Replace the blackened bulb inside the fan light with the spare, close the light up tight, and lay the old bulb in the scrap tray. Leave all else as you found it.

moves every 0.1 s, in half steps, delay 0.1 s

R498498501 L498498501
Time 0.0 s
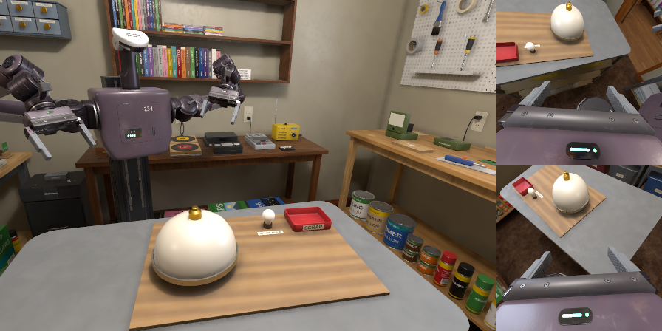C520 R381558424561573470451504413110e272536463 L472546500481573434402486513110e484534611

R498496501 L498496501
R498488501e500490500 L500490503e500490500
R498478501e500478500 L500478503e502482499
R500468503e500470497 L497468503e500468500
R500460503e502466493 L497460503e497458503
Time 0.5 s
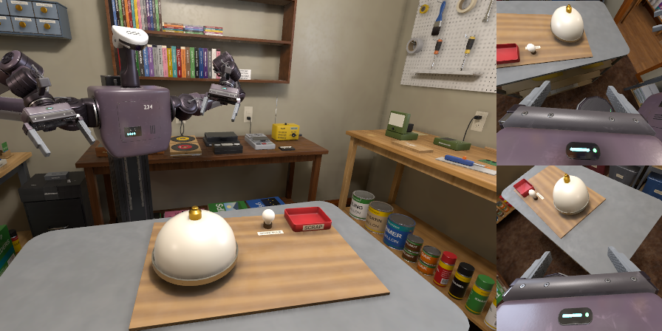C520 R381554424561573470451504413110e272534463 L472543500481573434402486513110e484532611

R498452501e504464489 L498452501e493448504
R497460503e503466495 L498458501e497456503
R497466503e500466500 L498466501e500464500
R498464501e502464499 L498464501e500464500
R498462501e500464497 L500464503e500464500
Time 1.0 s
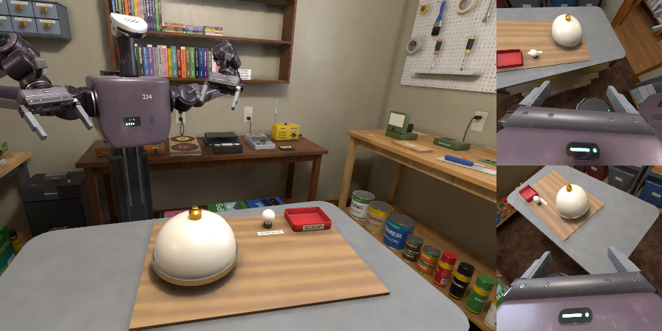C520 R381543424561573470451504413110e272524461 L472532500481573435402486513110e483520612

R498462501e500462497 L500462503e500462500
R498460501e502460499 L497458503e500458500
R498460501e500460500 L497460503e500460500
R498458501e500462497 L498460501e498460501
R500464503e500464497 L498464501e500464500
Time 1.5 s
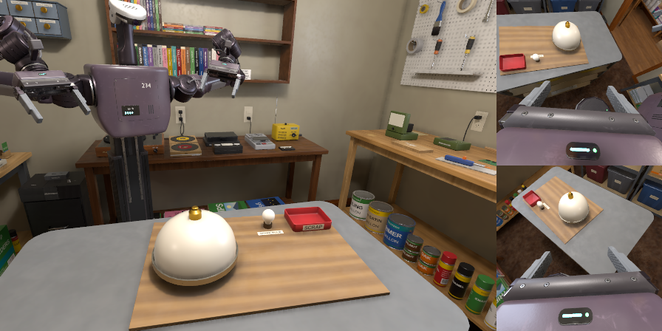C520 R381532424561573470451504413110e272514461 L472521500481573435402486513110e483509612

R500466503e500464500 L498466501e502466499
R498464501e500468497 L498464501e498464501
R497466503e500470497 L500468503e498466501
R497468503e500466500 L498466504e503468500
R498462501e500460500 L497460503e502462499
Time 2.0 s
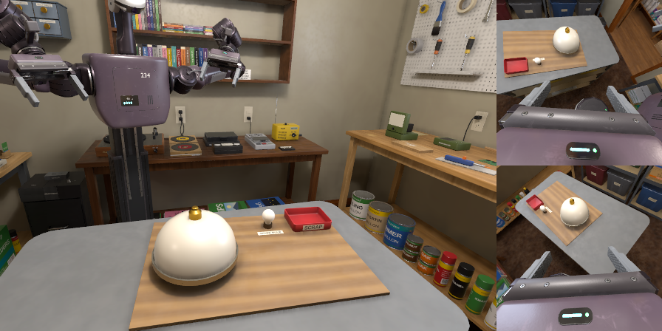C520 R381523424561573470451504413110e273504461 L472511500481573435402486513110e483499612

R498460501e500460500 L498462501e500460500
R497460503e500462497 L498462501e498460501
R500460503e500462497 L498458501e498458501
R500464503e500464497 L498464504e500464500
R498462501e500464497 L498464504e500464500
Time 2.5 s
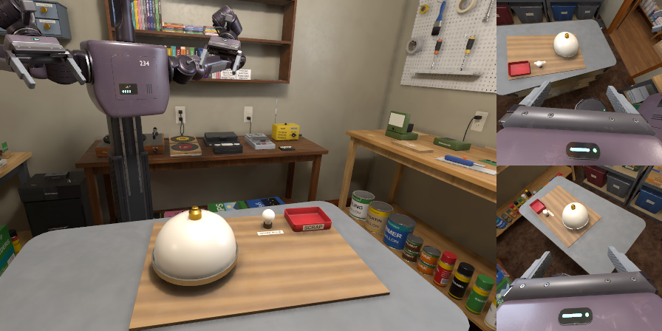C520 R381512424561573470451504413110e273493461 L472500500481573435402486513110e483489612

R498462501e500462500 L498462501e500462500
R497466503e498464501 L498466501e502466499
R497474503e495464507 L498474501e507476496
R498484501e497474508 L497484503e509486498
hold
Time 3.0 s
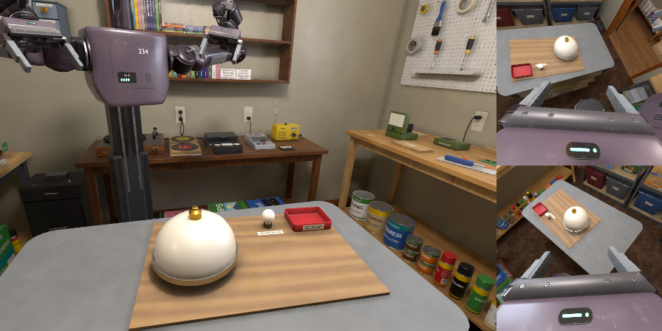C520 R381504424561573470451504413110e272483462 L472492500481573434402486513110e484480612

L500498503
hold
hold
hold
B501503498
B505509493
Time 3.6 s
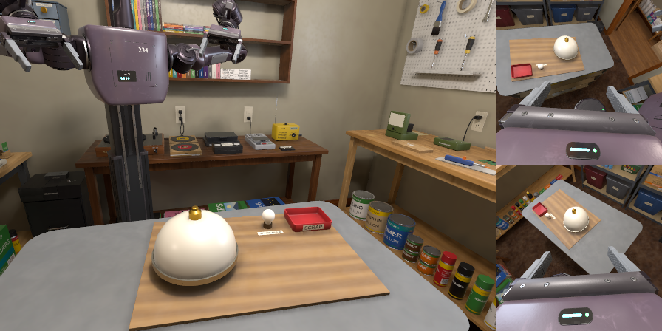C520 R381504424561573470451504413110e272482463 L472492500481573435402486513110e484480611

B510517487
B514526481
B518534476
B522540471
B525545467
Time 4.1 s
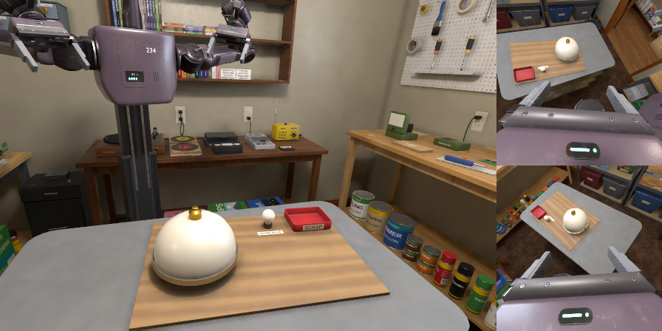C520 R386504426559573466447504416110e280482470 L481492496477573436403486519110e500480607

B527550463
B530554460
B532557458
B533558457
B533558456
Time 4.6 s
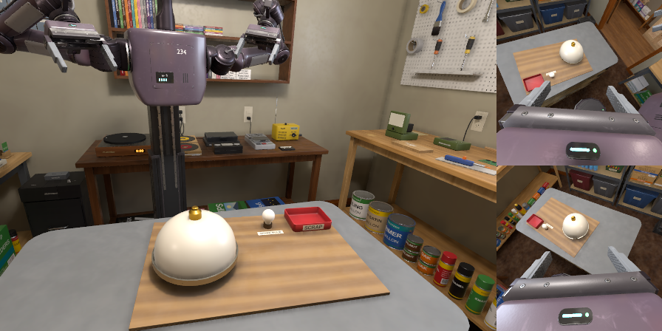C520 R401503430554573458435504424110e303482489 L506492486468573440406486533110e541479592

B533558457
B532557458
B530554460
B527549463
B524544467
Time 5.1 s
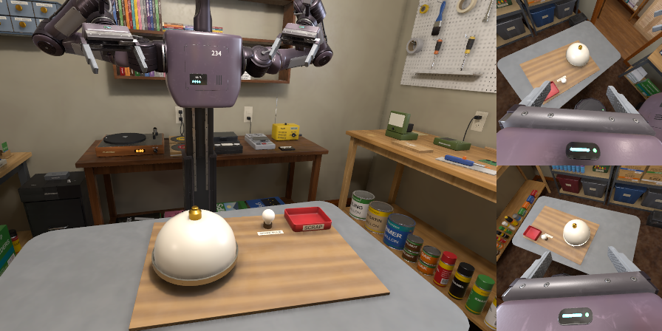C520 R420503430546573450423504436110e331482505 L532492468458573446413486548110e583480568

B521538471
B518532476
B513525482
B509518488
B505509493
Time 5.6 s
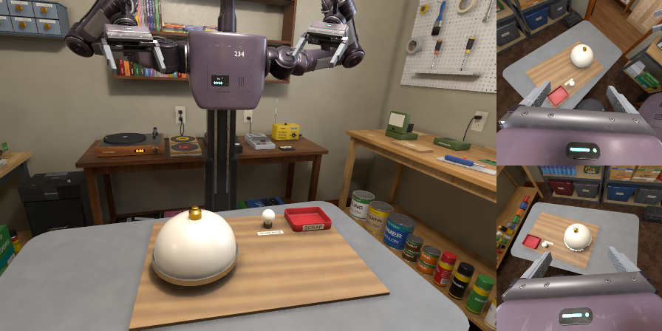C520 R431503429540573445417504444110e351482514 L546492456453573450419486556110e607480549

hold
hold
hold
hold
hold
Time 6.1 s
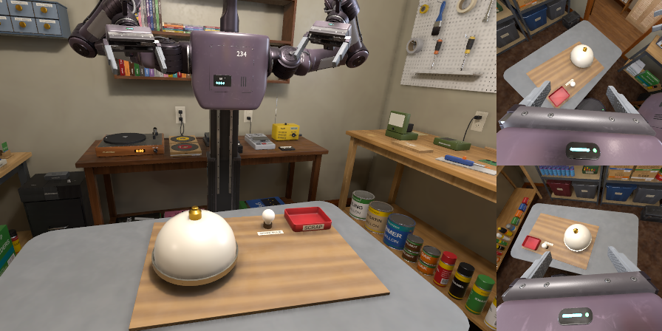C520 R430503430540573445416504446110e353482515 L547492455453573451419486557110e610480547

hold
hold
hold
hold
hold
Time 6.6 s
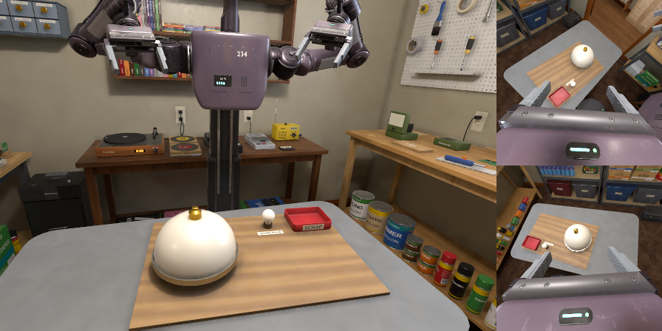C520 R431503429540573445416504445110e353482514 L548492454452573451419486557110e610480547

E496508
E486531
E473560
E465579
E465578
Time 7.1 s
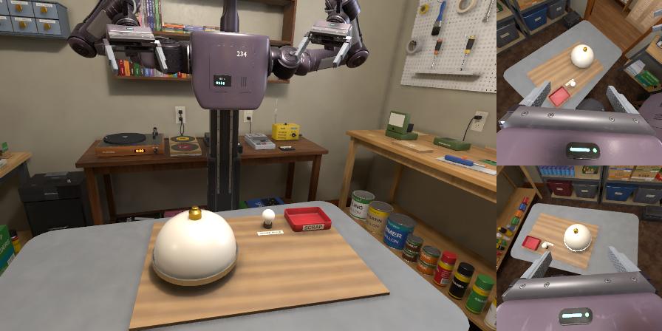C520 R431503429540573445416504445110e353482514 L547492454453573451419486557110e610480547

E475556
hold
hold
hold
hold
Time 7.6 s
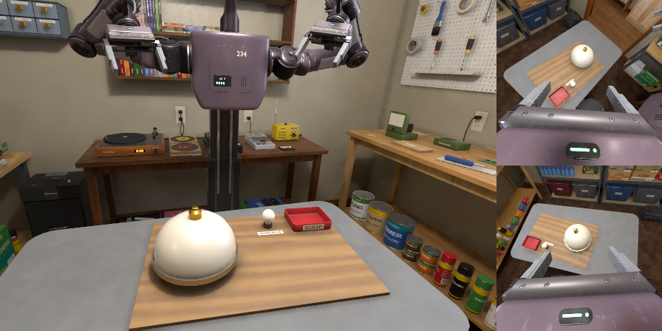C520 R431503429540573445416504445110e353482514 L547492454453573451419486557110e610480547

hold
hold
R509502494511510486460
R521504484524520468460
R533510474540530453460
R545514468553538445500
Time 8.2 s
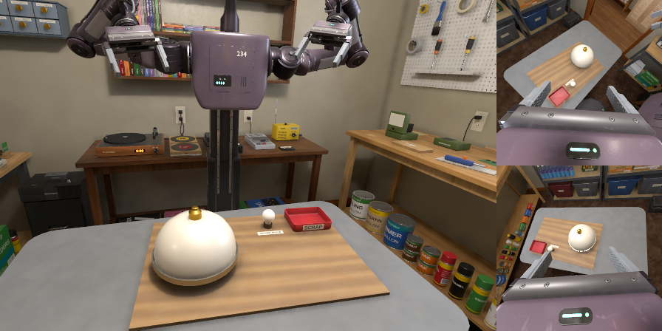C520 R433504428544573448414519453110e352482510 L547492454453573451419486557110e610480547

R552522463563542445500
R556528462569544450460
R560538464573546459464
R565546468577546468500e542554384
R568554472580548476500e548534397
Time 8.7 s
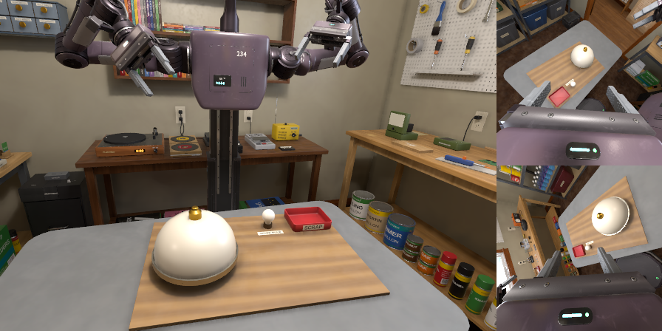C520 R448511417564572471430569517070e356493484 L547492454453573451419486557110e610480547

R570560475580550485500e549512414
R569570478580552495500e554500421
R565578482581554503500e560494422
R558584484577558513500e563484426
R552588485571562524500e570474432
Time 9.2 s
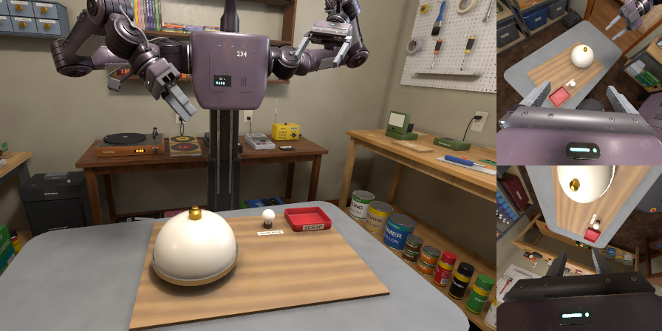C520 R467530409565576498464532588050e371497460 L547492454453573451419486557110e610480547

R540590483563566532500e575468435
R528590483556568539500e583466440
R514584478545572543500e583464449
R502578470536576547500e588460456
R487566459523580549500e590458464
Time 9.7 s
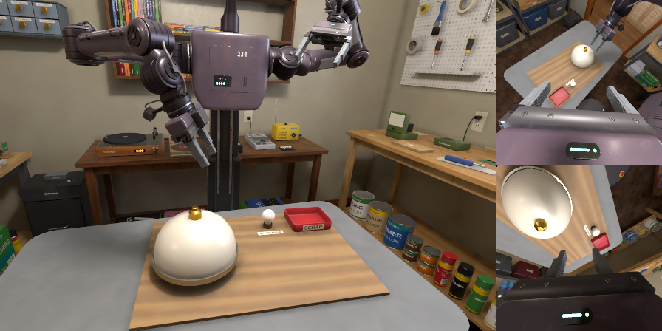C520 R478555403542590512527475593050e392488443 L547492454453573451419486557110e610480547

R477552451511582549500e597460472
R469534447499582547500e591464481
R469522449492574541500e586470488
R476520463491548525500e558488493
R486520479494520511500
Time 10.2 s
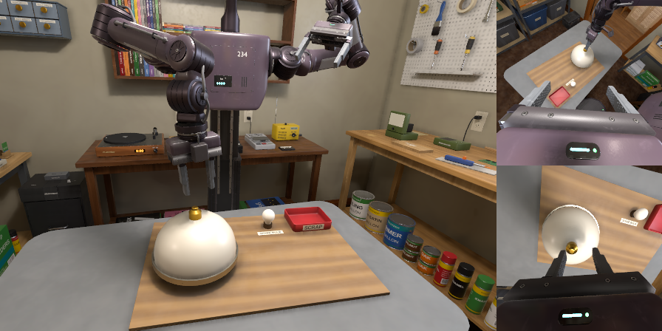C520 R472568389505600503590495543050e416478437 L548492454453573451419486557110e610480547

R489514494
R494506501500502500500
hold
hold
R500498502
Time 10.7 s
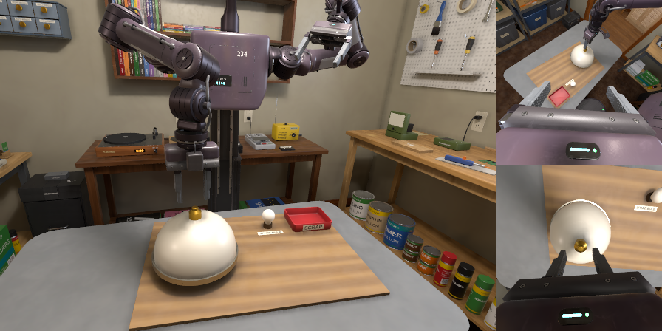C520 R470571386500600500594500534050e419479436 L547492454453573451419486557110e610480547

hold
R497502504
R499516504
R501530504
R500538502
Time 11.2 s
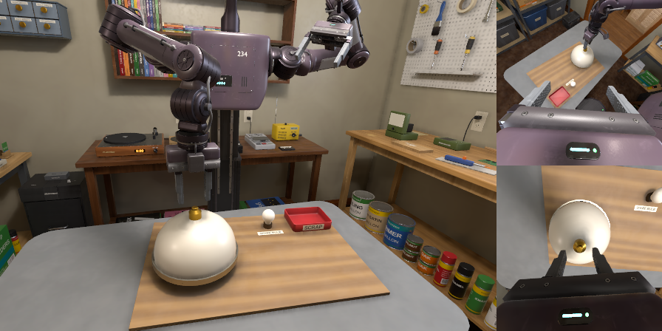C520 R471573386500600500594500535050e420479436 L548492454452573451419486557110e610480547

R500540502
R500532502
R497522504
hold
hold
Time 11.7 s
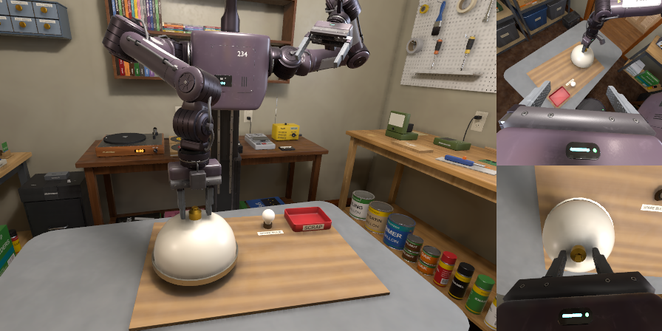C520 R471582386500600500594500535050e421485435 L548492454452573451419486557110e610480547

R498498502
R498500502500498500460
R498500502500498500460
R498498502500500500460
hold
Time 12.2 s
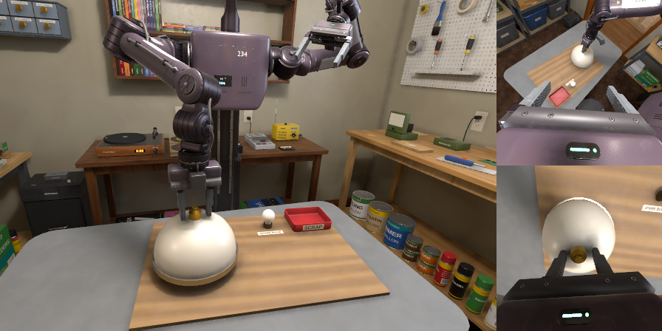C520 R471583386500600500594500535050e422485435 L548492454452573451419486557110e610480547

R497498504
R497500504500500500460
R499500504500500498470
hold
hold
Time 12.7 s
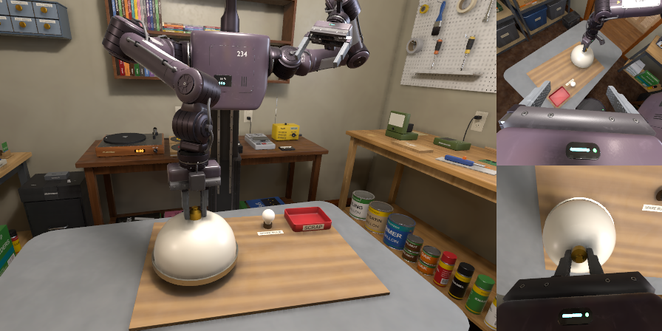C520 R471583386500600500594500535029e421485435 L547492454453573451419486557110e610480547

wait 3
R499498504500450500500
R498498502500402500500e518478501
R498498502500386500500
R498498502500384500500e508490501
R498498502500384500500e502500500
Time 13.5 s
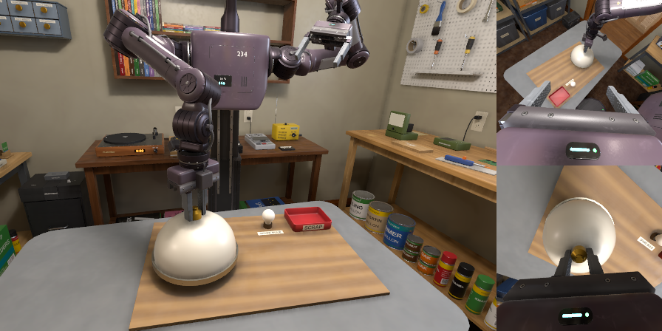C520 R471583386500600500558500581029e423481435 L547492454453573451419486557110e610480547

R498498502500386500500e506502499
R498498502500384500500e504506499
R498498502500384500500
R498498502500384500500e508500500
R498498502500384500500e504506499
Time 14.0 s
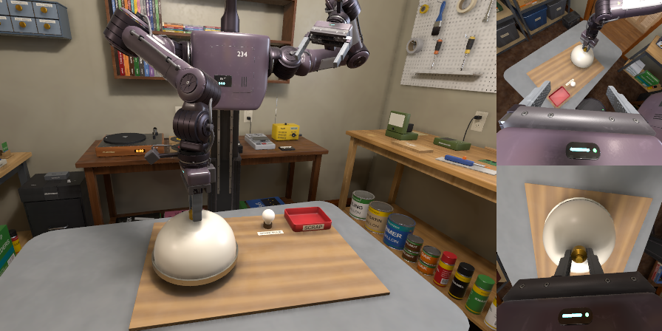C520 R471583387500600500454500589029e423480435 L547492454453573451419486557110e610480547

R498498502500386500500e504506499
R498498502500386500500e506502499
R498498502500384500500e508500500
R498498502500384500500e506502499
R498498502500384500500e506502499
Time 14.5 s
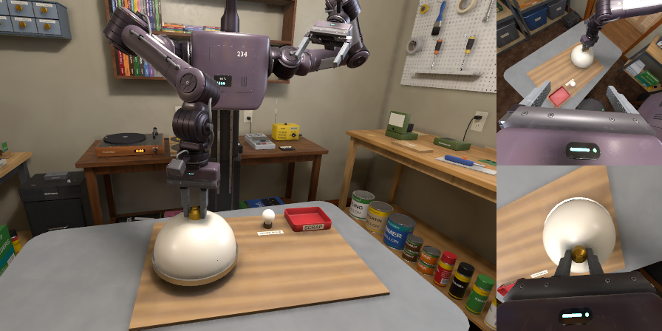C520 R471582387500600500400500498029e423480435 L547492454453573451419486557110e610480547

R498498502500384500500e506504499
R498498502500384500500e508500500
R498498502500384500500e506502499
R498498502500384500500e506502499
R498498502500384500500e506504499
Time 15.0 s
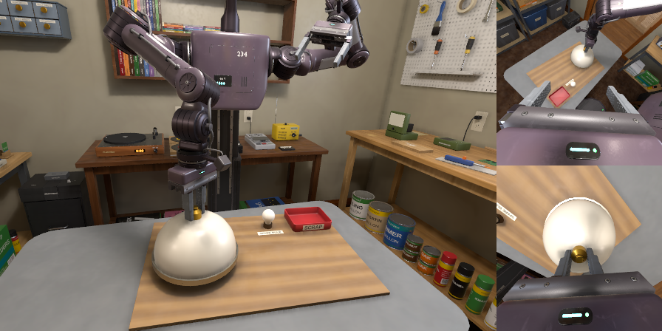C520 R471582387500600500457500410029e423480435 L548492454453573451419486557110e610480547

R498498502500384500500
R498498502500392500500e516490501
R498498502500434500500
R498498502500478500500
hold
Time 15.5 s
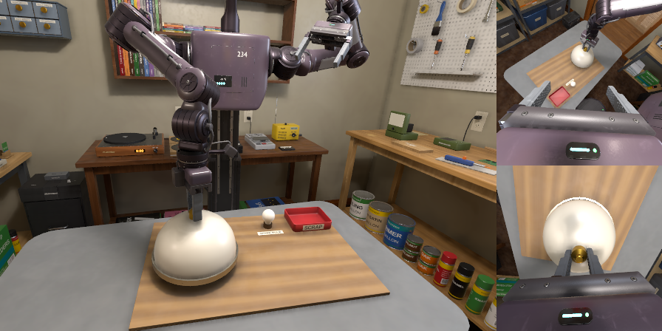C520 R471582386500600500548500412029e424478436 L548492454452573451419486557110e610480547

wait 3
R497498504
hold
R495496503
hold
hold
R497496504500500500510
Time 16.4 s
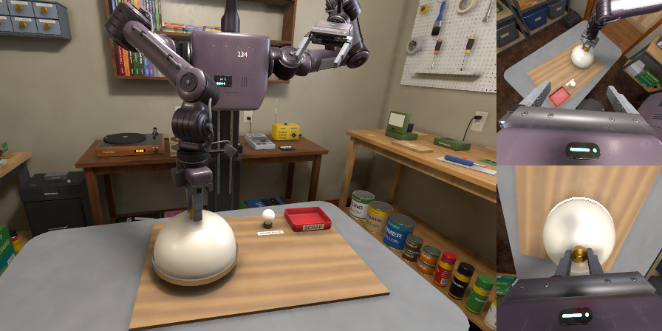C520 R471582386500600500549500413029e424478436 L548492454452573451419486557110e610480547

R497496504500500500508
hold
hold
hold
hold
R498502502500526500500
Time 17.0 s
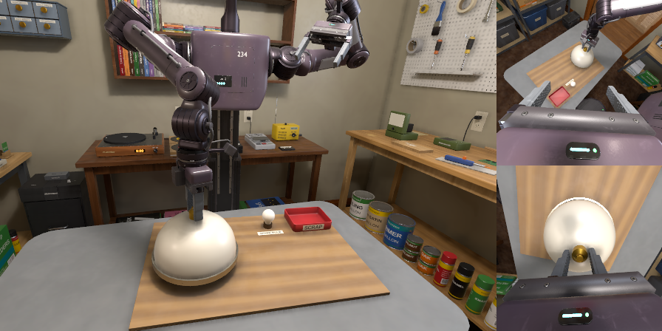C520 R471582387500600500549500413037e424478436 L547492454452573451419486557110e610480547

R498500502500572500500
R497498504500604500500
R497500504500614500500
R496500501500616500500
R497498504500616500500
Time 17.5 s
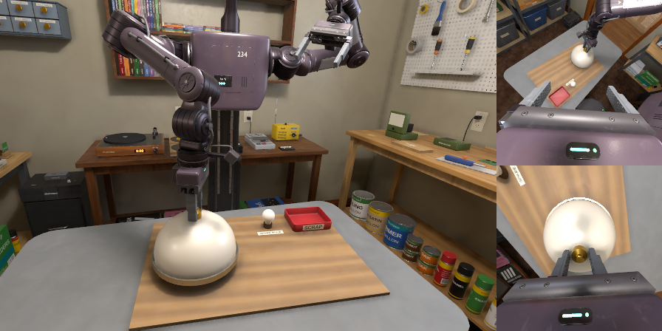C520 R471582387500600500482500402037e421483435 L548492454452573451419486557110e610480547

R497498504500614500500
R498500502500614500500
R498500502500614500500e504508499
R497498504500614500500e504494499
R497498504498614500500e504500501
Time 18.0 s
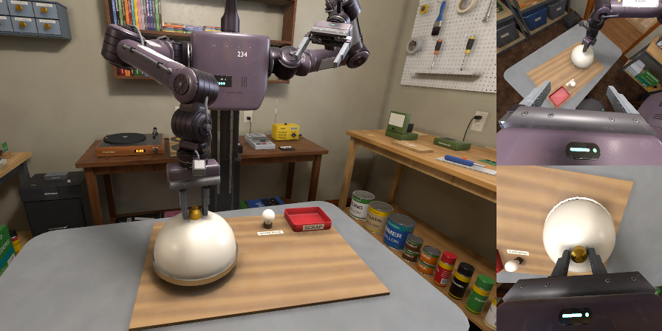C520 R470582386500600500404500471037e419489435 L548492454452573451419486557110e610480547

R498500502500616500500e504502499
R498500502500616500500e510502500
R498498502500614500500e506502499
R497496504500614500500e504500499
R497498504500616500500e506500499
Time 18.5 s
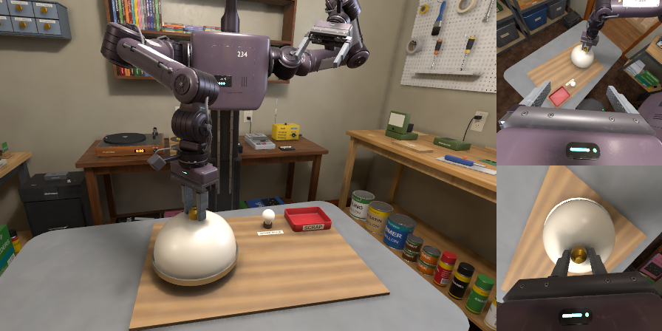C520 R471582387500600500431500572037e419488435 L548492454452573451419486557110e610480547

R498500502500616500500e508504500
R498500502500614500500e508504500
R497498504500614500500e504502499
R497498504500616500500e504502499
R496500501500616500500e508502500
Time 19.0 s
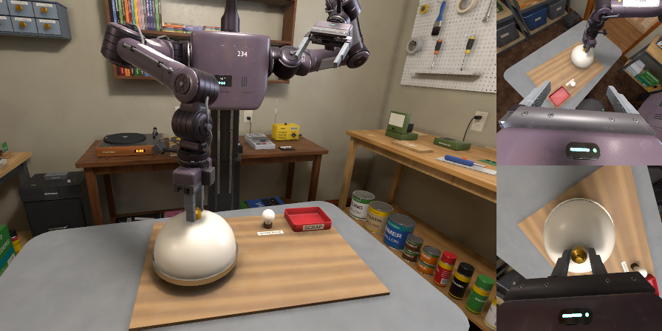C520 R471582387500600500533500594037e419488435 L548492454452573451419486557110e610480547

R498498502500614500500e508506500
R498496502500614500500e508502500
R497498504500616500500
R498500502500590500463e504512499
R495500503500542498500 Le501498496
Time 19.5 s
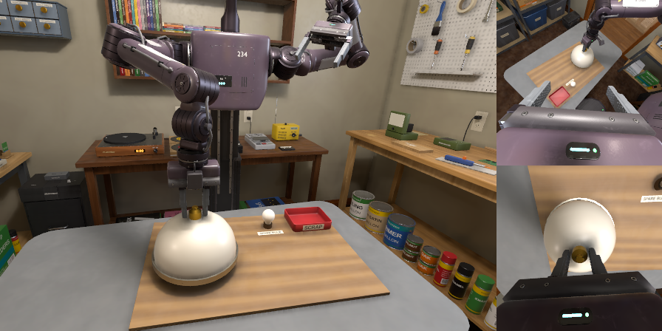C520 R471582387500600500599500512037e419490435 L548492454452573451419486557110e610480547

R498496502
hold
hold
hold
hold
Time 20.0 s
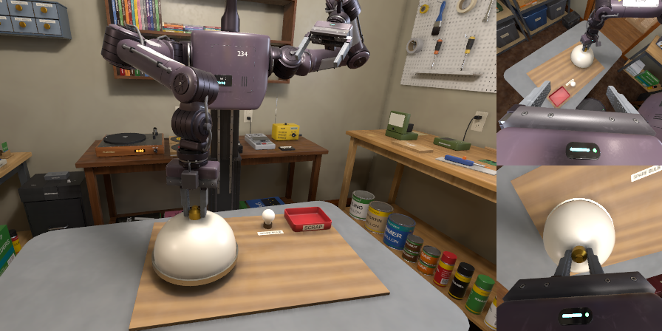C520 R471582387500600500600500494029e419489435 L548492454452573451419486557110e610480547

hold
R495498503500452500500
R495498503500402500500
R495496503500386500500
R495496503500384500500
R495496503500384500500e518472501
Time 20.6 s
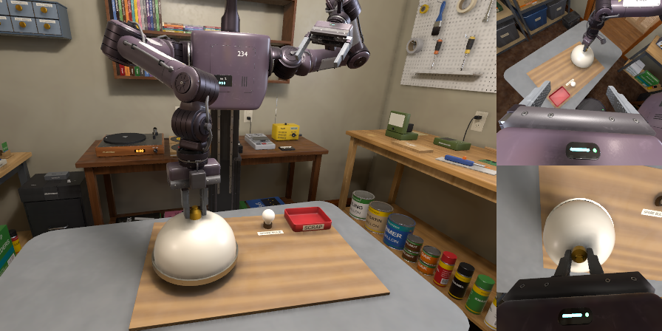C520 R471582387500600500587500550029e420487435 L548492454452573451419486557110e610480547

R495496503500384500500
R495496503500384500500
R495496503500384500500e514488501
R495496503500384500500e510496500
R495496503500384500500e508500500
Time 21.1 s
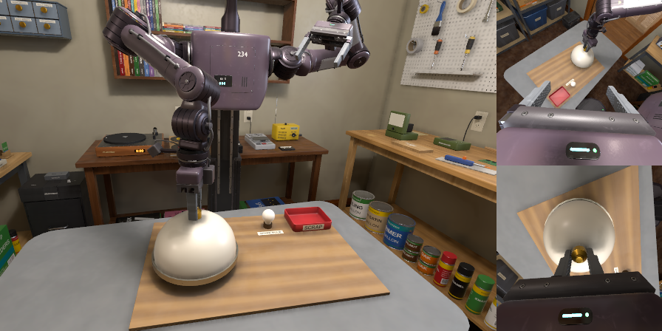C520 R471582386500600500494500600029e422480435 L548492454452573451419486557110e610480547

R495496503500384500500e508500500
R495496503500386500500e506502499
R495496503500384500500e504504499
R495496503500384500500e504506499
R495496503500384500500
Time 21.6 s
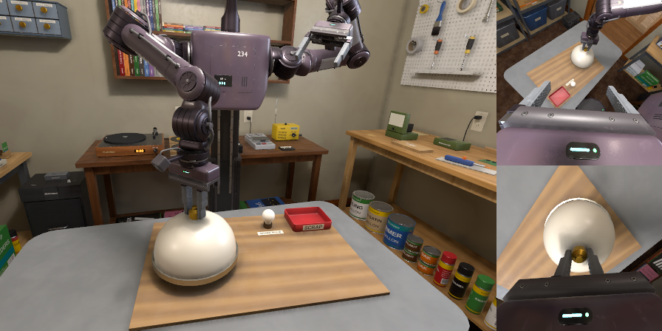C520 R471582386500600500408500540029e422480435 L548492454452573451419486557110e610480547

R495496503500384500500e508500500
R495496503500384500500e502508498
R495496503500386500500e504506499
R495496503500386500500
R495496503500386500500e508500500
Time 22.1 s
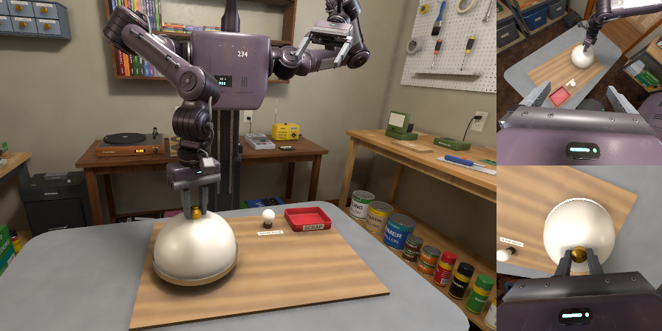C520 R471582386500600500423500436029e422480435 L548492454452573451419486557110e610480547

R495496503500384500500e502508498
R495496503500384500500e504506499
R495496503500386500500
R495496503500394500510
R495496503500432500508
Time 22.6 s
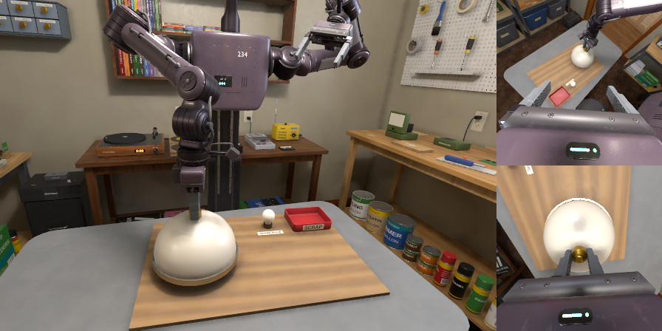C520 R471582386500600500521500402029e423479436 L548492454452573451419486557110e610480547

hold
hold
R497500504500508500500
R500502502500548500500
R500502502500592500500
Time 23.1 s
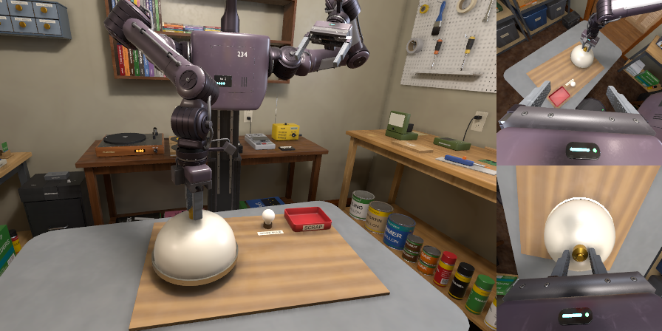C520 R470581387500600500547500412037e424477436 L547492454453573451419486557110e610480547

R498502502500612500500
R496500501500616500500
R495498503500616500500
R497498504500614500500
R498498502500614500500
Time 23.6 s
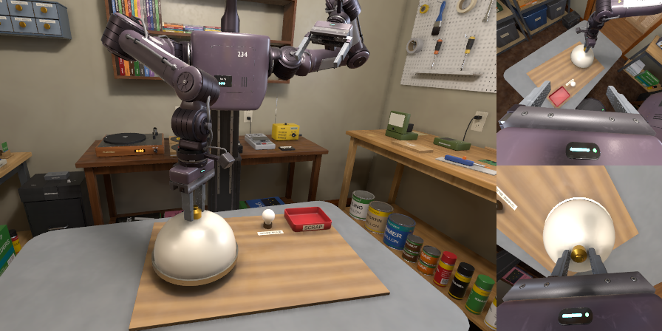C520 R471582387500600500451500413037e420484435 L548492454452573451419486557110e610480547

R498500502500614500500e502518498
R497500504500614500500e502508498
R498498502500614500500e504502499
R498498502500616500500e504502499
R497498504500616500500e504502499
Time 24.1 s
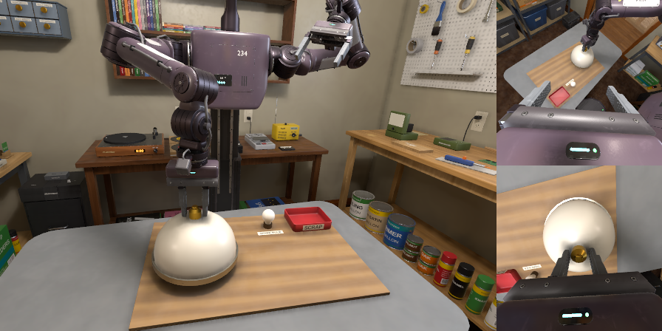C520 R470582386500600500400500504037e419488435 L548492454452573451419486557110e610480547

R497498504500614500500e506498499
R498500502500614500500
R498500502500614500500e506510501
R495498503500616500500e508498501
R498496502500616500500e508498500
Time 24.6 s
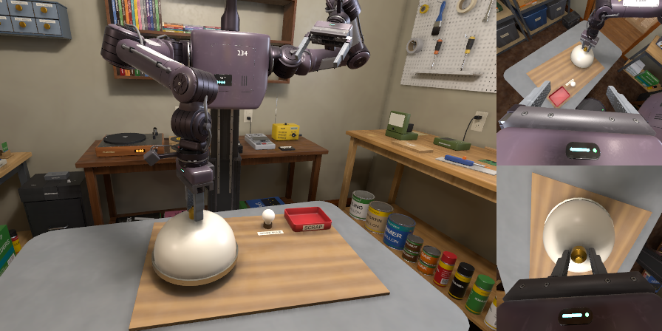C520 R470582387500600500458500591037e419489435 L548492454452573451419486557110e610480547

R497498504500614500500e510500500
R497500504500614500500e508500500
R498500502500616500500e506504499
R498498502500616500500e506502499
R497498504500614500500e508498500
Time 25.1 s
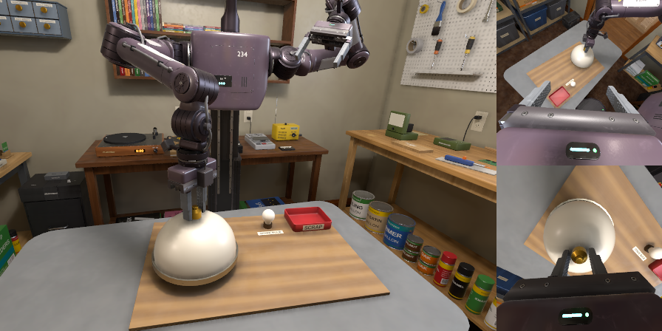C520 R470582386500600500563500578037e419488435 L548492454452573451419486557110e610480547

R497498504500614500500e508502500
R498498502500606500463
R498500502500566500500
R498500502500522498500
hold
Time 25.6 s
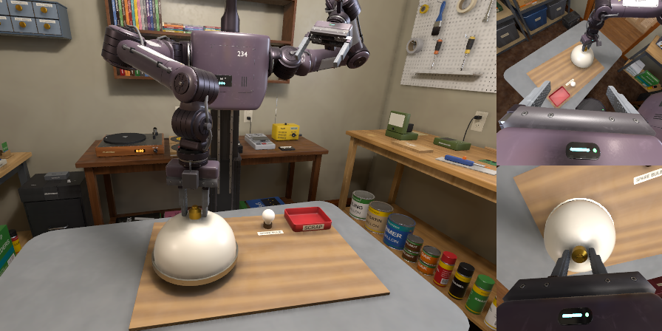C520 R471582387500600500600500496037e419490435 L548492454452573451419486557110e610480547

R497498504500500500500
hold
hold
hold
R495498503500452500500
R495496503500402500500e510476500
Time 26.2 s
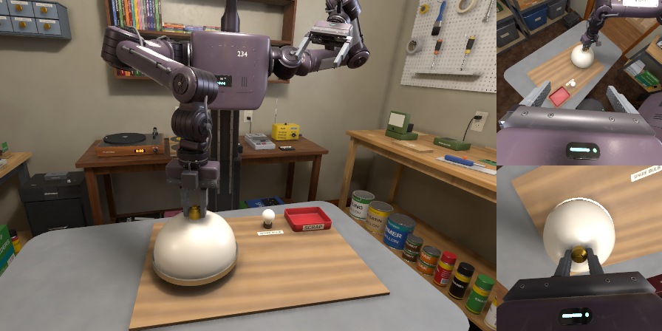C520 R471582386500600500600500494029e419490435 L548492454452573451419486557110e610480547

R495496503500386500500
R495496503500384500500
R495496503498382500500
R495496503500384500500e520470502
R495496503500384500500
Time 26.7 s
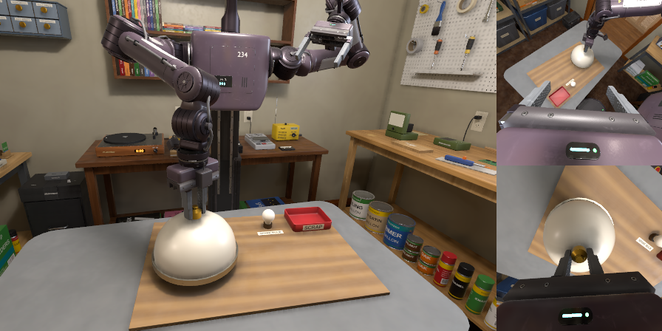C520 R471582386500600500557500582029e420484435 L548492454452573451419486557110e610480547

R495496503500382500500e514486501
R495496503500382500500e508500500
R495496503500384500500e506504499
R495496503500386500500
R495496503500384500500e508498500
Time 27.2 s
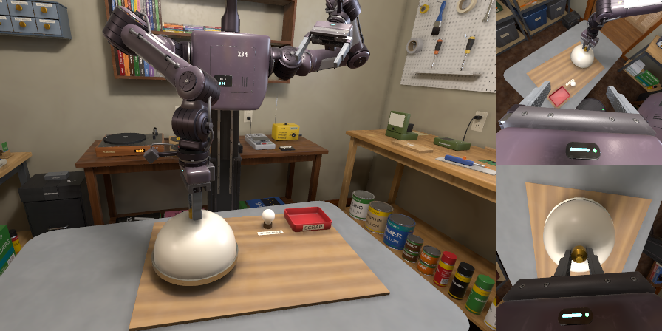C520 R471582386500600500452500588029e422480435 L548492454452573451419486557110e610480547

R495496503500384500500e504506499
R495496503500384500500e504506499
R495496503500384500500e508500500
R495496503500386500500e508500500
R495496503500386500500e504506499
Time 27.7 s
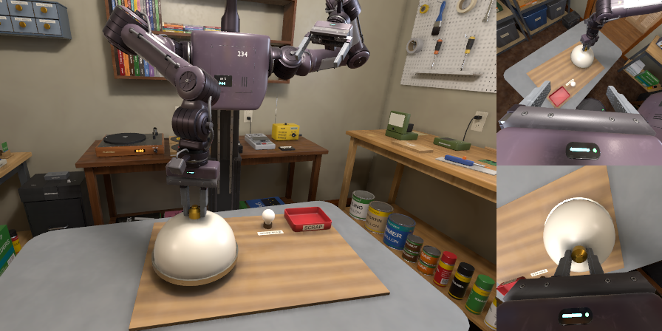C520 R471582387500600500400500497029e422480435 L548492454452573451419486557110e610480547

R495496503500384500500e504504499
R495496503500384500500e508500500
R495496503500384500500e508500500
R495496503500384500500e506502499
R495496503500386500500e506502499
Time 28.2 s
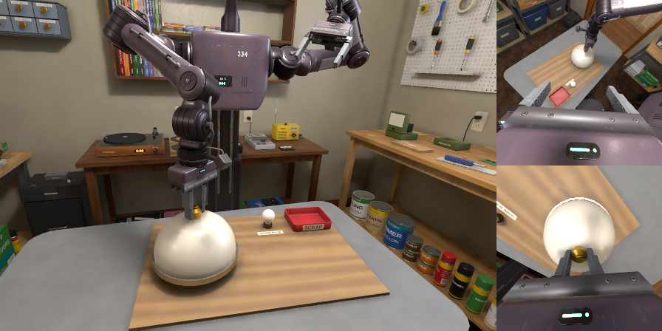C520 R471581386500600500458500409029e422480435 L548492454452573451419486557110e610480547

R495496503500386500500
R495496503500392500510
R495496503500434500508
R495496503500478500500
hold
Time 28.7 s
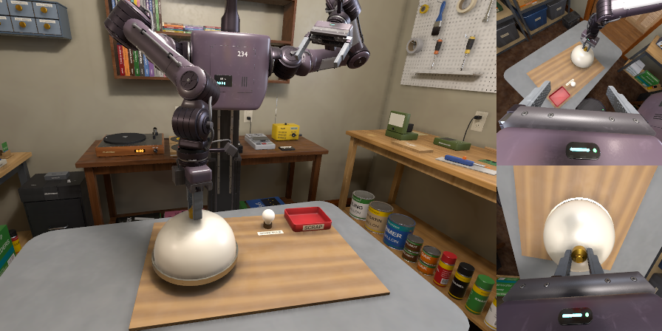C520 R471581386500600500548500412029e424477436 L548492454452573451419486557110e610480547

hold
hold
R500500502500508500500
R500502502500548500500
R498502502500592500500
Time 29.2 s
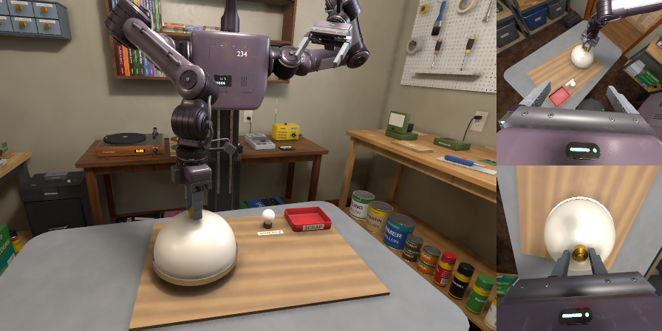C520 R470581387500600500547500412037e424476436 L547492454452573451419486557110e610480547

R498500502500612500500
R498498502500614500500
R497498504500614500500
R497498504500616500500
R498498502498616500500
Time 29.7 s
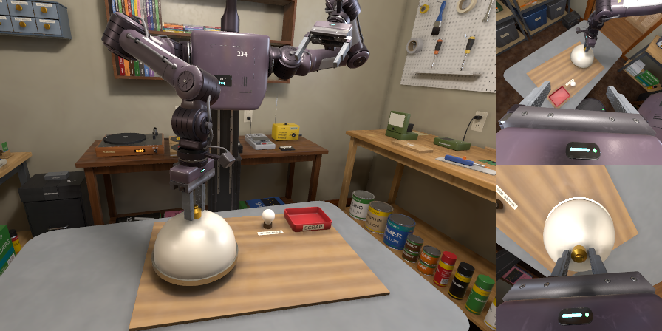C520 R471581387500600500451500413037e421484435 L547492454453573451419486557110e610480547

R498500502498614500500e496518499
R497500504500614500500e504510499 Le500496502
R497498504500614500500e504502499
R498498502500614500500e504500499
R498498502500616500500e504502499
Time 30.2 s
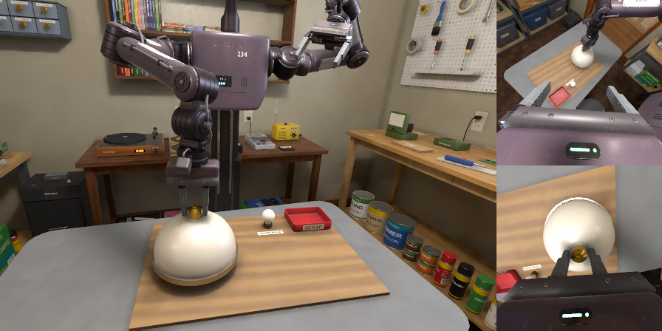C520 R471581387500600500400500504037e419488435 L548492454452573451419486557110e610480547

R498498502500616500500e504498499
R497500504500614500500
R497498504500614500500e504506499
R496498501500616500500e508494500
R498498502500614500500e508500500
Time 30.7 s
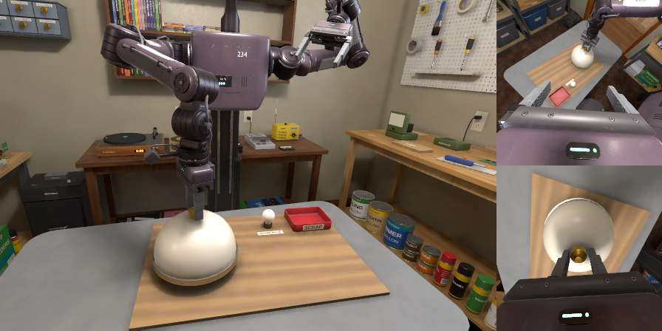C520 R470581387500600500459500591037e419489435 L548492454452573451419486557110e610480547

R497500504500614500500e506502499
R497498504500616500500e506498499
R498498502500614500500e508506500
R498500502500614500500e504502499
R497500504500616500500e506498499
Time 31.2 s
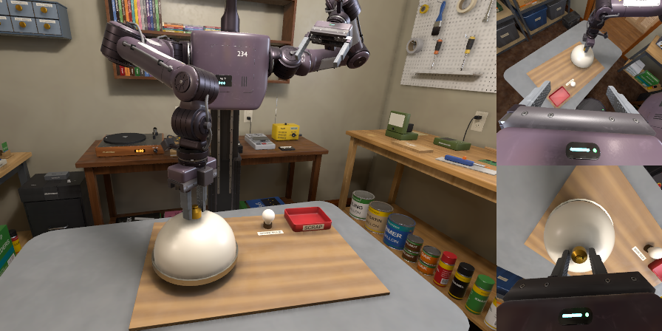C520 R471581387500600500562500578037e419488435 L548492454452573451419486557110e610480547

R498498502500616500500e502502498
R498498502500606500463
R497498504500566500500
hold
hold
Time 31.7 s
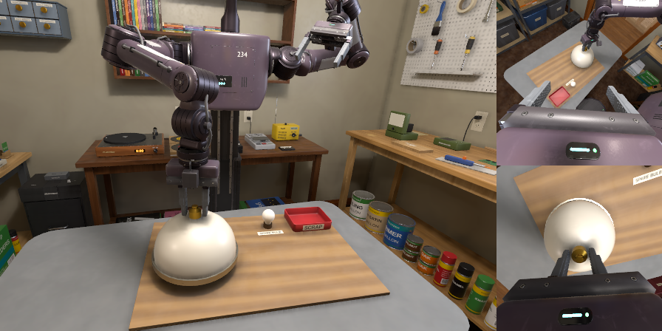C520 R471581387500600500600500495037e419490435 L548492454452573451419486557110e610480547

R496498501500500500500
hold
hold
hold
R495498503500452500500
R495496503500402500500e510476500
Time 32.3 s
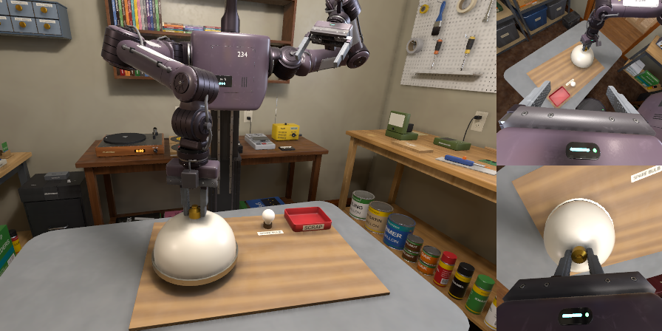C520 R471581387500600500600500499029e419490435 L548492454452573451419486557110e610480547

R495496503500386500500
R495496503500384500500
R495496503500382500500
R495496503500384500500e520472502
R495496503500384500500
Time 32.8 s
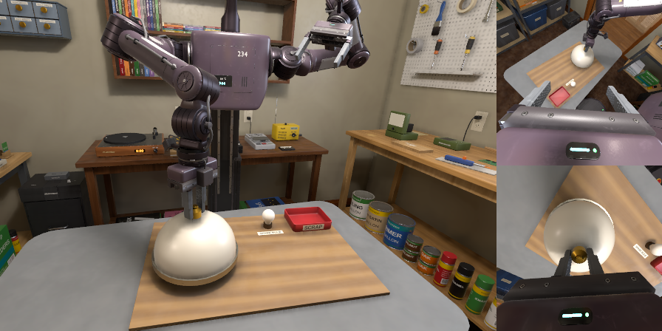C520 R471581387500600500548500588029e420484435 L548492454452573451419486557110e610480547

R495496503500384500500e514488501
R495496503500384500500e508498500
R495496503500384500500e506502499
R495496503500384500500
R495496503500384500500e508500500
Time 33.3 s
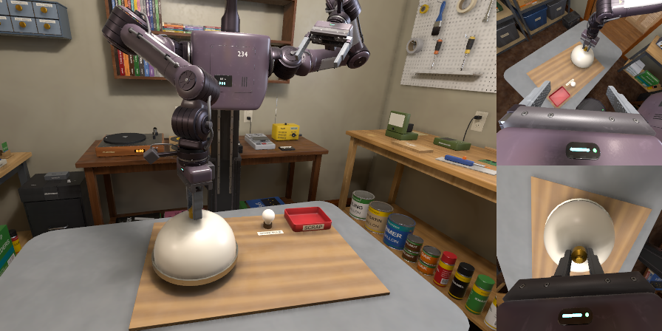C520 R471581386500600500443500582029e422480435 L548492454452573451419486557110e610480547

R495496503500384500500e504506499
R495496503500386500500e504506499
R495496503500386500500e508500500
R497496504500384500500e508500500
R497496504500384500500e506504499
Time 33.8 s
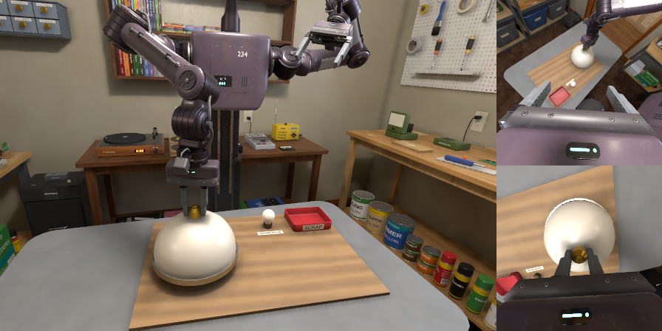C520 R471581386500600500401500487029e422479436 L548492454452573451419486557110e610480547

R497496504500384500500e506504499
R497496504500386500500e508500500
R495496503500386500500e508500500
R495496503500384500500e504506499
R495496503500384500500e504506499
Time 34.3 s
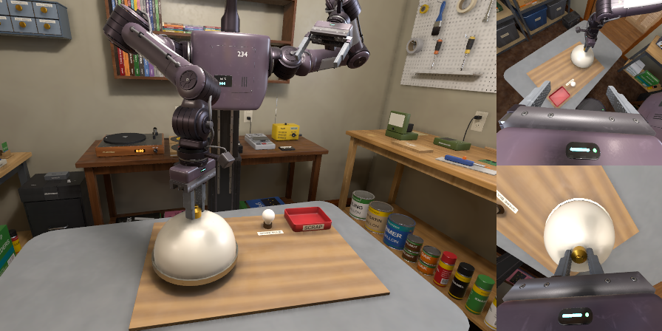C520 R471581386500600500467500405029e423479436 L548492454452573451419486557110e610480547

R495496503500386500500
R495496505500394500510
R495496503500434500508
R495496503500476500500
hold
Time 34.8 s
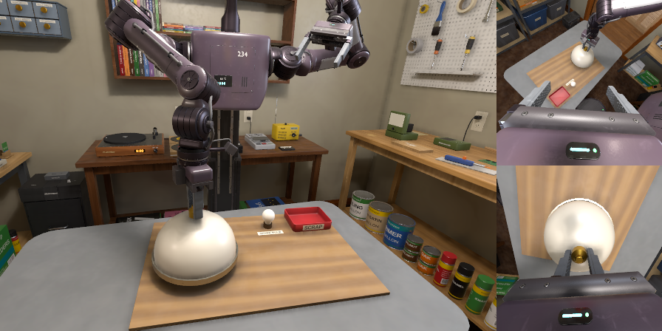C520 R471581386500600500549500413037e424477436 L548492454452573451419486557110e610480547

R497500504500508500500
R498502502500550500500
R498502502500592500500
R498500502500612500500
R498498502500614500500
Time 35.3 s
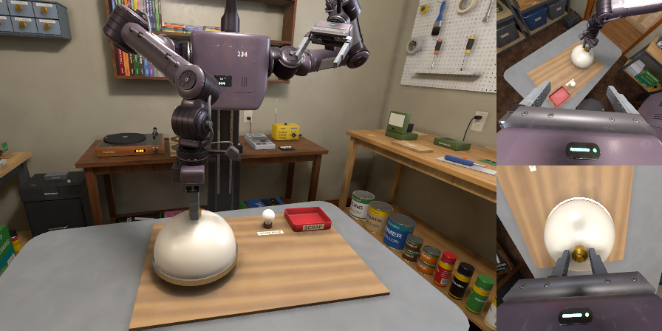C520 R470581387500600500504500400037e422479436 L548492454452573451419486557110e610480547

R498498502500614500500
R497500504500616500500
R497500504500614500500
R498498502500614500500e500518498
R498498502500614500500e502508498
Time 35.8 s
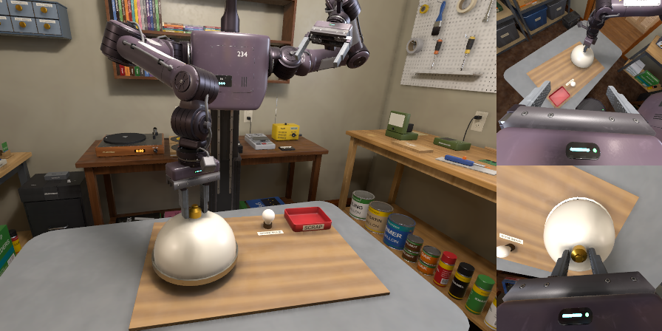C520 R471581387500600500413500451037e419487435 L548492454452573451419486557110e610480547

R498500502500614500500e504500499
R497500504500616502500e504500499
R497498504500616502500e504500499
R498498502500614500500e506500499
R498498502500614500500e504500499
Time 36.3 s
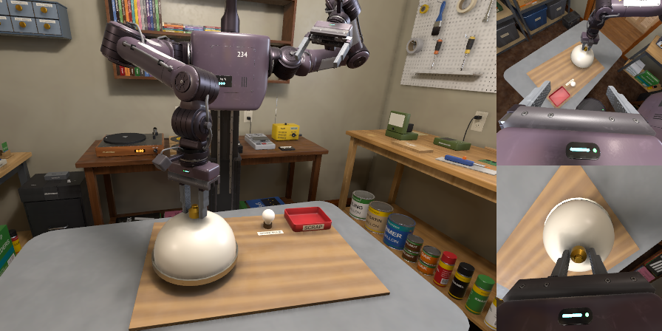C520 R470581387500600500417500556037e419488435 L548492454453573451419486557110e610480547

R498498502500616500500e506506499
R498498502500616500500e506502499
R497500504500614500500e508500500
R497498504500614500500e508500500
R497498504500616500500e508498500
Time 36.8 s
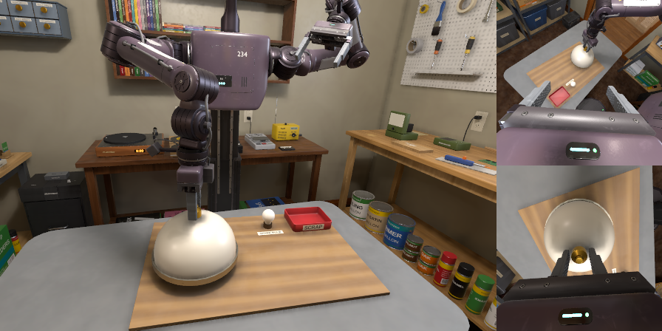C520 R470581387500600500512500599037e419488435 L548492454452573451419486557110e610480547

R498500502500616500500
R498500502500614500500e504506499
R495498503500614500500e506496499
R498496502498616500500e504502501
R498500502500608500463 Le498496502
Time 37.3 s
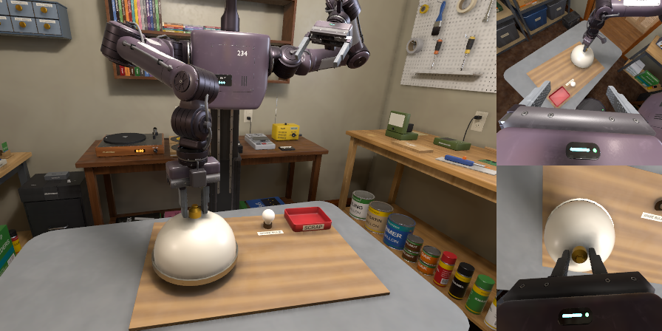C520 R471581387500600500594500534037e419488435 L547492454452573451419486557110e610480547

R497500504500566500500
hold
hold
R495500503500500500500
hold
hold
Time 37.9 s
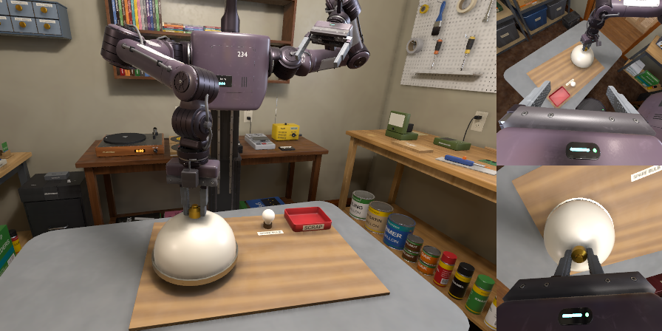C520 R471581386500600500600500494029e419489435 L548492454452573451419486557110e610480547

hold
R495498503500452500500
R495496503500404500500
R495496503500388500500e512476500
R495496503500386500500
R495496503500386500500
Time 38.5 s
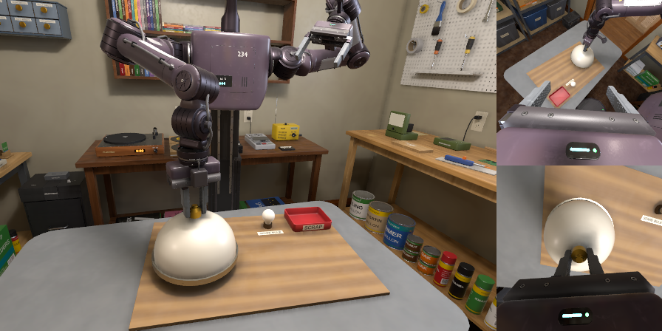C520 R471581386500600500582500558029e419486435 L548492454452573451419486557110e610480547

R495496503500386500500e520472502
R495496503500386500500
R495496503500386500500e516484501
R495496503500384502500e510498500
R495496503500384502500e508502500
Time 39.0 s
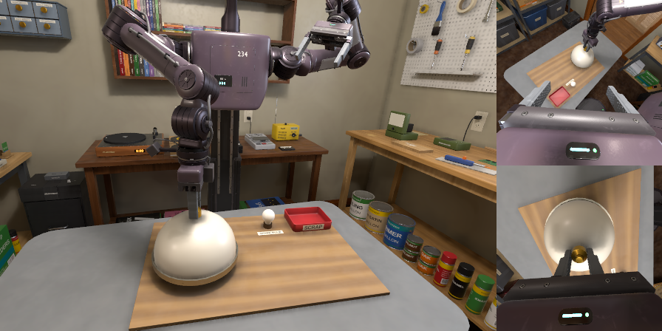C520 R471581386500600500488500599029e422480436 L548492454452573451419486557110e610480547

R495496503500386500500
R495496503500386500500e508498500
R495496503500386500500e507512497
R495496503500386500500e504506499
R495496503500386500500e510498500
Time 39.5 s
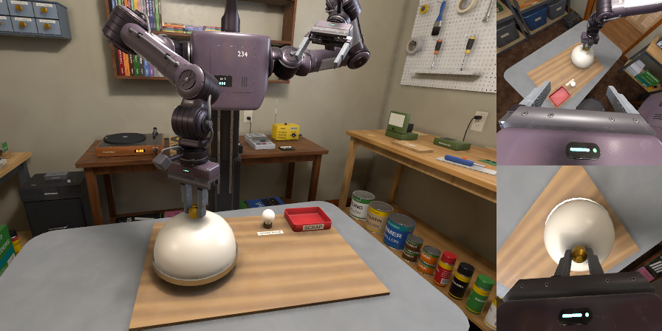C520 R471581386500600500407500536029e422480436 L548492454452573451419486557110e610480547

R495496503500386500500e508500500
R495494503500386500500e506502499
R495494503500386500500e508500500
R495492503500386500500e506502499
R495492503500386500500e506502499
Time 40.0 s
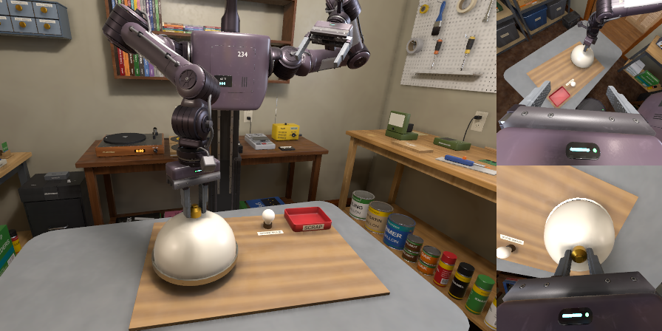C520 R471581386500600500425500434029e422479436 L548492454452573451419486557110e610480547

R495492503500386500500e508498500
R495492503500386500500e510496500
R495492503500386500500e508500500
R497496504500396500500
R497498504500436500500
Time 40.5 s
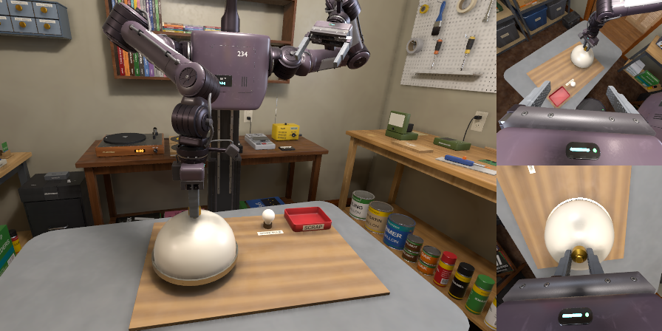C520 R471580387500600500522500402029e422478436 L547492454452573451419486557110e610480547

R497498504500478500500
hold
hold
hold
Le493484513
Le490478519
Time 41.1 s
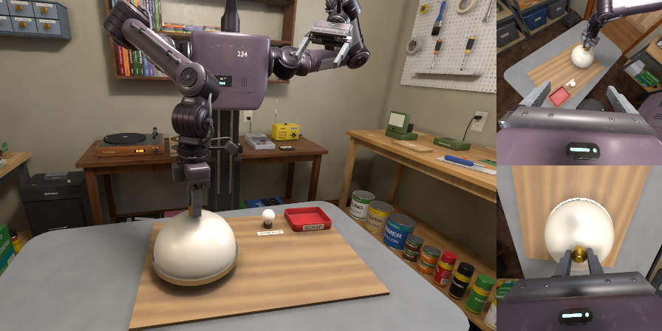C520 R471580387500600500540500408029e423477436 L548492454452573451419486557110e610480547

R497494504 L497504506e490480522
R497478504 L495526505500504498500e498500510
R490466508 L493552505501508496500e504514503
R476482522500504500500 L489578504499510494500e498510512
R459504535500508500500 L487594504500512492500e498506512
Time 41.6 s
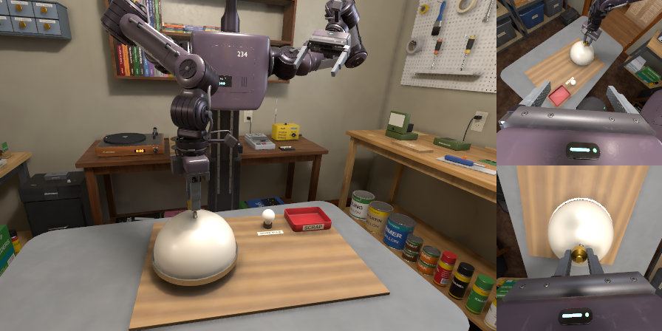C520 R469575388500600500539500408029e421475437 L547500454452574453421487561110e609480550

R441520552500510500500e429512509 L481604503501514492500e503510494
R427530562500514498500e412526514 L476610496501516492500
R420538568502516498500e408530521 L472614485500518490500
R420538568502514500500e418522527 L470612478500518490500
R431544562500514500500 L467606469502518490500
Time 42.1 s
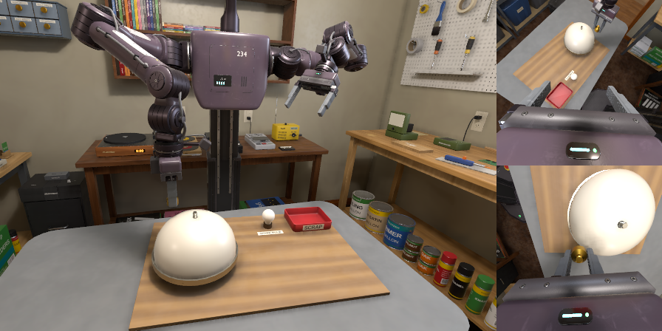C520 R451583403500600500528500404029e400478441 L541530451452578461431493572110e611484546

R443552554500514500500e440538525 L464600463501520492500
R458558541500510500500e463546515 L458594455500520492500e480610392
R473560523e485544505 L451588448500520492500e469580394
R485564513e498550498 L447578437500522492500e461562393
R493566507e510546492 L444570430500522492500e457540392
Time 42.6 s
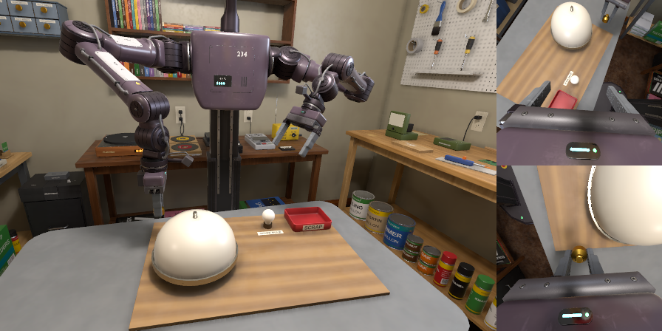C520 R440599414500600500520500402029e386487446 L529557438451582471446497584110e609513518

R497556504500500500500e516534489 L443562426500520492500e449530395
R500542502 L444554422499520494500e438526397
R500530502 L442546420501520496500
R499524504 L441538415501518496500
R499520504 L439530411499516496500
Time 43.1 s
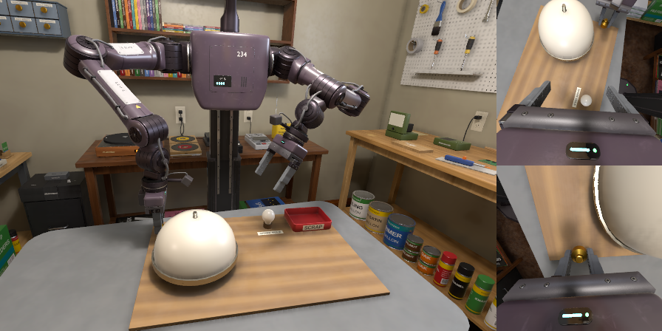C520 R439612414500600500519500402029e388496445 L513574416451585483465499594110e593522490

R500518502 L438526409498516498500
R500510502 L443522416498516498500
L451522426498514498500
L469524449498508500500
R502498502 L486528475
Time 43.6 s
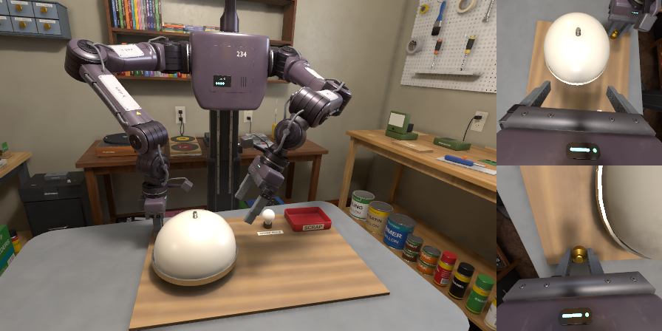C520 R439616414500600500520500402029e389498445 L497582394452587490480500598110e568518467

L498518491
hold
hold
L502498502500500500500
L502498502
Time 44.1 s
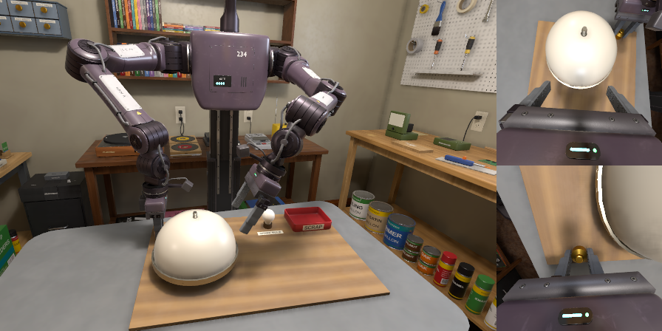C520 R439616414500600500520500402029e390498445 L496586391451587490480500598110e563518465

hold
hold
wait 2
R504498503 L503496507
hold
R504498503
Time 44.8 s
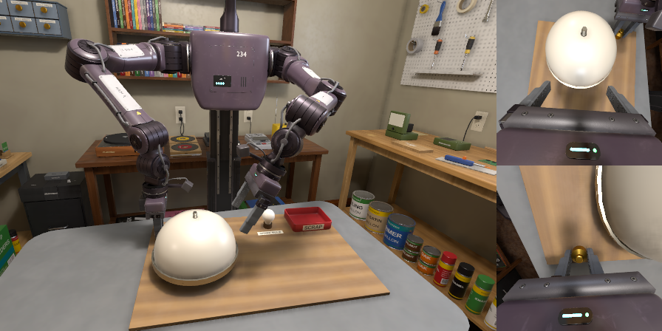C520 R439616414500600500520500402029e390498444 L496586392451587490480500598110e563518465

hold
hold
R502498502500500500517
hold
hold
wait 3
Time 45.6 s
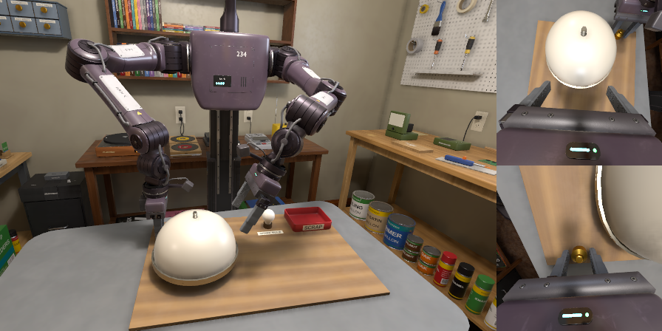C520 R439616414500600500519500402045e390498444 L496586392451587490480500598110e563518465

R501492504
R501472504
R500450500
R501434494
R505426487501500496540
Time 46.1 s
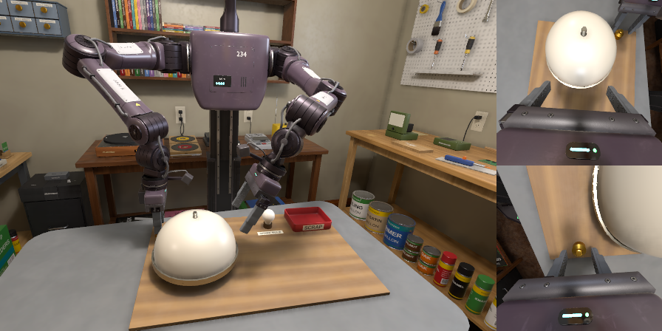C520 R439608414500600500520500402046e388496445 L496586392451587490480500598110e563518465

R509424463504500480540
R513428439507500465540
R517436420508500459540
R517446412510500457540
R517458410510500459534
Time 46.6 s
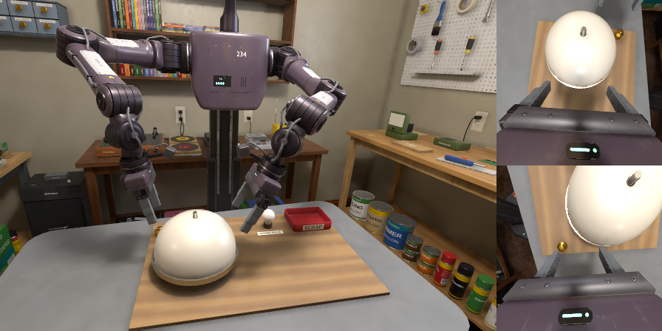C520 R442589398527596505520500402083e382490449 L496586392451587490480500598110e563518465

R518470418507500465500
R514488446502500476500
R507504473500500488500
R502504490
R500500500500500498500
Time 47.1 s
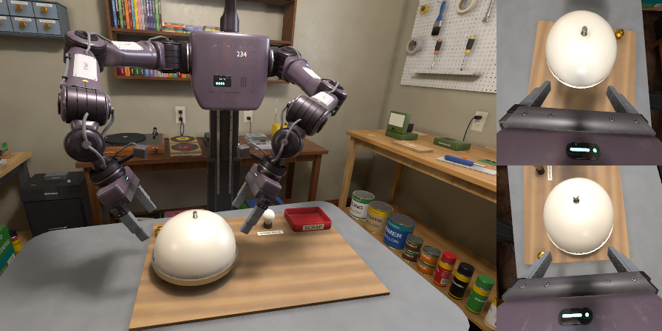C520 R445586382549587510520500402110e390493444 L497586392451587490480500598110e563518465

hold
hold
R504502503 L501502504
R504520503 L501520504
R503542505 L501542504
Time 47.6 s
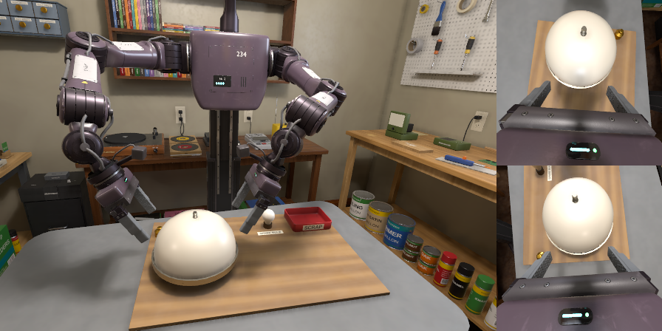C520 R445586381549586510520500402110e391494444 L496586392451587490480500598110e563518465

R503560505 L500558502
R504566503 L500566502
R504558503 L499558504
R506544503 L499544504
R513522507498502502500 L491524502
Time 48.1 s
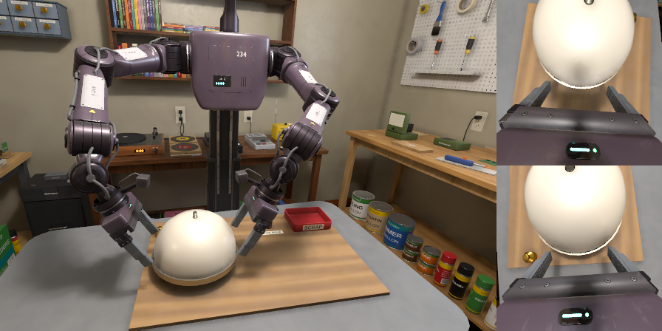C520 R446603381549586510520500402110e396502442 L496602391451587490480500598110e558523465

R521506508 L482506501
R523498508 L478496500
R523498508 L482496501
R523498506 L482496501
R531496508 L474496499
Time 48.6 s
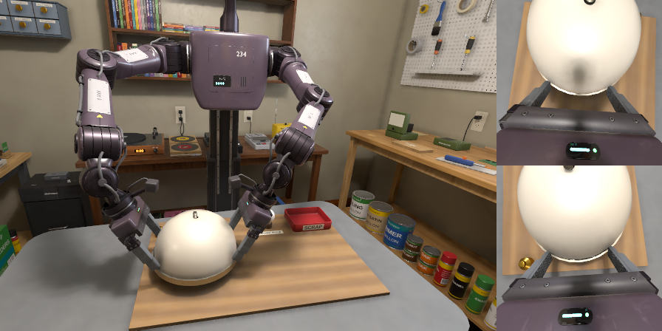C520 R449605382548587509519500402110e397504441 L493605391452587490480500598110e553523464

hold
R533498508501498494500
hold
hold
R533480510 L471480501
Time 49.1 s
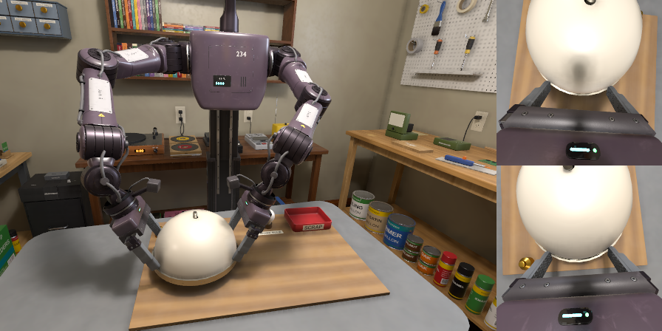C520 R449605382547588509518500402110e398504441 L493605390454588491481500598110e552522463

R531462510 L471462501
R533440508 L473438501
R535422511 L475420501
R537406511 L477404502
R542396512 L481394503
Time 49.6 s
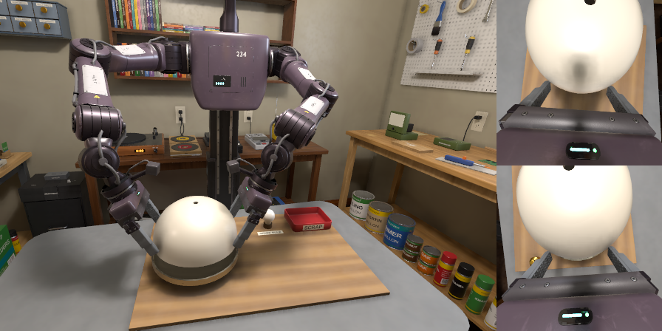C520 R449592382546588509518500402110e394498442 L493593390455589491481500598110e556519463

R563400514 L503396505
R588414517 L527410507e542460504
R612440519 L553438510e557456513
R630464521 L569462513e563458522
R636482524 L577482515e558466525
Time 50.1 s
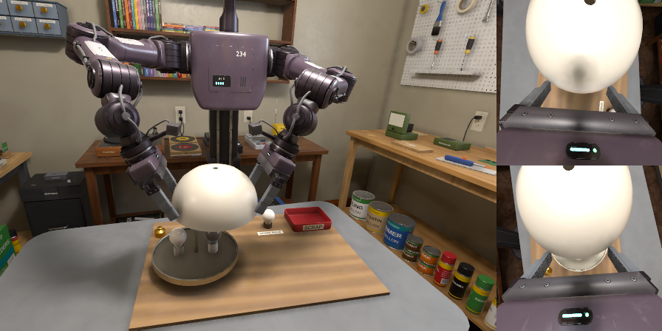C520 R464573384546588509519500402110e393488442 L507573392455589491480500598110e570508465

R636488524 L575488514
R634490523 L575490514
R634490525 L572490516
R634490525 L574492516e534482527
R634492523 L575496514e527476519
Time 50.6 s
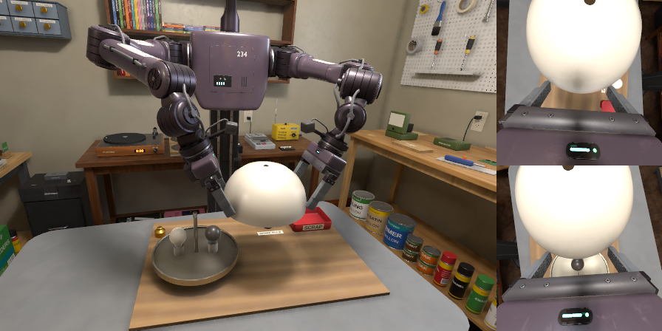C520 R493572388545589509519501402110e409490437 L536572396454588491480499598110e586502474

R632504523 L571506513e519482516
R624520521 L565524512
R602548519 L543552508
R578572517 L519576506497502507500
R552588514 L493592503
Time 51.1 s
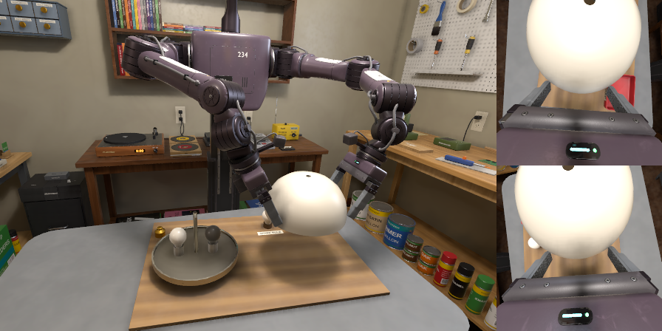C520 R517582391545589510520501402110e430495434 L561581400454588491479499598110e592499480

R535590511 L476596499
R526588511 L467594500
R524578513 L465582502e455544471
R526558513 L467564502e458528474
R526540513 L467544500e464520477
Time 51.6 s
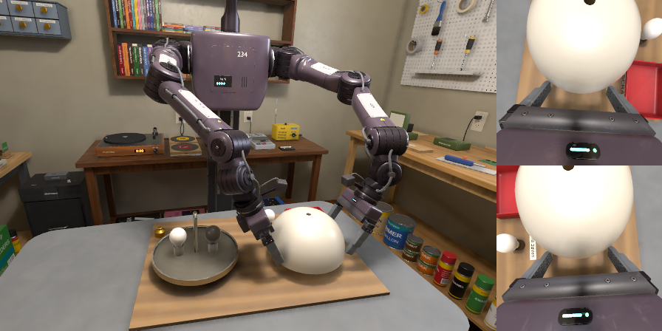C520 R519607391546588510520500402110e442510438 L563607400454588490479500598110e586510476

R526524513 L467528500e467520480
R524514513 L465518502e472518485
Le480512488
R522498512
L464498499
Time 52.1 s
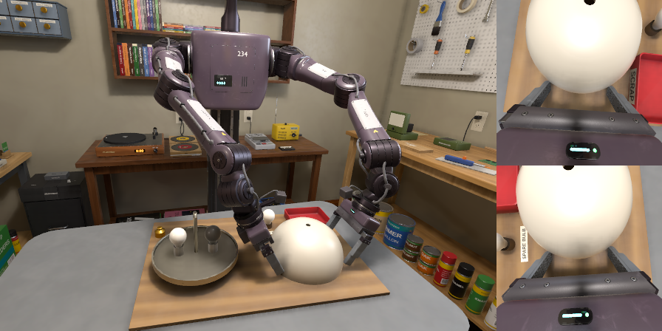C520 R520613391546588510520500402110e448515441 L563613400454588490479500598110e582512474

hold
hold
R509498508 L477498502
R497496504 L491498504
R486490501 L502498509
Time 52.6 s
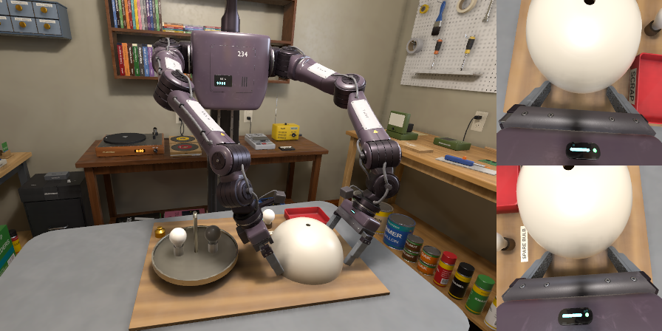C520 R520613391547587510520500402110e448516441 L563613400453588490479500598110e582512473

R478478498 L512496510e495498495
R480450498 L514496511e495498495
R489422504500502500460 L507496507e491502492
R487404504502506500460 L503498507
R481402505507514503460
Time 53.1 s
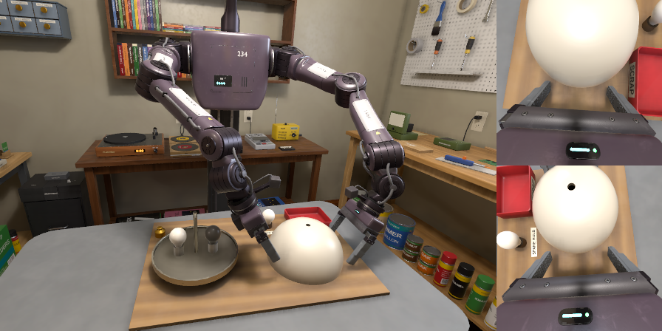C520 R517601390549587509518500402110e437509437 L566613401451587490480500598110e583512474

R477430502522542510460
R477462502535570517460
R477480504541584520473
R475484503539588520500
R469488502537588519500
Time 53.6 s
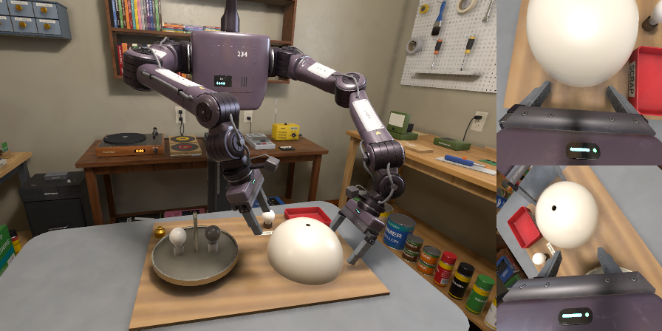C520 R511587390542591507462525411065e430502435 L566613401451586490480500598110e583512474

R467488504535588519500
R467488504533590520500
R467488504531592520500
R467488502527592517500e504494499
R467490502525592517500e502478498
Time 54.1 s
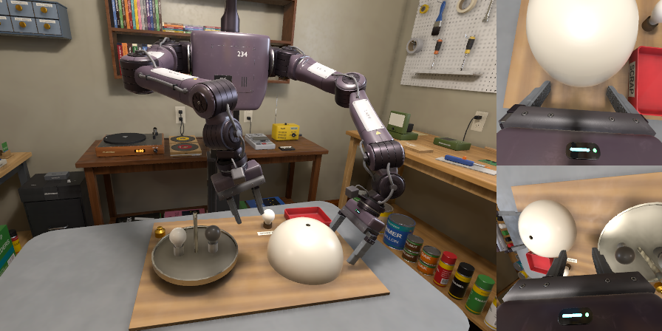C520 R503584390530595506407531482049e428504435 L566613401451587490480500598110e583511474

R467488502523594519500e507468497
R467488502521594518500e509464498
R467488502517594516500e505464497
R467488502515596515500e507474497
R467488502513596515500e508478500
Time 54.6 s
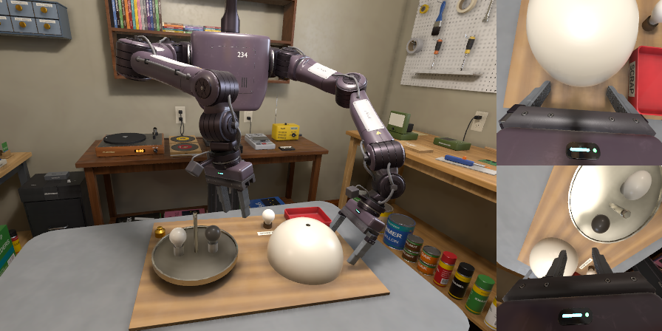C520 R495581389519598503427512567049e426496434 L566613400451586490480500598110e583512474

R465490504511596516500e511478498
R467486502509598516500e514474499
R467486502508598514500e514476503
R469488502504594513500e510478500
R469490502502586513500e512478502
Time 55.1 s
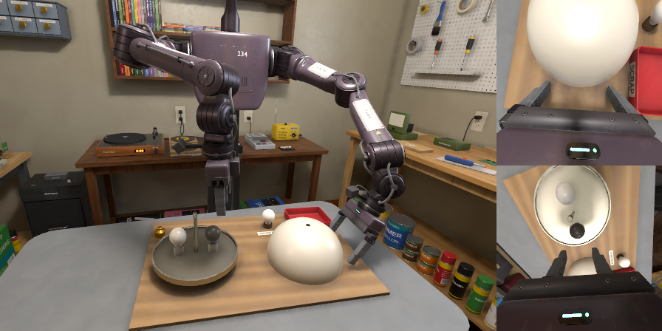C520 R486578389506600501510499599049e426489434 L566613401451586490480500598110e583511474

R477492502500564508500e516486501
R485496503501540504500e514492501
R491496502500522502500e514492501
R493498503500512502500e514498501
hold
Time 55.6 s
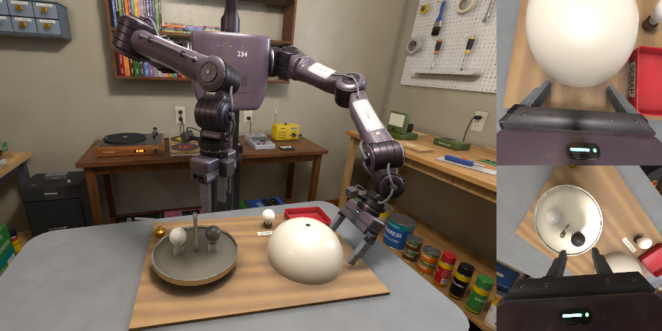C520 R482576389500600500553500585049e427484435 L566613401451587490480500598110e583512474

R497498504
hold
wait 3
R495498503 L495496505
R493498503 L493496505
hold
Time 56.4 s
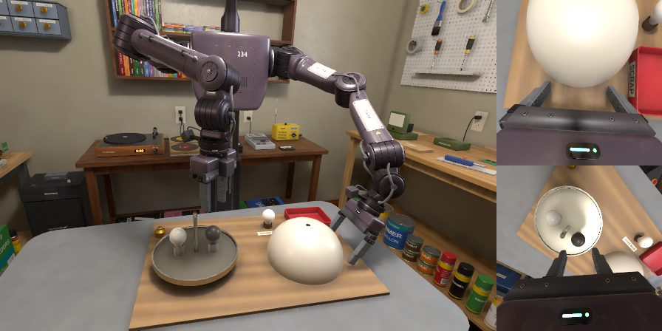C520 R482576389500600500554500584049e427484435 L566613401451587490480500598110e583511474

R495500503
hold
hold
R497520504
R496542501
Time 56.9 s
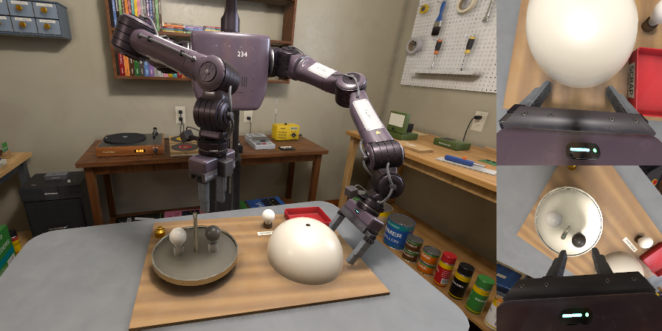C520 R481576389500600500554500584049e427484435 L566613401451587490480500598110e583511474

R496554501
R496556501
R497556504
R497552504
R498540502
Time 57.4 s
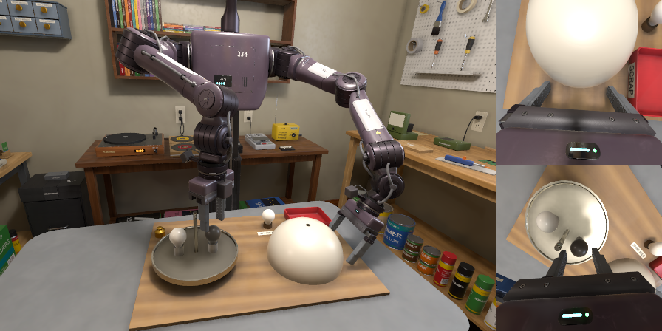C520 R481591389500600500554500584049e429492434 L566613401451587490480500598110e583511474

R497526504
R497512504
hold
hold
R497498504500502500495
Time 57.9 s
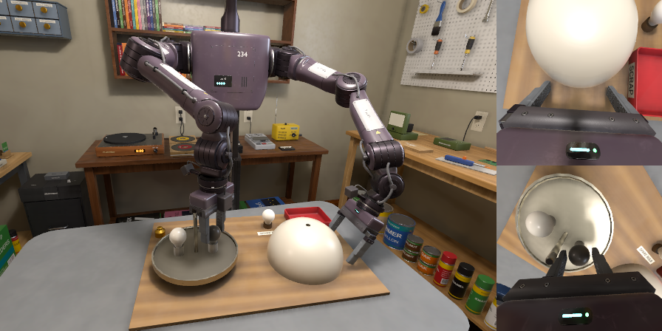C520 R481598388500600500554500584049e431496434 L566613401451587490480500598110e583511474

hold
hold
hold
R497498504500500500495
hold
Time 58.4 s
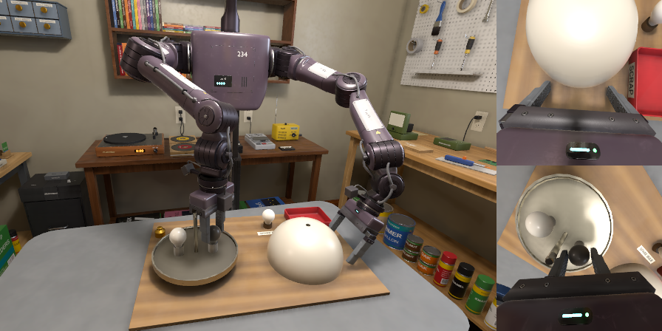C520 R481597388500600500554500584040e431496434 L566613401451587490480500598110e583511474

R497498504500500500495
hold
R497498504500500500495
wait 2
R497498504500454498500e512488500
R497498504500408498500
R497498504500394500500
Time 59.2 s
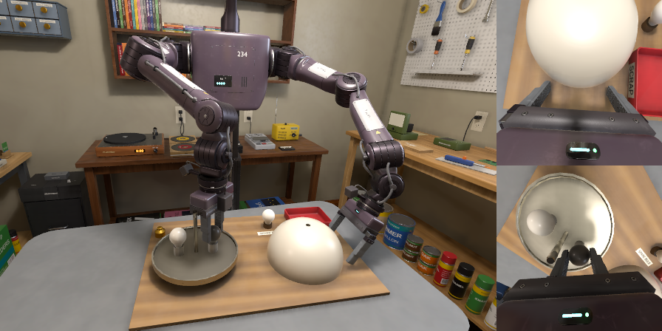C520 R481597388500600500542500591040e431495434 L566613401451587490480500598110e583511474

R497498504500394500500
R497498504500394500500e513498498
R497498504500394500500e508510501
R497498506500394500500e506510501
R497498506500394500500e509504498
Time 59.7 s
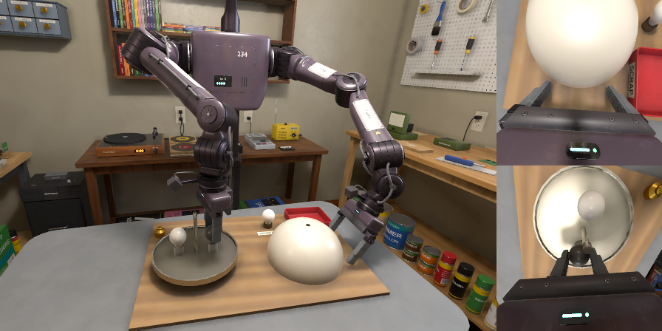C520 R481597388500600500445500583040e433491435 L566613401451587490480500598110e583511474

R497498506500394500500e510500500
R497498506500392500500e509504498
R497498506500392500500e508504500
R497498506500394500500e506510499
R497498506500394500500
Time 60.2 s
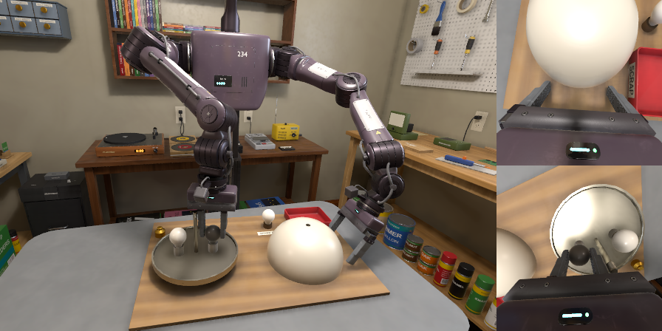C520 R481597388500600500400500496040e432490435 L566613401451587490480500598110e583511474

R497498506500394500500e510504502
R497498506500394500500e508508500
R495498505500394500500e508508500
R495498503500394500500e512508500 Le487508492
R495498503500394502500e512506500
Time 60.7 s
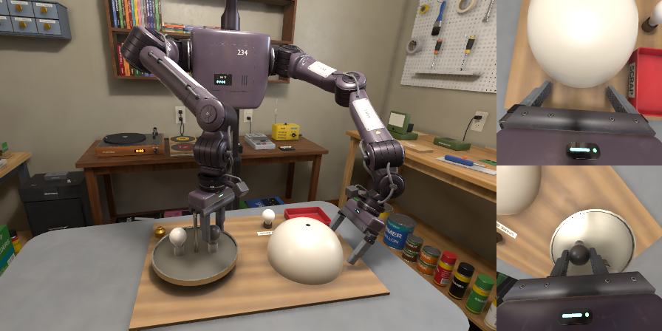C520 R481597388500600500451500413040e432490434 L566613400451586490480500598110e582510474

R495498503500394502500e510508500
R495498503500402500500e506506499
R495498503500438500500
hold
hold
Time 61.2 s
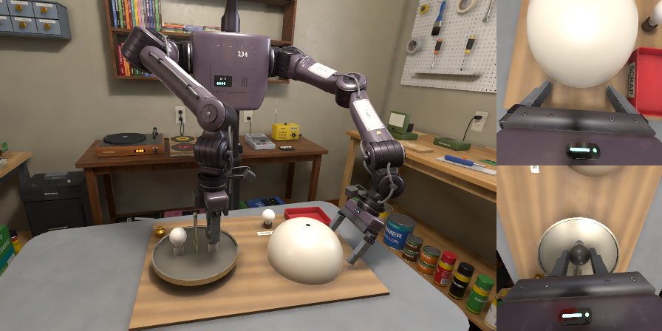C520 R481597389500600500535500406040e433490435 L566613401451586490480500598110e583512474

R495498503500500500500
hold
R495498503500500500510
R495498503500500500509
hold
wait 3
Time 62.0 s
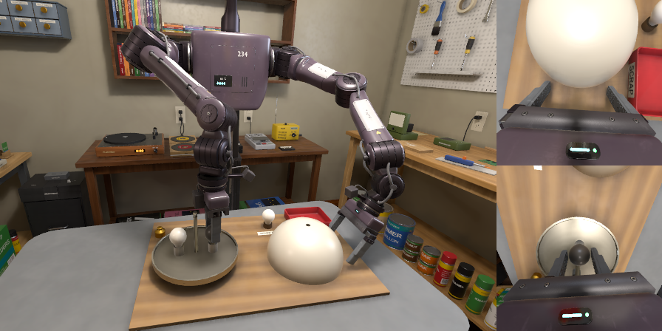C520 R481597389500600500537500407049e433490435 L566613401451586490480500598110e583512474

R500496502500508500500
R500486502500546500500
R499474504500586500500
R503468505500602500500
R507470505500606500500
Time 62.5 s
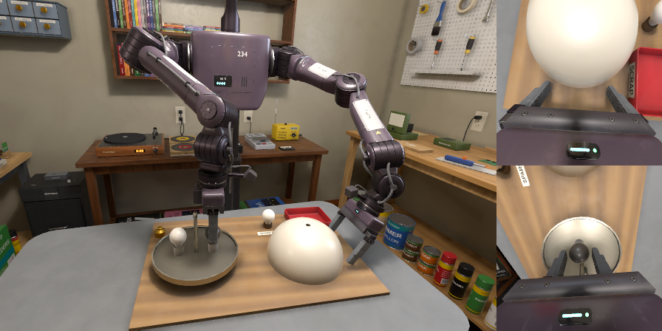C520 R481594389500600500503500400049e431491434 L566613401451586490480500598110e583512474

R507478503500606500500
R503486505500604500500
R501492504500600500500e508512500 L497498504
R497498504500596500500e513500498
R498498502500594500500
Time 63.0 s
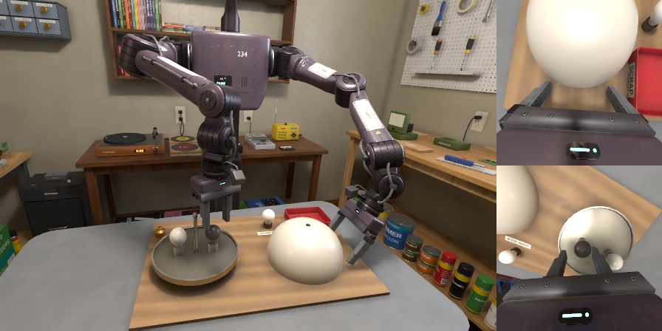C520 R483589389500600500418500443049e429494434 L566613401451587490480500598110e583512474

R497498504500594500500e510506500
R497500504500594500500
R498498502498594500500e508502500
R495502503500600500500e510498502
R493504503500606500500e510504500
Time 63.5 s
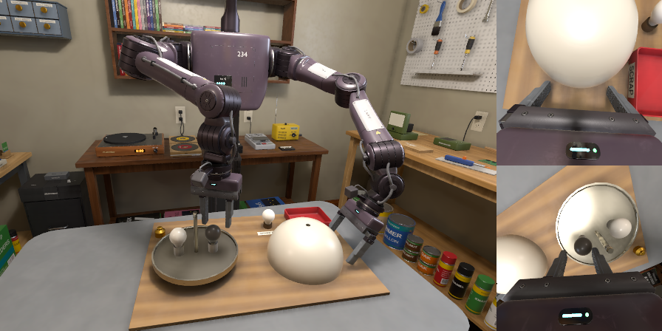C520 R483589389500600500405500530049e429495434 L565613401451587490480500598110e583512474

R489512502500610500500
R487518502500610500500e504518503
R487520502500608500500e508522500
R492518500500608500500e507530503
R495520503500610500500e511522504
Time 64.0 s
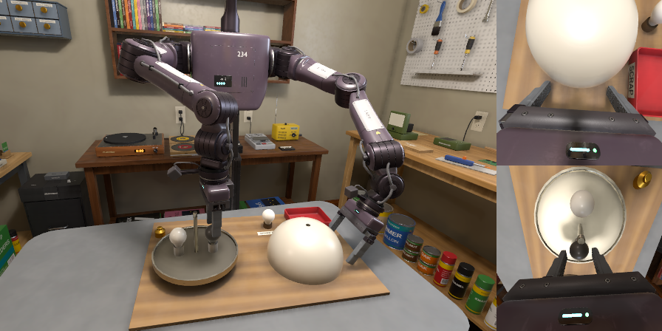C520 R481593389500600500477500597049e428498435 L565613401451587490480500598110e583512474

R495520503500602500495e514520503
R497512504500562500500
R497502504500522500500
hold
R497498504500498500495
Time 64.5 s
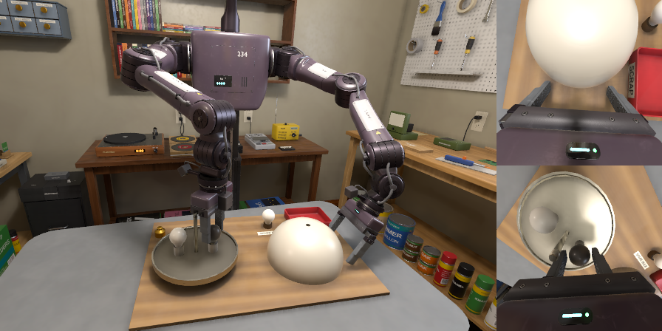C520 R481597388500600500545500589044e429502435 L565613401451587490480500598110e583512474

hold
R497498504500500500495
hold
R497498504498500500495
hold
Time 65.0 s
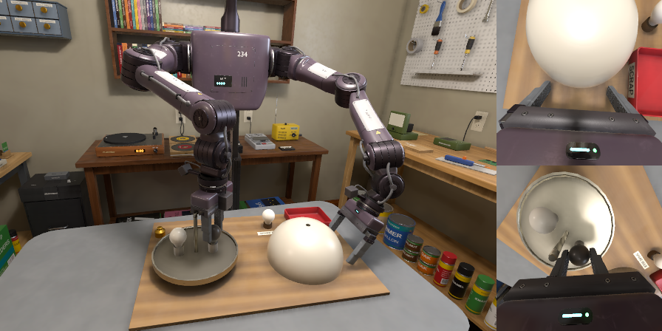C520 R481597389500600500545500589040e429502435 L566613401451587490480500598110e583512474

R497498504500500500500
R497498504500500500505
hold
R497498504500492500500
R497498504500450500500
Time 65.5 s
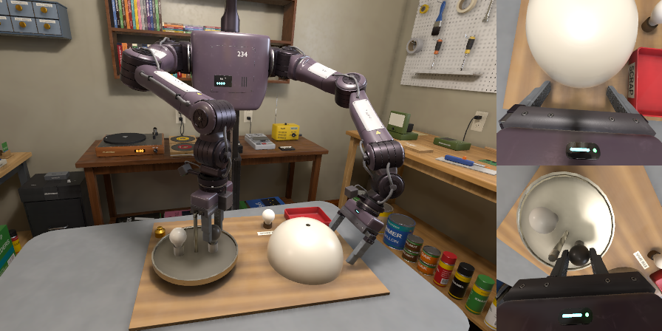C520 R481597389500600500544500590039e429502435 L565613401451587490480500598110e583512474

R497498504500408500500
R497498504500388500500
R497498504500384500500e518474499
R497498504500384500500
R497498504500386500500
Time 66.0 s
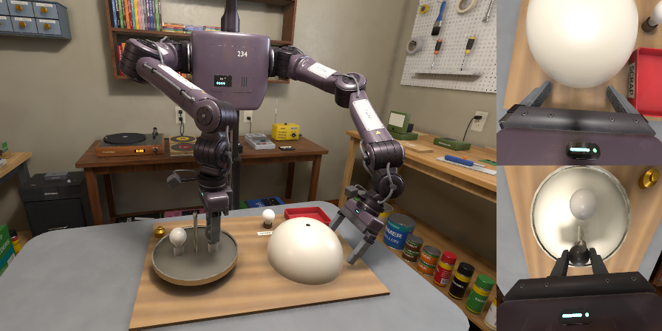C520 R481597389500600500456500590039e430497435 L566613401451587490480500598110e583512474

R497498504500386500500
R497498504500384500500
R497498504500384500500
R497498504500386500500e513498498
R497498504500386500500e508510501
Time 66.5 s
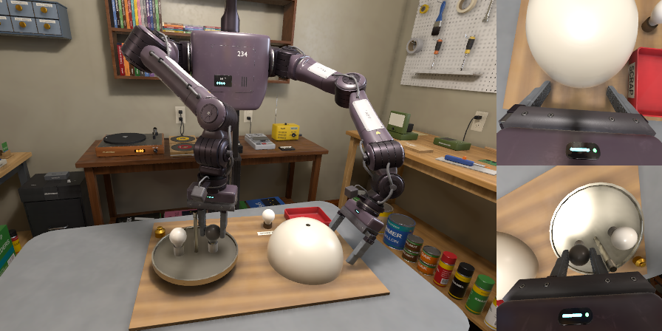C520 R481597389500600500400500501039e433490435 L565613401451586490480500598110e583512474

R497498504500386500500e508508500
R497498504500384500500e508508500
R497498504500384500500e508508500
R497498504500384500500e509504498
R495498503500384500500e510500500
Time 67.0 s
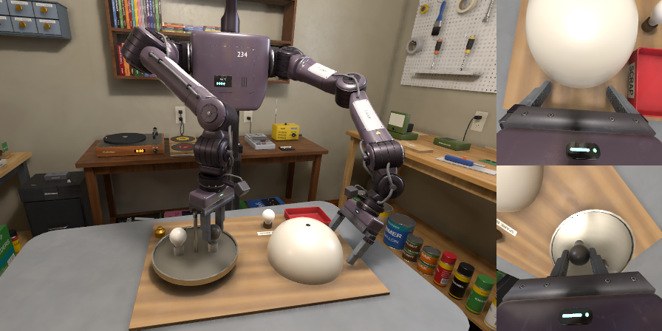C520 R481597389500600500454500411039e433491435 L566613401451587490480500598110e583512474

R495498503500386500500e510504502
R497498504500394500510e508508500
R497498504500434500509
R497498504500476500500
hold
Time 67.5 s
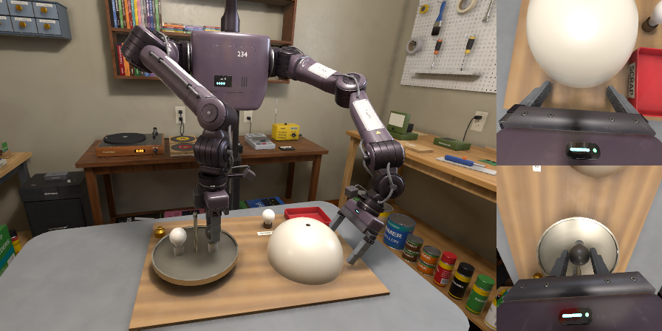C520 R481597389500600500536500407048e433490435 L565613401451587490480500598110e583512474

R498496502500508500500
R498486502500546500500
R497474504500586500500
R501468504500604500500
R507468505500606500500
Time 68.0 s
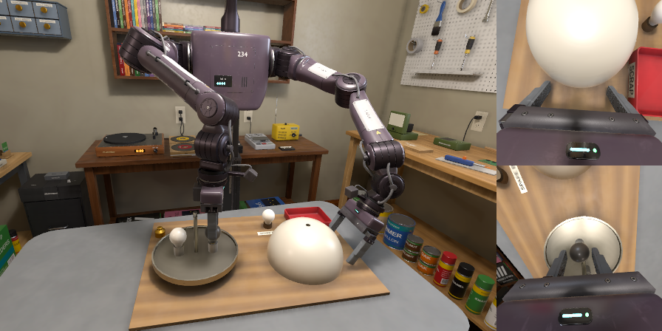C520 R481593389500600500493500400048e431491434 L566613401451587490480500598110e583512474

R509476504498606500500
R505486505500606500500
R499494504500602500500e511510498
R497498504500596500500
R497498504500594500500e510504502
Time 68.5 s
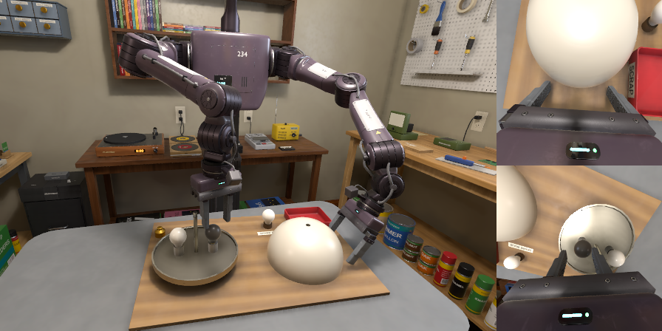C520 R483589389500600500413500451048e429494434 L566613401451587490480500598110e583512474

R497500504500594500500e512500500
R500498502498594500500e510502500
R497498504500594500500e510504500
R495500503500600500500e510506500
R493506503500606500500e508510501
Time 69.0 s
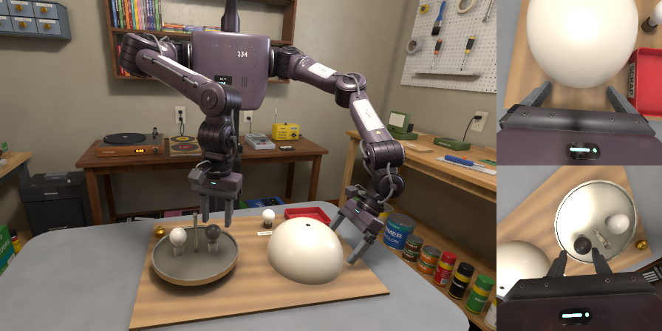C520 R483589389500600500408500539048e429494434 L566613401451586490480500598110e583512474

R490512500500608500500
R486518499500608500500e504520503
R487522502500610500500e506518503
R491520502498610500500e504524503
R495520503500610500500e512524502
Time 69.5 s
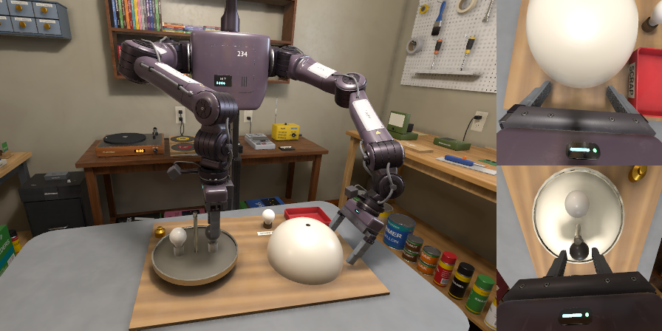C520 R481593388500600500487500599048e429498435 L565613401451587490480500598110e583512474

R495518503500602500495e514522503
R497510504500562500500
hold
R497498504500502500500
R497498504500500500495
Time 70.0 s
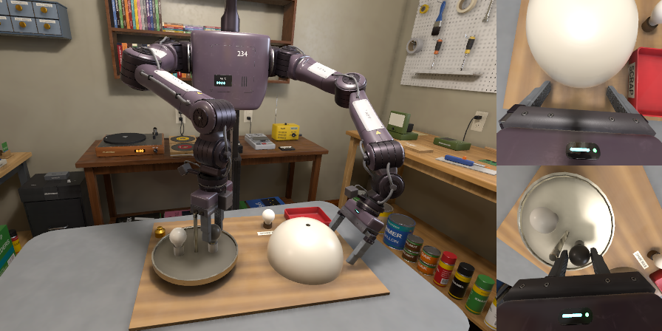C520 R481597389500600500545500589043e429502435 L566613401451587490480500598110e583512474

hold
R497498504500500500495
hold
R497498504500500500495
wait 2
R497498504500450500500
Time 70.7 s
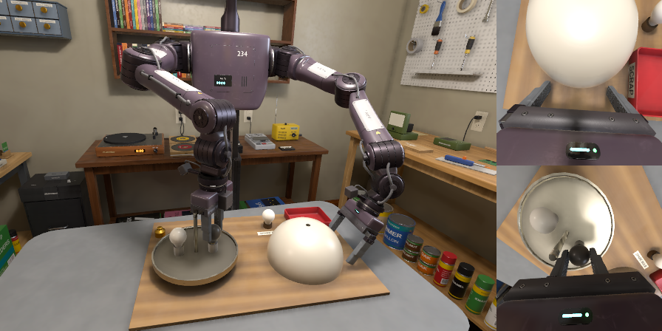C520 R481597389500600500545500589040e429502435 L565613401451587490480500598110e583512474

R497498504500402500500
R497498504500386500500
R497498504500384500500e516472501
R497498504500384500500
R497498504500386500500
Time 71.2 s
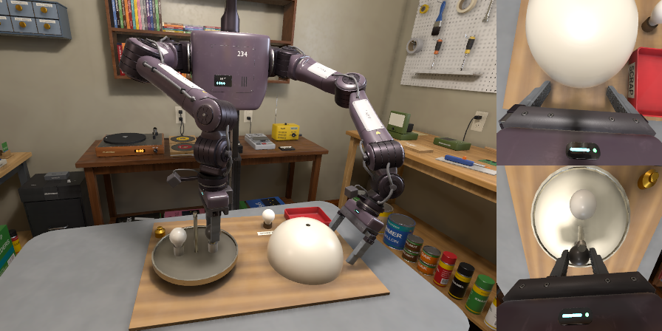C520 R481597389500600500456500590040e430497434 L565613401451587490480500598110e583512474

R497498504500386500500
R497498504500384500500
R497498504500384500500
R497498504500386500500e510502500
R497498504500386500500e504514499
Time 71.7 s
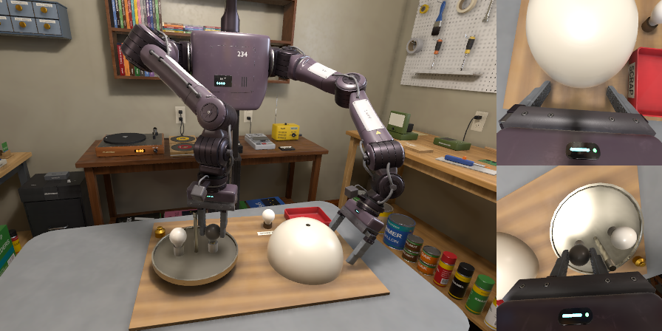C520 R481597388500600500400500501040e433489435 L566613401451586490480500598110e583512474

R497498504500384500500e508510501
R497498504500384500500e512504502
R497498504500386500500e510504500
R497498504500386500500e508508500
R497498504500384500500e508508500
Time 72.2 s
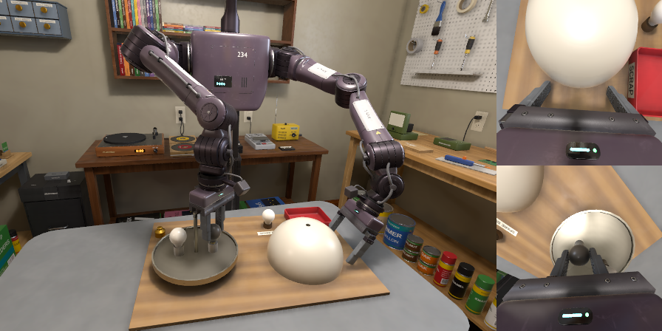C520 R481596389500600500454500411040e432490435 L565613401451586490480500598110e583512474

R497498504500384500500e512502500
R495498503500392500510e510502500
R495498503500434500509
R497498504500478500500
hold
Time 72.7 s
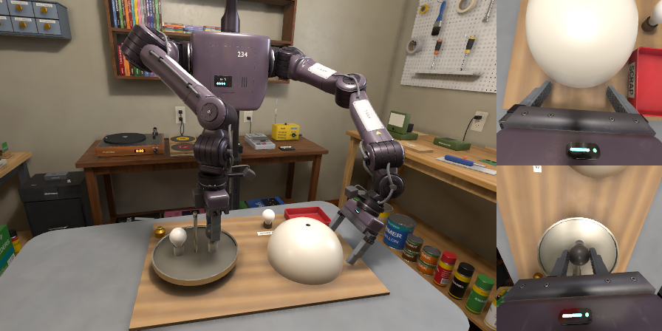C520 R481596389500600500536500407040e433489435 L566613401451586490480500598110e583512474

hold
hold
R498496502500508500500
R498486502500546500500
R497474504500586500500
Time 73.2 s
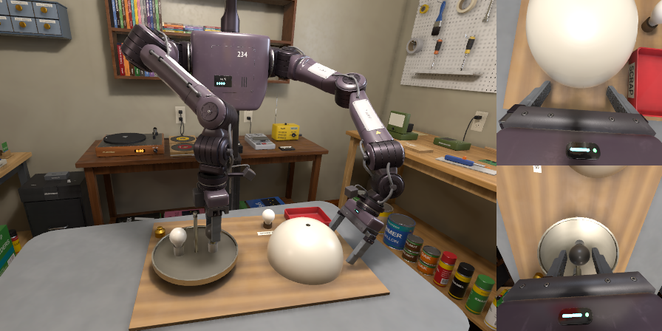C520 R481596389500600500530500405049e433489435 L566613401451587490480500598110e583512474

R501468504500602500500
R507470505500606500500
R507476505500606500500
R505486505500604500500
R501494504500600500500e511510498
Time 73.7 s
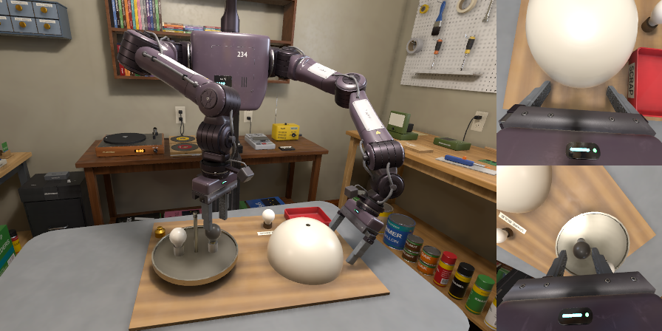C520 R483589389500600500437500422049e429492434 L565613401451587490480500598110e583512474

R497498504500596500500
R497498504500594500500e510504500
R497500504500594500500e512500500
R498496502498594500500e511502498
R497498504500596500500e512502500 Le487502492
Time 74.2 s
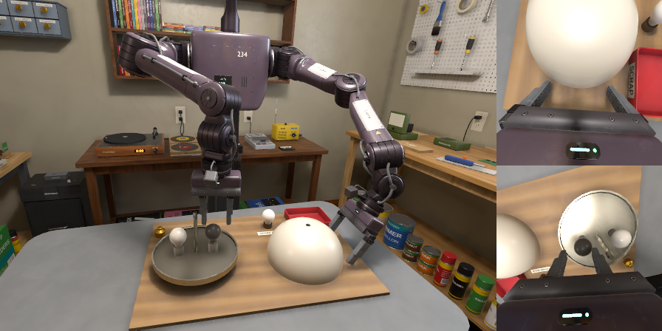C520 R483588389500600500400500503049e429493434 L566613401451587490480500598110e583512474

R495504503500600500500e513506498
R494506501500604500500e508512501
R490510500500608500500
R486518501500610500500e504518501
R487520502500610500500e506516503
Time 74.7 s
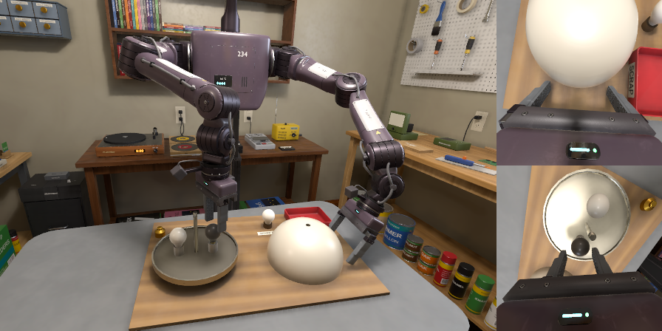C520 R482590389500600500448500585049e429496434 L566613401451587490480500598110e583512474

R492520500500610500500e510526502
R495520503500610500500e512528502
R497518504500602500495e511522504
R497510504498562500500
R497504504500520500500
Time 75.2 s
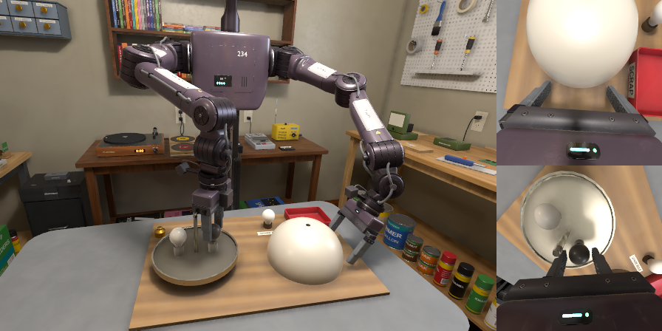C520 R481596389500600500542500591049e429501435 L566613401451587490480500598110e583511474

hold
R497498504500500500500
R497498504498500500495
hold
R497498504500500500495
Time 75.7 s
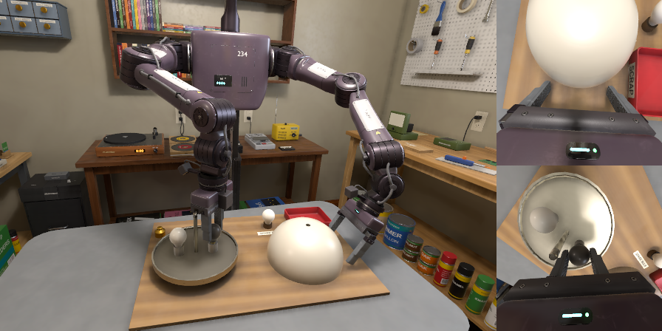C520 R481596389500600500545500589040e428501435 L566613401451587490480500598110e583512474

hold
R497498504500500500495
hold
hold
R497498504500450500500
R497498504500402500500
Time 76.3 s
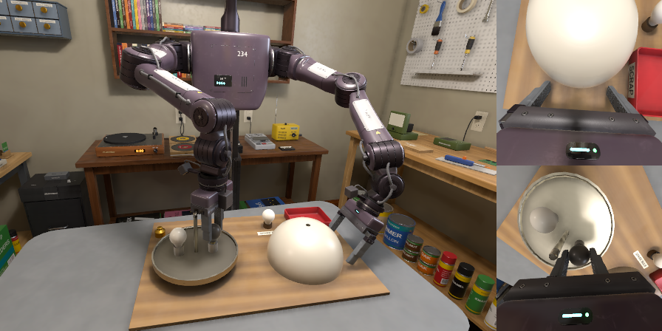C520 R481596389500600500540500591040e428501435 L565613401451587490480500598110e583512474

R497498504500386500500
R497498504500384500500e518474499
R497498504500384500500
R497498504500386500500
R497498504500386500500
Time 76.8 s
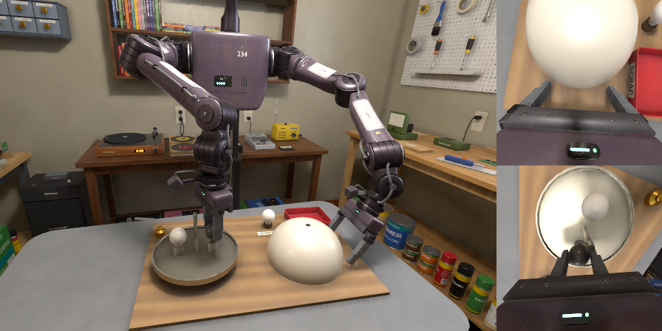C520 R481596389500600500437500578040e430495434 L565613401451587490480500598110e583512474

R497498504500384500500
R497498504500384500500e518490501
R497498504500386500500e513498498
R497498504500386500500e509506498
R497498504500384500500e508508500
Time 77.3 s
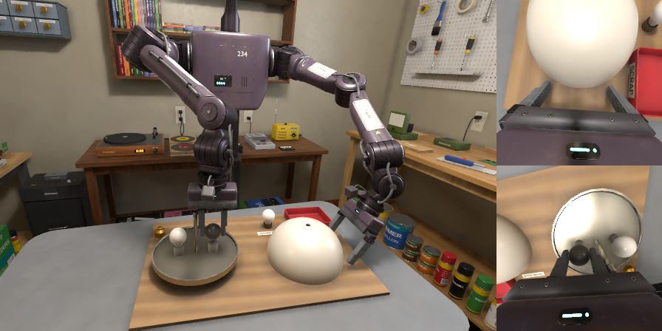C520 R481596389500600500402500479040e433490435 L566613401451587490480500598110e583512474

R497498504500384500500e510508502
R497498504500386500500e509506498
R497498504500386500500e510508502
R497498504500384500500e508508500
R497498504500384500500e510504500
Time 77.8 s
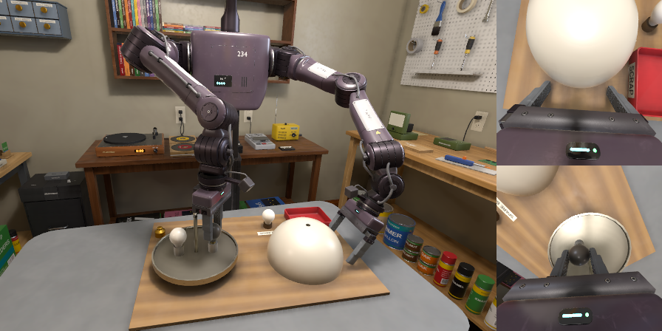C520 R481596389500600500474500403040e432490435 L565613401451587490480500598110e583512474

R497498504500392500510e511498498
R497498504500434500509
R497498504500478500500
hold
hold
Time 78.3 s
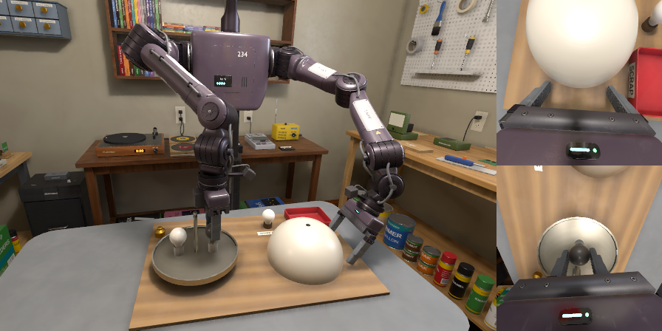C520 R481596389500600500537500407045e433489435 L566613401451586490480500598110e583512474

hold
R496496501500508500500
R498486502500546500500
R499472504500586500500
R503466505500602500500
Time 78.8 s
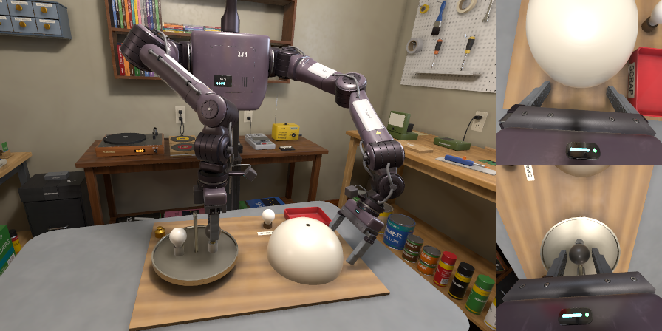C520 R481594389500600500513500401049e432489435 L566613401451587490480500598110e583512474

R507470505500604500500
R507478505500606500500
R503486505498606500500
R499494504500602500500e508508501
R497498504500596500500
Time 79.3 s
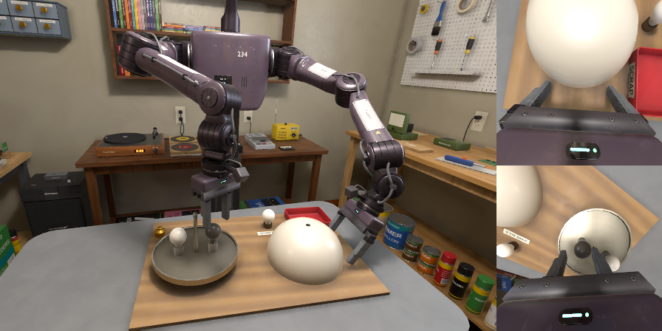C520 R483588389500600500423500436049e429493434 L566613401451587490480500598110e583512474

R500496502498594500500e508506501
R497500504500594500500e512500500
R497498504500592500500
R497498504500594500500e510504502
R495502503500602500500e510504500
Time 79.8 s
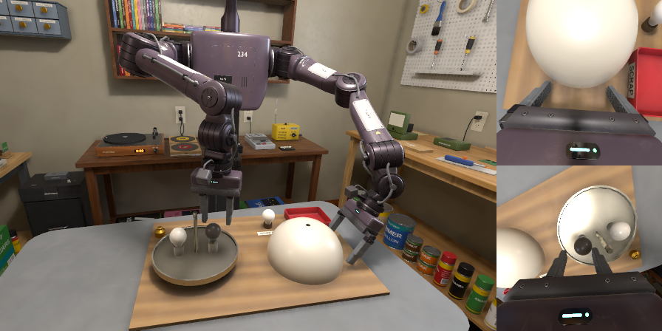C520 R483588389500600500402500521049e429493434 L566613401451586490480500598110e583512474

R494504501498606500500e509506498
R492512500500608500500
R488516500500608498500e502518502
R487524504500610500500e506522501
R491520502500610500500e508528501
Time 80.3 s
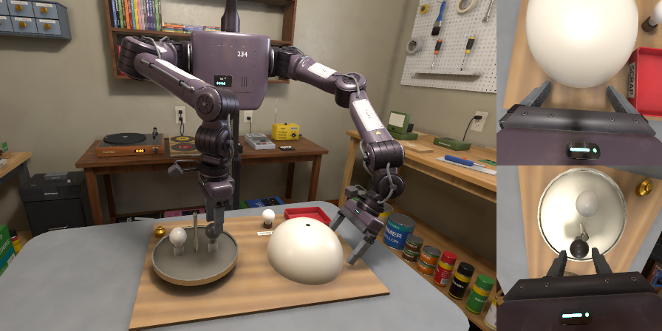C520 R481591389500600500467500594049e429496434 L566613401451587490480500598110e583512474

R495520503500608500500e512524502
R495518503500600500495e509520504
R497510504498562500500
R495502503500522500500
R498498502500504500500
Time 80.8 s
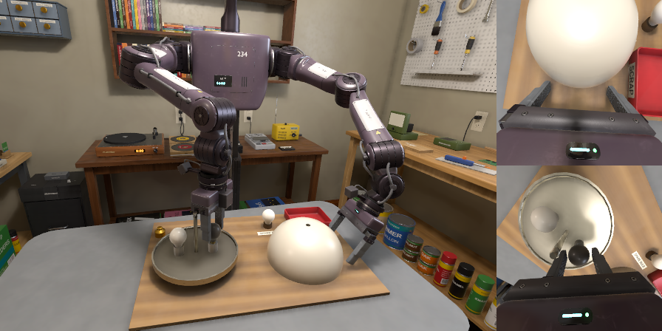C520 R481596389500600500544500590049e428501435 L566613401451587490480500598110e583512474

hold
R497498504500500500495
hold
R497498504500500500495
hold
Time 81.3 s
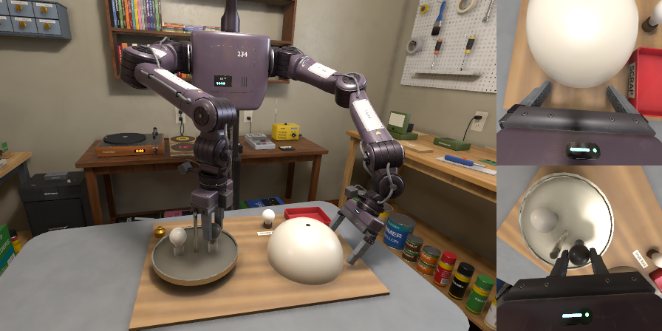C520 R481596389500600500545500589040e429501435 L566613401451587490480500598110e583512474

R497498504500500500495
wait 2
R497498504500450500500
R497498504500402500500
R497498504500386500500
R497498504500384500500e518474499
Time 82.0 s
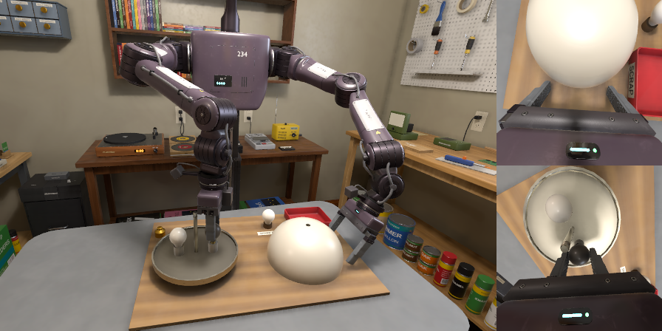C520 R481596389500600500499500600039e429499435 L566613401451587490480500598110e583512474

R497498504500386500500
R497498504500386500500
R497498504500384500500
R497498504500384500500
R497498504500386500500e516490501
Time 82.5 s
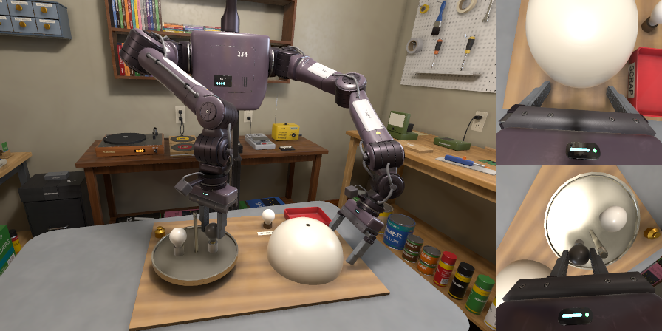C520 R481596389500600500410500544039e431492434 L565613401451587490480500598110e583512474

R497496504500386500500e510498500
R497496504500386500500e508504500
R497496504500386500500e508504500
R497496504500386500505e508506500
R497496504500384500500e508506500
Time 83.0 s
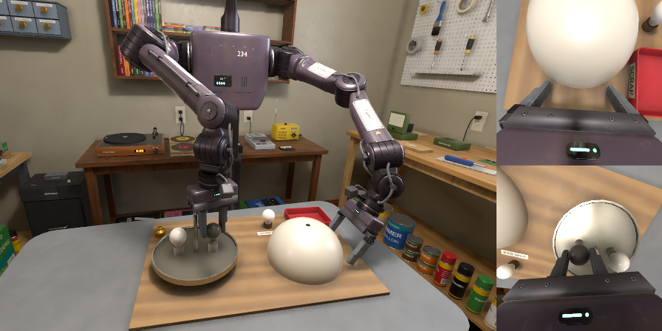C520 R481596389500600500420500440039e432489435 L565613401451587490480500598110e583512474

R495496503500384500500e508502500
R495496503500394500500e510498500
R497498504500434500500
hold
hold
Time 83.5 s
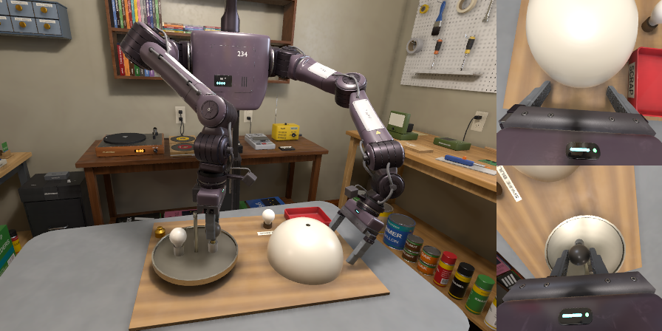C520 R481595389500600500492500400039e433488435 L566613401451587490480500598110e583512474

hold
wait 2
R497478504
R497454504
R497428504
R504416509500500498500
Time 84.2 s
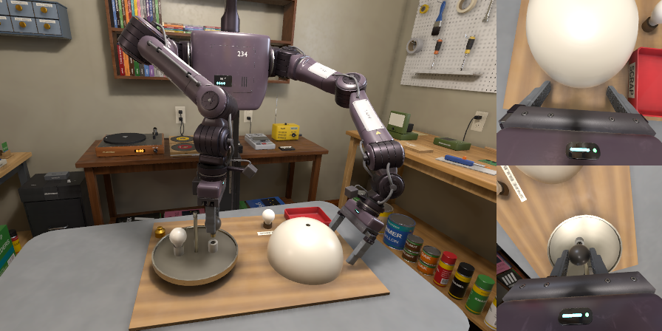C520 R481589389500600500492500400039e431485435 L566613401451586490480500598110e583512474

R535434529496504489500
R568468550494506478500
R586498561493508472500
R592518564493508470500
R593526567491508470500
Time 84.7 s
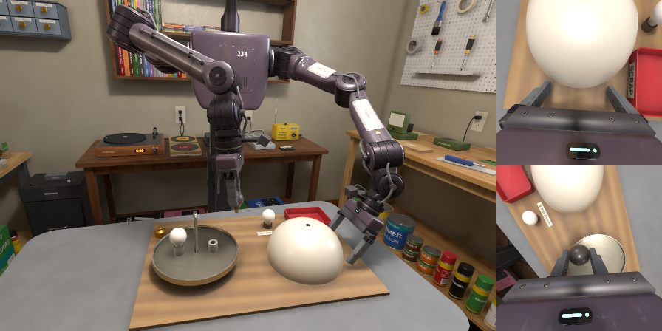C520 R497579400516599495486497401039e424479435 L565613401451587490480500598110e583512474

R595526567492508468500
R593524567494508468500
R593522567494508468500
R591522566494508468500
R593524568494508468500
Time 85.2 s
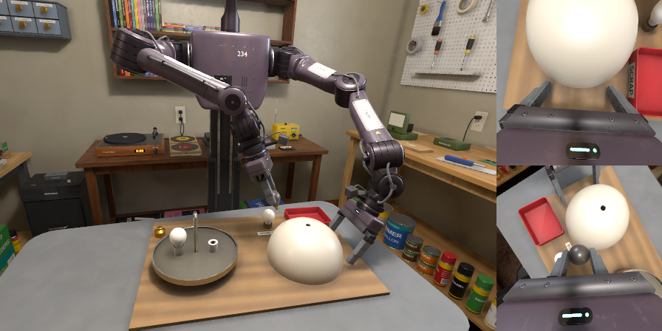C520 R524586418543589486478495403039e425491434 L565613401451587490480500598110e583512474

R591524566496506469500
R589522566496506469500e539560509
R581524558495506471500e541556512
R566528549495504473500e536556515
R541530532497502483500
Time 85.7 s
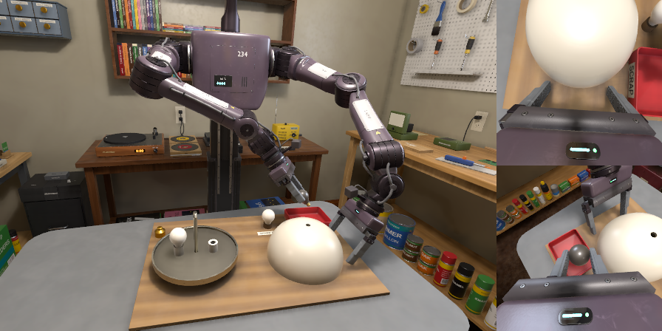C520 R548593435565573479470499405039e434507436 L566613401451586490480500598110e583512474

R515530515
R501520504
R498508502
hold
hold
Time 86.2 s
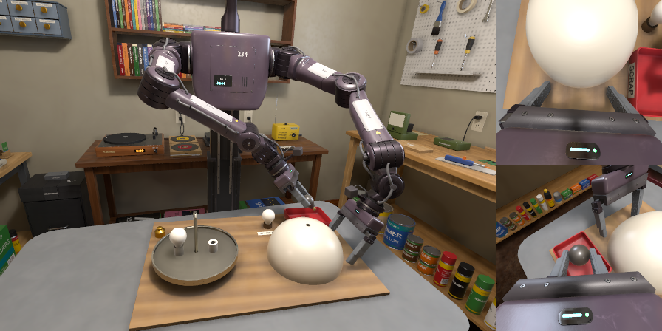C520 R553598437568570478470500405039e438514438 L565613401451587490480500598110e583512474

hold
R497516504
R497534504
R497542504
R496540501
R496528501
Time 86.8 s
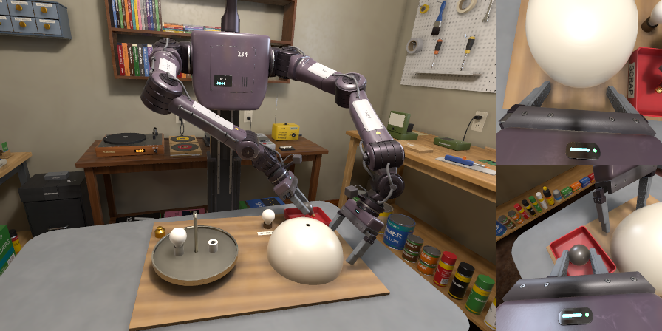C520 R553606438568570478470500405039e440517440 L566613401451587490480500598110e583512474

R498518502498500500510
R498508502
hold
hold
hold
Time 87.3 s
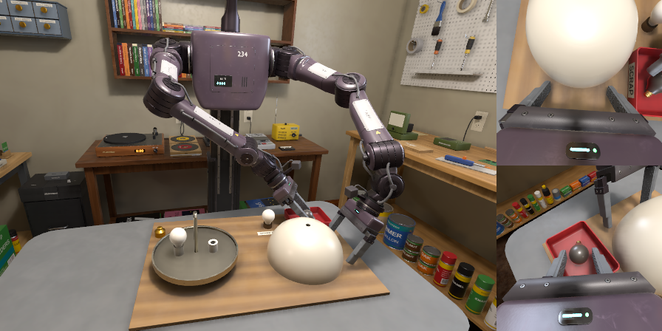C520 R553609438568569478470499405049e441520441 L566613401451587490480500598110e583512474

hold
hold
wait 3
R491474502
R483450505500500500507
R475434505
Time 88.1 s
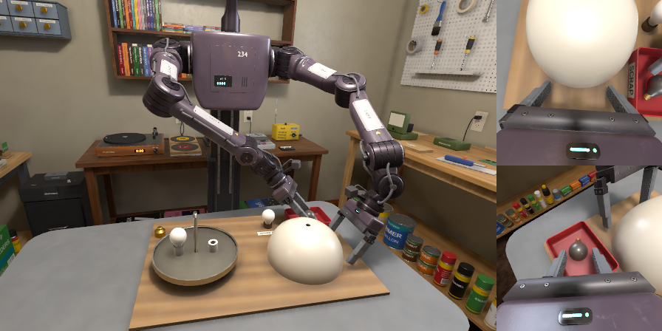C520 R552607438568570478470499405049e440519440 L566613401451586490480500598110e583512474

R465434504499494508500
R448456494491476535500
R432482485486456563500e537404487
R421496479488444573500e562402497
R415502478494440574500
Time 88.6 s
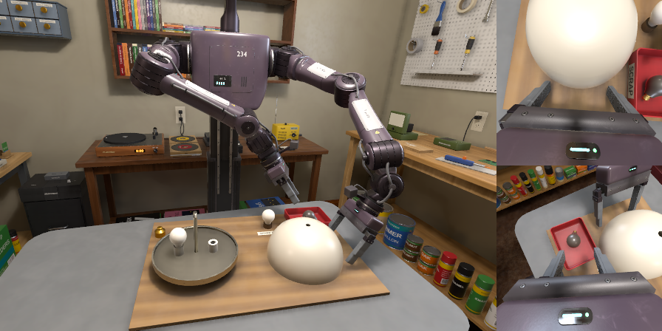C520 R540595437553583484489488401056e437501436 L565613401451587490480500598110e583512474

R416502480501438571500
R426500484507442562500
R449506488507462540500
R471512492505484519500
R484510497
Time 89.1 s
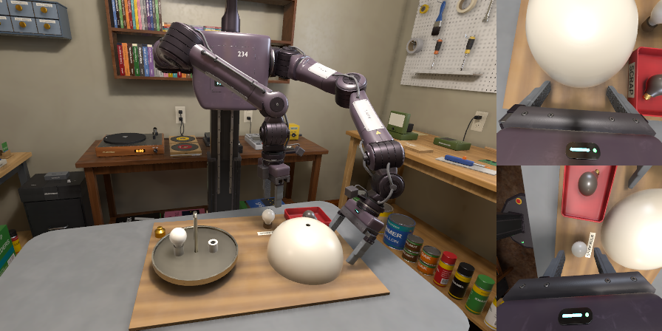C520 R521596431503600499544498410056e455487440 L566613401451586490480500598110e583512474

R492504500500498502500
hold
hold
hold
R498500502
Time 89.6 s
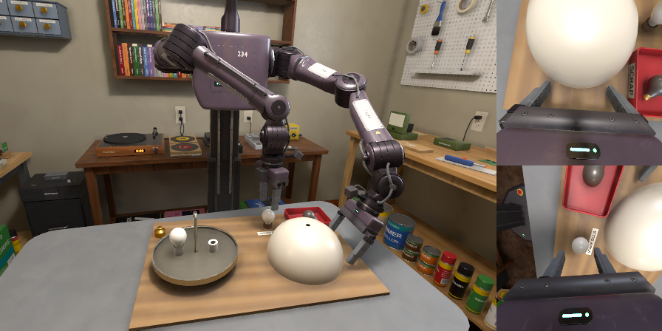C520 R519597431500600500546500411056e457487441 L565613401451587490480500598110e583512474

hold
R496500501
hold
hold
hold
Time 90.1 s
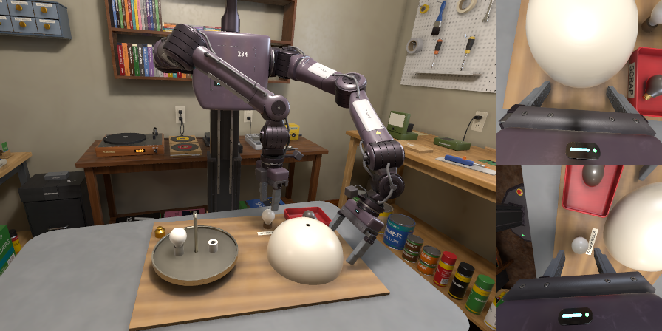C520 R519598430500600500546500411056e457487441 L565613401451587490480500598110e583512474

R498514502
R498532498e508536500
R498540500e508546501
R498538500e507544503
R498530502e511530504
R497520504
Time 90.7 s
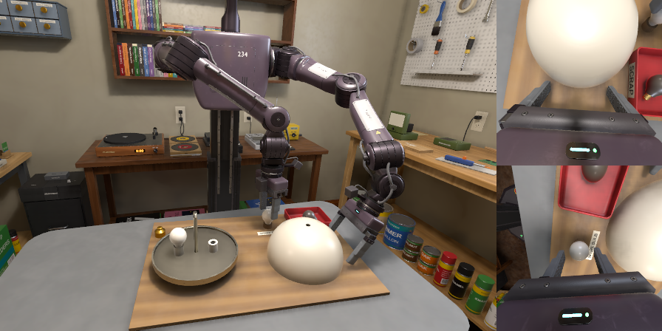C520 R520606430500600500546500411056e458495441 L566613401451587490480500598110e583512474

R497508504
R498502502
hold
R496498501500500500495
hold
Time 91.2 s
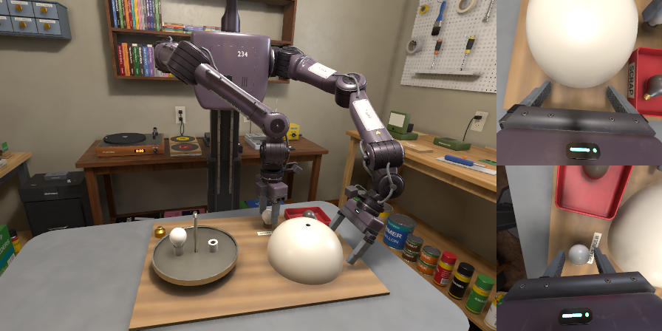C520 R520609430500600500546500411056e458497441 L566613401451586490480500598110e583512474

hold
hold
hold
R498498502500500500495
hold
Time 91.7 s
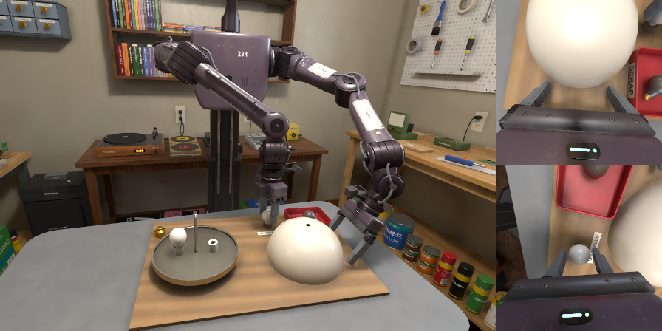C520 R520609430500600500546500411046e458497441 L565613401451587490480500598110e583512474

R497500504500500500495
hold
R498498502500500500495
R498498502
hold
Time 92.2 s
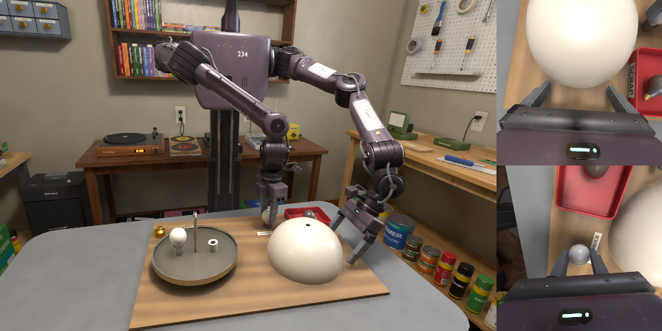C520 R520609430500600500546500411040e458497441 L566613401451587490480500598110e583512474

hold
R498498502500500498495
hold
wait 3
R497496504
hold
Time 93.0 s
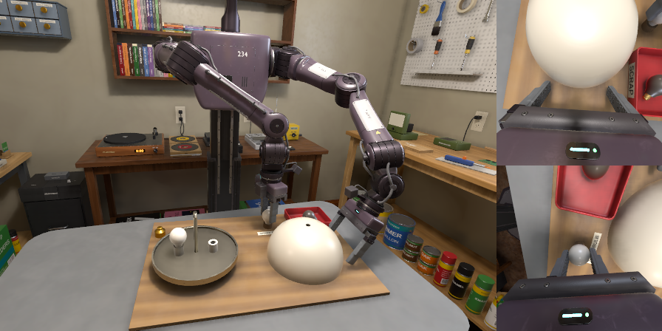C520 R520609430500600501546500411040e458497441 L566613401451586490480500598110e583512474

hold
hold
R498480502
R496460501
R494438499
R489426492
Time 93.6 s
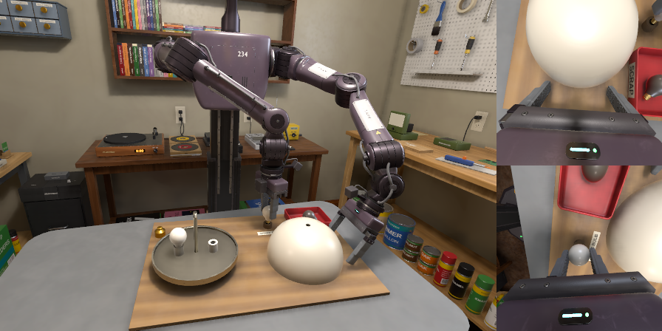C520 R520604430500600500546500411039e457494440 L566613401451586490480500598110e583512474

R469426472
R448434452
R435450437
R428468427
R425476425
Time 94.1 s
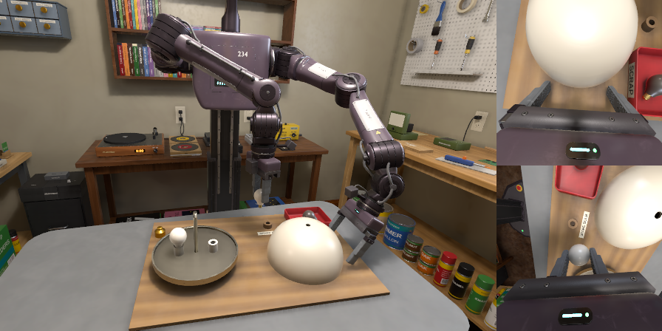C520 R510586420501600500546500411039e445482437 L566613401451586490480500598110e583512474

R425476425
R426476427
R428476427
R433478434
R441480444
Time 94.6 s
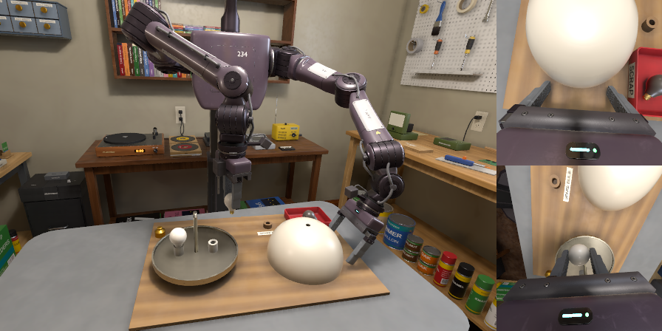C520 R490580398501600501546500411039e433477436 L566613401451587490480500598110e583512474

R460488464
R479494482
R491496494
hold
hold
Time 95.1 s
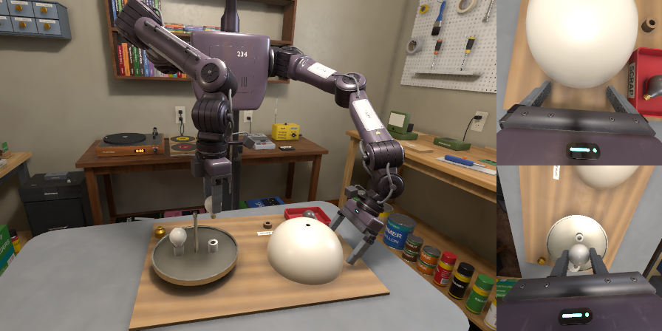C520 R481577389501600501546500411039e430476436 L565613401451587490480500598110e583512474

R496498501
hold
hold
R497518504
R499538504
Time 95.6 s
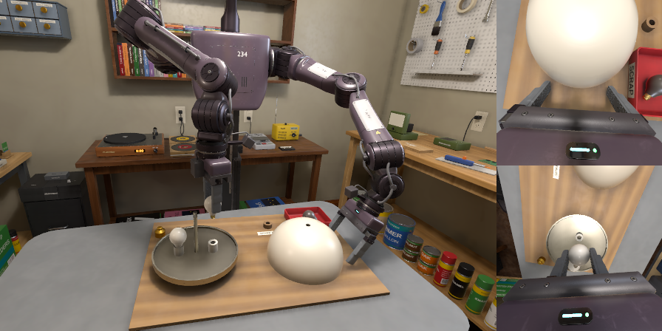C520 R481577388500600500546500411039e430476436 L565613401451587490480500598110e583512474

R499554504
R500558502498500502500
R497552504
R497540504e507544495
R497528504
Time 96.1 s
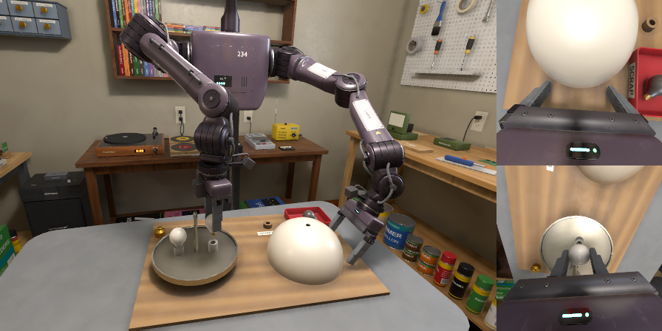C520 R481591389499600500546500411039e433484435 L566613401451587490480500598110e583512474

R495518503
R498508502
hold
hold
hold
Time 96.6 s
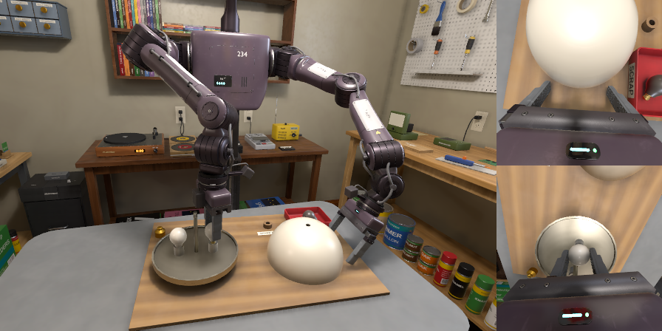C520 R481596389499600500546500411039e433489435 L565613401451587490480500598110e583512474

hold
R499498504
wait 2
R499500504500548498500
R499502504500598498500
R499502504500616498500
R499502504500616500500
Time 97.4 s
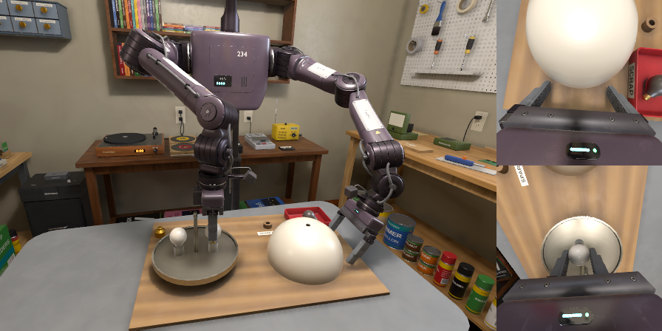C520 R481596389500600500501500400039e432492434 L565613401451587490480500598110e583512474

R500502502500616500500
R500502502498618500500
R500502502498618500500
R498502502498616500500
R498502502498616500500e506514501
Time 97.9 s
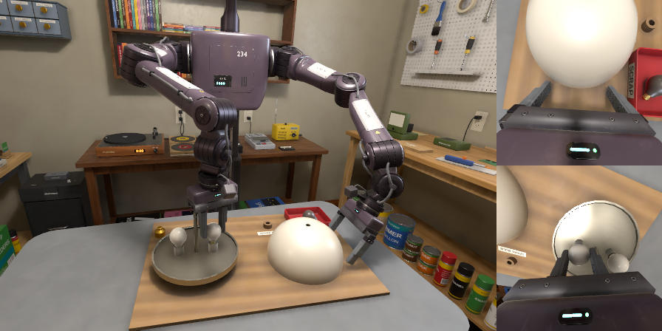C520 R481596389500600500411500454039e429500435 L565613401451587490480500598110e583512474

R498502500498618500505e510504500
R498502500500618500500e512506502
R496502501500618500500e510506502
R496502501498616500500e506504499
R496502501500616500500e508506501
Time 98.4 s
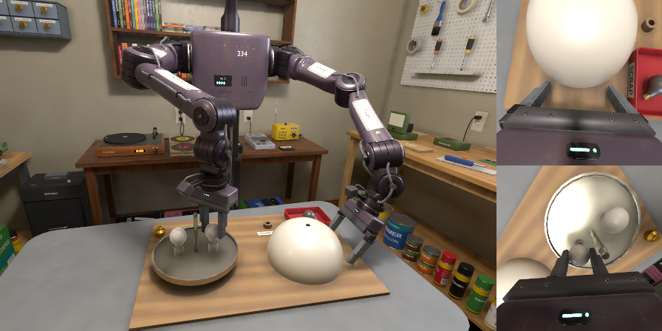C520 R481596389500600500420500559039e429501435 L566613401451586490480500598110e583512474

R496502501500616500500e510506502
R495502503500616500500e508502501
R495502503500616500500e508504501
R495502503500608500500e510504500
R495502503500566500500
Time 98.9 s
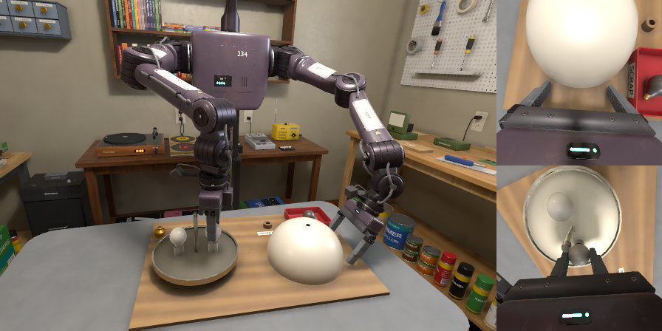C520 R481596389500600500516500599039e429502435 L565613401451587490480500598110e583512474

R495502505500522500500
hold
hold
R495502505500500500510
R495502505500500500509
hold
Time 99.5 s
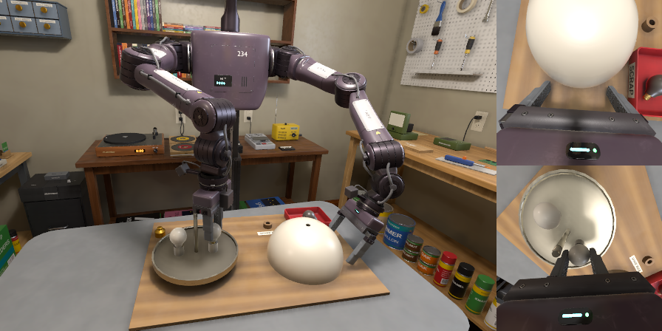C520 R481596389500600500536500593039e428502435 L566613401451587490480500598110e583512474

hold
R496496501500492500500
R496486501500456500500
R497478504500418500500
R499476504500400500500
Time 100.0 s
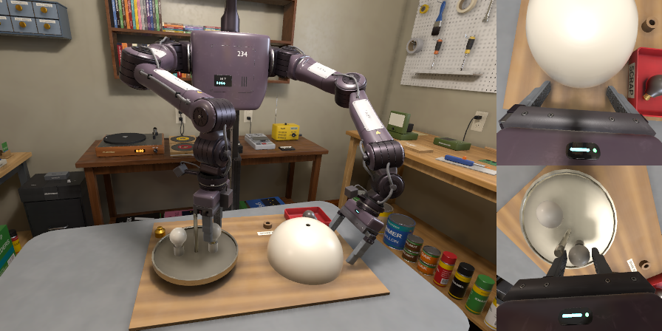C520 R481596389500600500522500598048e428501435 L565613401451587490480500598110e583512474

R501476504500398500500e517466497
R506476503500398500500e523462498
R509478504500398500500
R507482505500398500500
R501488504500398500500
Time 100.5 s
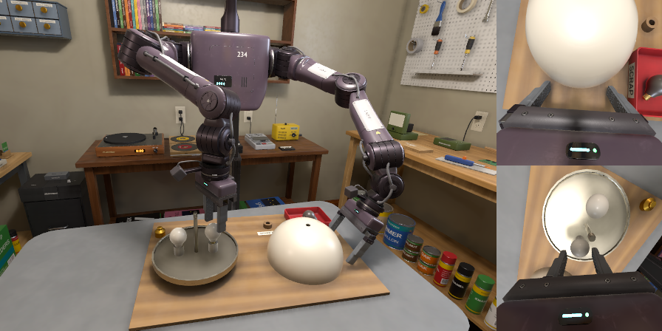C520 R483590389500600500432500573048e431491434 L565613401451586490480500598110e583512474

R499496504500402500500
R497498504500404498500
R496498501500406498500
R496498501500406500500e510500500
R497498504500406500500
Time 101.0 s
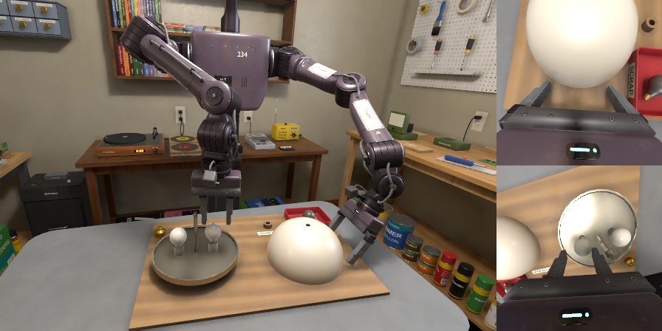C520 R483588389500600500401500488048e433484435 L566613401451587490480500598110e583512474

R497500504500406500500e506508499
R495504503500398500500
R491508502500390500500e508500501
R488516500500386500500e506506499
R486526499500384500500e505520497
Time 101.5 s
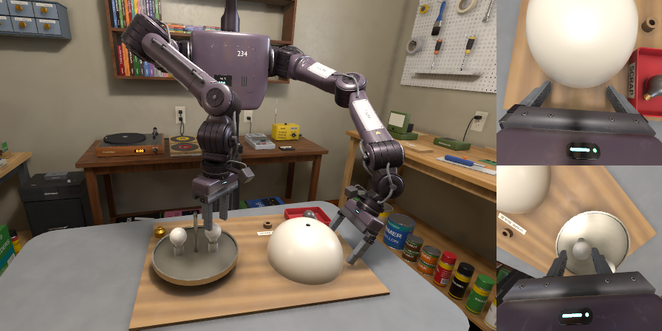C520 R483589389500600500454500411048e434484435 L565613401451586490480500598110e583512474

R490530500500384498500e501534496
R493530503500392500496e508534500
R495516503500434500500e510518500
R497502504500478500500
R497498504
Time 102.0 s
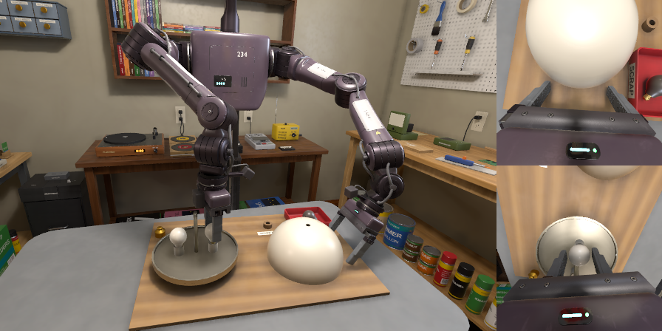C520 R481596389500600500545500411048e433488435 L565613401451587490480500598110e583512474

R497498504500500500496
hold
R497500504500500500496
hold
R497498504500500500496
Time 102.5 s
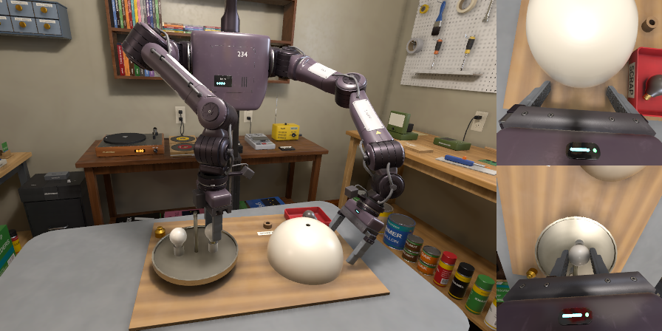C520 R481596389500600500546500411040e433488435 L566613401451586490480500598110e583512474

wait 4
R495500503
hold
hold
R497500504500550500500
R497500504500598500500
R497500504500614500500
R497500504500616500500
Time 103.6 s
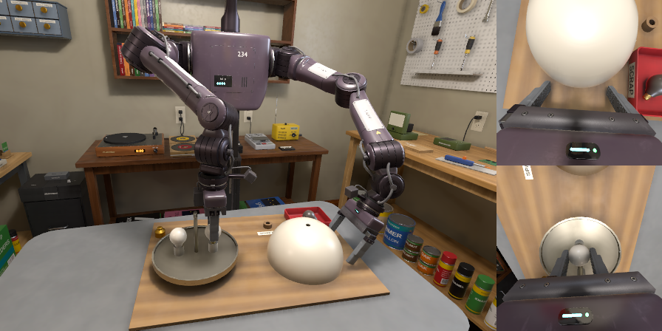C520 R481596389500600500511500401040e432491434 L566613401451587490480500598110e583512474

R497500504498616500500
R498500502498616500500
R498500502500614498500
R496500501498614500500
R496500501498616500500e502522502
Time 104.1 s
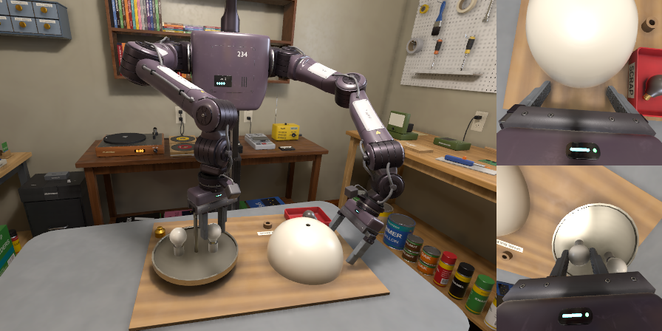C520 R481596389500600500416500445040e429499435 L565613401451587490480500598110e583512474

R496500501500616500500e507510503
R494500501500614500500e512502500
R493500503500616500500e510500500
R493500503500616500500e508504500
R493500503500616500500e508504500
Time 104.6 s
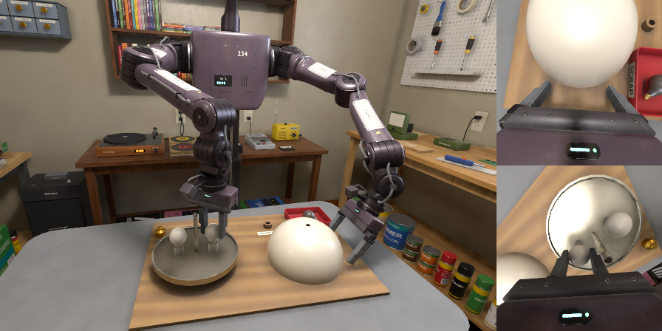C520 R481597389500600500414500550040e429501435 L566613401451586490480500598110e583512474

R493500503500614500500e508500500
R493500503500614500500e510502500
R493500505500616502500e507506503
R493500505500608502510e507506503
R493498505500566500509
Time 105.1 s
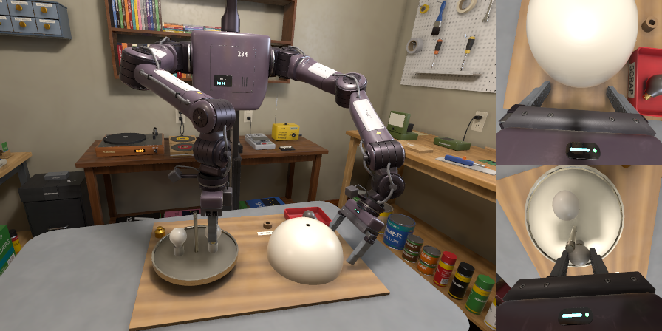C520 R481597389500600500506500600040e428502435 L566613401451586490480500598110e583512474

R493498505500522500500
hold
hold
R497498504500500500500
R500498502500492500500
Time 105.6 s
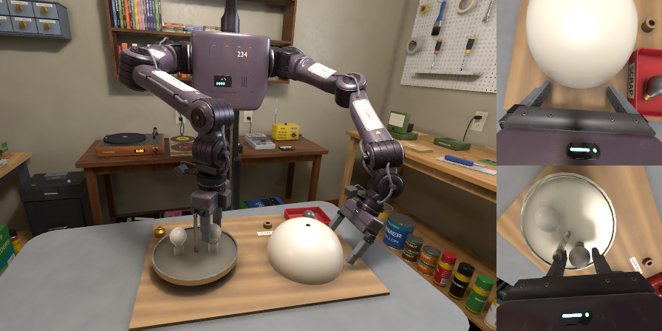C520 R480597389500600500535500594049e427502435 L565613401451587490480500598110e583512474

R502490502500456500500
R502480502500418500500
R499476504500402500500e515466497
R501476504500398500500e516464499
R506476503500398500500e520470500
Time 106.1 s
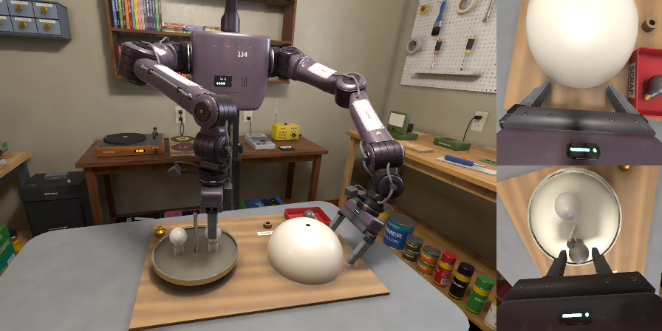C520 R481594389500600500484500599049e428497434 L566613401451587490480500598110e583512474

R507478505500398500500e520470500
R505484505500398500500e518472499
R504490503500398498500e520472502
R499496504500400500500e516478501
R497496504500404500500
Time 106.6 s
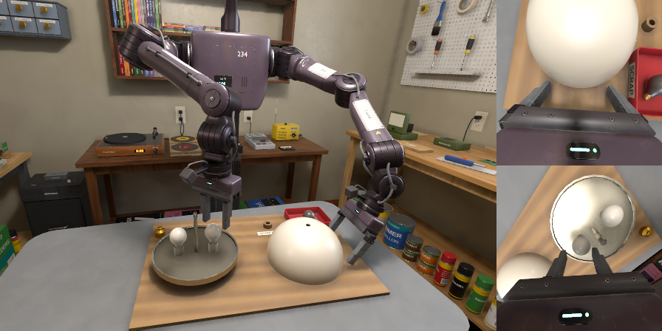C520 R483589389500600500409500541049e431488435 L566613401451586490480500598110e583512474

R496498501500408500500
R498498502500408500500e508498500
R497498504500406500500e504508499
R495500503500404500500e504504501
R493504503500398500500e508500501
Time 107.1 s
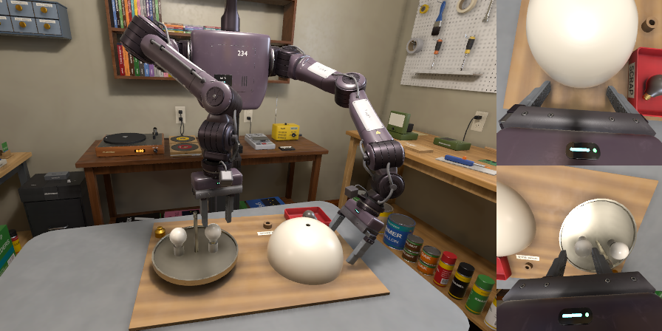C520 R483589389500600500411500454049e433484435 L566613401451586490480500598110e583511474

R494506501500390500500e508508500
R490516500500384500500
R484528501502384500500e509516498
R490528500500384500500e505530497
R494528501500394500496e505538497
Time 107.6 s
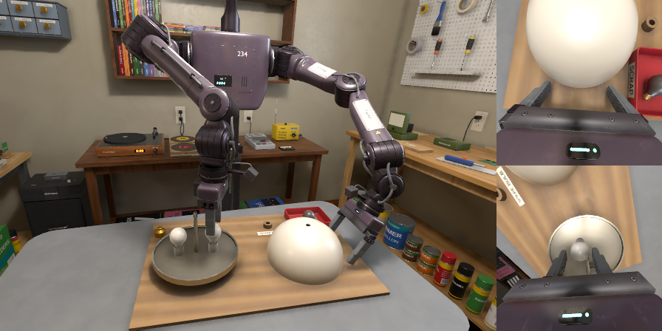C520 R481593389500600500496500400049e433485435 L566613401451586490480500598110e583512474

R495518503500434500500e506526499
R497504504
R499496504500496500500
R497498504
R498498502500500500496
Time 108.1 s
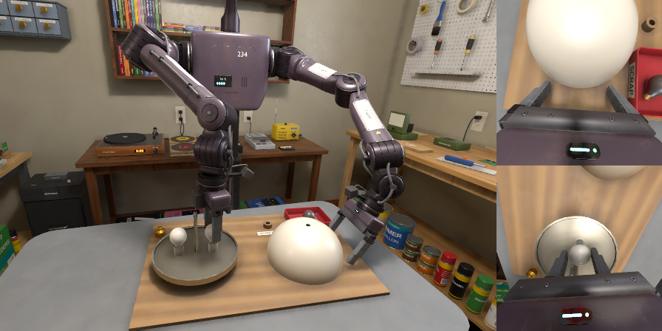C520 R481597389500600500546500411045e433489435 L566613401451586490480500598110e583512474

hold
R497500506500500498496
hold
R497500506500500500496
hold
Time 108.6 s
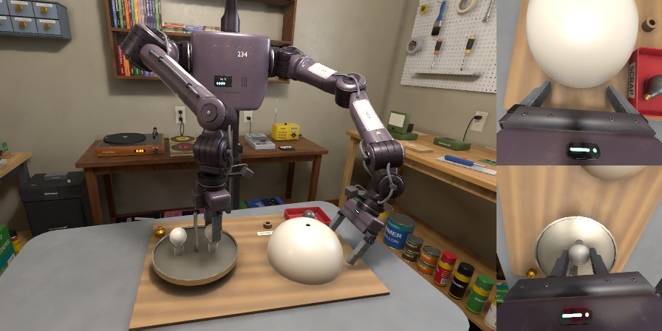C520 R481597389500600500546500411040e433489435 L565613401451587490480500598110e583512474

hold
R497500506500550500500
R497500506500598500500
R497500504500614500500
R497500504500616500500
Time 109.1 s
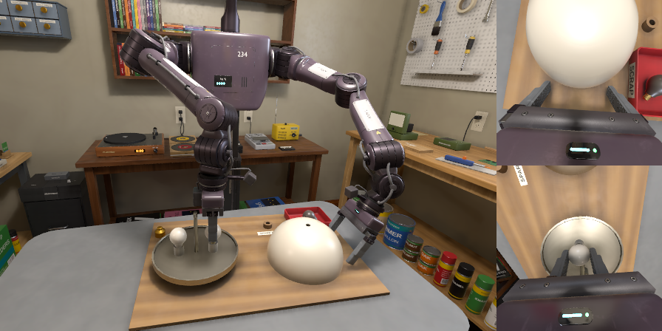C520 R481597389500600500501500400040e432492434 L565613401451587490480500598110e583512474

R497500504500616500500
R497500504498616500500
R498500502498616500500
R498500502500616500500
R496500501500616500500e507516503
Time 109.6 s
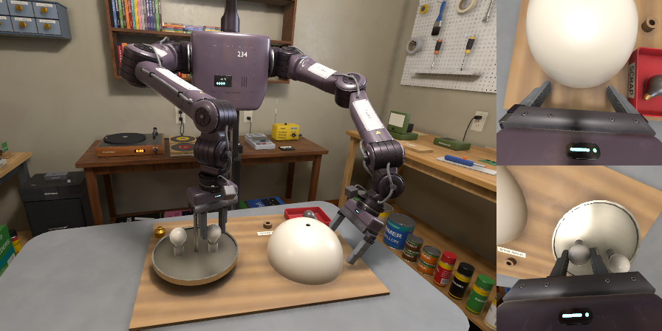C520 R481597389500600500411500455040e429500435 L566613401451587490480500598110e583512474

R496500501498616500500e506506501
R496500501498616500500e506504499
R494500501500614500500e508500501
R494500501500614500500
R493500503500616500500e506508501
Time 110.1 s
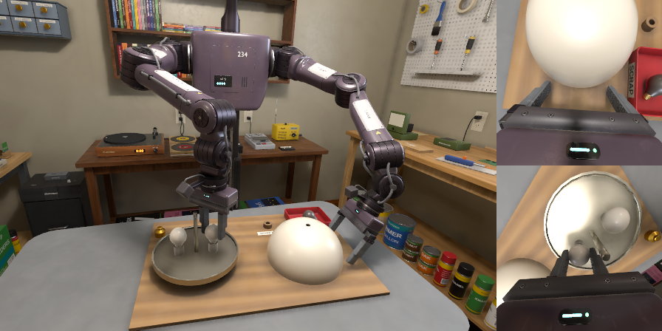C520 R481597389500600500419500559040e428502435 L566613401451586490480500598110e583512474

R493500503500616500500e510498500
R493500503500616502500e512498502
R493500503500616502500e512502502
R493500505500608500510e508500500
R493500505500566500509
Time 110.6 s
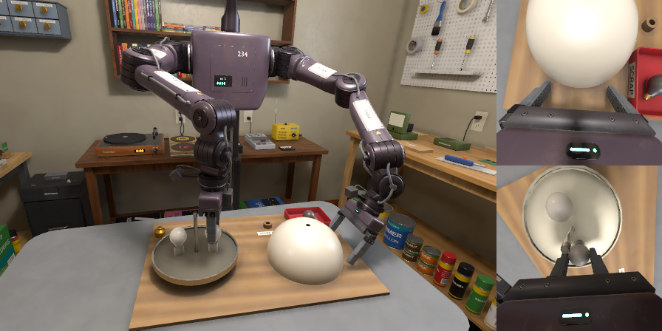C520 R481597389500600500517500599040e428502435 L566613401451586490480500598110e583512474

hold
hold
R495498505500500500500
hold
R498496502500492500500
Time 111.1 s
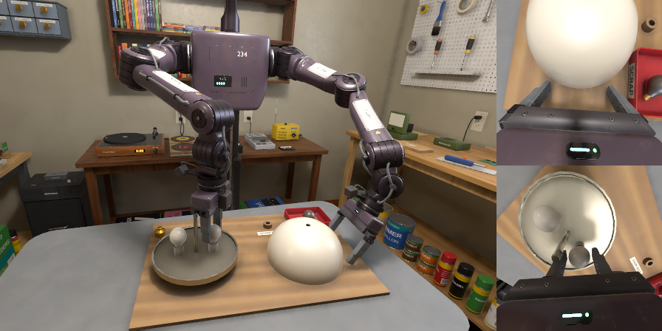C520 R480597389500600500536500593049e428502435 L565613401451587490480500598110e583512474

R500490502500456500500
R500482502500418500500
R502476502500400500500e516464499
R501476504500398500500
R505474505500398500500
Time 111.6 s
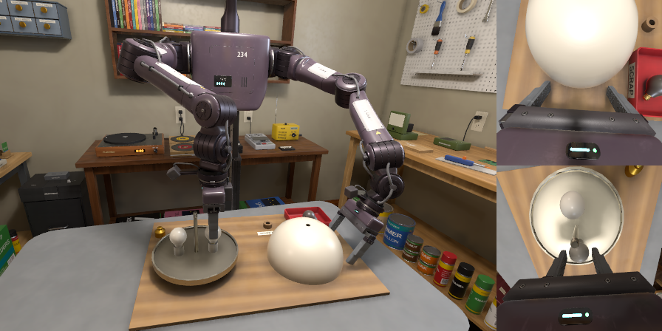C520 R481593389500600500474500597049e429497434 L565613401451587490480500598110e583512474

R507476505500398500500
R505484505500398500500
R501490504500398500500
R499496504500400500500e518474501
R500498502500404500500
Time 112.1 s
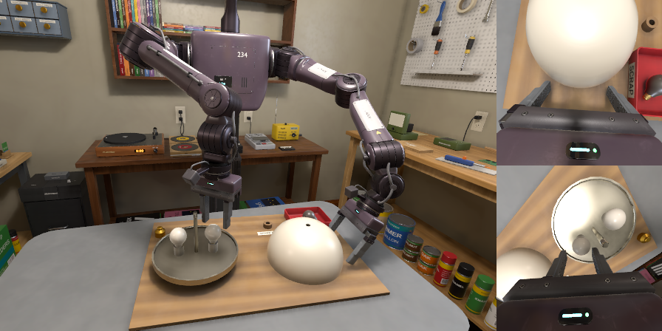C520 R483589389500600500405500532049e431488435 L566613401451586490480500598110e583512474

R498498502500406498500e512492502
R497498504500406498500e502504500
R497498504500408500500e506506499
R496498501500406500500e510502500
R493504503500398500500e508506500
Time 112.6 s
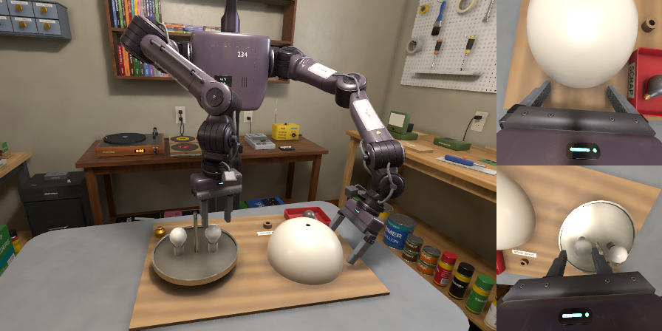C520 R483589389500600500416500446049e433485435 L566613400451587490480500598110e583512474

R493508503500388500500e506510499
R490518500500386500500e510510500
R486526499500386500500e508520500
R490528500500384500500e505528497
R493528503500392498496e506528499
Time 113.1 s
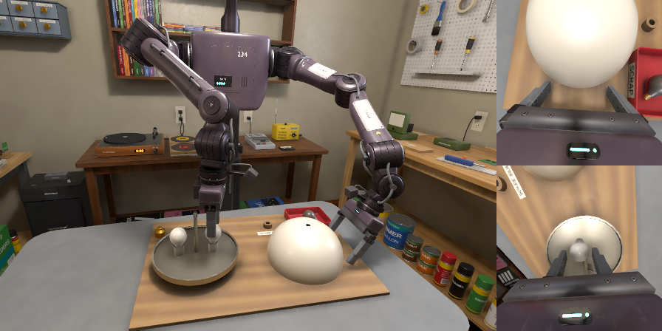C520 R481594389499600500507500400049e433486435 L566613401451586490480500598110e583512474

R495516503500434498500
R495504503500478500500
hold
hold
R498498502500500500496
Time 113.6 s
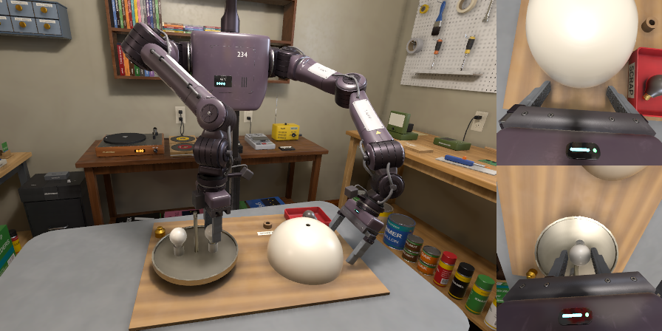C520 R481597389500600500546500411045e433489435 L565613401451586490480500598110e583512474

hold
R497500504500500500496
hold
R497500504500500500496
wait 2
R497500504500550500500
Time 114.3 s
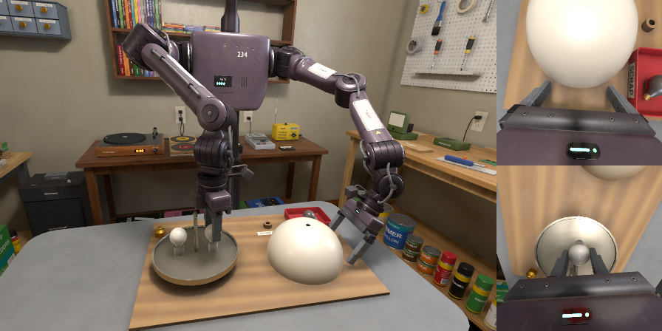C520 R481597389500600500546500411040e433489435 L566613401451587490480500598110e583512474

R497500506500598500500
R497500504500614500500
R497500504500616500500
R497500504498616500500
R498500502498616500500
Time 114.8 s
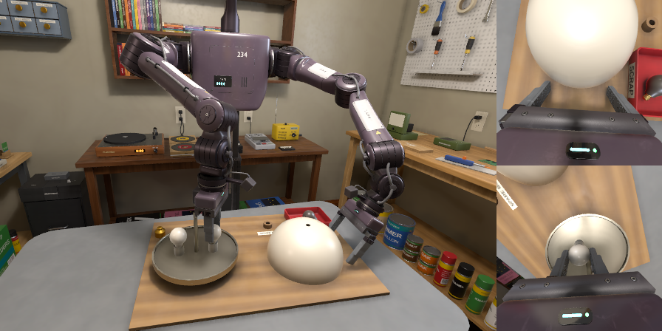C520 R481597389499600500468500405040e431495434 L565613401451587490480500598110e583512474

R498500502500616500500
R496500501498616500500
R496500501498614500500
R496500501500614500500e507512503
R494500501500616500500e512498500
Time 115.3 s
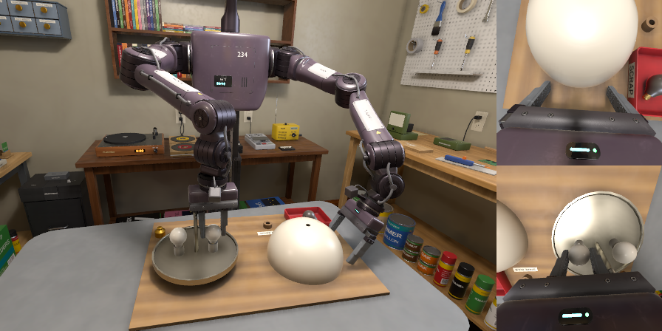C520 R481597389500600500401500486040e428502435 L566613401451586490480500598110e583512474

R494500501500616500500
R494500501500616500500e508506501
R494500501500616502500e512498502
R491500502500616502500e510502500
R491500502500616502500e508502501
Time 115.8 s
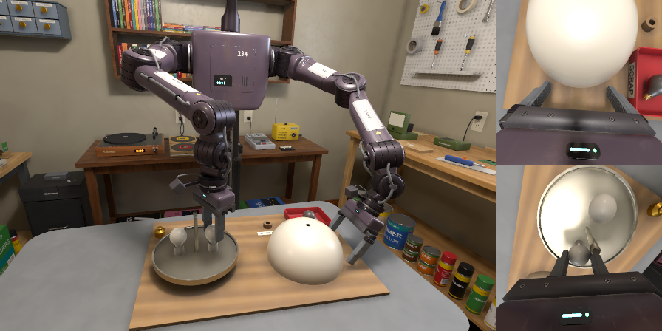C520 R481597389500600500443500582040e428503435 L566613401451586490480500598110e583512474

R491500502500614500500e508500500
R491500504500606500510e506502501
R491500504500566502508e510508502
R491500504500524502500e512506500
hold
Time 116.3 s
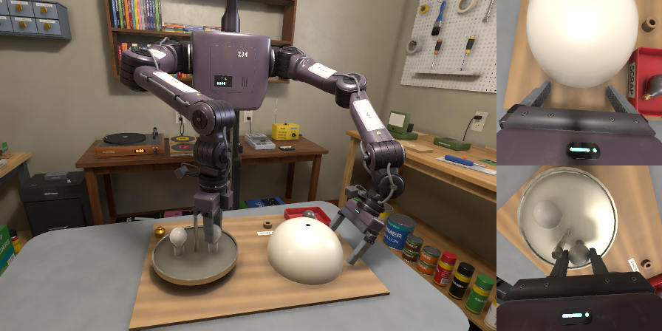C520 R481597389500600500534500594040e428503435 L566613401451586490480500598110e583512474

hold
hold
R500496502500492500500
R500488502500456500500
R500480502500418500500
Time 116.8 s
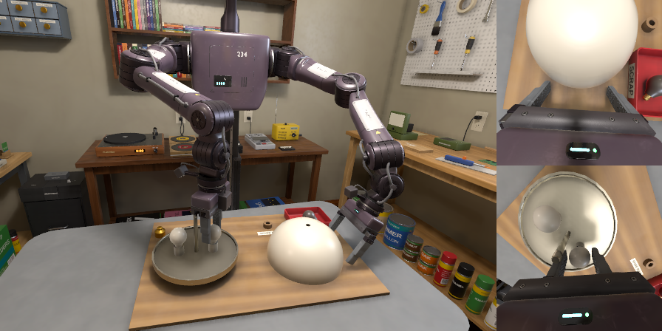C520 R480598389500600500533500594048e428503435 L565613401451587490480500598110e583512474

R499476504500400500500
R503476505500398500500
R505476505500398500500
R507478505500398500500
R506484503500398500500e523466498
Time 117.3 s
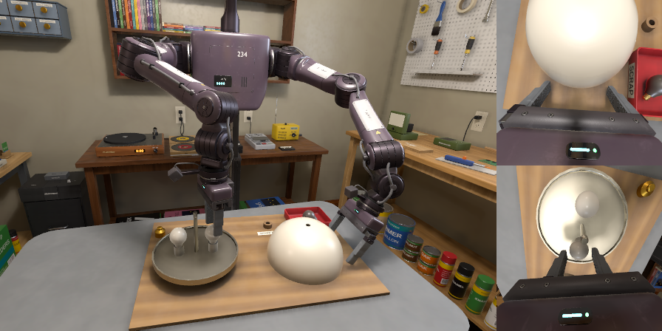C520 R482592389500600500447500585048e429495434 L565613401451587490480500598110e583512474

R503490505500398500500
R499492504500402500500
R497498504500406500500
R498498502500406500500
R497498504500406500500e516490503
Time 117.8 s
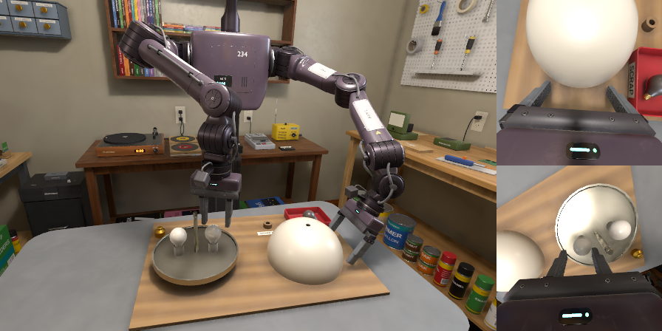C520 R483590389500600500400500506048e432487435 L566613401451586490480500598110e583512474

R498498502500406498500e506502501
R495500503500404500500
R496502501500398500500e512500500
R493508503500390500500e507514497
R487518502500386500500e508512500
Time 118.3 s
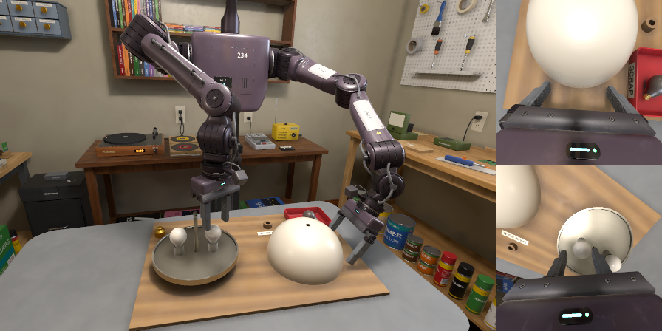C520 R483590389500600500436500423048e433484435 L566613401451586490480500598110e584512474

R482528499500386500500e506518499
R489530502500384500500e504534499
R496524501500392500496e511526498
R495518503500434500500
R498504502500478500500
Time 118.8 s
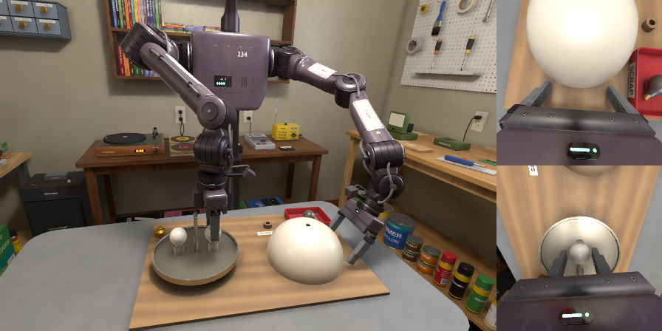C520 R481597389500600500537500407048e433489435 L566613401451587490480500598110e583512474

hold
R497498504500500500496
hold
R497498504500500500496
hold
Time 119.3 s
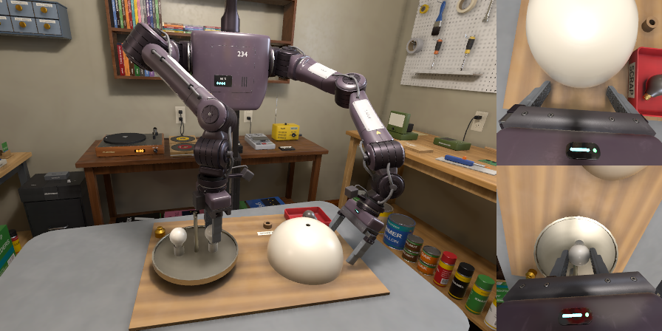C520 R481598389500600500546500411040e434489435 L566613401451586490480500598110e583512474

hold
hold
R497498504500544500500
R497500504500586500506
R497500504500600498500
R497500504500602498500
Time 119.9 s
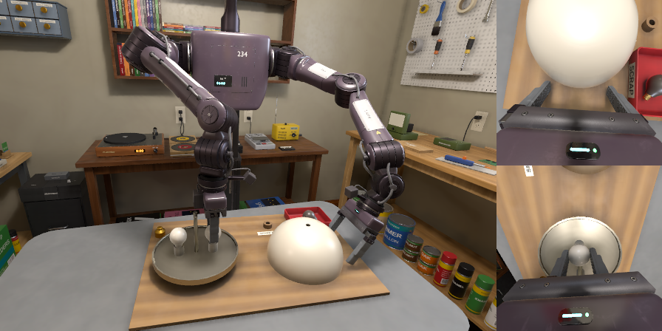C520 R481598389499600500515500401040e433491435 L566613401451587490480500598110e583512474

R497500504500602500500
R498500502500600500500
R498500502500600500500
R498500502498602500500
R496500501498602500500
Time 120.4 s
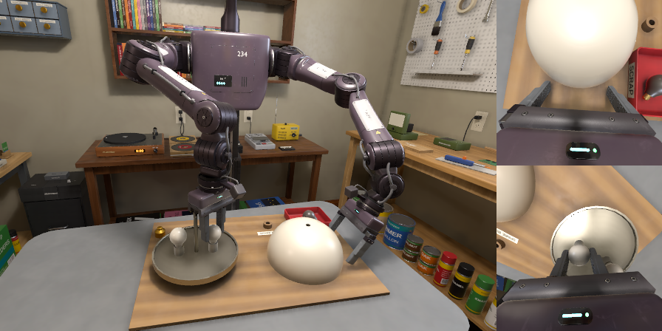C520 R481598389500600500427500431040e430498435 L566613401451587490480500598110e583512474

R496500501500600500500
R496500501500600500500e510514502
R494500501500602500500
R494500501500602500500e510502500
R494500501500598500500
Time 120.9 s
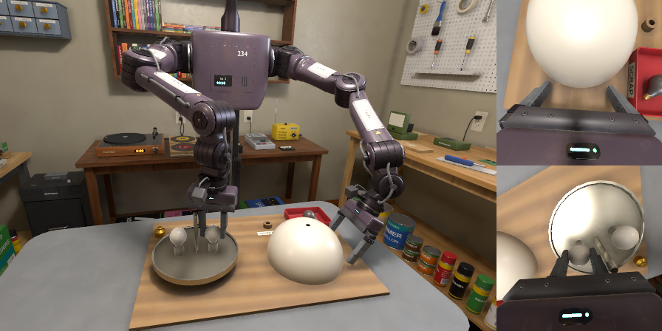C520 R481598389500600500402500522040e428504435 L566613401451586490480500598110e583512474

R494500501498586502500e510498500
R492500500500576502500
R492500500500570500500e510502500
R493500503500564500500e508498500
R495498505500540500506
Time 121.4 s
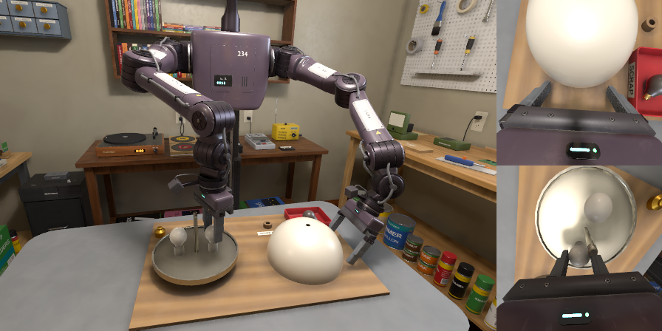C520 R481598389500600500447500585041e428503435 L566613401451586490480500598110e583512474

R497498506500516500500
hold
R495498503500502500506
hold
hold
R497498506500528500500
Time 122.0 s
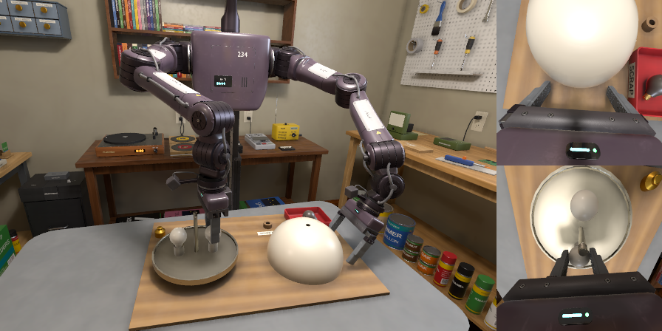C520 R481598389500600500463500593040e428503435 L566613401451586490480500598110e583512474

R497500506500550500500
R497500504500538500500e514502501
hold
hold
hold
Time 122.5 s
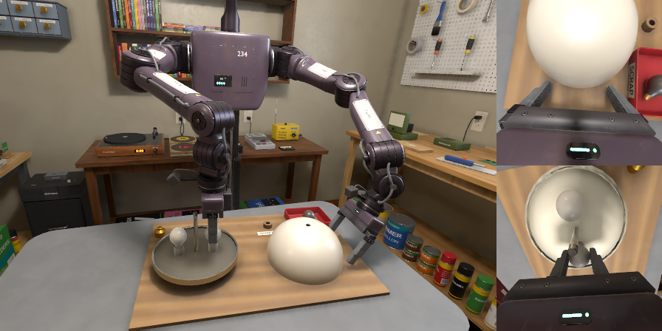C520 R481598389500600500486500599040e428503435 L566613401451587490480500598110e583512474

R497498504500502500510
hold
hold
hold
R497498504
hold
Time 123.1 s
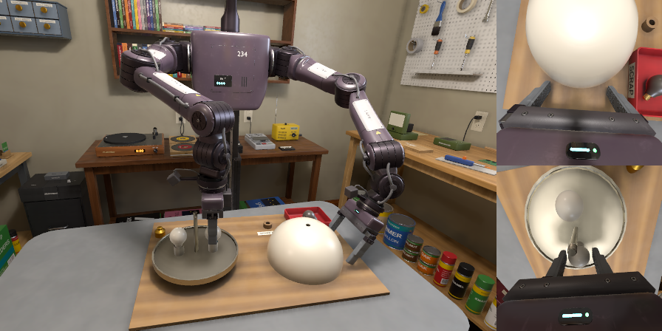C520 R481598389500600500487500599049e428503435 L565613401451587490480500598110e583512474

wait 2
R497472504e507480495
R497444504e503454493
R497420504e501430494
R499410504500496500540e502422498
R506426503501474496540e510442502
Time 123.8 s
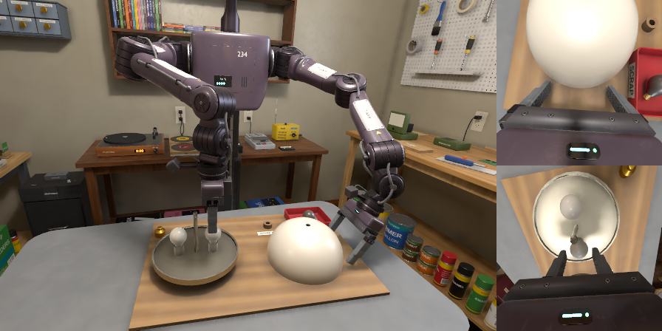C520 R481588389500600500487500599049e426493434 L566613400451587490480500598110e583512474

R516454503501450492540e512468502
R526484503500428488540e512482502
R534504502497410485540
R536512503493402482535
R536512505491400482500
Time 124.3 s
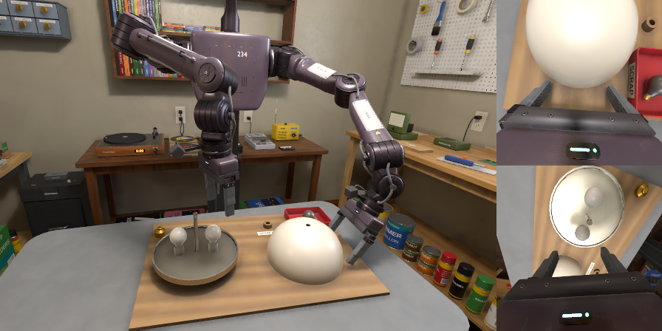C520 R487577389508600501438504579089e427483435 L565613401451587490480500598110e583512474

R535512507487402481500
R536512505486402479500
R534514502481402480500
R536514503477404479500
R536512505475406479500
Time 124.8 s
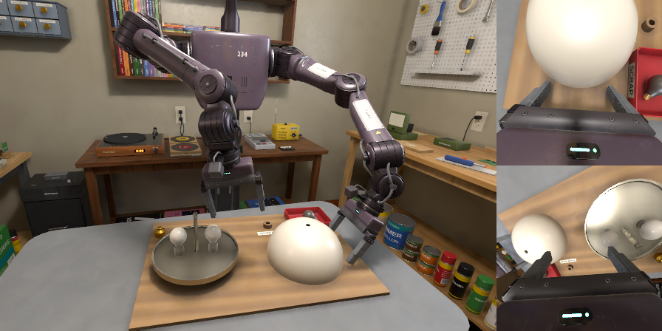C520 R497581390523597504403524494110e429482435 L566613401451587490480500598110e583512474

R536510505474406477500e513516498
R536510503472406476500e511526496
R534514504468408478500e514528499
R532512504464408477500e511528498
R528512503462412476500e508528500
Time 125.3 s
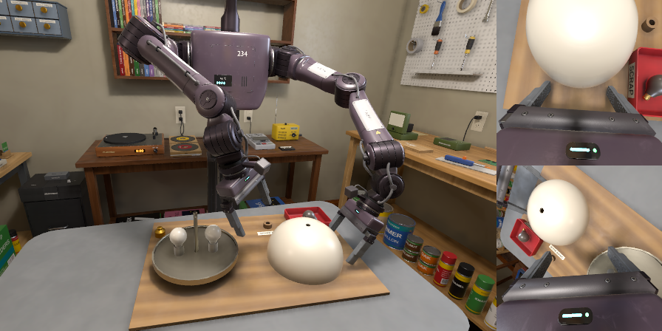C520 R508585390538592508452526416110e432485435 L565613401451587490480500598110e583512474

R524512502464420477500e510526500
R520514504467432480500e512526502
R516524503480460488500e520532502
R512530502493486495500e524536502
R506520503e516530503
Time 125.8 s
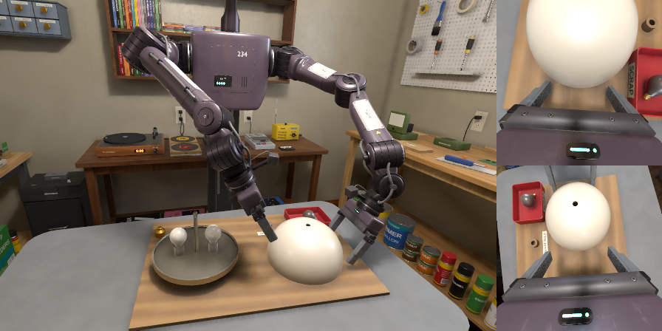C520 R515590390549587510519501402110e433491435 L566613401451587490480500598110e583512474

R500506502e507520503
hold
hold
hold
hold
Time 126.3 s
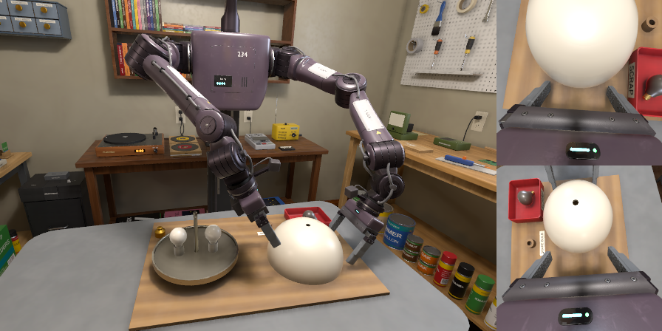C520 R516593390549586510520500402110e434495435 L565613401451587490480500598110e583512474

R497522504
R497548504 L500498502
R497564504 L502498502
R498568502 L502496502
R497562504 L502496502
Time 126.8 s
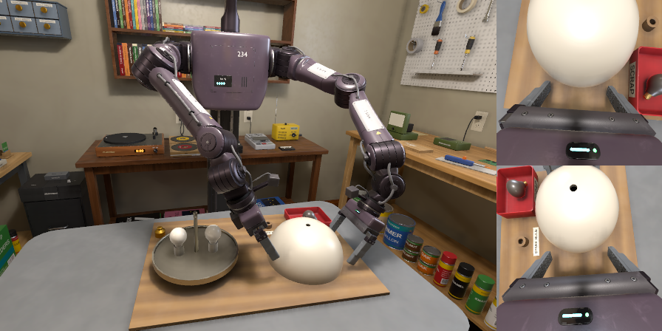C520 R516604390549586510520500402110e437501436 L566613400451586490480500598110e583512474

R501546504 L498496502
R507524505 L487496502
R515506507 L477496502
R519498508e528522513 L475498501
R517498507 L478498500
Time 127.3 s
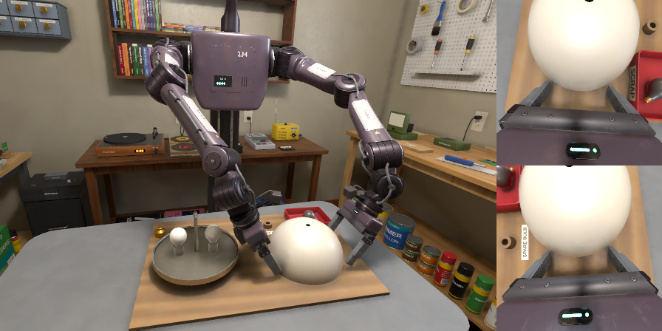C520 R519613391549586510520500402110e444510439 L564613400451587490480500598110e582512473

R517498509 L476498499
R524498511500500500500 L468498498
R526498511
hold
L466498498
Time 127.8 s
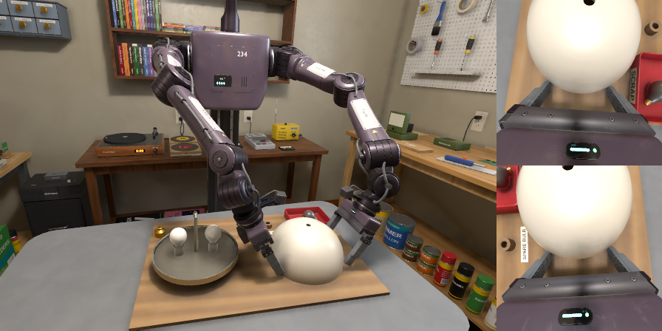C520 R520613390546588510520501402110e448512440 L563613399453588490479500598110e582512473

hold
R524494511 L466494498
R524476511 L466476498
R524450511 L466450498
R524420513 L465422500
R523400517 L465404502
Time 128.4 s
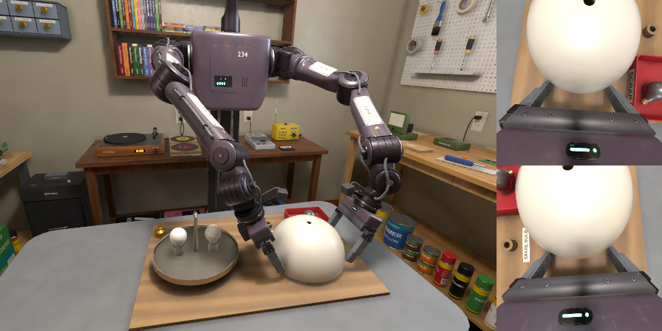C520 R520610390546588510520501402110e446508438 L564609399454588490479500598110e585508474

R524388515 L465392502
R522386512 L464388499
R508390510 L450392497
R491398506 L430400493
R461418503 L402422490
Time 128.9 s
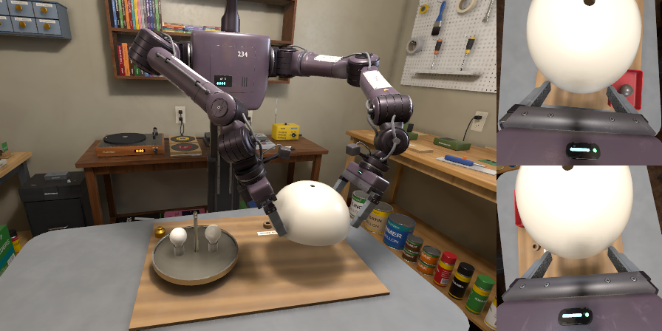C520 R519583390545589510520501402110e435490435 L562582399454588490479501598110e593494480

R438442503 L378444487
R424468502 L366468487
R421484499 L363484484
R423490500 L362492486
R423492500 L364492487
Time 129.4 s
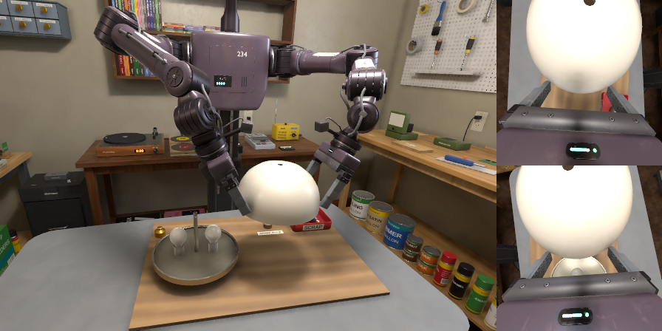C520 R495571388546588510519501402110e415480436 L538571396454588491480500598110e588491475

R423492500 L364490487
R422492502 L362490486
R422492502 L362492486
R425498500e457518514 L364496486
R433520501 L374516488
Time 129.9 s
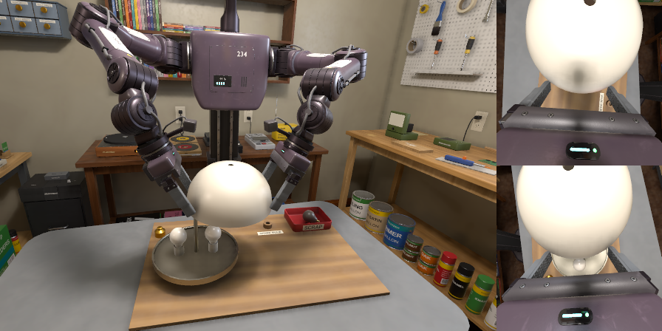C520 R466571384546588509519501402110e398477442 L510572393455589491480500598110e575493466

R449546502 L390542491
R480570506e500556492 L422566493
R511582508 L450578497
R526574511 L467570500
R532554512 L471552501
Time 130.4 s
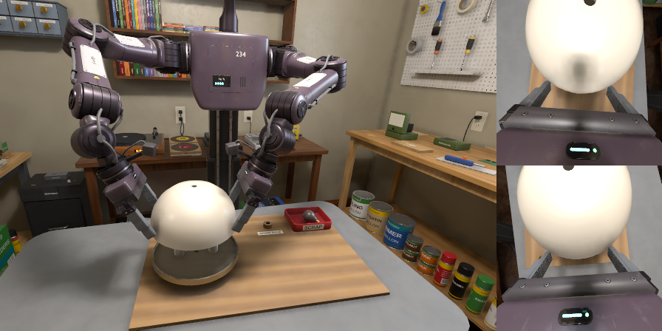C520 R448587382546588509519501402110e393488443 L492587391455589491481499598110e561502460

R530538514 L471536503
R528526513500498492500 L469522502
R528512511 L469506500
hold
hold
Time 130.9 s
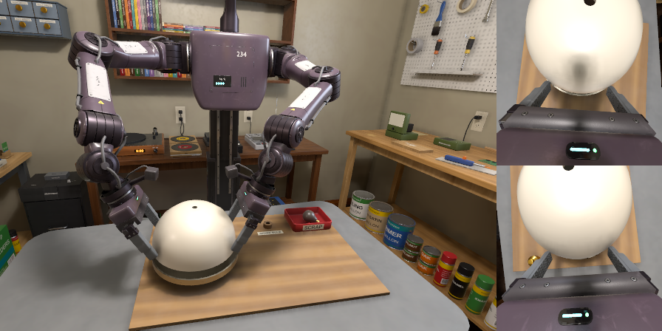C520 R448598382546588509518500402110e395494441 L492598391454588491481500598110e557508460

hold
R535496511 L475492501499500508500
R537500511502498490500 L477494502499500506500
R535502511 L475496501
R531504510 L471498501
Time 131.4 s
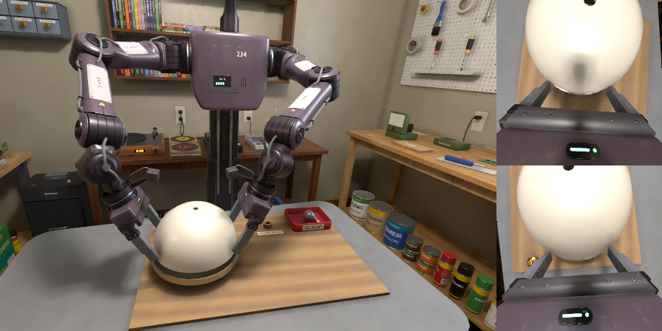C520 R449599382547588509518501402110e396495441 L493599391455589492481500598110e557508460

R530504512 L471500501
R530502512 L471498501
hold
L471492501
hold
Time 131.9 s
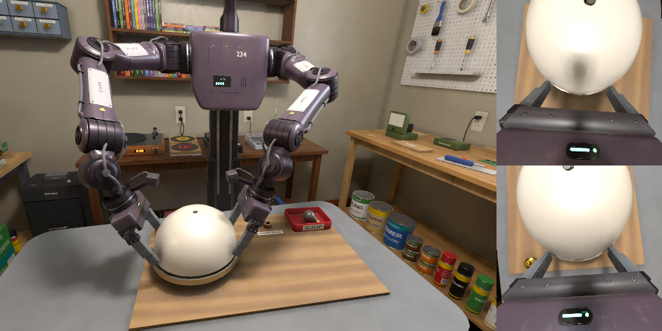C520 R449601382547588509518501402110e397497441 L492601391455589492481500598110e556509460

hold
R533498510 L471496501
R533504510 L471502501497498507500
R531508510 L471506501
R530508512500498492500 L471506501
R532504512 L471504501
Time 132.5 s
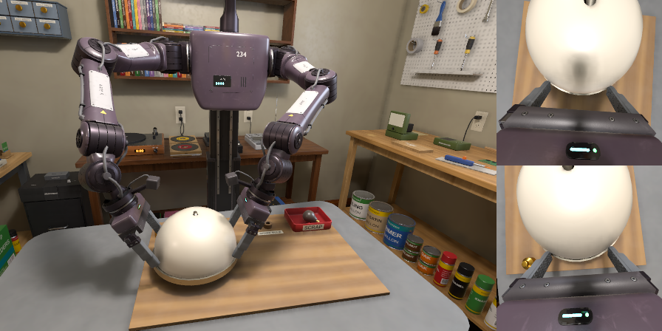C520 R449603382547588509518500402110e398498441 L492603391455589491481500598110e555510460

R532500512 L471500501
hold
hold
R519498508 L485496503
R507496505 L497496506
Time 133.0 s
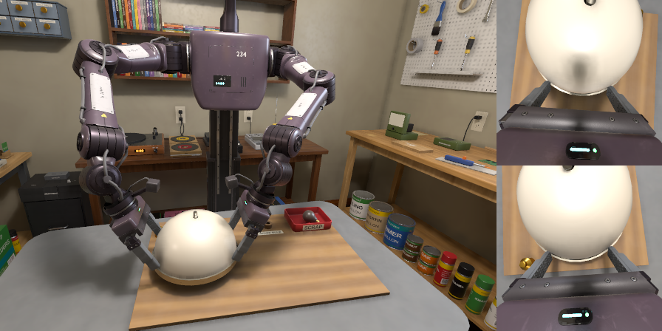C520 R449605382547588509518500402110e398499440 L492604391455589491481500598110e554511460

R493496503 L503496507
R480494500 L511492508
R469486502 L527474509
R467472504 L541452512
R462452509 L557434523
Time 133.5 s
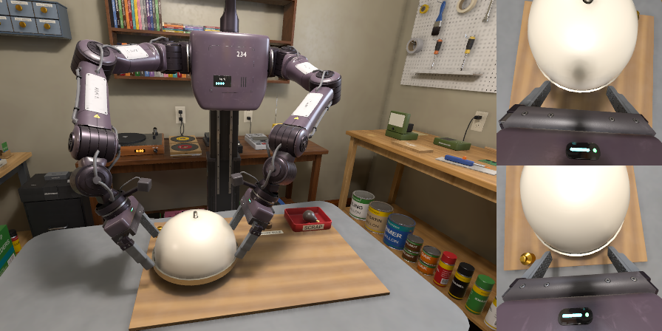C520 R445604382550586509519500402110e396499441 L495602392453587490480500598110e560510461

R457438520499500504496 L569426535
R471460556496496524500 L576428549
R491494592490494543500e465470524 L578436560
R506510607488494551500e472490517 L580444564
R509514603489492549496e498496502 L577448565
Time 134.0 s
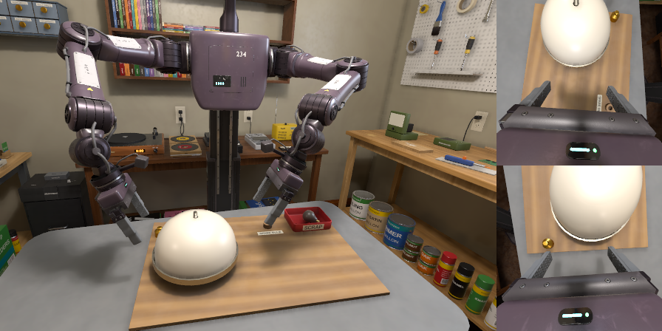C520 R437595393535593507521499402106e384488448 L513584402453587490480501598110e583499472

R508522587492492543500 L570454560
R507530569493494535496e531512477 L560462550
R504534542496498520500e521526484 L540474534
R501530518499500506496e516528491 L523484521
R497518504 L508492510
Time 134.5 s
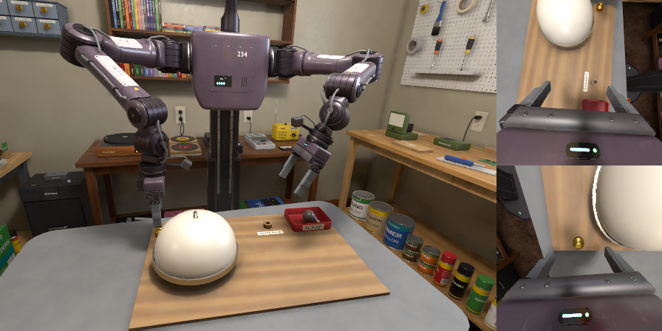C520 R439601414500600500527500404098e386490446 L531572416452587490480501598110e599493488

R498506502500500500496 L501498506
L499498504
R501498504500500500496
hold
R500498502500500500496
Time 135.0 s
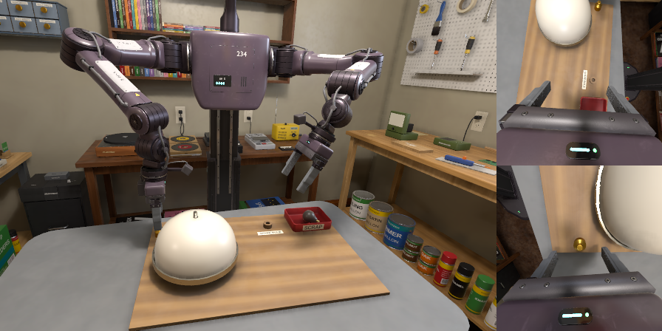C520 R439604415500600500526500404086e387492446 L532571417452587490480500598110e600493489

hold
R500500502500500500496
L500500502
R502500500500500500496 L502500500
hold
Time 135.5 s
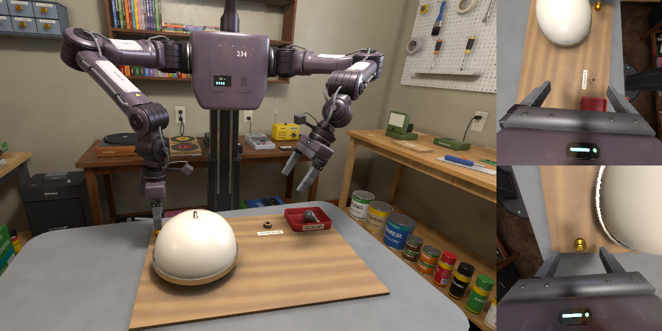C520 R439604415500600500526500404078e387492446 L532572417452587490480500598110e600493489

R500498502500500500496
R500498502
R500498502500500500496
hold
R500500502500500500496
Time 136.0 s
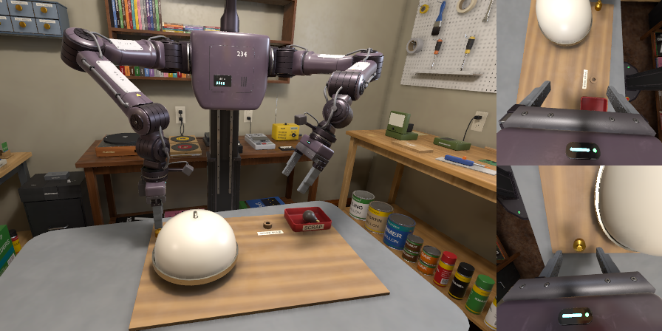C520 R439604414500600500526500404066e387492446 L532572417452587490480500598110e600493489

hold
R500498502500500500496
R500502502498500500486
R500518502
R498534502
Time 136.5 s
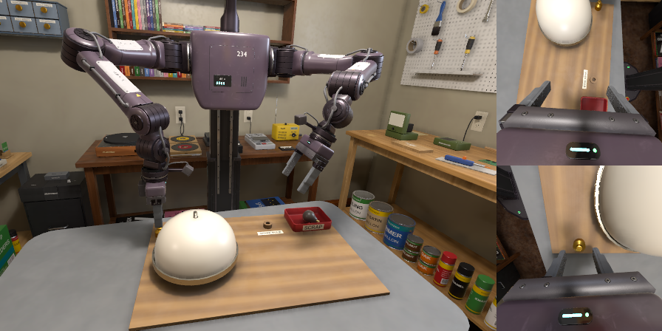C520 R439605414500600500526500404048e387492446 L532572417452587490480500598110e600493489

R500540502
R502540502500500498500 L500500502
R500532502
R500520502
R499508504e504514499 L499498504
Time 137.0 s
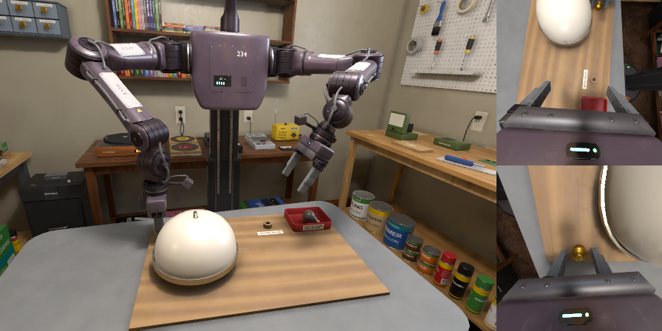C520 R439615414500600500526500404048e390497444 L532572417452587490480500598110e600493489

R500502502
hold
R500498502500500500460
R500498502500500500460
R500498502500500500460
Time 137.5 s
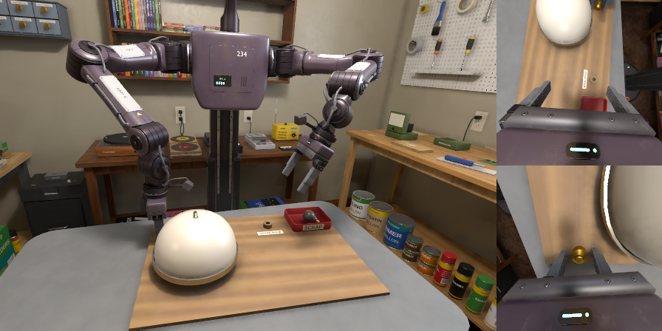C520 R439616414500600500526500404048e390499444 L532572417452587490480500598110e600493489

hold
R500498502500500500468
hold
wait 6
R500496502
hold
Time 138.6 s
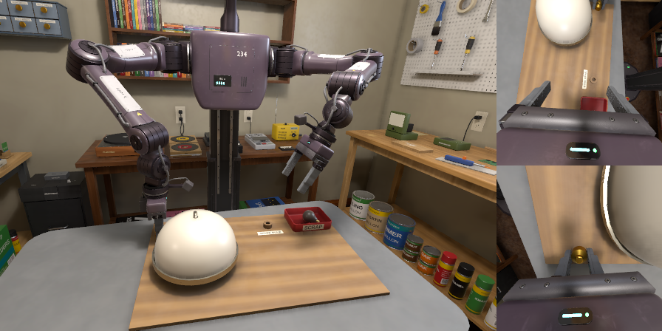C520 R439616414500600500526500404029e390499444 L532572417452587490480500598110e600493489

hold
R500494502
R500474502
R500450502
R502422502
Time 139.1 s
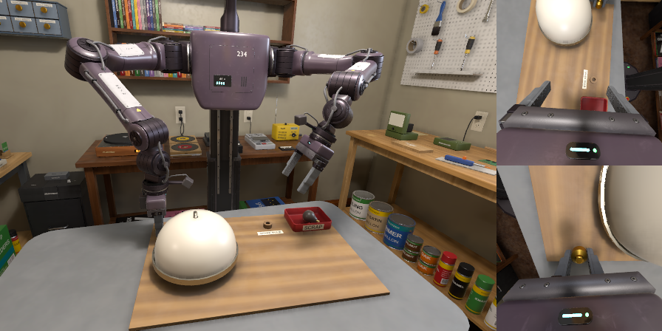C520 R439612414500600500526500404029e389498445 L532572417452587490480500598110e600493489

R504400499
R510390492
R518394481
R536414460
R556436439
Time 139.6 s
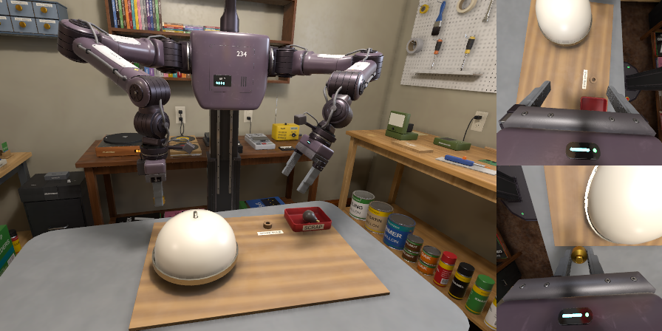C520 R442585411501600500526500404029e385486448 L532572417452587490480500598110e600493489

R569456426
R572466422
R566474429
R556476439
R538482460
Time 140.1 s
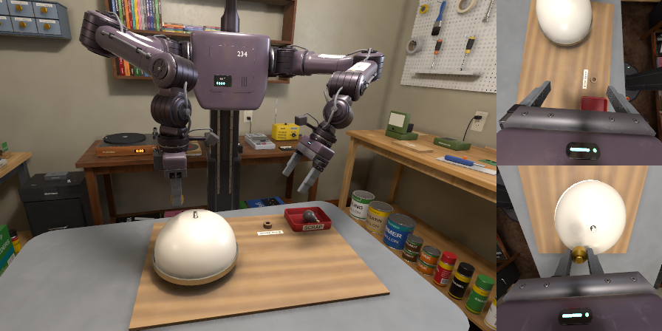C520 R461575390500600501526501404029e406482438 L533572416452587490480500598110e600493489

R520488479
R506494491
hold
R498500502
hold
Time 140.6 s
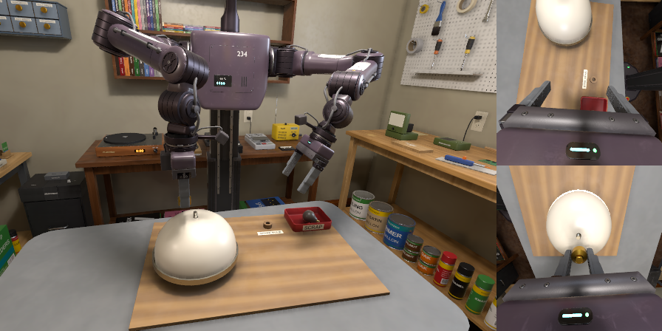C520 R465573385500600500526500404029e415482436 L533572417452587490480500598110e600493489

R500498502
hold
R501498504
R513502507
R524508511
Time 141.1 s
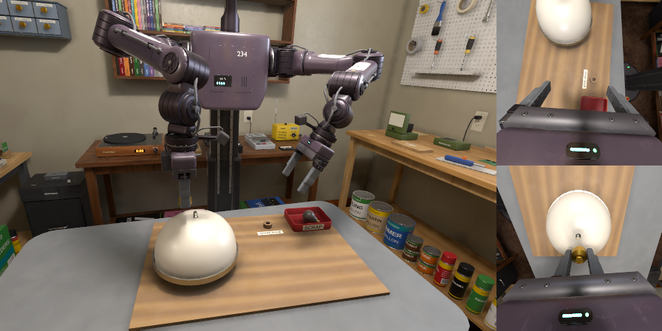C520 R466573385500600500526500404029e415482436 L533572417452587490480500598110e600493489

R526516511498498502500
R521522508
R509522506500500500500
R499518504
R497516504
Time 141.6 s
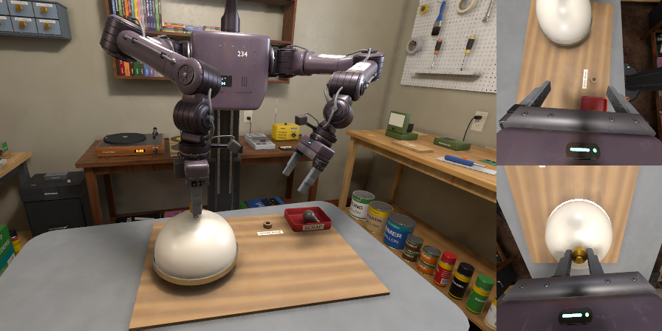C520 R471579387500600500527500404029e419484435 L533572417452587490480500598110e600493489

R497514504
hold
hold
R500498502
hold
R500498502500508500500
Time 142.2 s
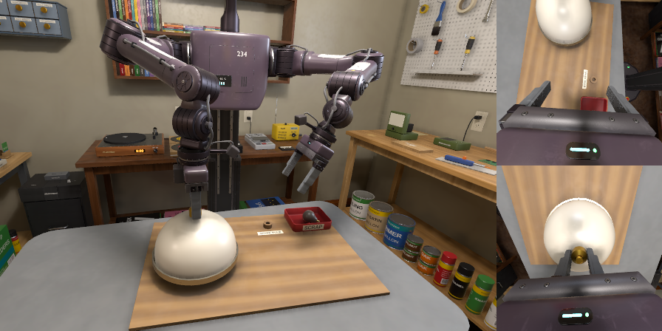C520 R471581387500600500527500404029e420486435 L533572417452587490480500598110e600493489

R500498502500550500500
R500500502500592500500e502514498
R500500502500612500500e507508497
R500500502500616500500e507502497
R500500502498616500500
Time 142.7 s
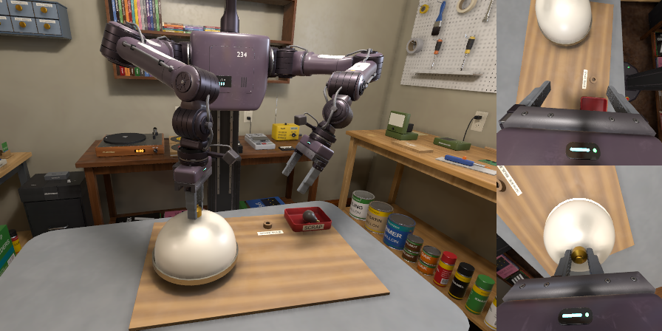C520 R471581387500600500469500405029e419488435 L532572417452587490480500598110e600492489

R500500502500616500500e506506499
R500500502500616500500e508494500
R499500504498616500500e508502500
R499500504500616500500e506504499 Le495498493
R499500504500616500500e508500500
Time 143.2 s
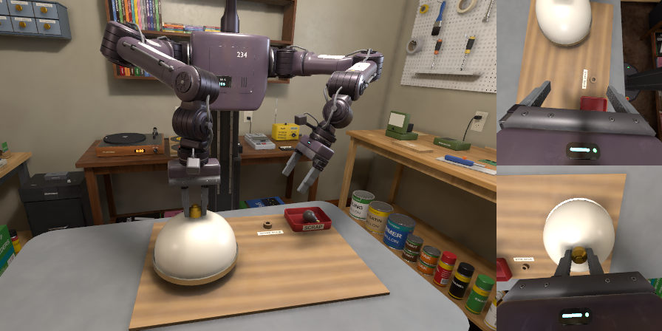C520 R471581387500600500401500485029e419488435 L533572417452587490480500598110e600492489

R499500504500614500500e508506500
R499500504500616500500e506502499
R499500504498616500500e506502499
R499500504500616500500e507504497
R499500504500616500500e507506497
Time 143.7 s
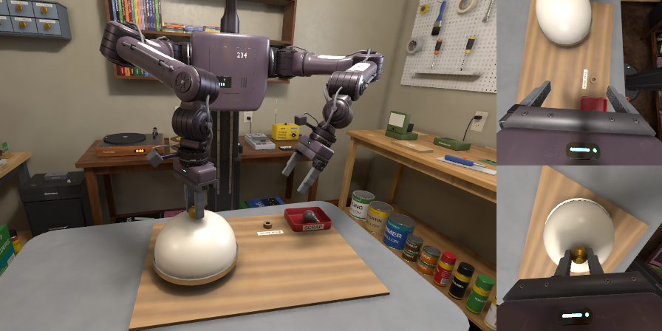C520 R471581387500600500442500582029e419488435 L533572417452587490480500598110e600493489

R499500504500616500500e506504499
R499500504500616500500e506500499
R499500504498616500500e508500500
R499500504498616500500e506506499
R499500504500616500500e507506497
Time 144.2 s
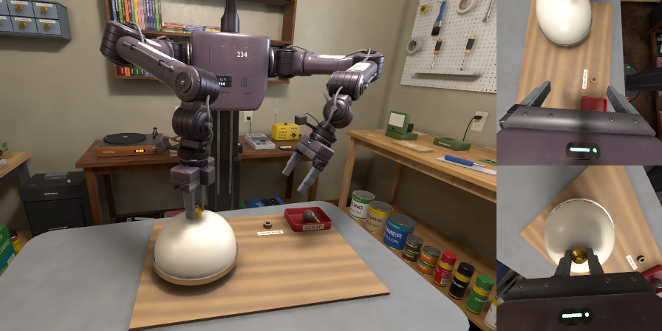C520 R471582387500600500547500588029e419487435 L533572417452587490480500598110e600493489

R500500502500614500500e507504497
R500500502498608500500e508502500
R500500502498566500500
R500500502500522500500
hold
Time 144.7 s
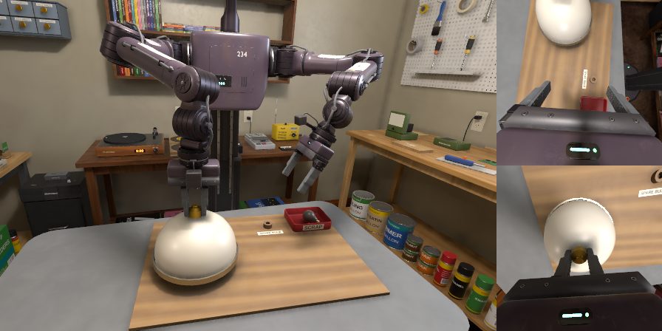C520 R471582387500600500599500513029e419488435 L533572417452587490480500598110e600493489

hold
R499500504500500500510
R499500504500500500508
hold
hold
hold
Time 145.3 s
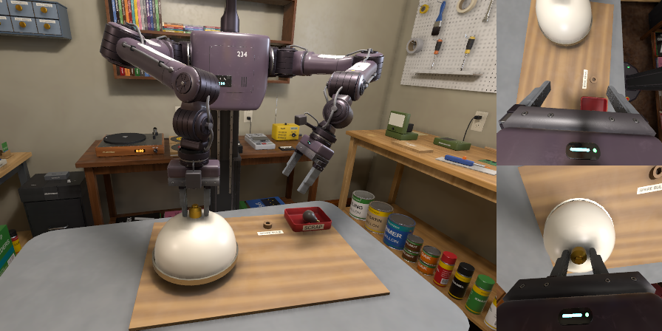C520 R471582387500600500599500511039e419488435 L533572417452587490480500598110e600493489

hold
R496498501500474500500
R496496501500426500500
R500496502500396500500e514474501
R500498502500386500500
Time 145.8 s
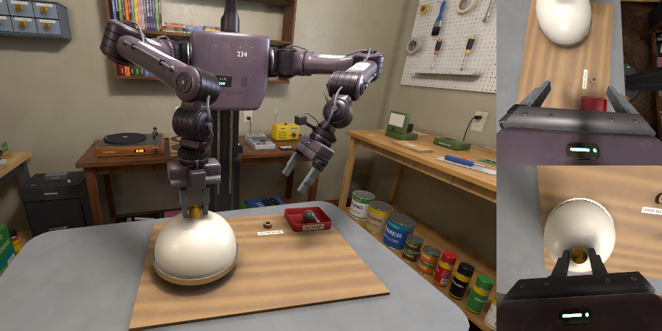C520 R471582387500600500589500547037e419487435 L533572417452587490480500598110e600493489

R500498502500384500500
R497498504500386500500
R497498504500386500500
R498498502500384500500e512496500
R498498502500384500500
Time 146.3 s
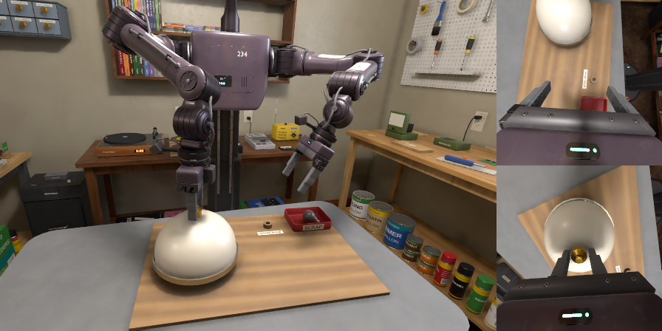C520 R471581387500600500499500600037e422480435 L533572417452587490480500598110e600493489

R497498504500386500500e506502499
R499498504500386500500e509508498
R497500504500386500500e507512497
R498500502500384500500
R498498502500384500500e508502500
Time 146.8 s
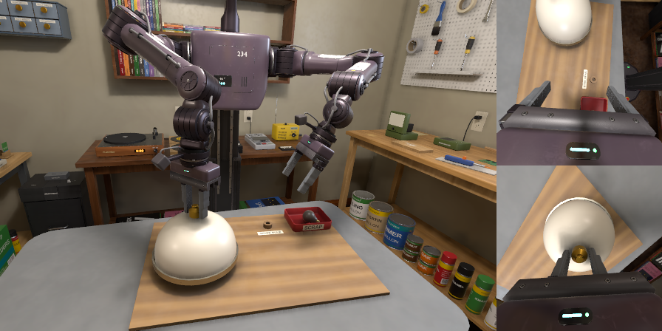C520 R471582387500600500410500544037e422480435 L533572417452587490480500598110e600493489

R497498504500386500500e504508499
R497500504500386500500e504508499
R497498504500384500500e508500500
R498498502500386500500e508500500
R498498502500386500500e511506498
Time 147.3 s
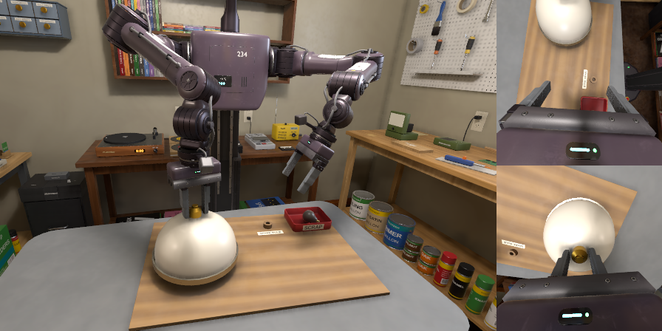C520 R471581387500600500420500440037e422479436 L533572417452587490480500598110e600493489

R499500504500384500500e509510498
R499500504500384500500e504508499
R497498504500386500500e506504499
R496498501500386500500e508500500
R498498502500384500500
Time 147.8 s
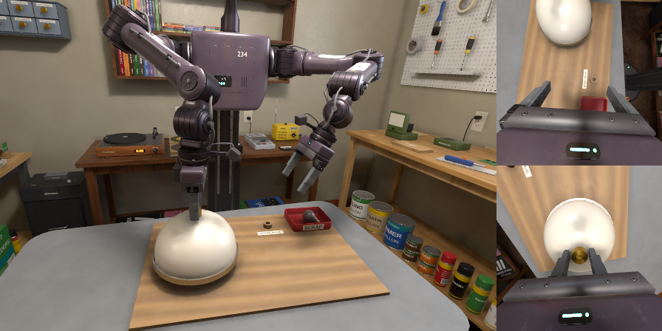C520 R471581387500600500517500402037e422479436 L533572417452587490480500598110e600493489

R499498504500410500463
R497498504500458500500
hold
hold
R498498502
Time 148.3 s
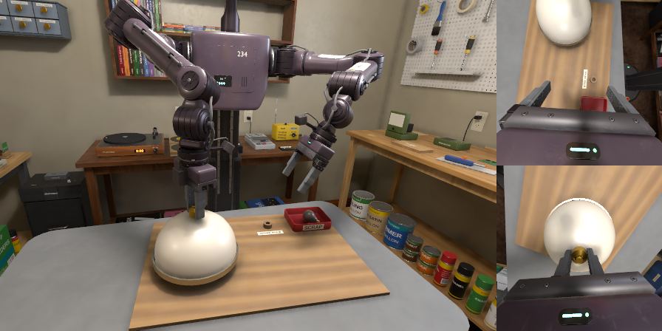C520 R471581387500600500564500423029e424476436 L533572417452587490480500598110e600493489

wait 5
R496498501
hold
hold
R498498502500548500500
R498498502500598500500
R498498502500614500500
R498498502500614500500
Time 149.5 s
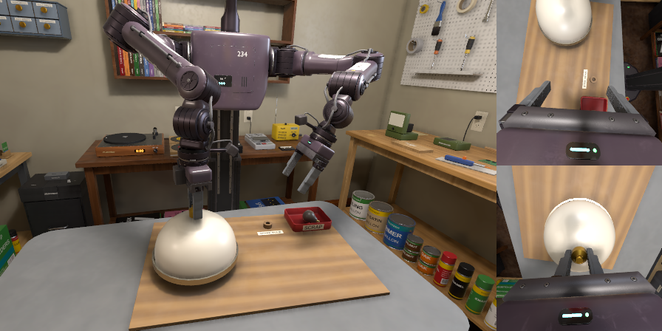C520 R471581387500600500532500405029e422479436 L533572417452587490480500598110e600493489

R498498502500616500500
R498498502500616500500
R498498502498614500500
R498498502498616500500e500520498
R496498501500616500500e504508499
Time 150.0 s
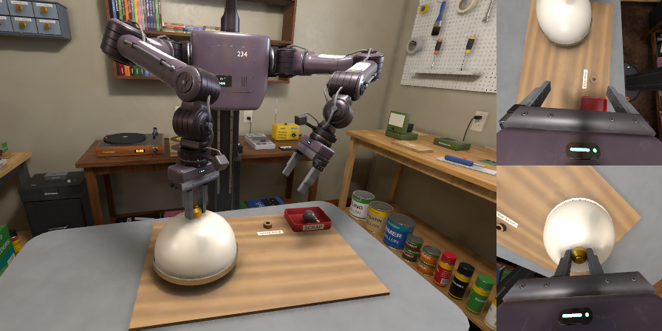C520 R471582387500600500430500428029e419487435 L533572417452587490480500598110e600493489

R496498501500614500500e506500499
R498498502500614500500e506500499
R498498502500616500500e507504497
R497498504498616500500e506500499
R497498504498614500500
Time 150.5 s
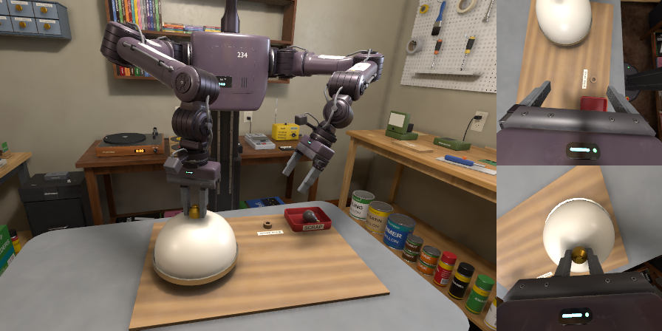C520 R471582387500600500405500530029e419488435 L533572417452587490480500598110e600493489

R497498504500614500500e506508499
R497498504500616500500e508494500
R497498504500616500500
R497498504500616500500e506502499
R497498504498614500500e508494500
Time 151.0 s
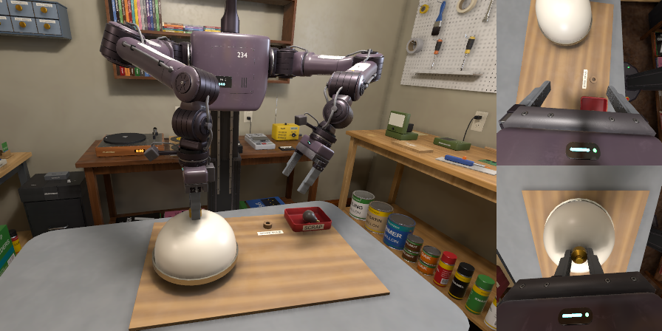C520 R471582387500600500484500599029e419489435 L533572417452587490480500598110e600493489

R497498504500614500500e507504497
R497498504500616500500e510506500
R497498504498616500500e508498500
R498498502498614500500e506502499
R498498502500606500510e509500498
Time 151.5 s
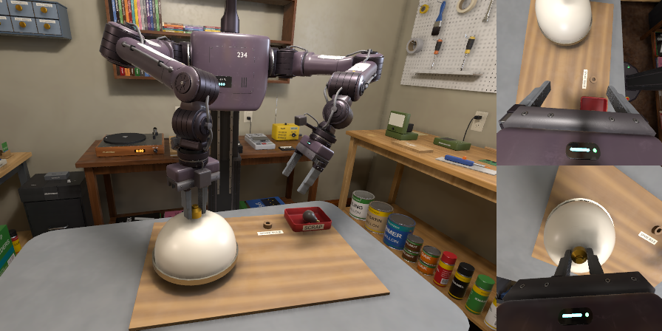C520 R471582387500600500581500559029e419488435 L533572417452587490480500598110e600493489

R498498502500566500508
R498498502500524500500
hold
hold
hold
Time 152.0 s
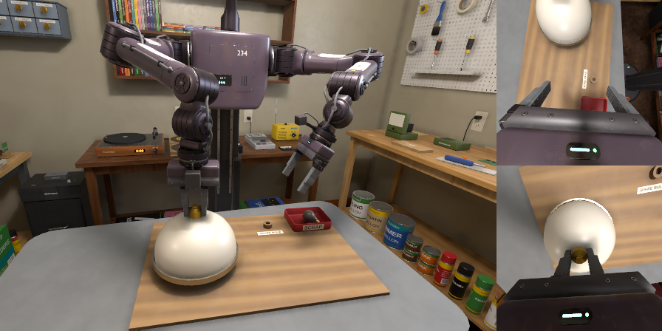C520 R471582387500600500599500511037e419488435 L533572417452587490480500598110e600492489

R499498504500490500500
R499498504500450500500e510486500
R497500504500408500500
R498498502500390500500
R500498502500386500500e518476501
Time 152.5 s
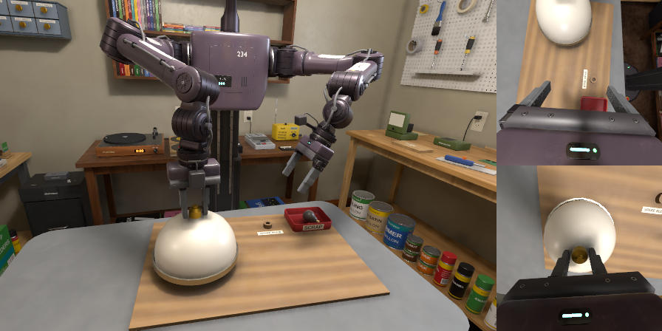C520 R471582387500600500589500546037e420485435 L533572417452587490480500598110e600493489

R499498504500384500500
R497498504500384500500
R497498504500386500500e510496500
R498498502500386500500e506504499
R498500502500386500500e506504499
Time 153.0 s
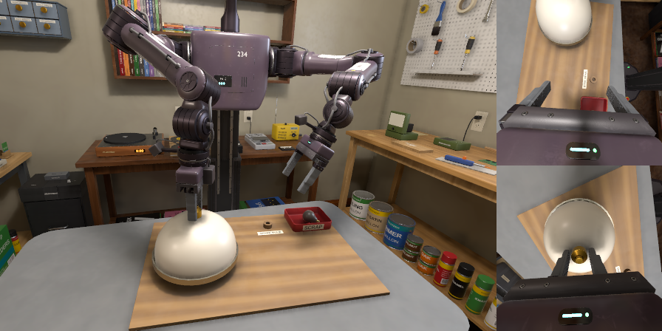C520 R471582387500600500499500600037e422480435 L533572417452587490480500598110e600493489

R498500502500384500500e506506499
R497498504500384500500e506504499
R497498504500386500500e506502499
R498498502500386500500e506504499
R497500504500386500500e511508498
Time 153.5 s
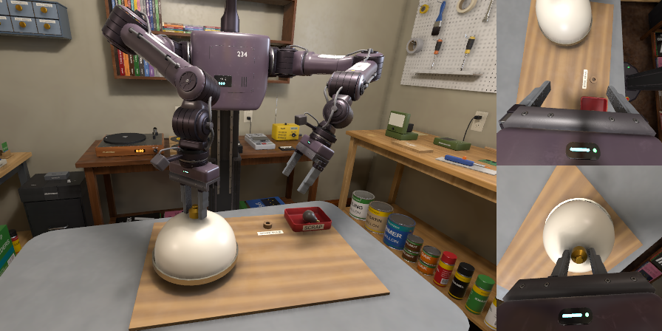C520 R471582387500600500410500544037e422479436 L533572417452587490480500598110e600493489

R499498504500386500500e509510498
R500498502500384500500
R498500502500384500500e510500500
R497498504500386500500e504508499
R497498504500386500500e502510498
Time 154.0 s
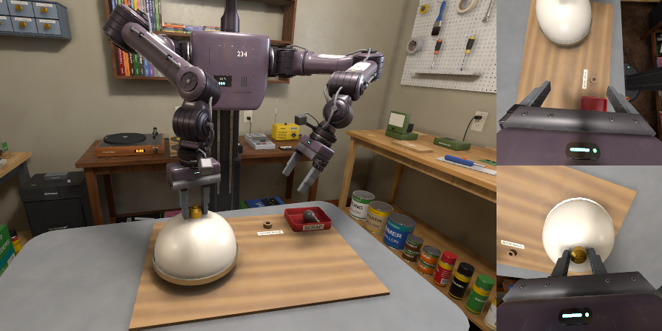C520 R471582387500600500420500440037e423479436 L533572417452587490480500598110e600493489

R498498502500384500500e506502499
R497500504500384500500e506502499
R499498504500386500500e506504499
R498498502500386500500
R498498502500392500463
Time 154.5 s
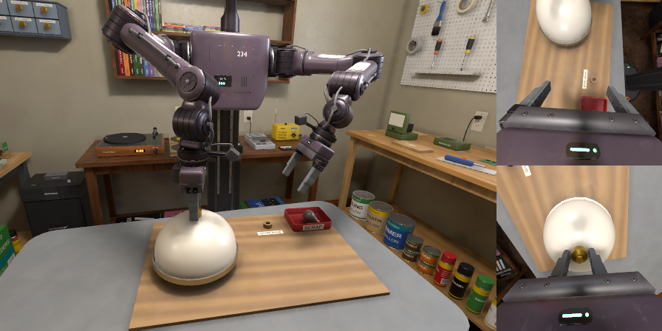C520 R471582387500600500517500402037e422479436 L533572417452587490480500598110e600493489

R499498504500434500500
R499498504500478500500
hold
hold
hold
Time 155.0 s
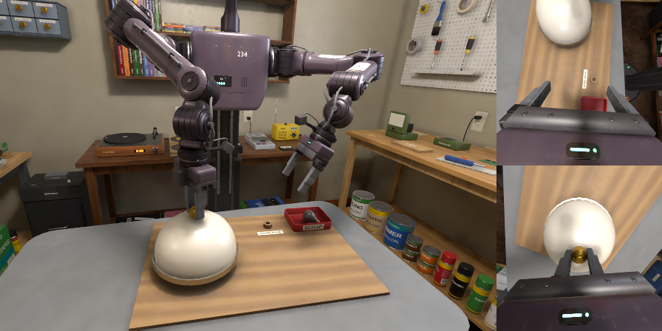C520 R471582387500600500564500423029e424476436 L533572417452587490480500598110e600493489

hold
hold
R498498502500550500500
R498498502500598500500
R498498502500614500500
R498498502500614500500
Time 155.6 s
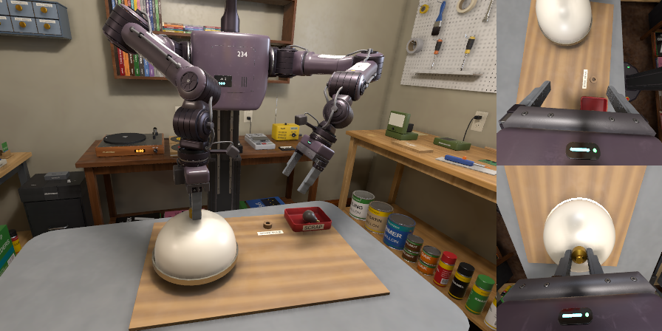C520 R471582387500600500522500402029e423479436 L533572417452587490480500598110e600493489

R498498502500614500500
R498498502500614500500
R498498502500616500500
R498498502498616500500
R498498502498614500500e502510498
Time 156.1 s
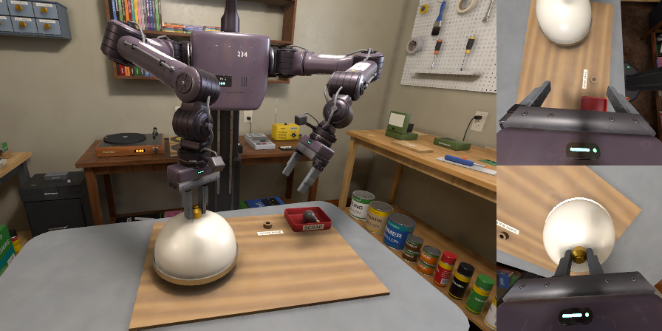C520 R471582387500600500422500437029e420487435 L533572417452587490480500598110e600493489

R498498502500614500500e509496498
R498498502498616500500e508500500
R498498502498616500500e504502499
R497498504500614500500e506498499
R497498504500614500500
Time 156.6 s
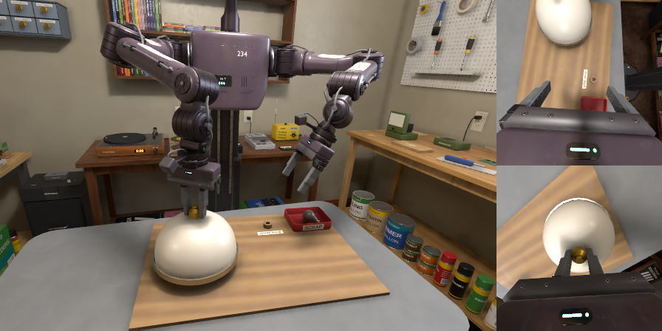C520 R471582387500600500409500541029e419488435 L533572417452587490480500598110e600493489

R497498504500614500500e508506500
R497498504498616500500e508494500
R497498504498616500500e506498499
R497498504500616500500e506502499
R497498504500614500500e508502500
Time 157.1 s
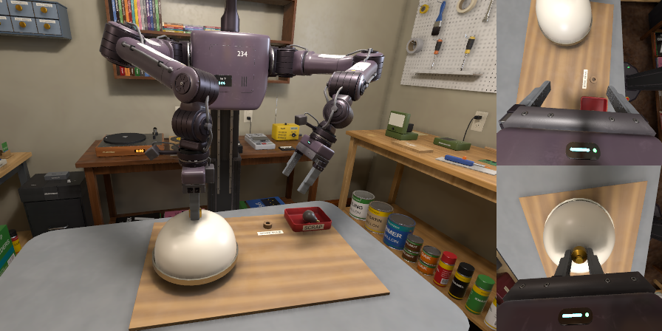C520 R471582387500600500495500600029e419488435 L533572417452587490480500598110e600493489

R497498504500614500500e506504499
R498498502500616500500e507504497
R498498502500616500500e509504498
R498498502498616500500e508504500
R498498502500608500510
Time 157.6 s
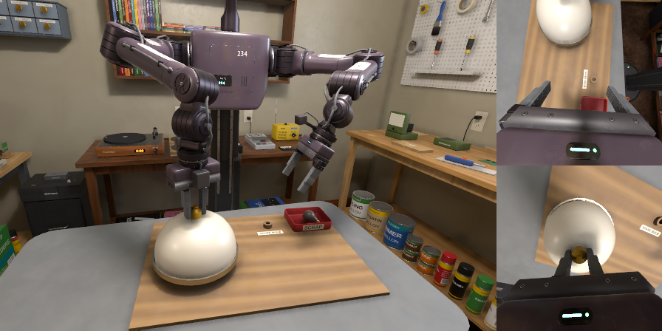C520 R471582387500600500587500550029e419488435 L533572417452587490480500598110e600492489

R498498502500566500509
R498498502498522500500
hold
R497498504500500500500
hold
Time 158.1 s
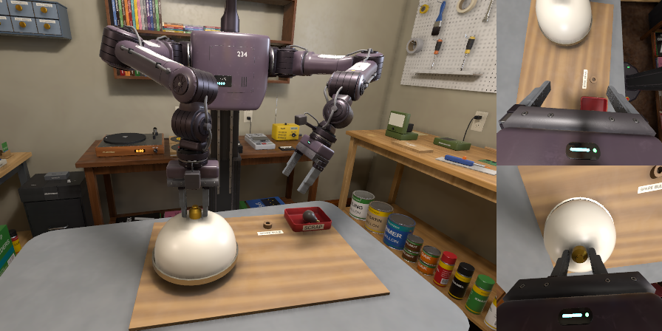C520 R471582387500600500599500511038e418490435 L533572417452587490480500598110e600493489

R499498504500490500500
R499500504500450500500e513488498
R500500502500408500500
R498498502500390500500
R497498504500386500500e516476501
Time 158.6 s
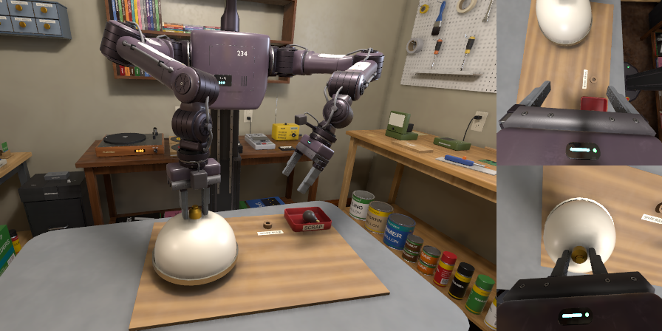C520 R471582387500600500583500556038e419487435 L533572417452587490480500598110e600492489

R499498504500384500500
R500498502500384500500
R498498502500386500500
R497498504500386500500e514490501
R497500504500384500500e508500500
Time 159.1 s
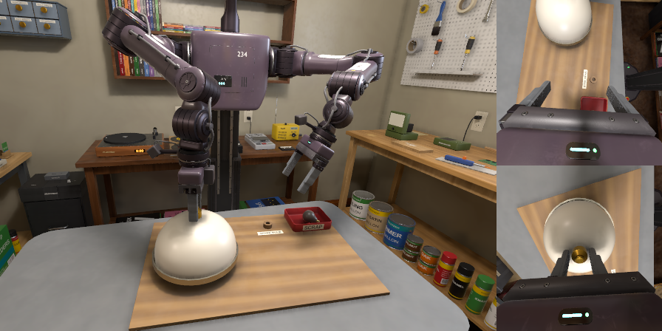C520 R471582387500600500488500599038e422481435 L533572417452587490480500598110e600493489

R497500504500384500500e506504499
R498500502500386500500e504508499
R498498502500386500500e506504499
R497498504500386500500e508500500
R499498504500384500500e508502500
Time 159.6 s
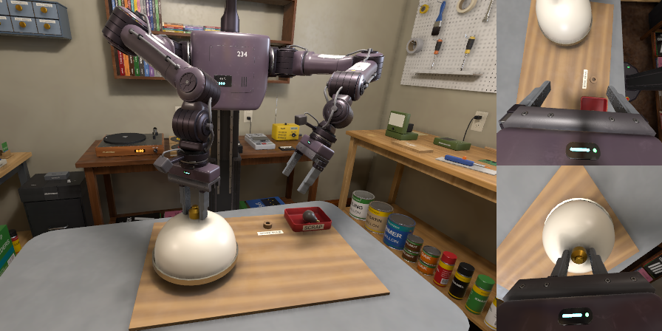C520 R471582387500600500406500534038e422480435 L533572417452587490480500598110e600493489

R497498504500384500500e504508499
R498498502500386500500
R498500502500386500500e508502500
R500498502500384500500e504508499
R497500504500384500500e502508498
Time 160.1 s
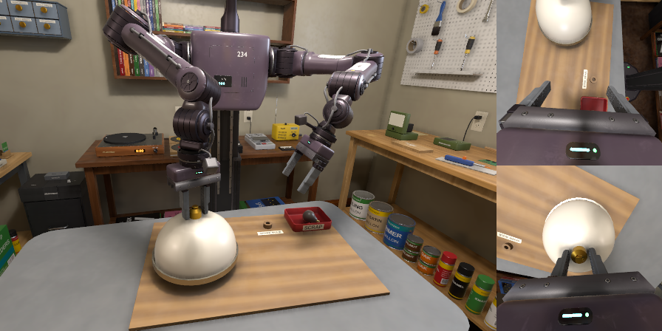C520 R471582387500600500427499431038e423479436 L533572417452587490480500598110e600493489

R498498502500386500500e506502499
R497498504500386500500e506502499
R498498502500386500500e506504499
R498498502500386500500
R498498502502392500463
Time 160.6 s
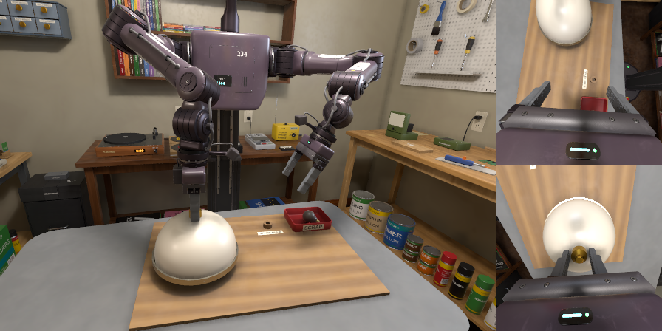C520 R471582387500600499528499404038e422479436 L533572417452587490480500598110e600493489

R499498504500434500500
R499498504500478500500
hold
hold
hold
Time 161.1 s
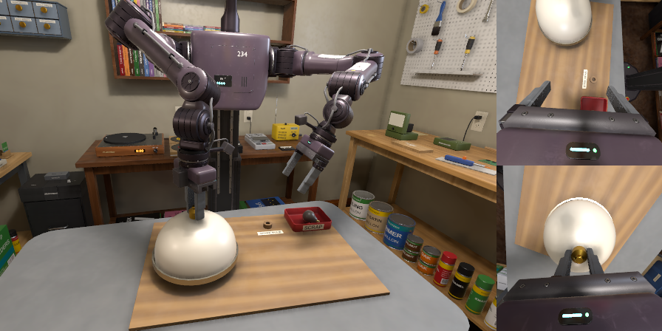C520 R471582387500600500564500423029e424476436 L533572417452587490480500598110e600493489

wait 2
R498498502500550500500
R498498502500598500500
R498498502500614500500
R498498502500614500500
R498498502500614500500
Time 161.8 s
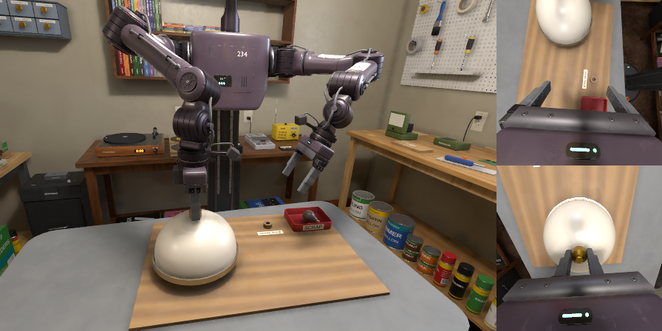C520 R471582387500600500510500401029e422481435 L533572417452587490480500598110e600493489

R498498502498616500500
R498498502498616500500
R498498502500614500500
R498498502498614500500e504510499
R498498502498614500500e508498500
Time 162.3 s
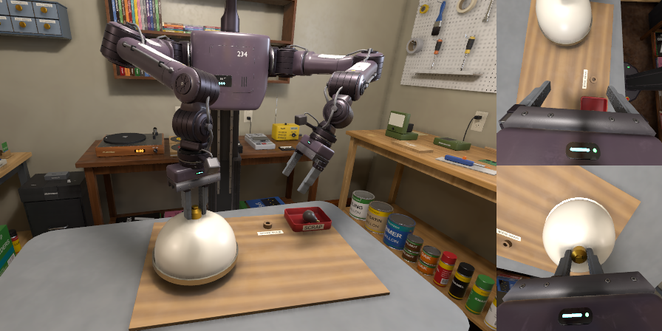C520 R471582387500600500416500446029e419489435 L533572417452587490480500598110e600493489

R498498502500614500500e507502497
R498498502500616500500e507502497
R498498502500616500500e507502497
R498498502500614500500e510506500
R498498502500614500500e506498499
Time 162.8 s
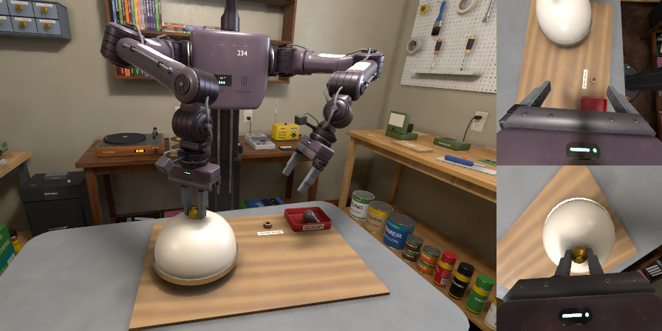C520 R471582387500600500414500550029e419488435 L533572417452587490480500598110e600492489

R498498502500616500500e506498499
R498498502500616500500e504502499
R498498502500616500500e507502497
R498498502500614500500e507504497
R498498502500614500500e510506500
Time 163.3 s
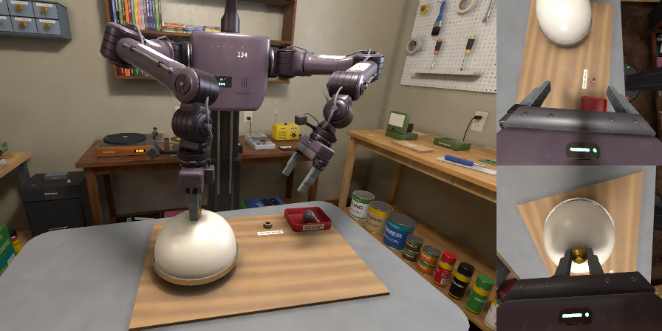C520 R471582387500600500506500600029e419488435 L533572417452587490480500598110e600493489

R498498502500616500500e510502500
R498498502500616500500e508502500
R498498502500616500500e510502500
R498498502500608500510
R498498502500566500508
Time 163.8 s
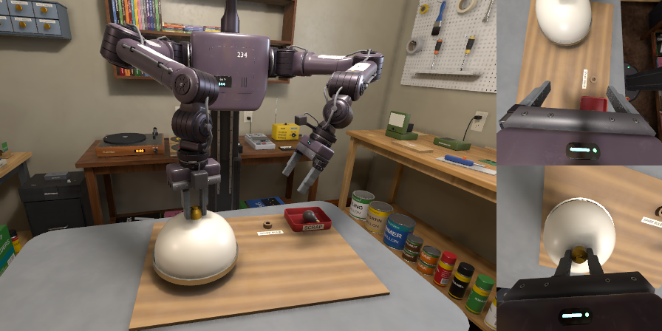C520 R471582387500600500592500540029e419489435 L533572417452587490480500598110e600493489

hold
R497498504500502500500
R499500506500492500500
R499500504500450500500e514488499
R499500504500406500500
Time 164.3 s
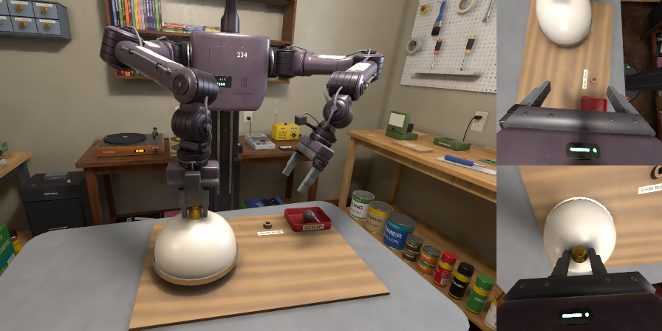C520 R471582387500600500599500514037e418490435 L533572417452587490480500598110e600493489

R497498504500388500500
R497498504500386500500e516476501
R500498502500386500500
R500498502500386500500
R497498504500386500500
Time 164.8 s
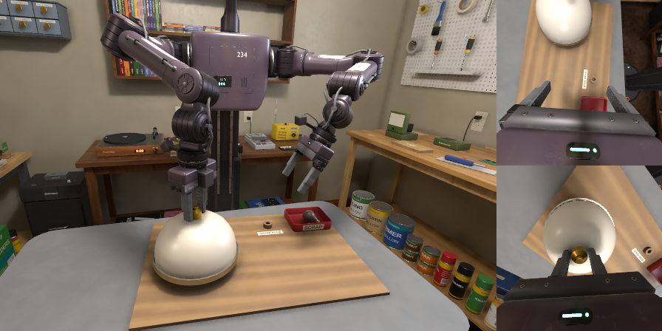C520 R471582387500600500541500591037e421483435 L533572417452587490480500598110e600493489

R497498504500386500500e512490500
R497498504500386500500e508498500
R498500502500384500500e506504499
R498500502500384500500e506506499
R497498504500386500500e506504499
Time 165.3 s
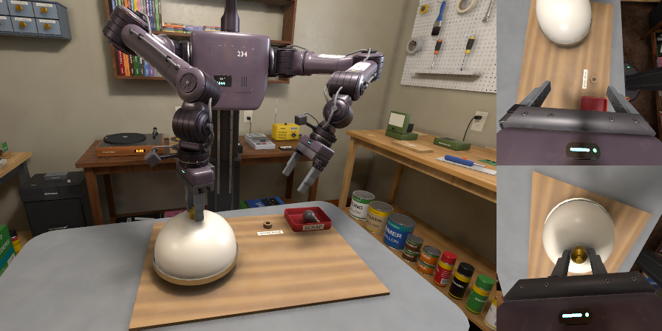C520 R471582387500600500437500578037e423480435 L533572417452587490480500598110e600493489

R497498504500386500500e506504499
R498498502500386500500e506506499
R498498502500386500500e506506499
R497498504500384500500e504506499
R499498504500384500500
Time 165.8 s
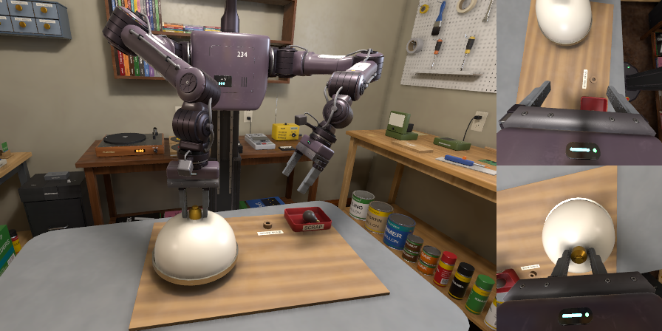C520 R471582387500600500402500480037e423480435 L533572417452587490480500598110e600493489

R500500502500386500500e508502500
R500498502500386500500e504508499
R497500504500386500500e504506499
R495498503500384500500e506502499
R496498501500384500500e506504499
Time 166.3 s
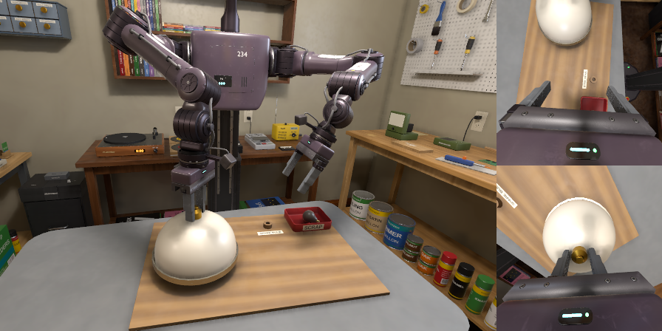C520 R471582387500600500474499404037e422480435 L533572417452587490480500598110e600493489

R498498502500384500500
R500498502500394500463
R499498504500434500500
hold
hold
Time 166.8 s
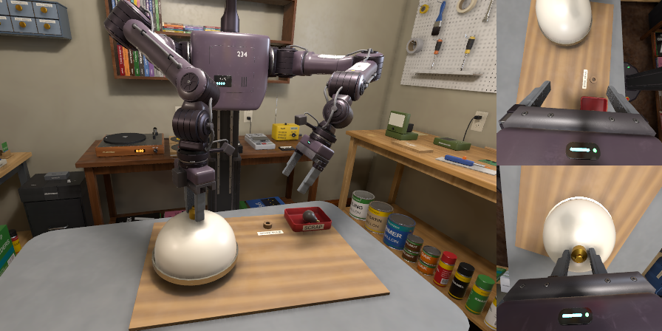C520 R471582387500600499563499422037e424477436 L533572417452587490480500598110e600493489

hold
hold
hold
hold
R498498502500548500500
R498498502500596500500
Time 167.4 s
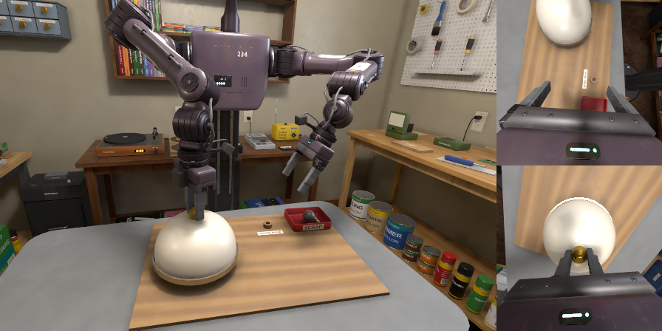C520 R471582387500600499560499420029e424477436 L533572417452587490480500598110e600493489

R498498502500612500500
R498498502500612498500
R498498502500614498500
R498498502500614500500
R498498502500612500500
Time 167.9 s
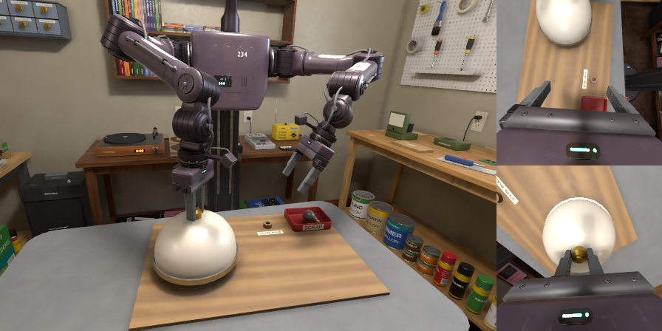C520 R471582387500600500458500409029e420484435 L533572417452587490480500598110e600493489

R498498502500612500500
R498498502500614500500e503510496
R498498502498614500500e508500500
R498498502498614500500e506502499
R498498502498614500500e506500499
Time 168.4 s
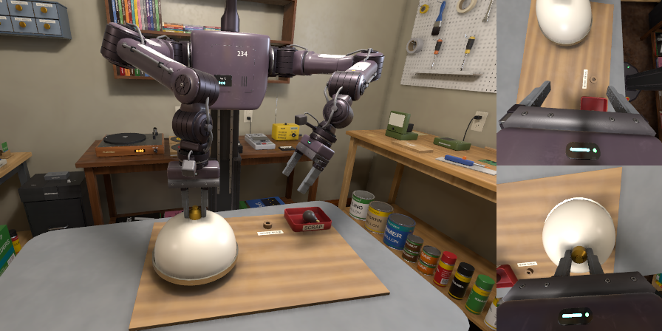C520 R471582387500600500400500494029e419488435 L533572417452587490480500598110e600493489

R498498502500612500500
R497498504500612500500e508506500
R497498504500614500500e512496500
R498498502500614500500e507500497
R497498504500614500500e510500500
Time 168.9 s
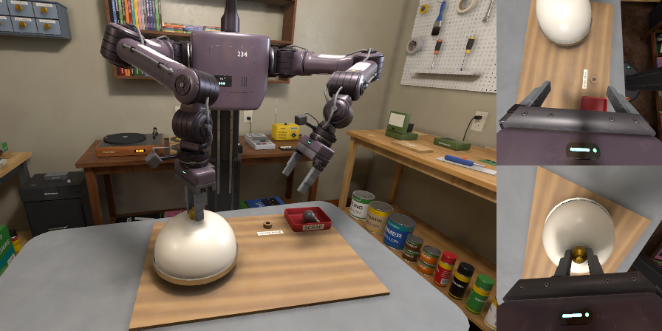C520 R471583387500600500448500586029e419489435 L533572417452587490480500598110e600493489

R497498504500614500500e508496500
R498498502500612500500
R498498502500610500500e507504497
R498498502498594500500
R498498502500578500500e509500498
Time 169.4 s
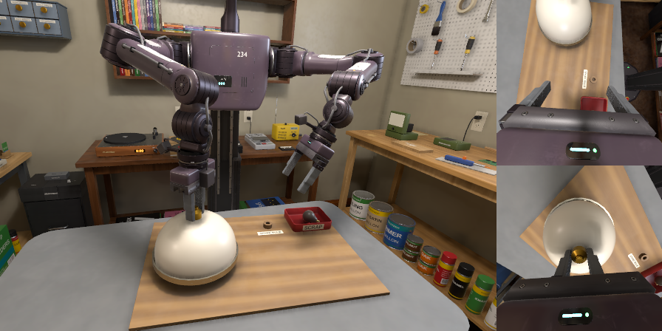C520 R471583387500600500549500587029e419489435 L533571417452587490480500598110e600493489

R498498502500570500500e509498498
R498498502500564500500
R497498504500542500500
hold
R497498504500504500500
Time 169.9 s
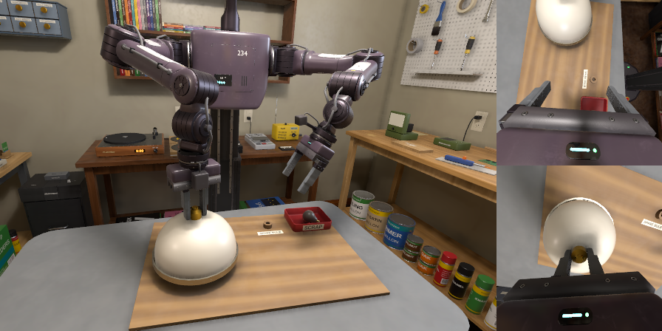C520 R471583387500600500585500552029e419489435 L533572417452587490480500598110e600492489

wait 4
R497498506
hold
hold
hold
R497498506500502500517
hold
hold
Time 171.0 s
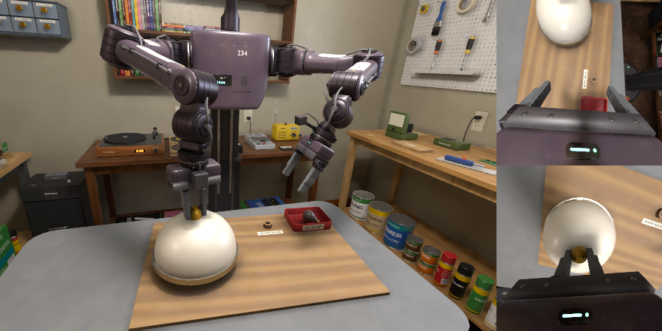C520 R471583387500600500586500552029e419489435 L533572417452587490480500598110e600492489

hold
hold
hold
R500486502e508486500
R500462502e508466501
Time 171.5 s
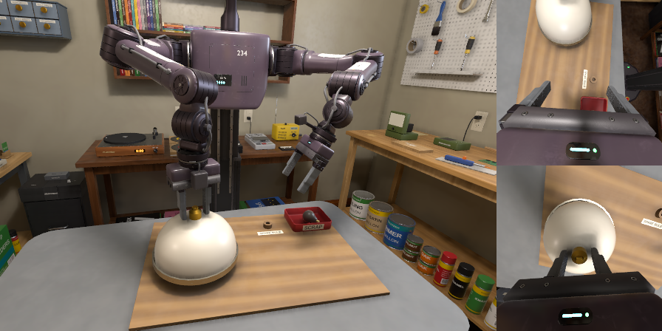C520 R471582387500600500586500551046e418489435 L533572417452587490480500598110e600492489

R491440506496500499540e487458506
R475432514490500498540e457456512
R451444523485500495540e420462524
R426466535476500489540e380480540
R413482542468500488540e361498559
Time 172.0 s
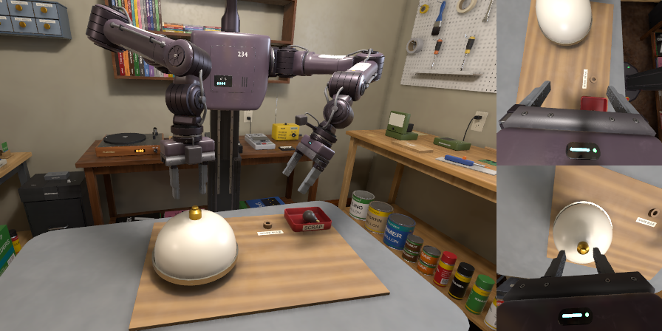C520 R466569389502600493586502551060e407478438 L533572417452587490480500598110e600493489

R406484545464500487536e354510582
R408484546464498485500e363522600
R416484545468498488500
R432486538473500491500
R457492524481500492500
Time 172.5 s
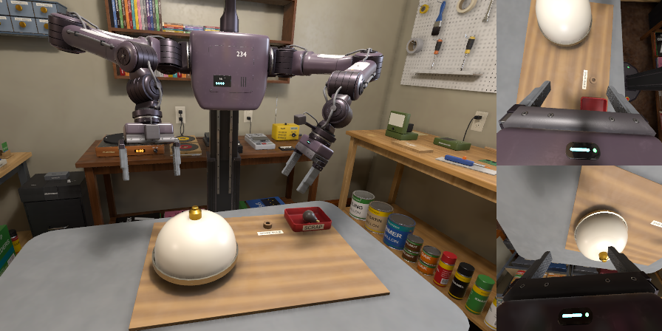C520 R441564401514591461586508550110e369482463 L532572417452587490480500598110e600493489

R477496512491500496500
R493498505
R500498502
hold
hold
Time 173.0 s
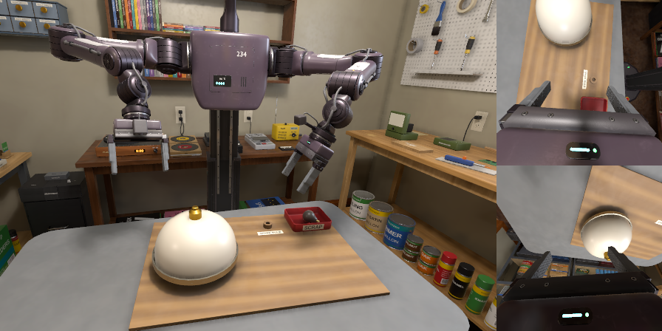C520 R434563404517587453587510549110e360487475 L532572417452587490480500598110e600493489

hold
hold
R502498502
hold
hold
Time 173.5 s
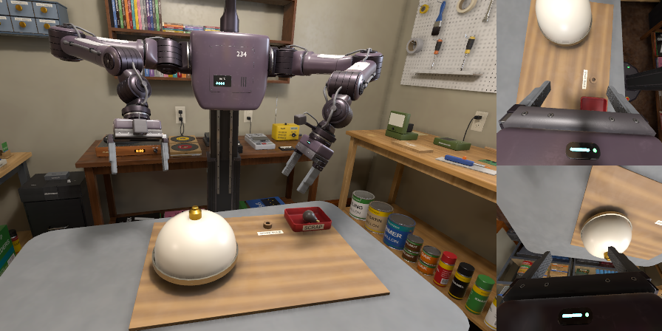C520 R434563404517587453587510549110e360487475 L532572417452587490480500598110e600493489

hold
hold
hold
hold
hold
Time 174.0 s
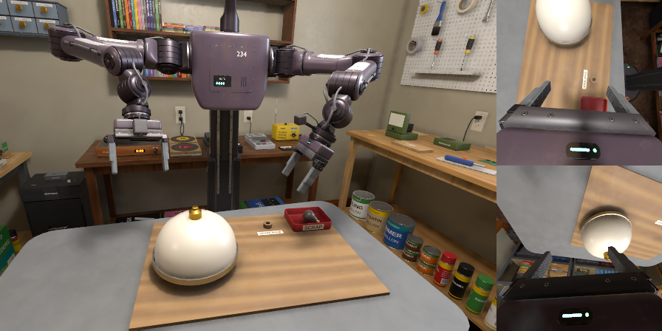C520 R434563404517587453587510549110e360487475 L532572417452587490480500598110e600493489

hold
hold
hold
hold
hold
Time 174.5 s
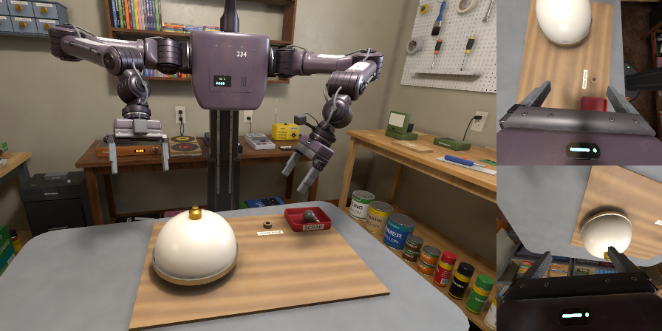C520 R434563404517587453587510549110e360487475 L532572417452587490480500598110e600493489

done
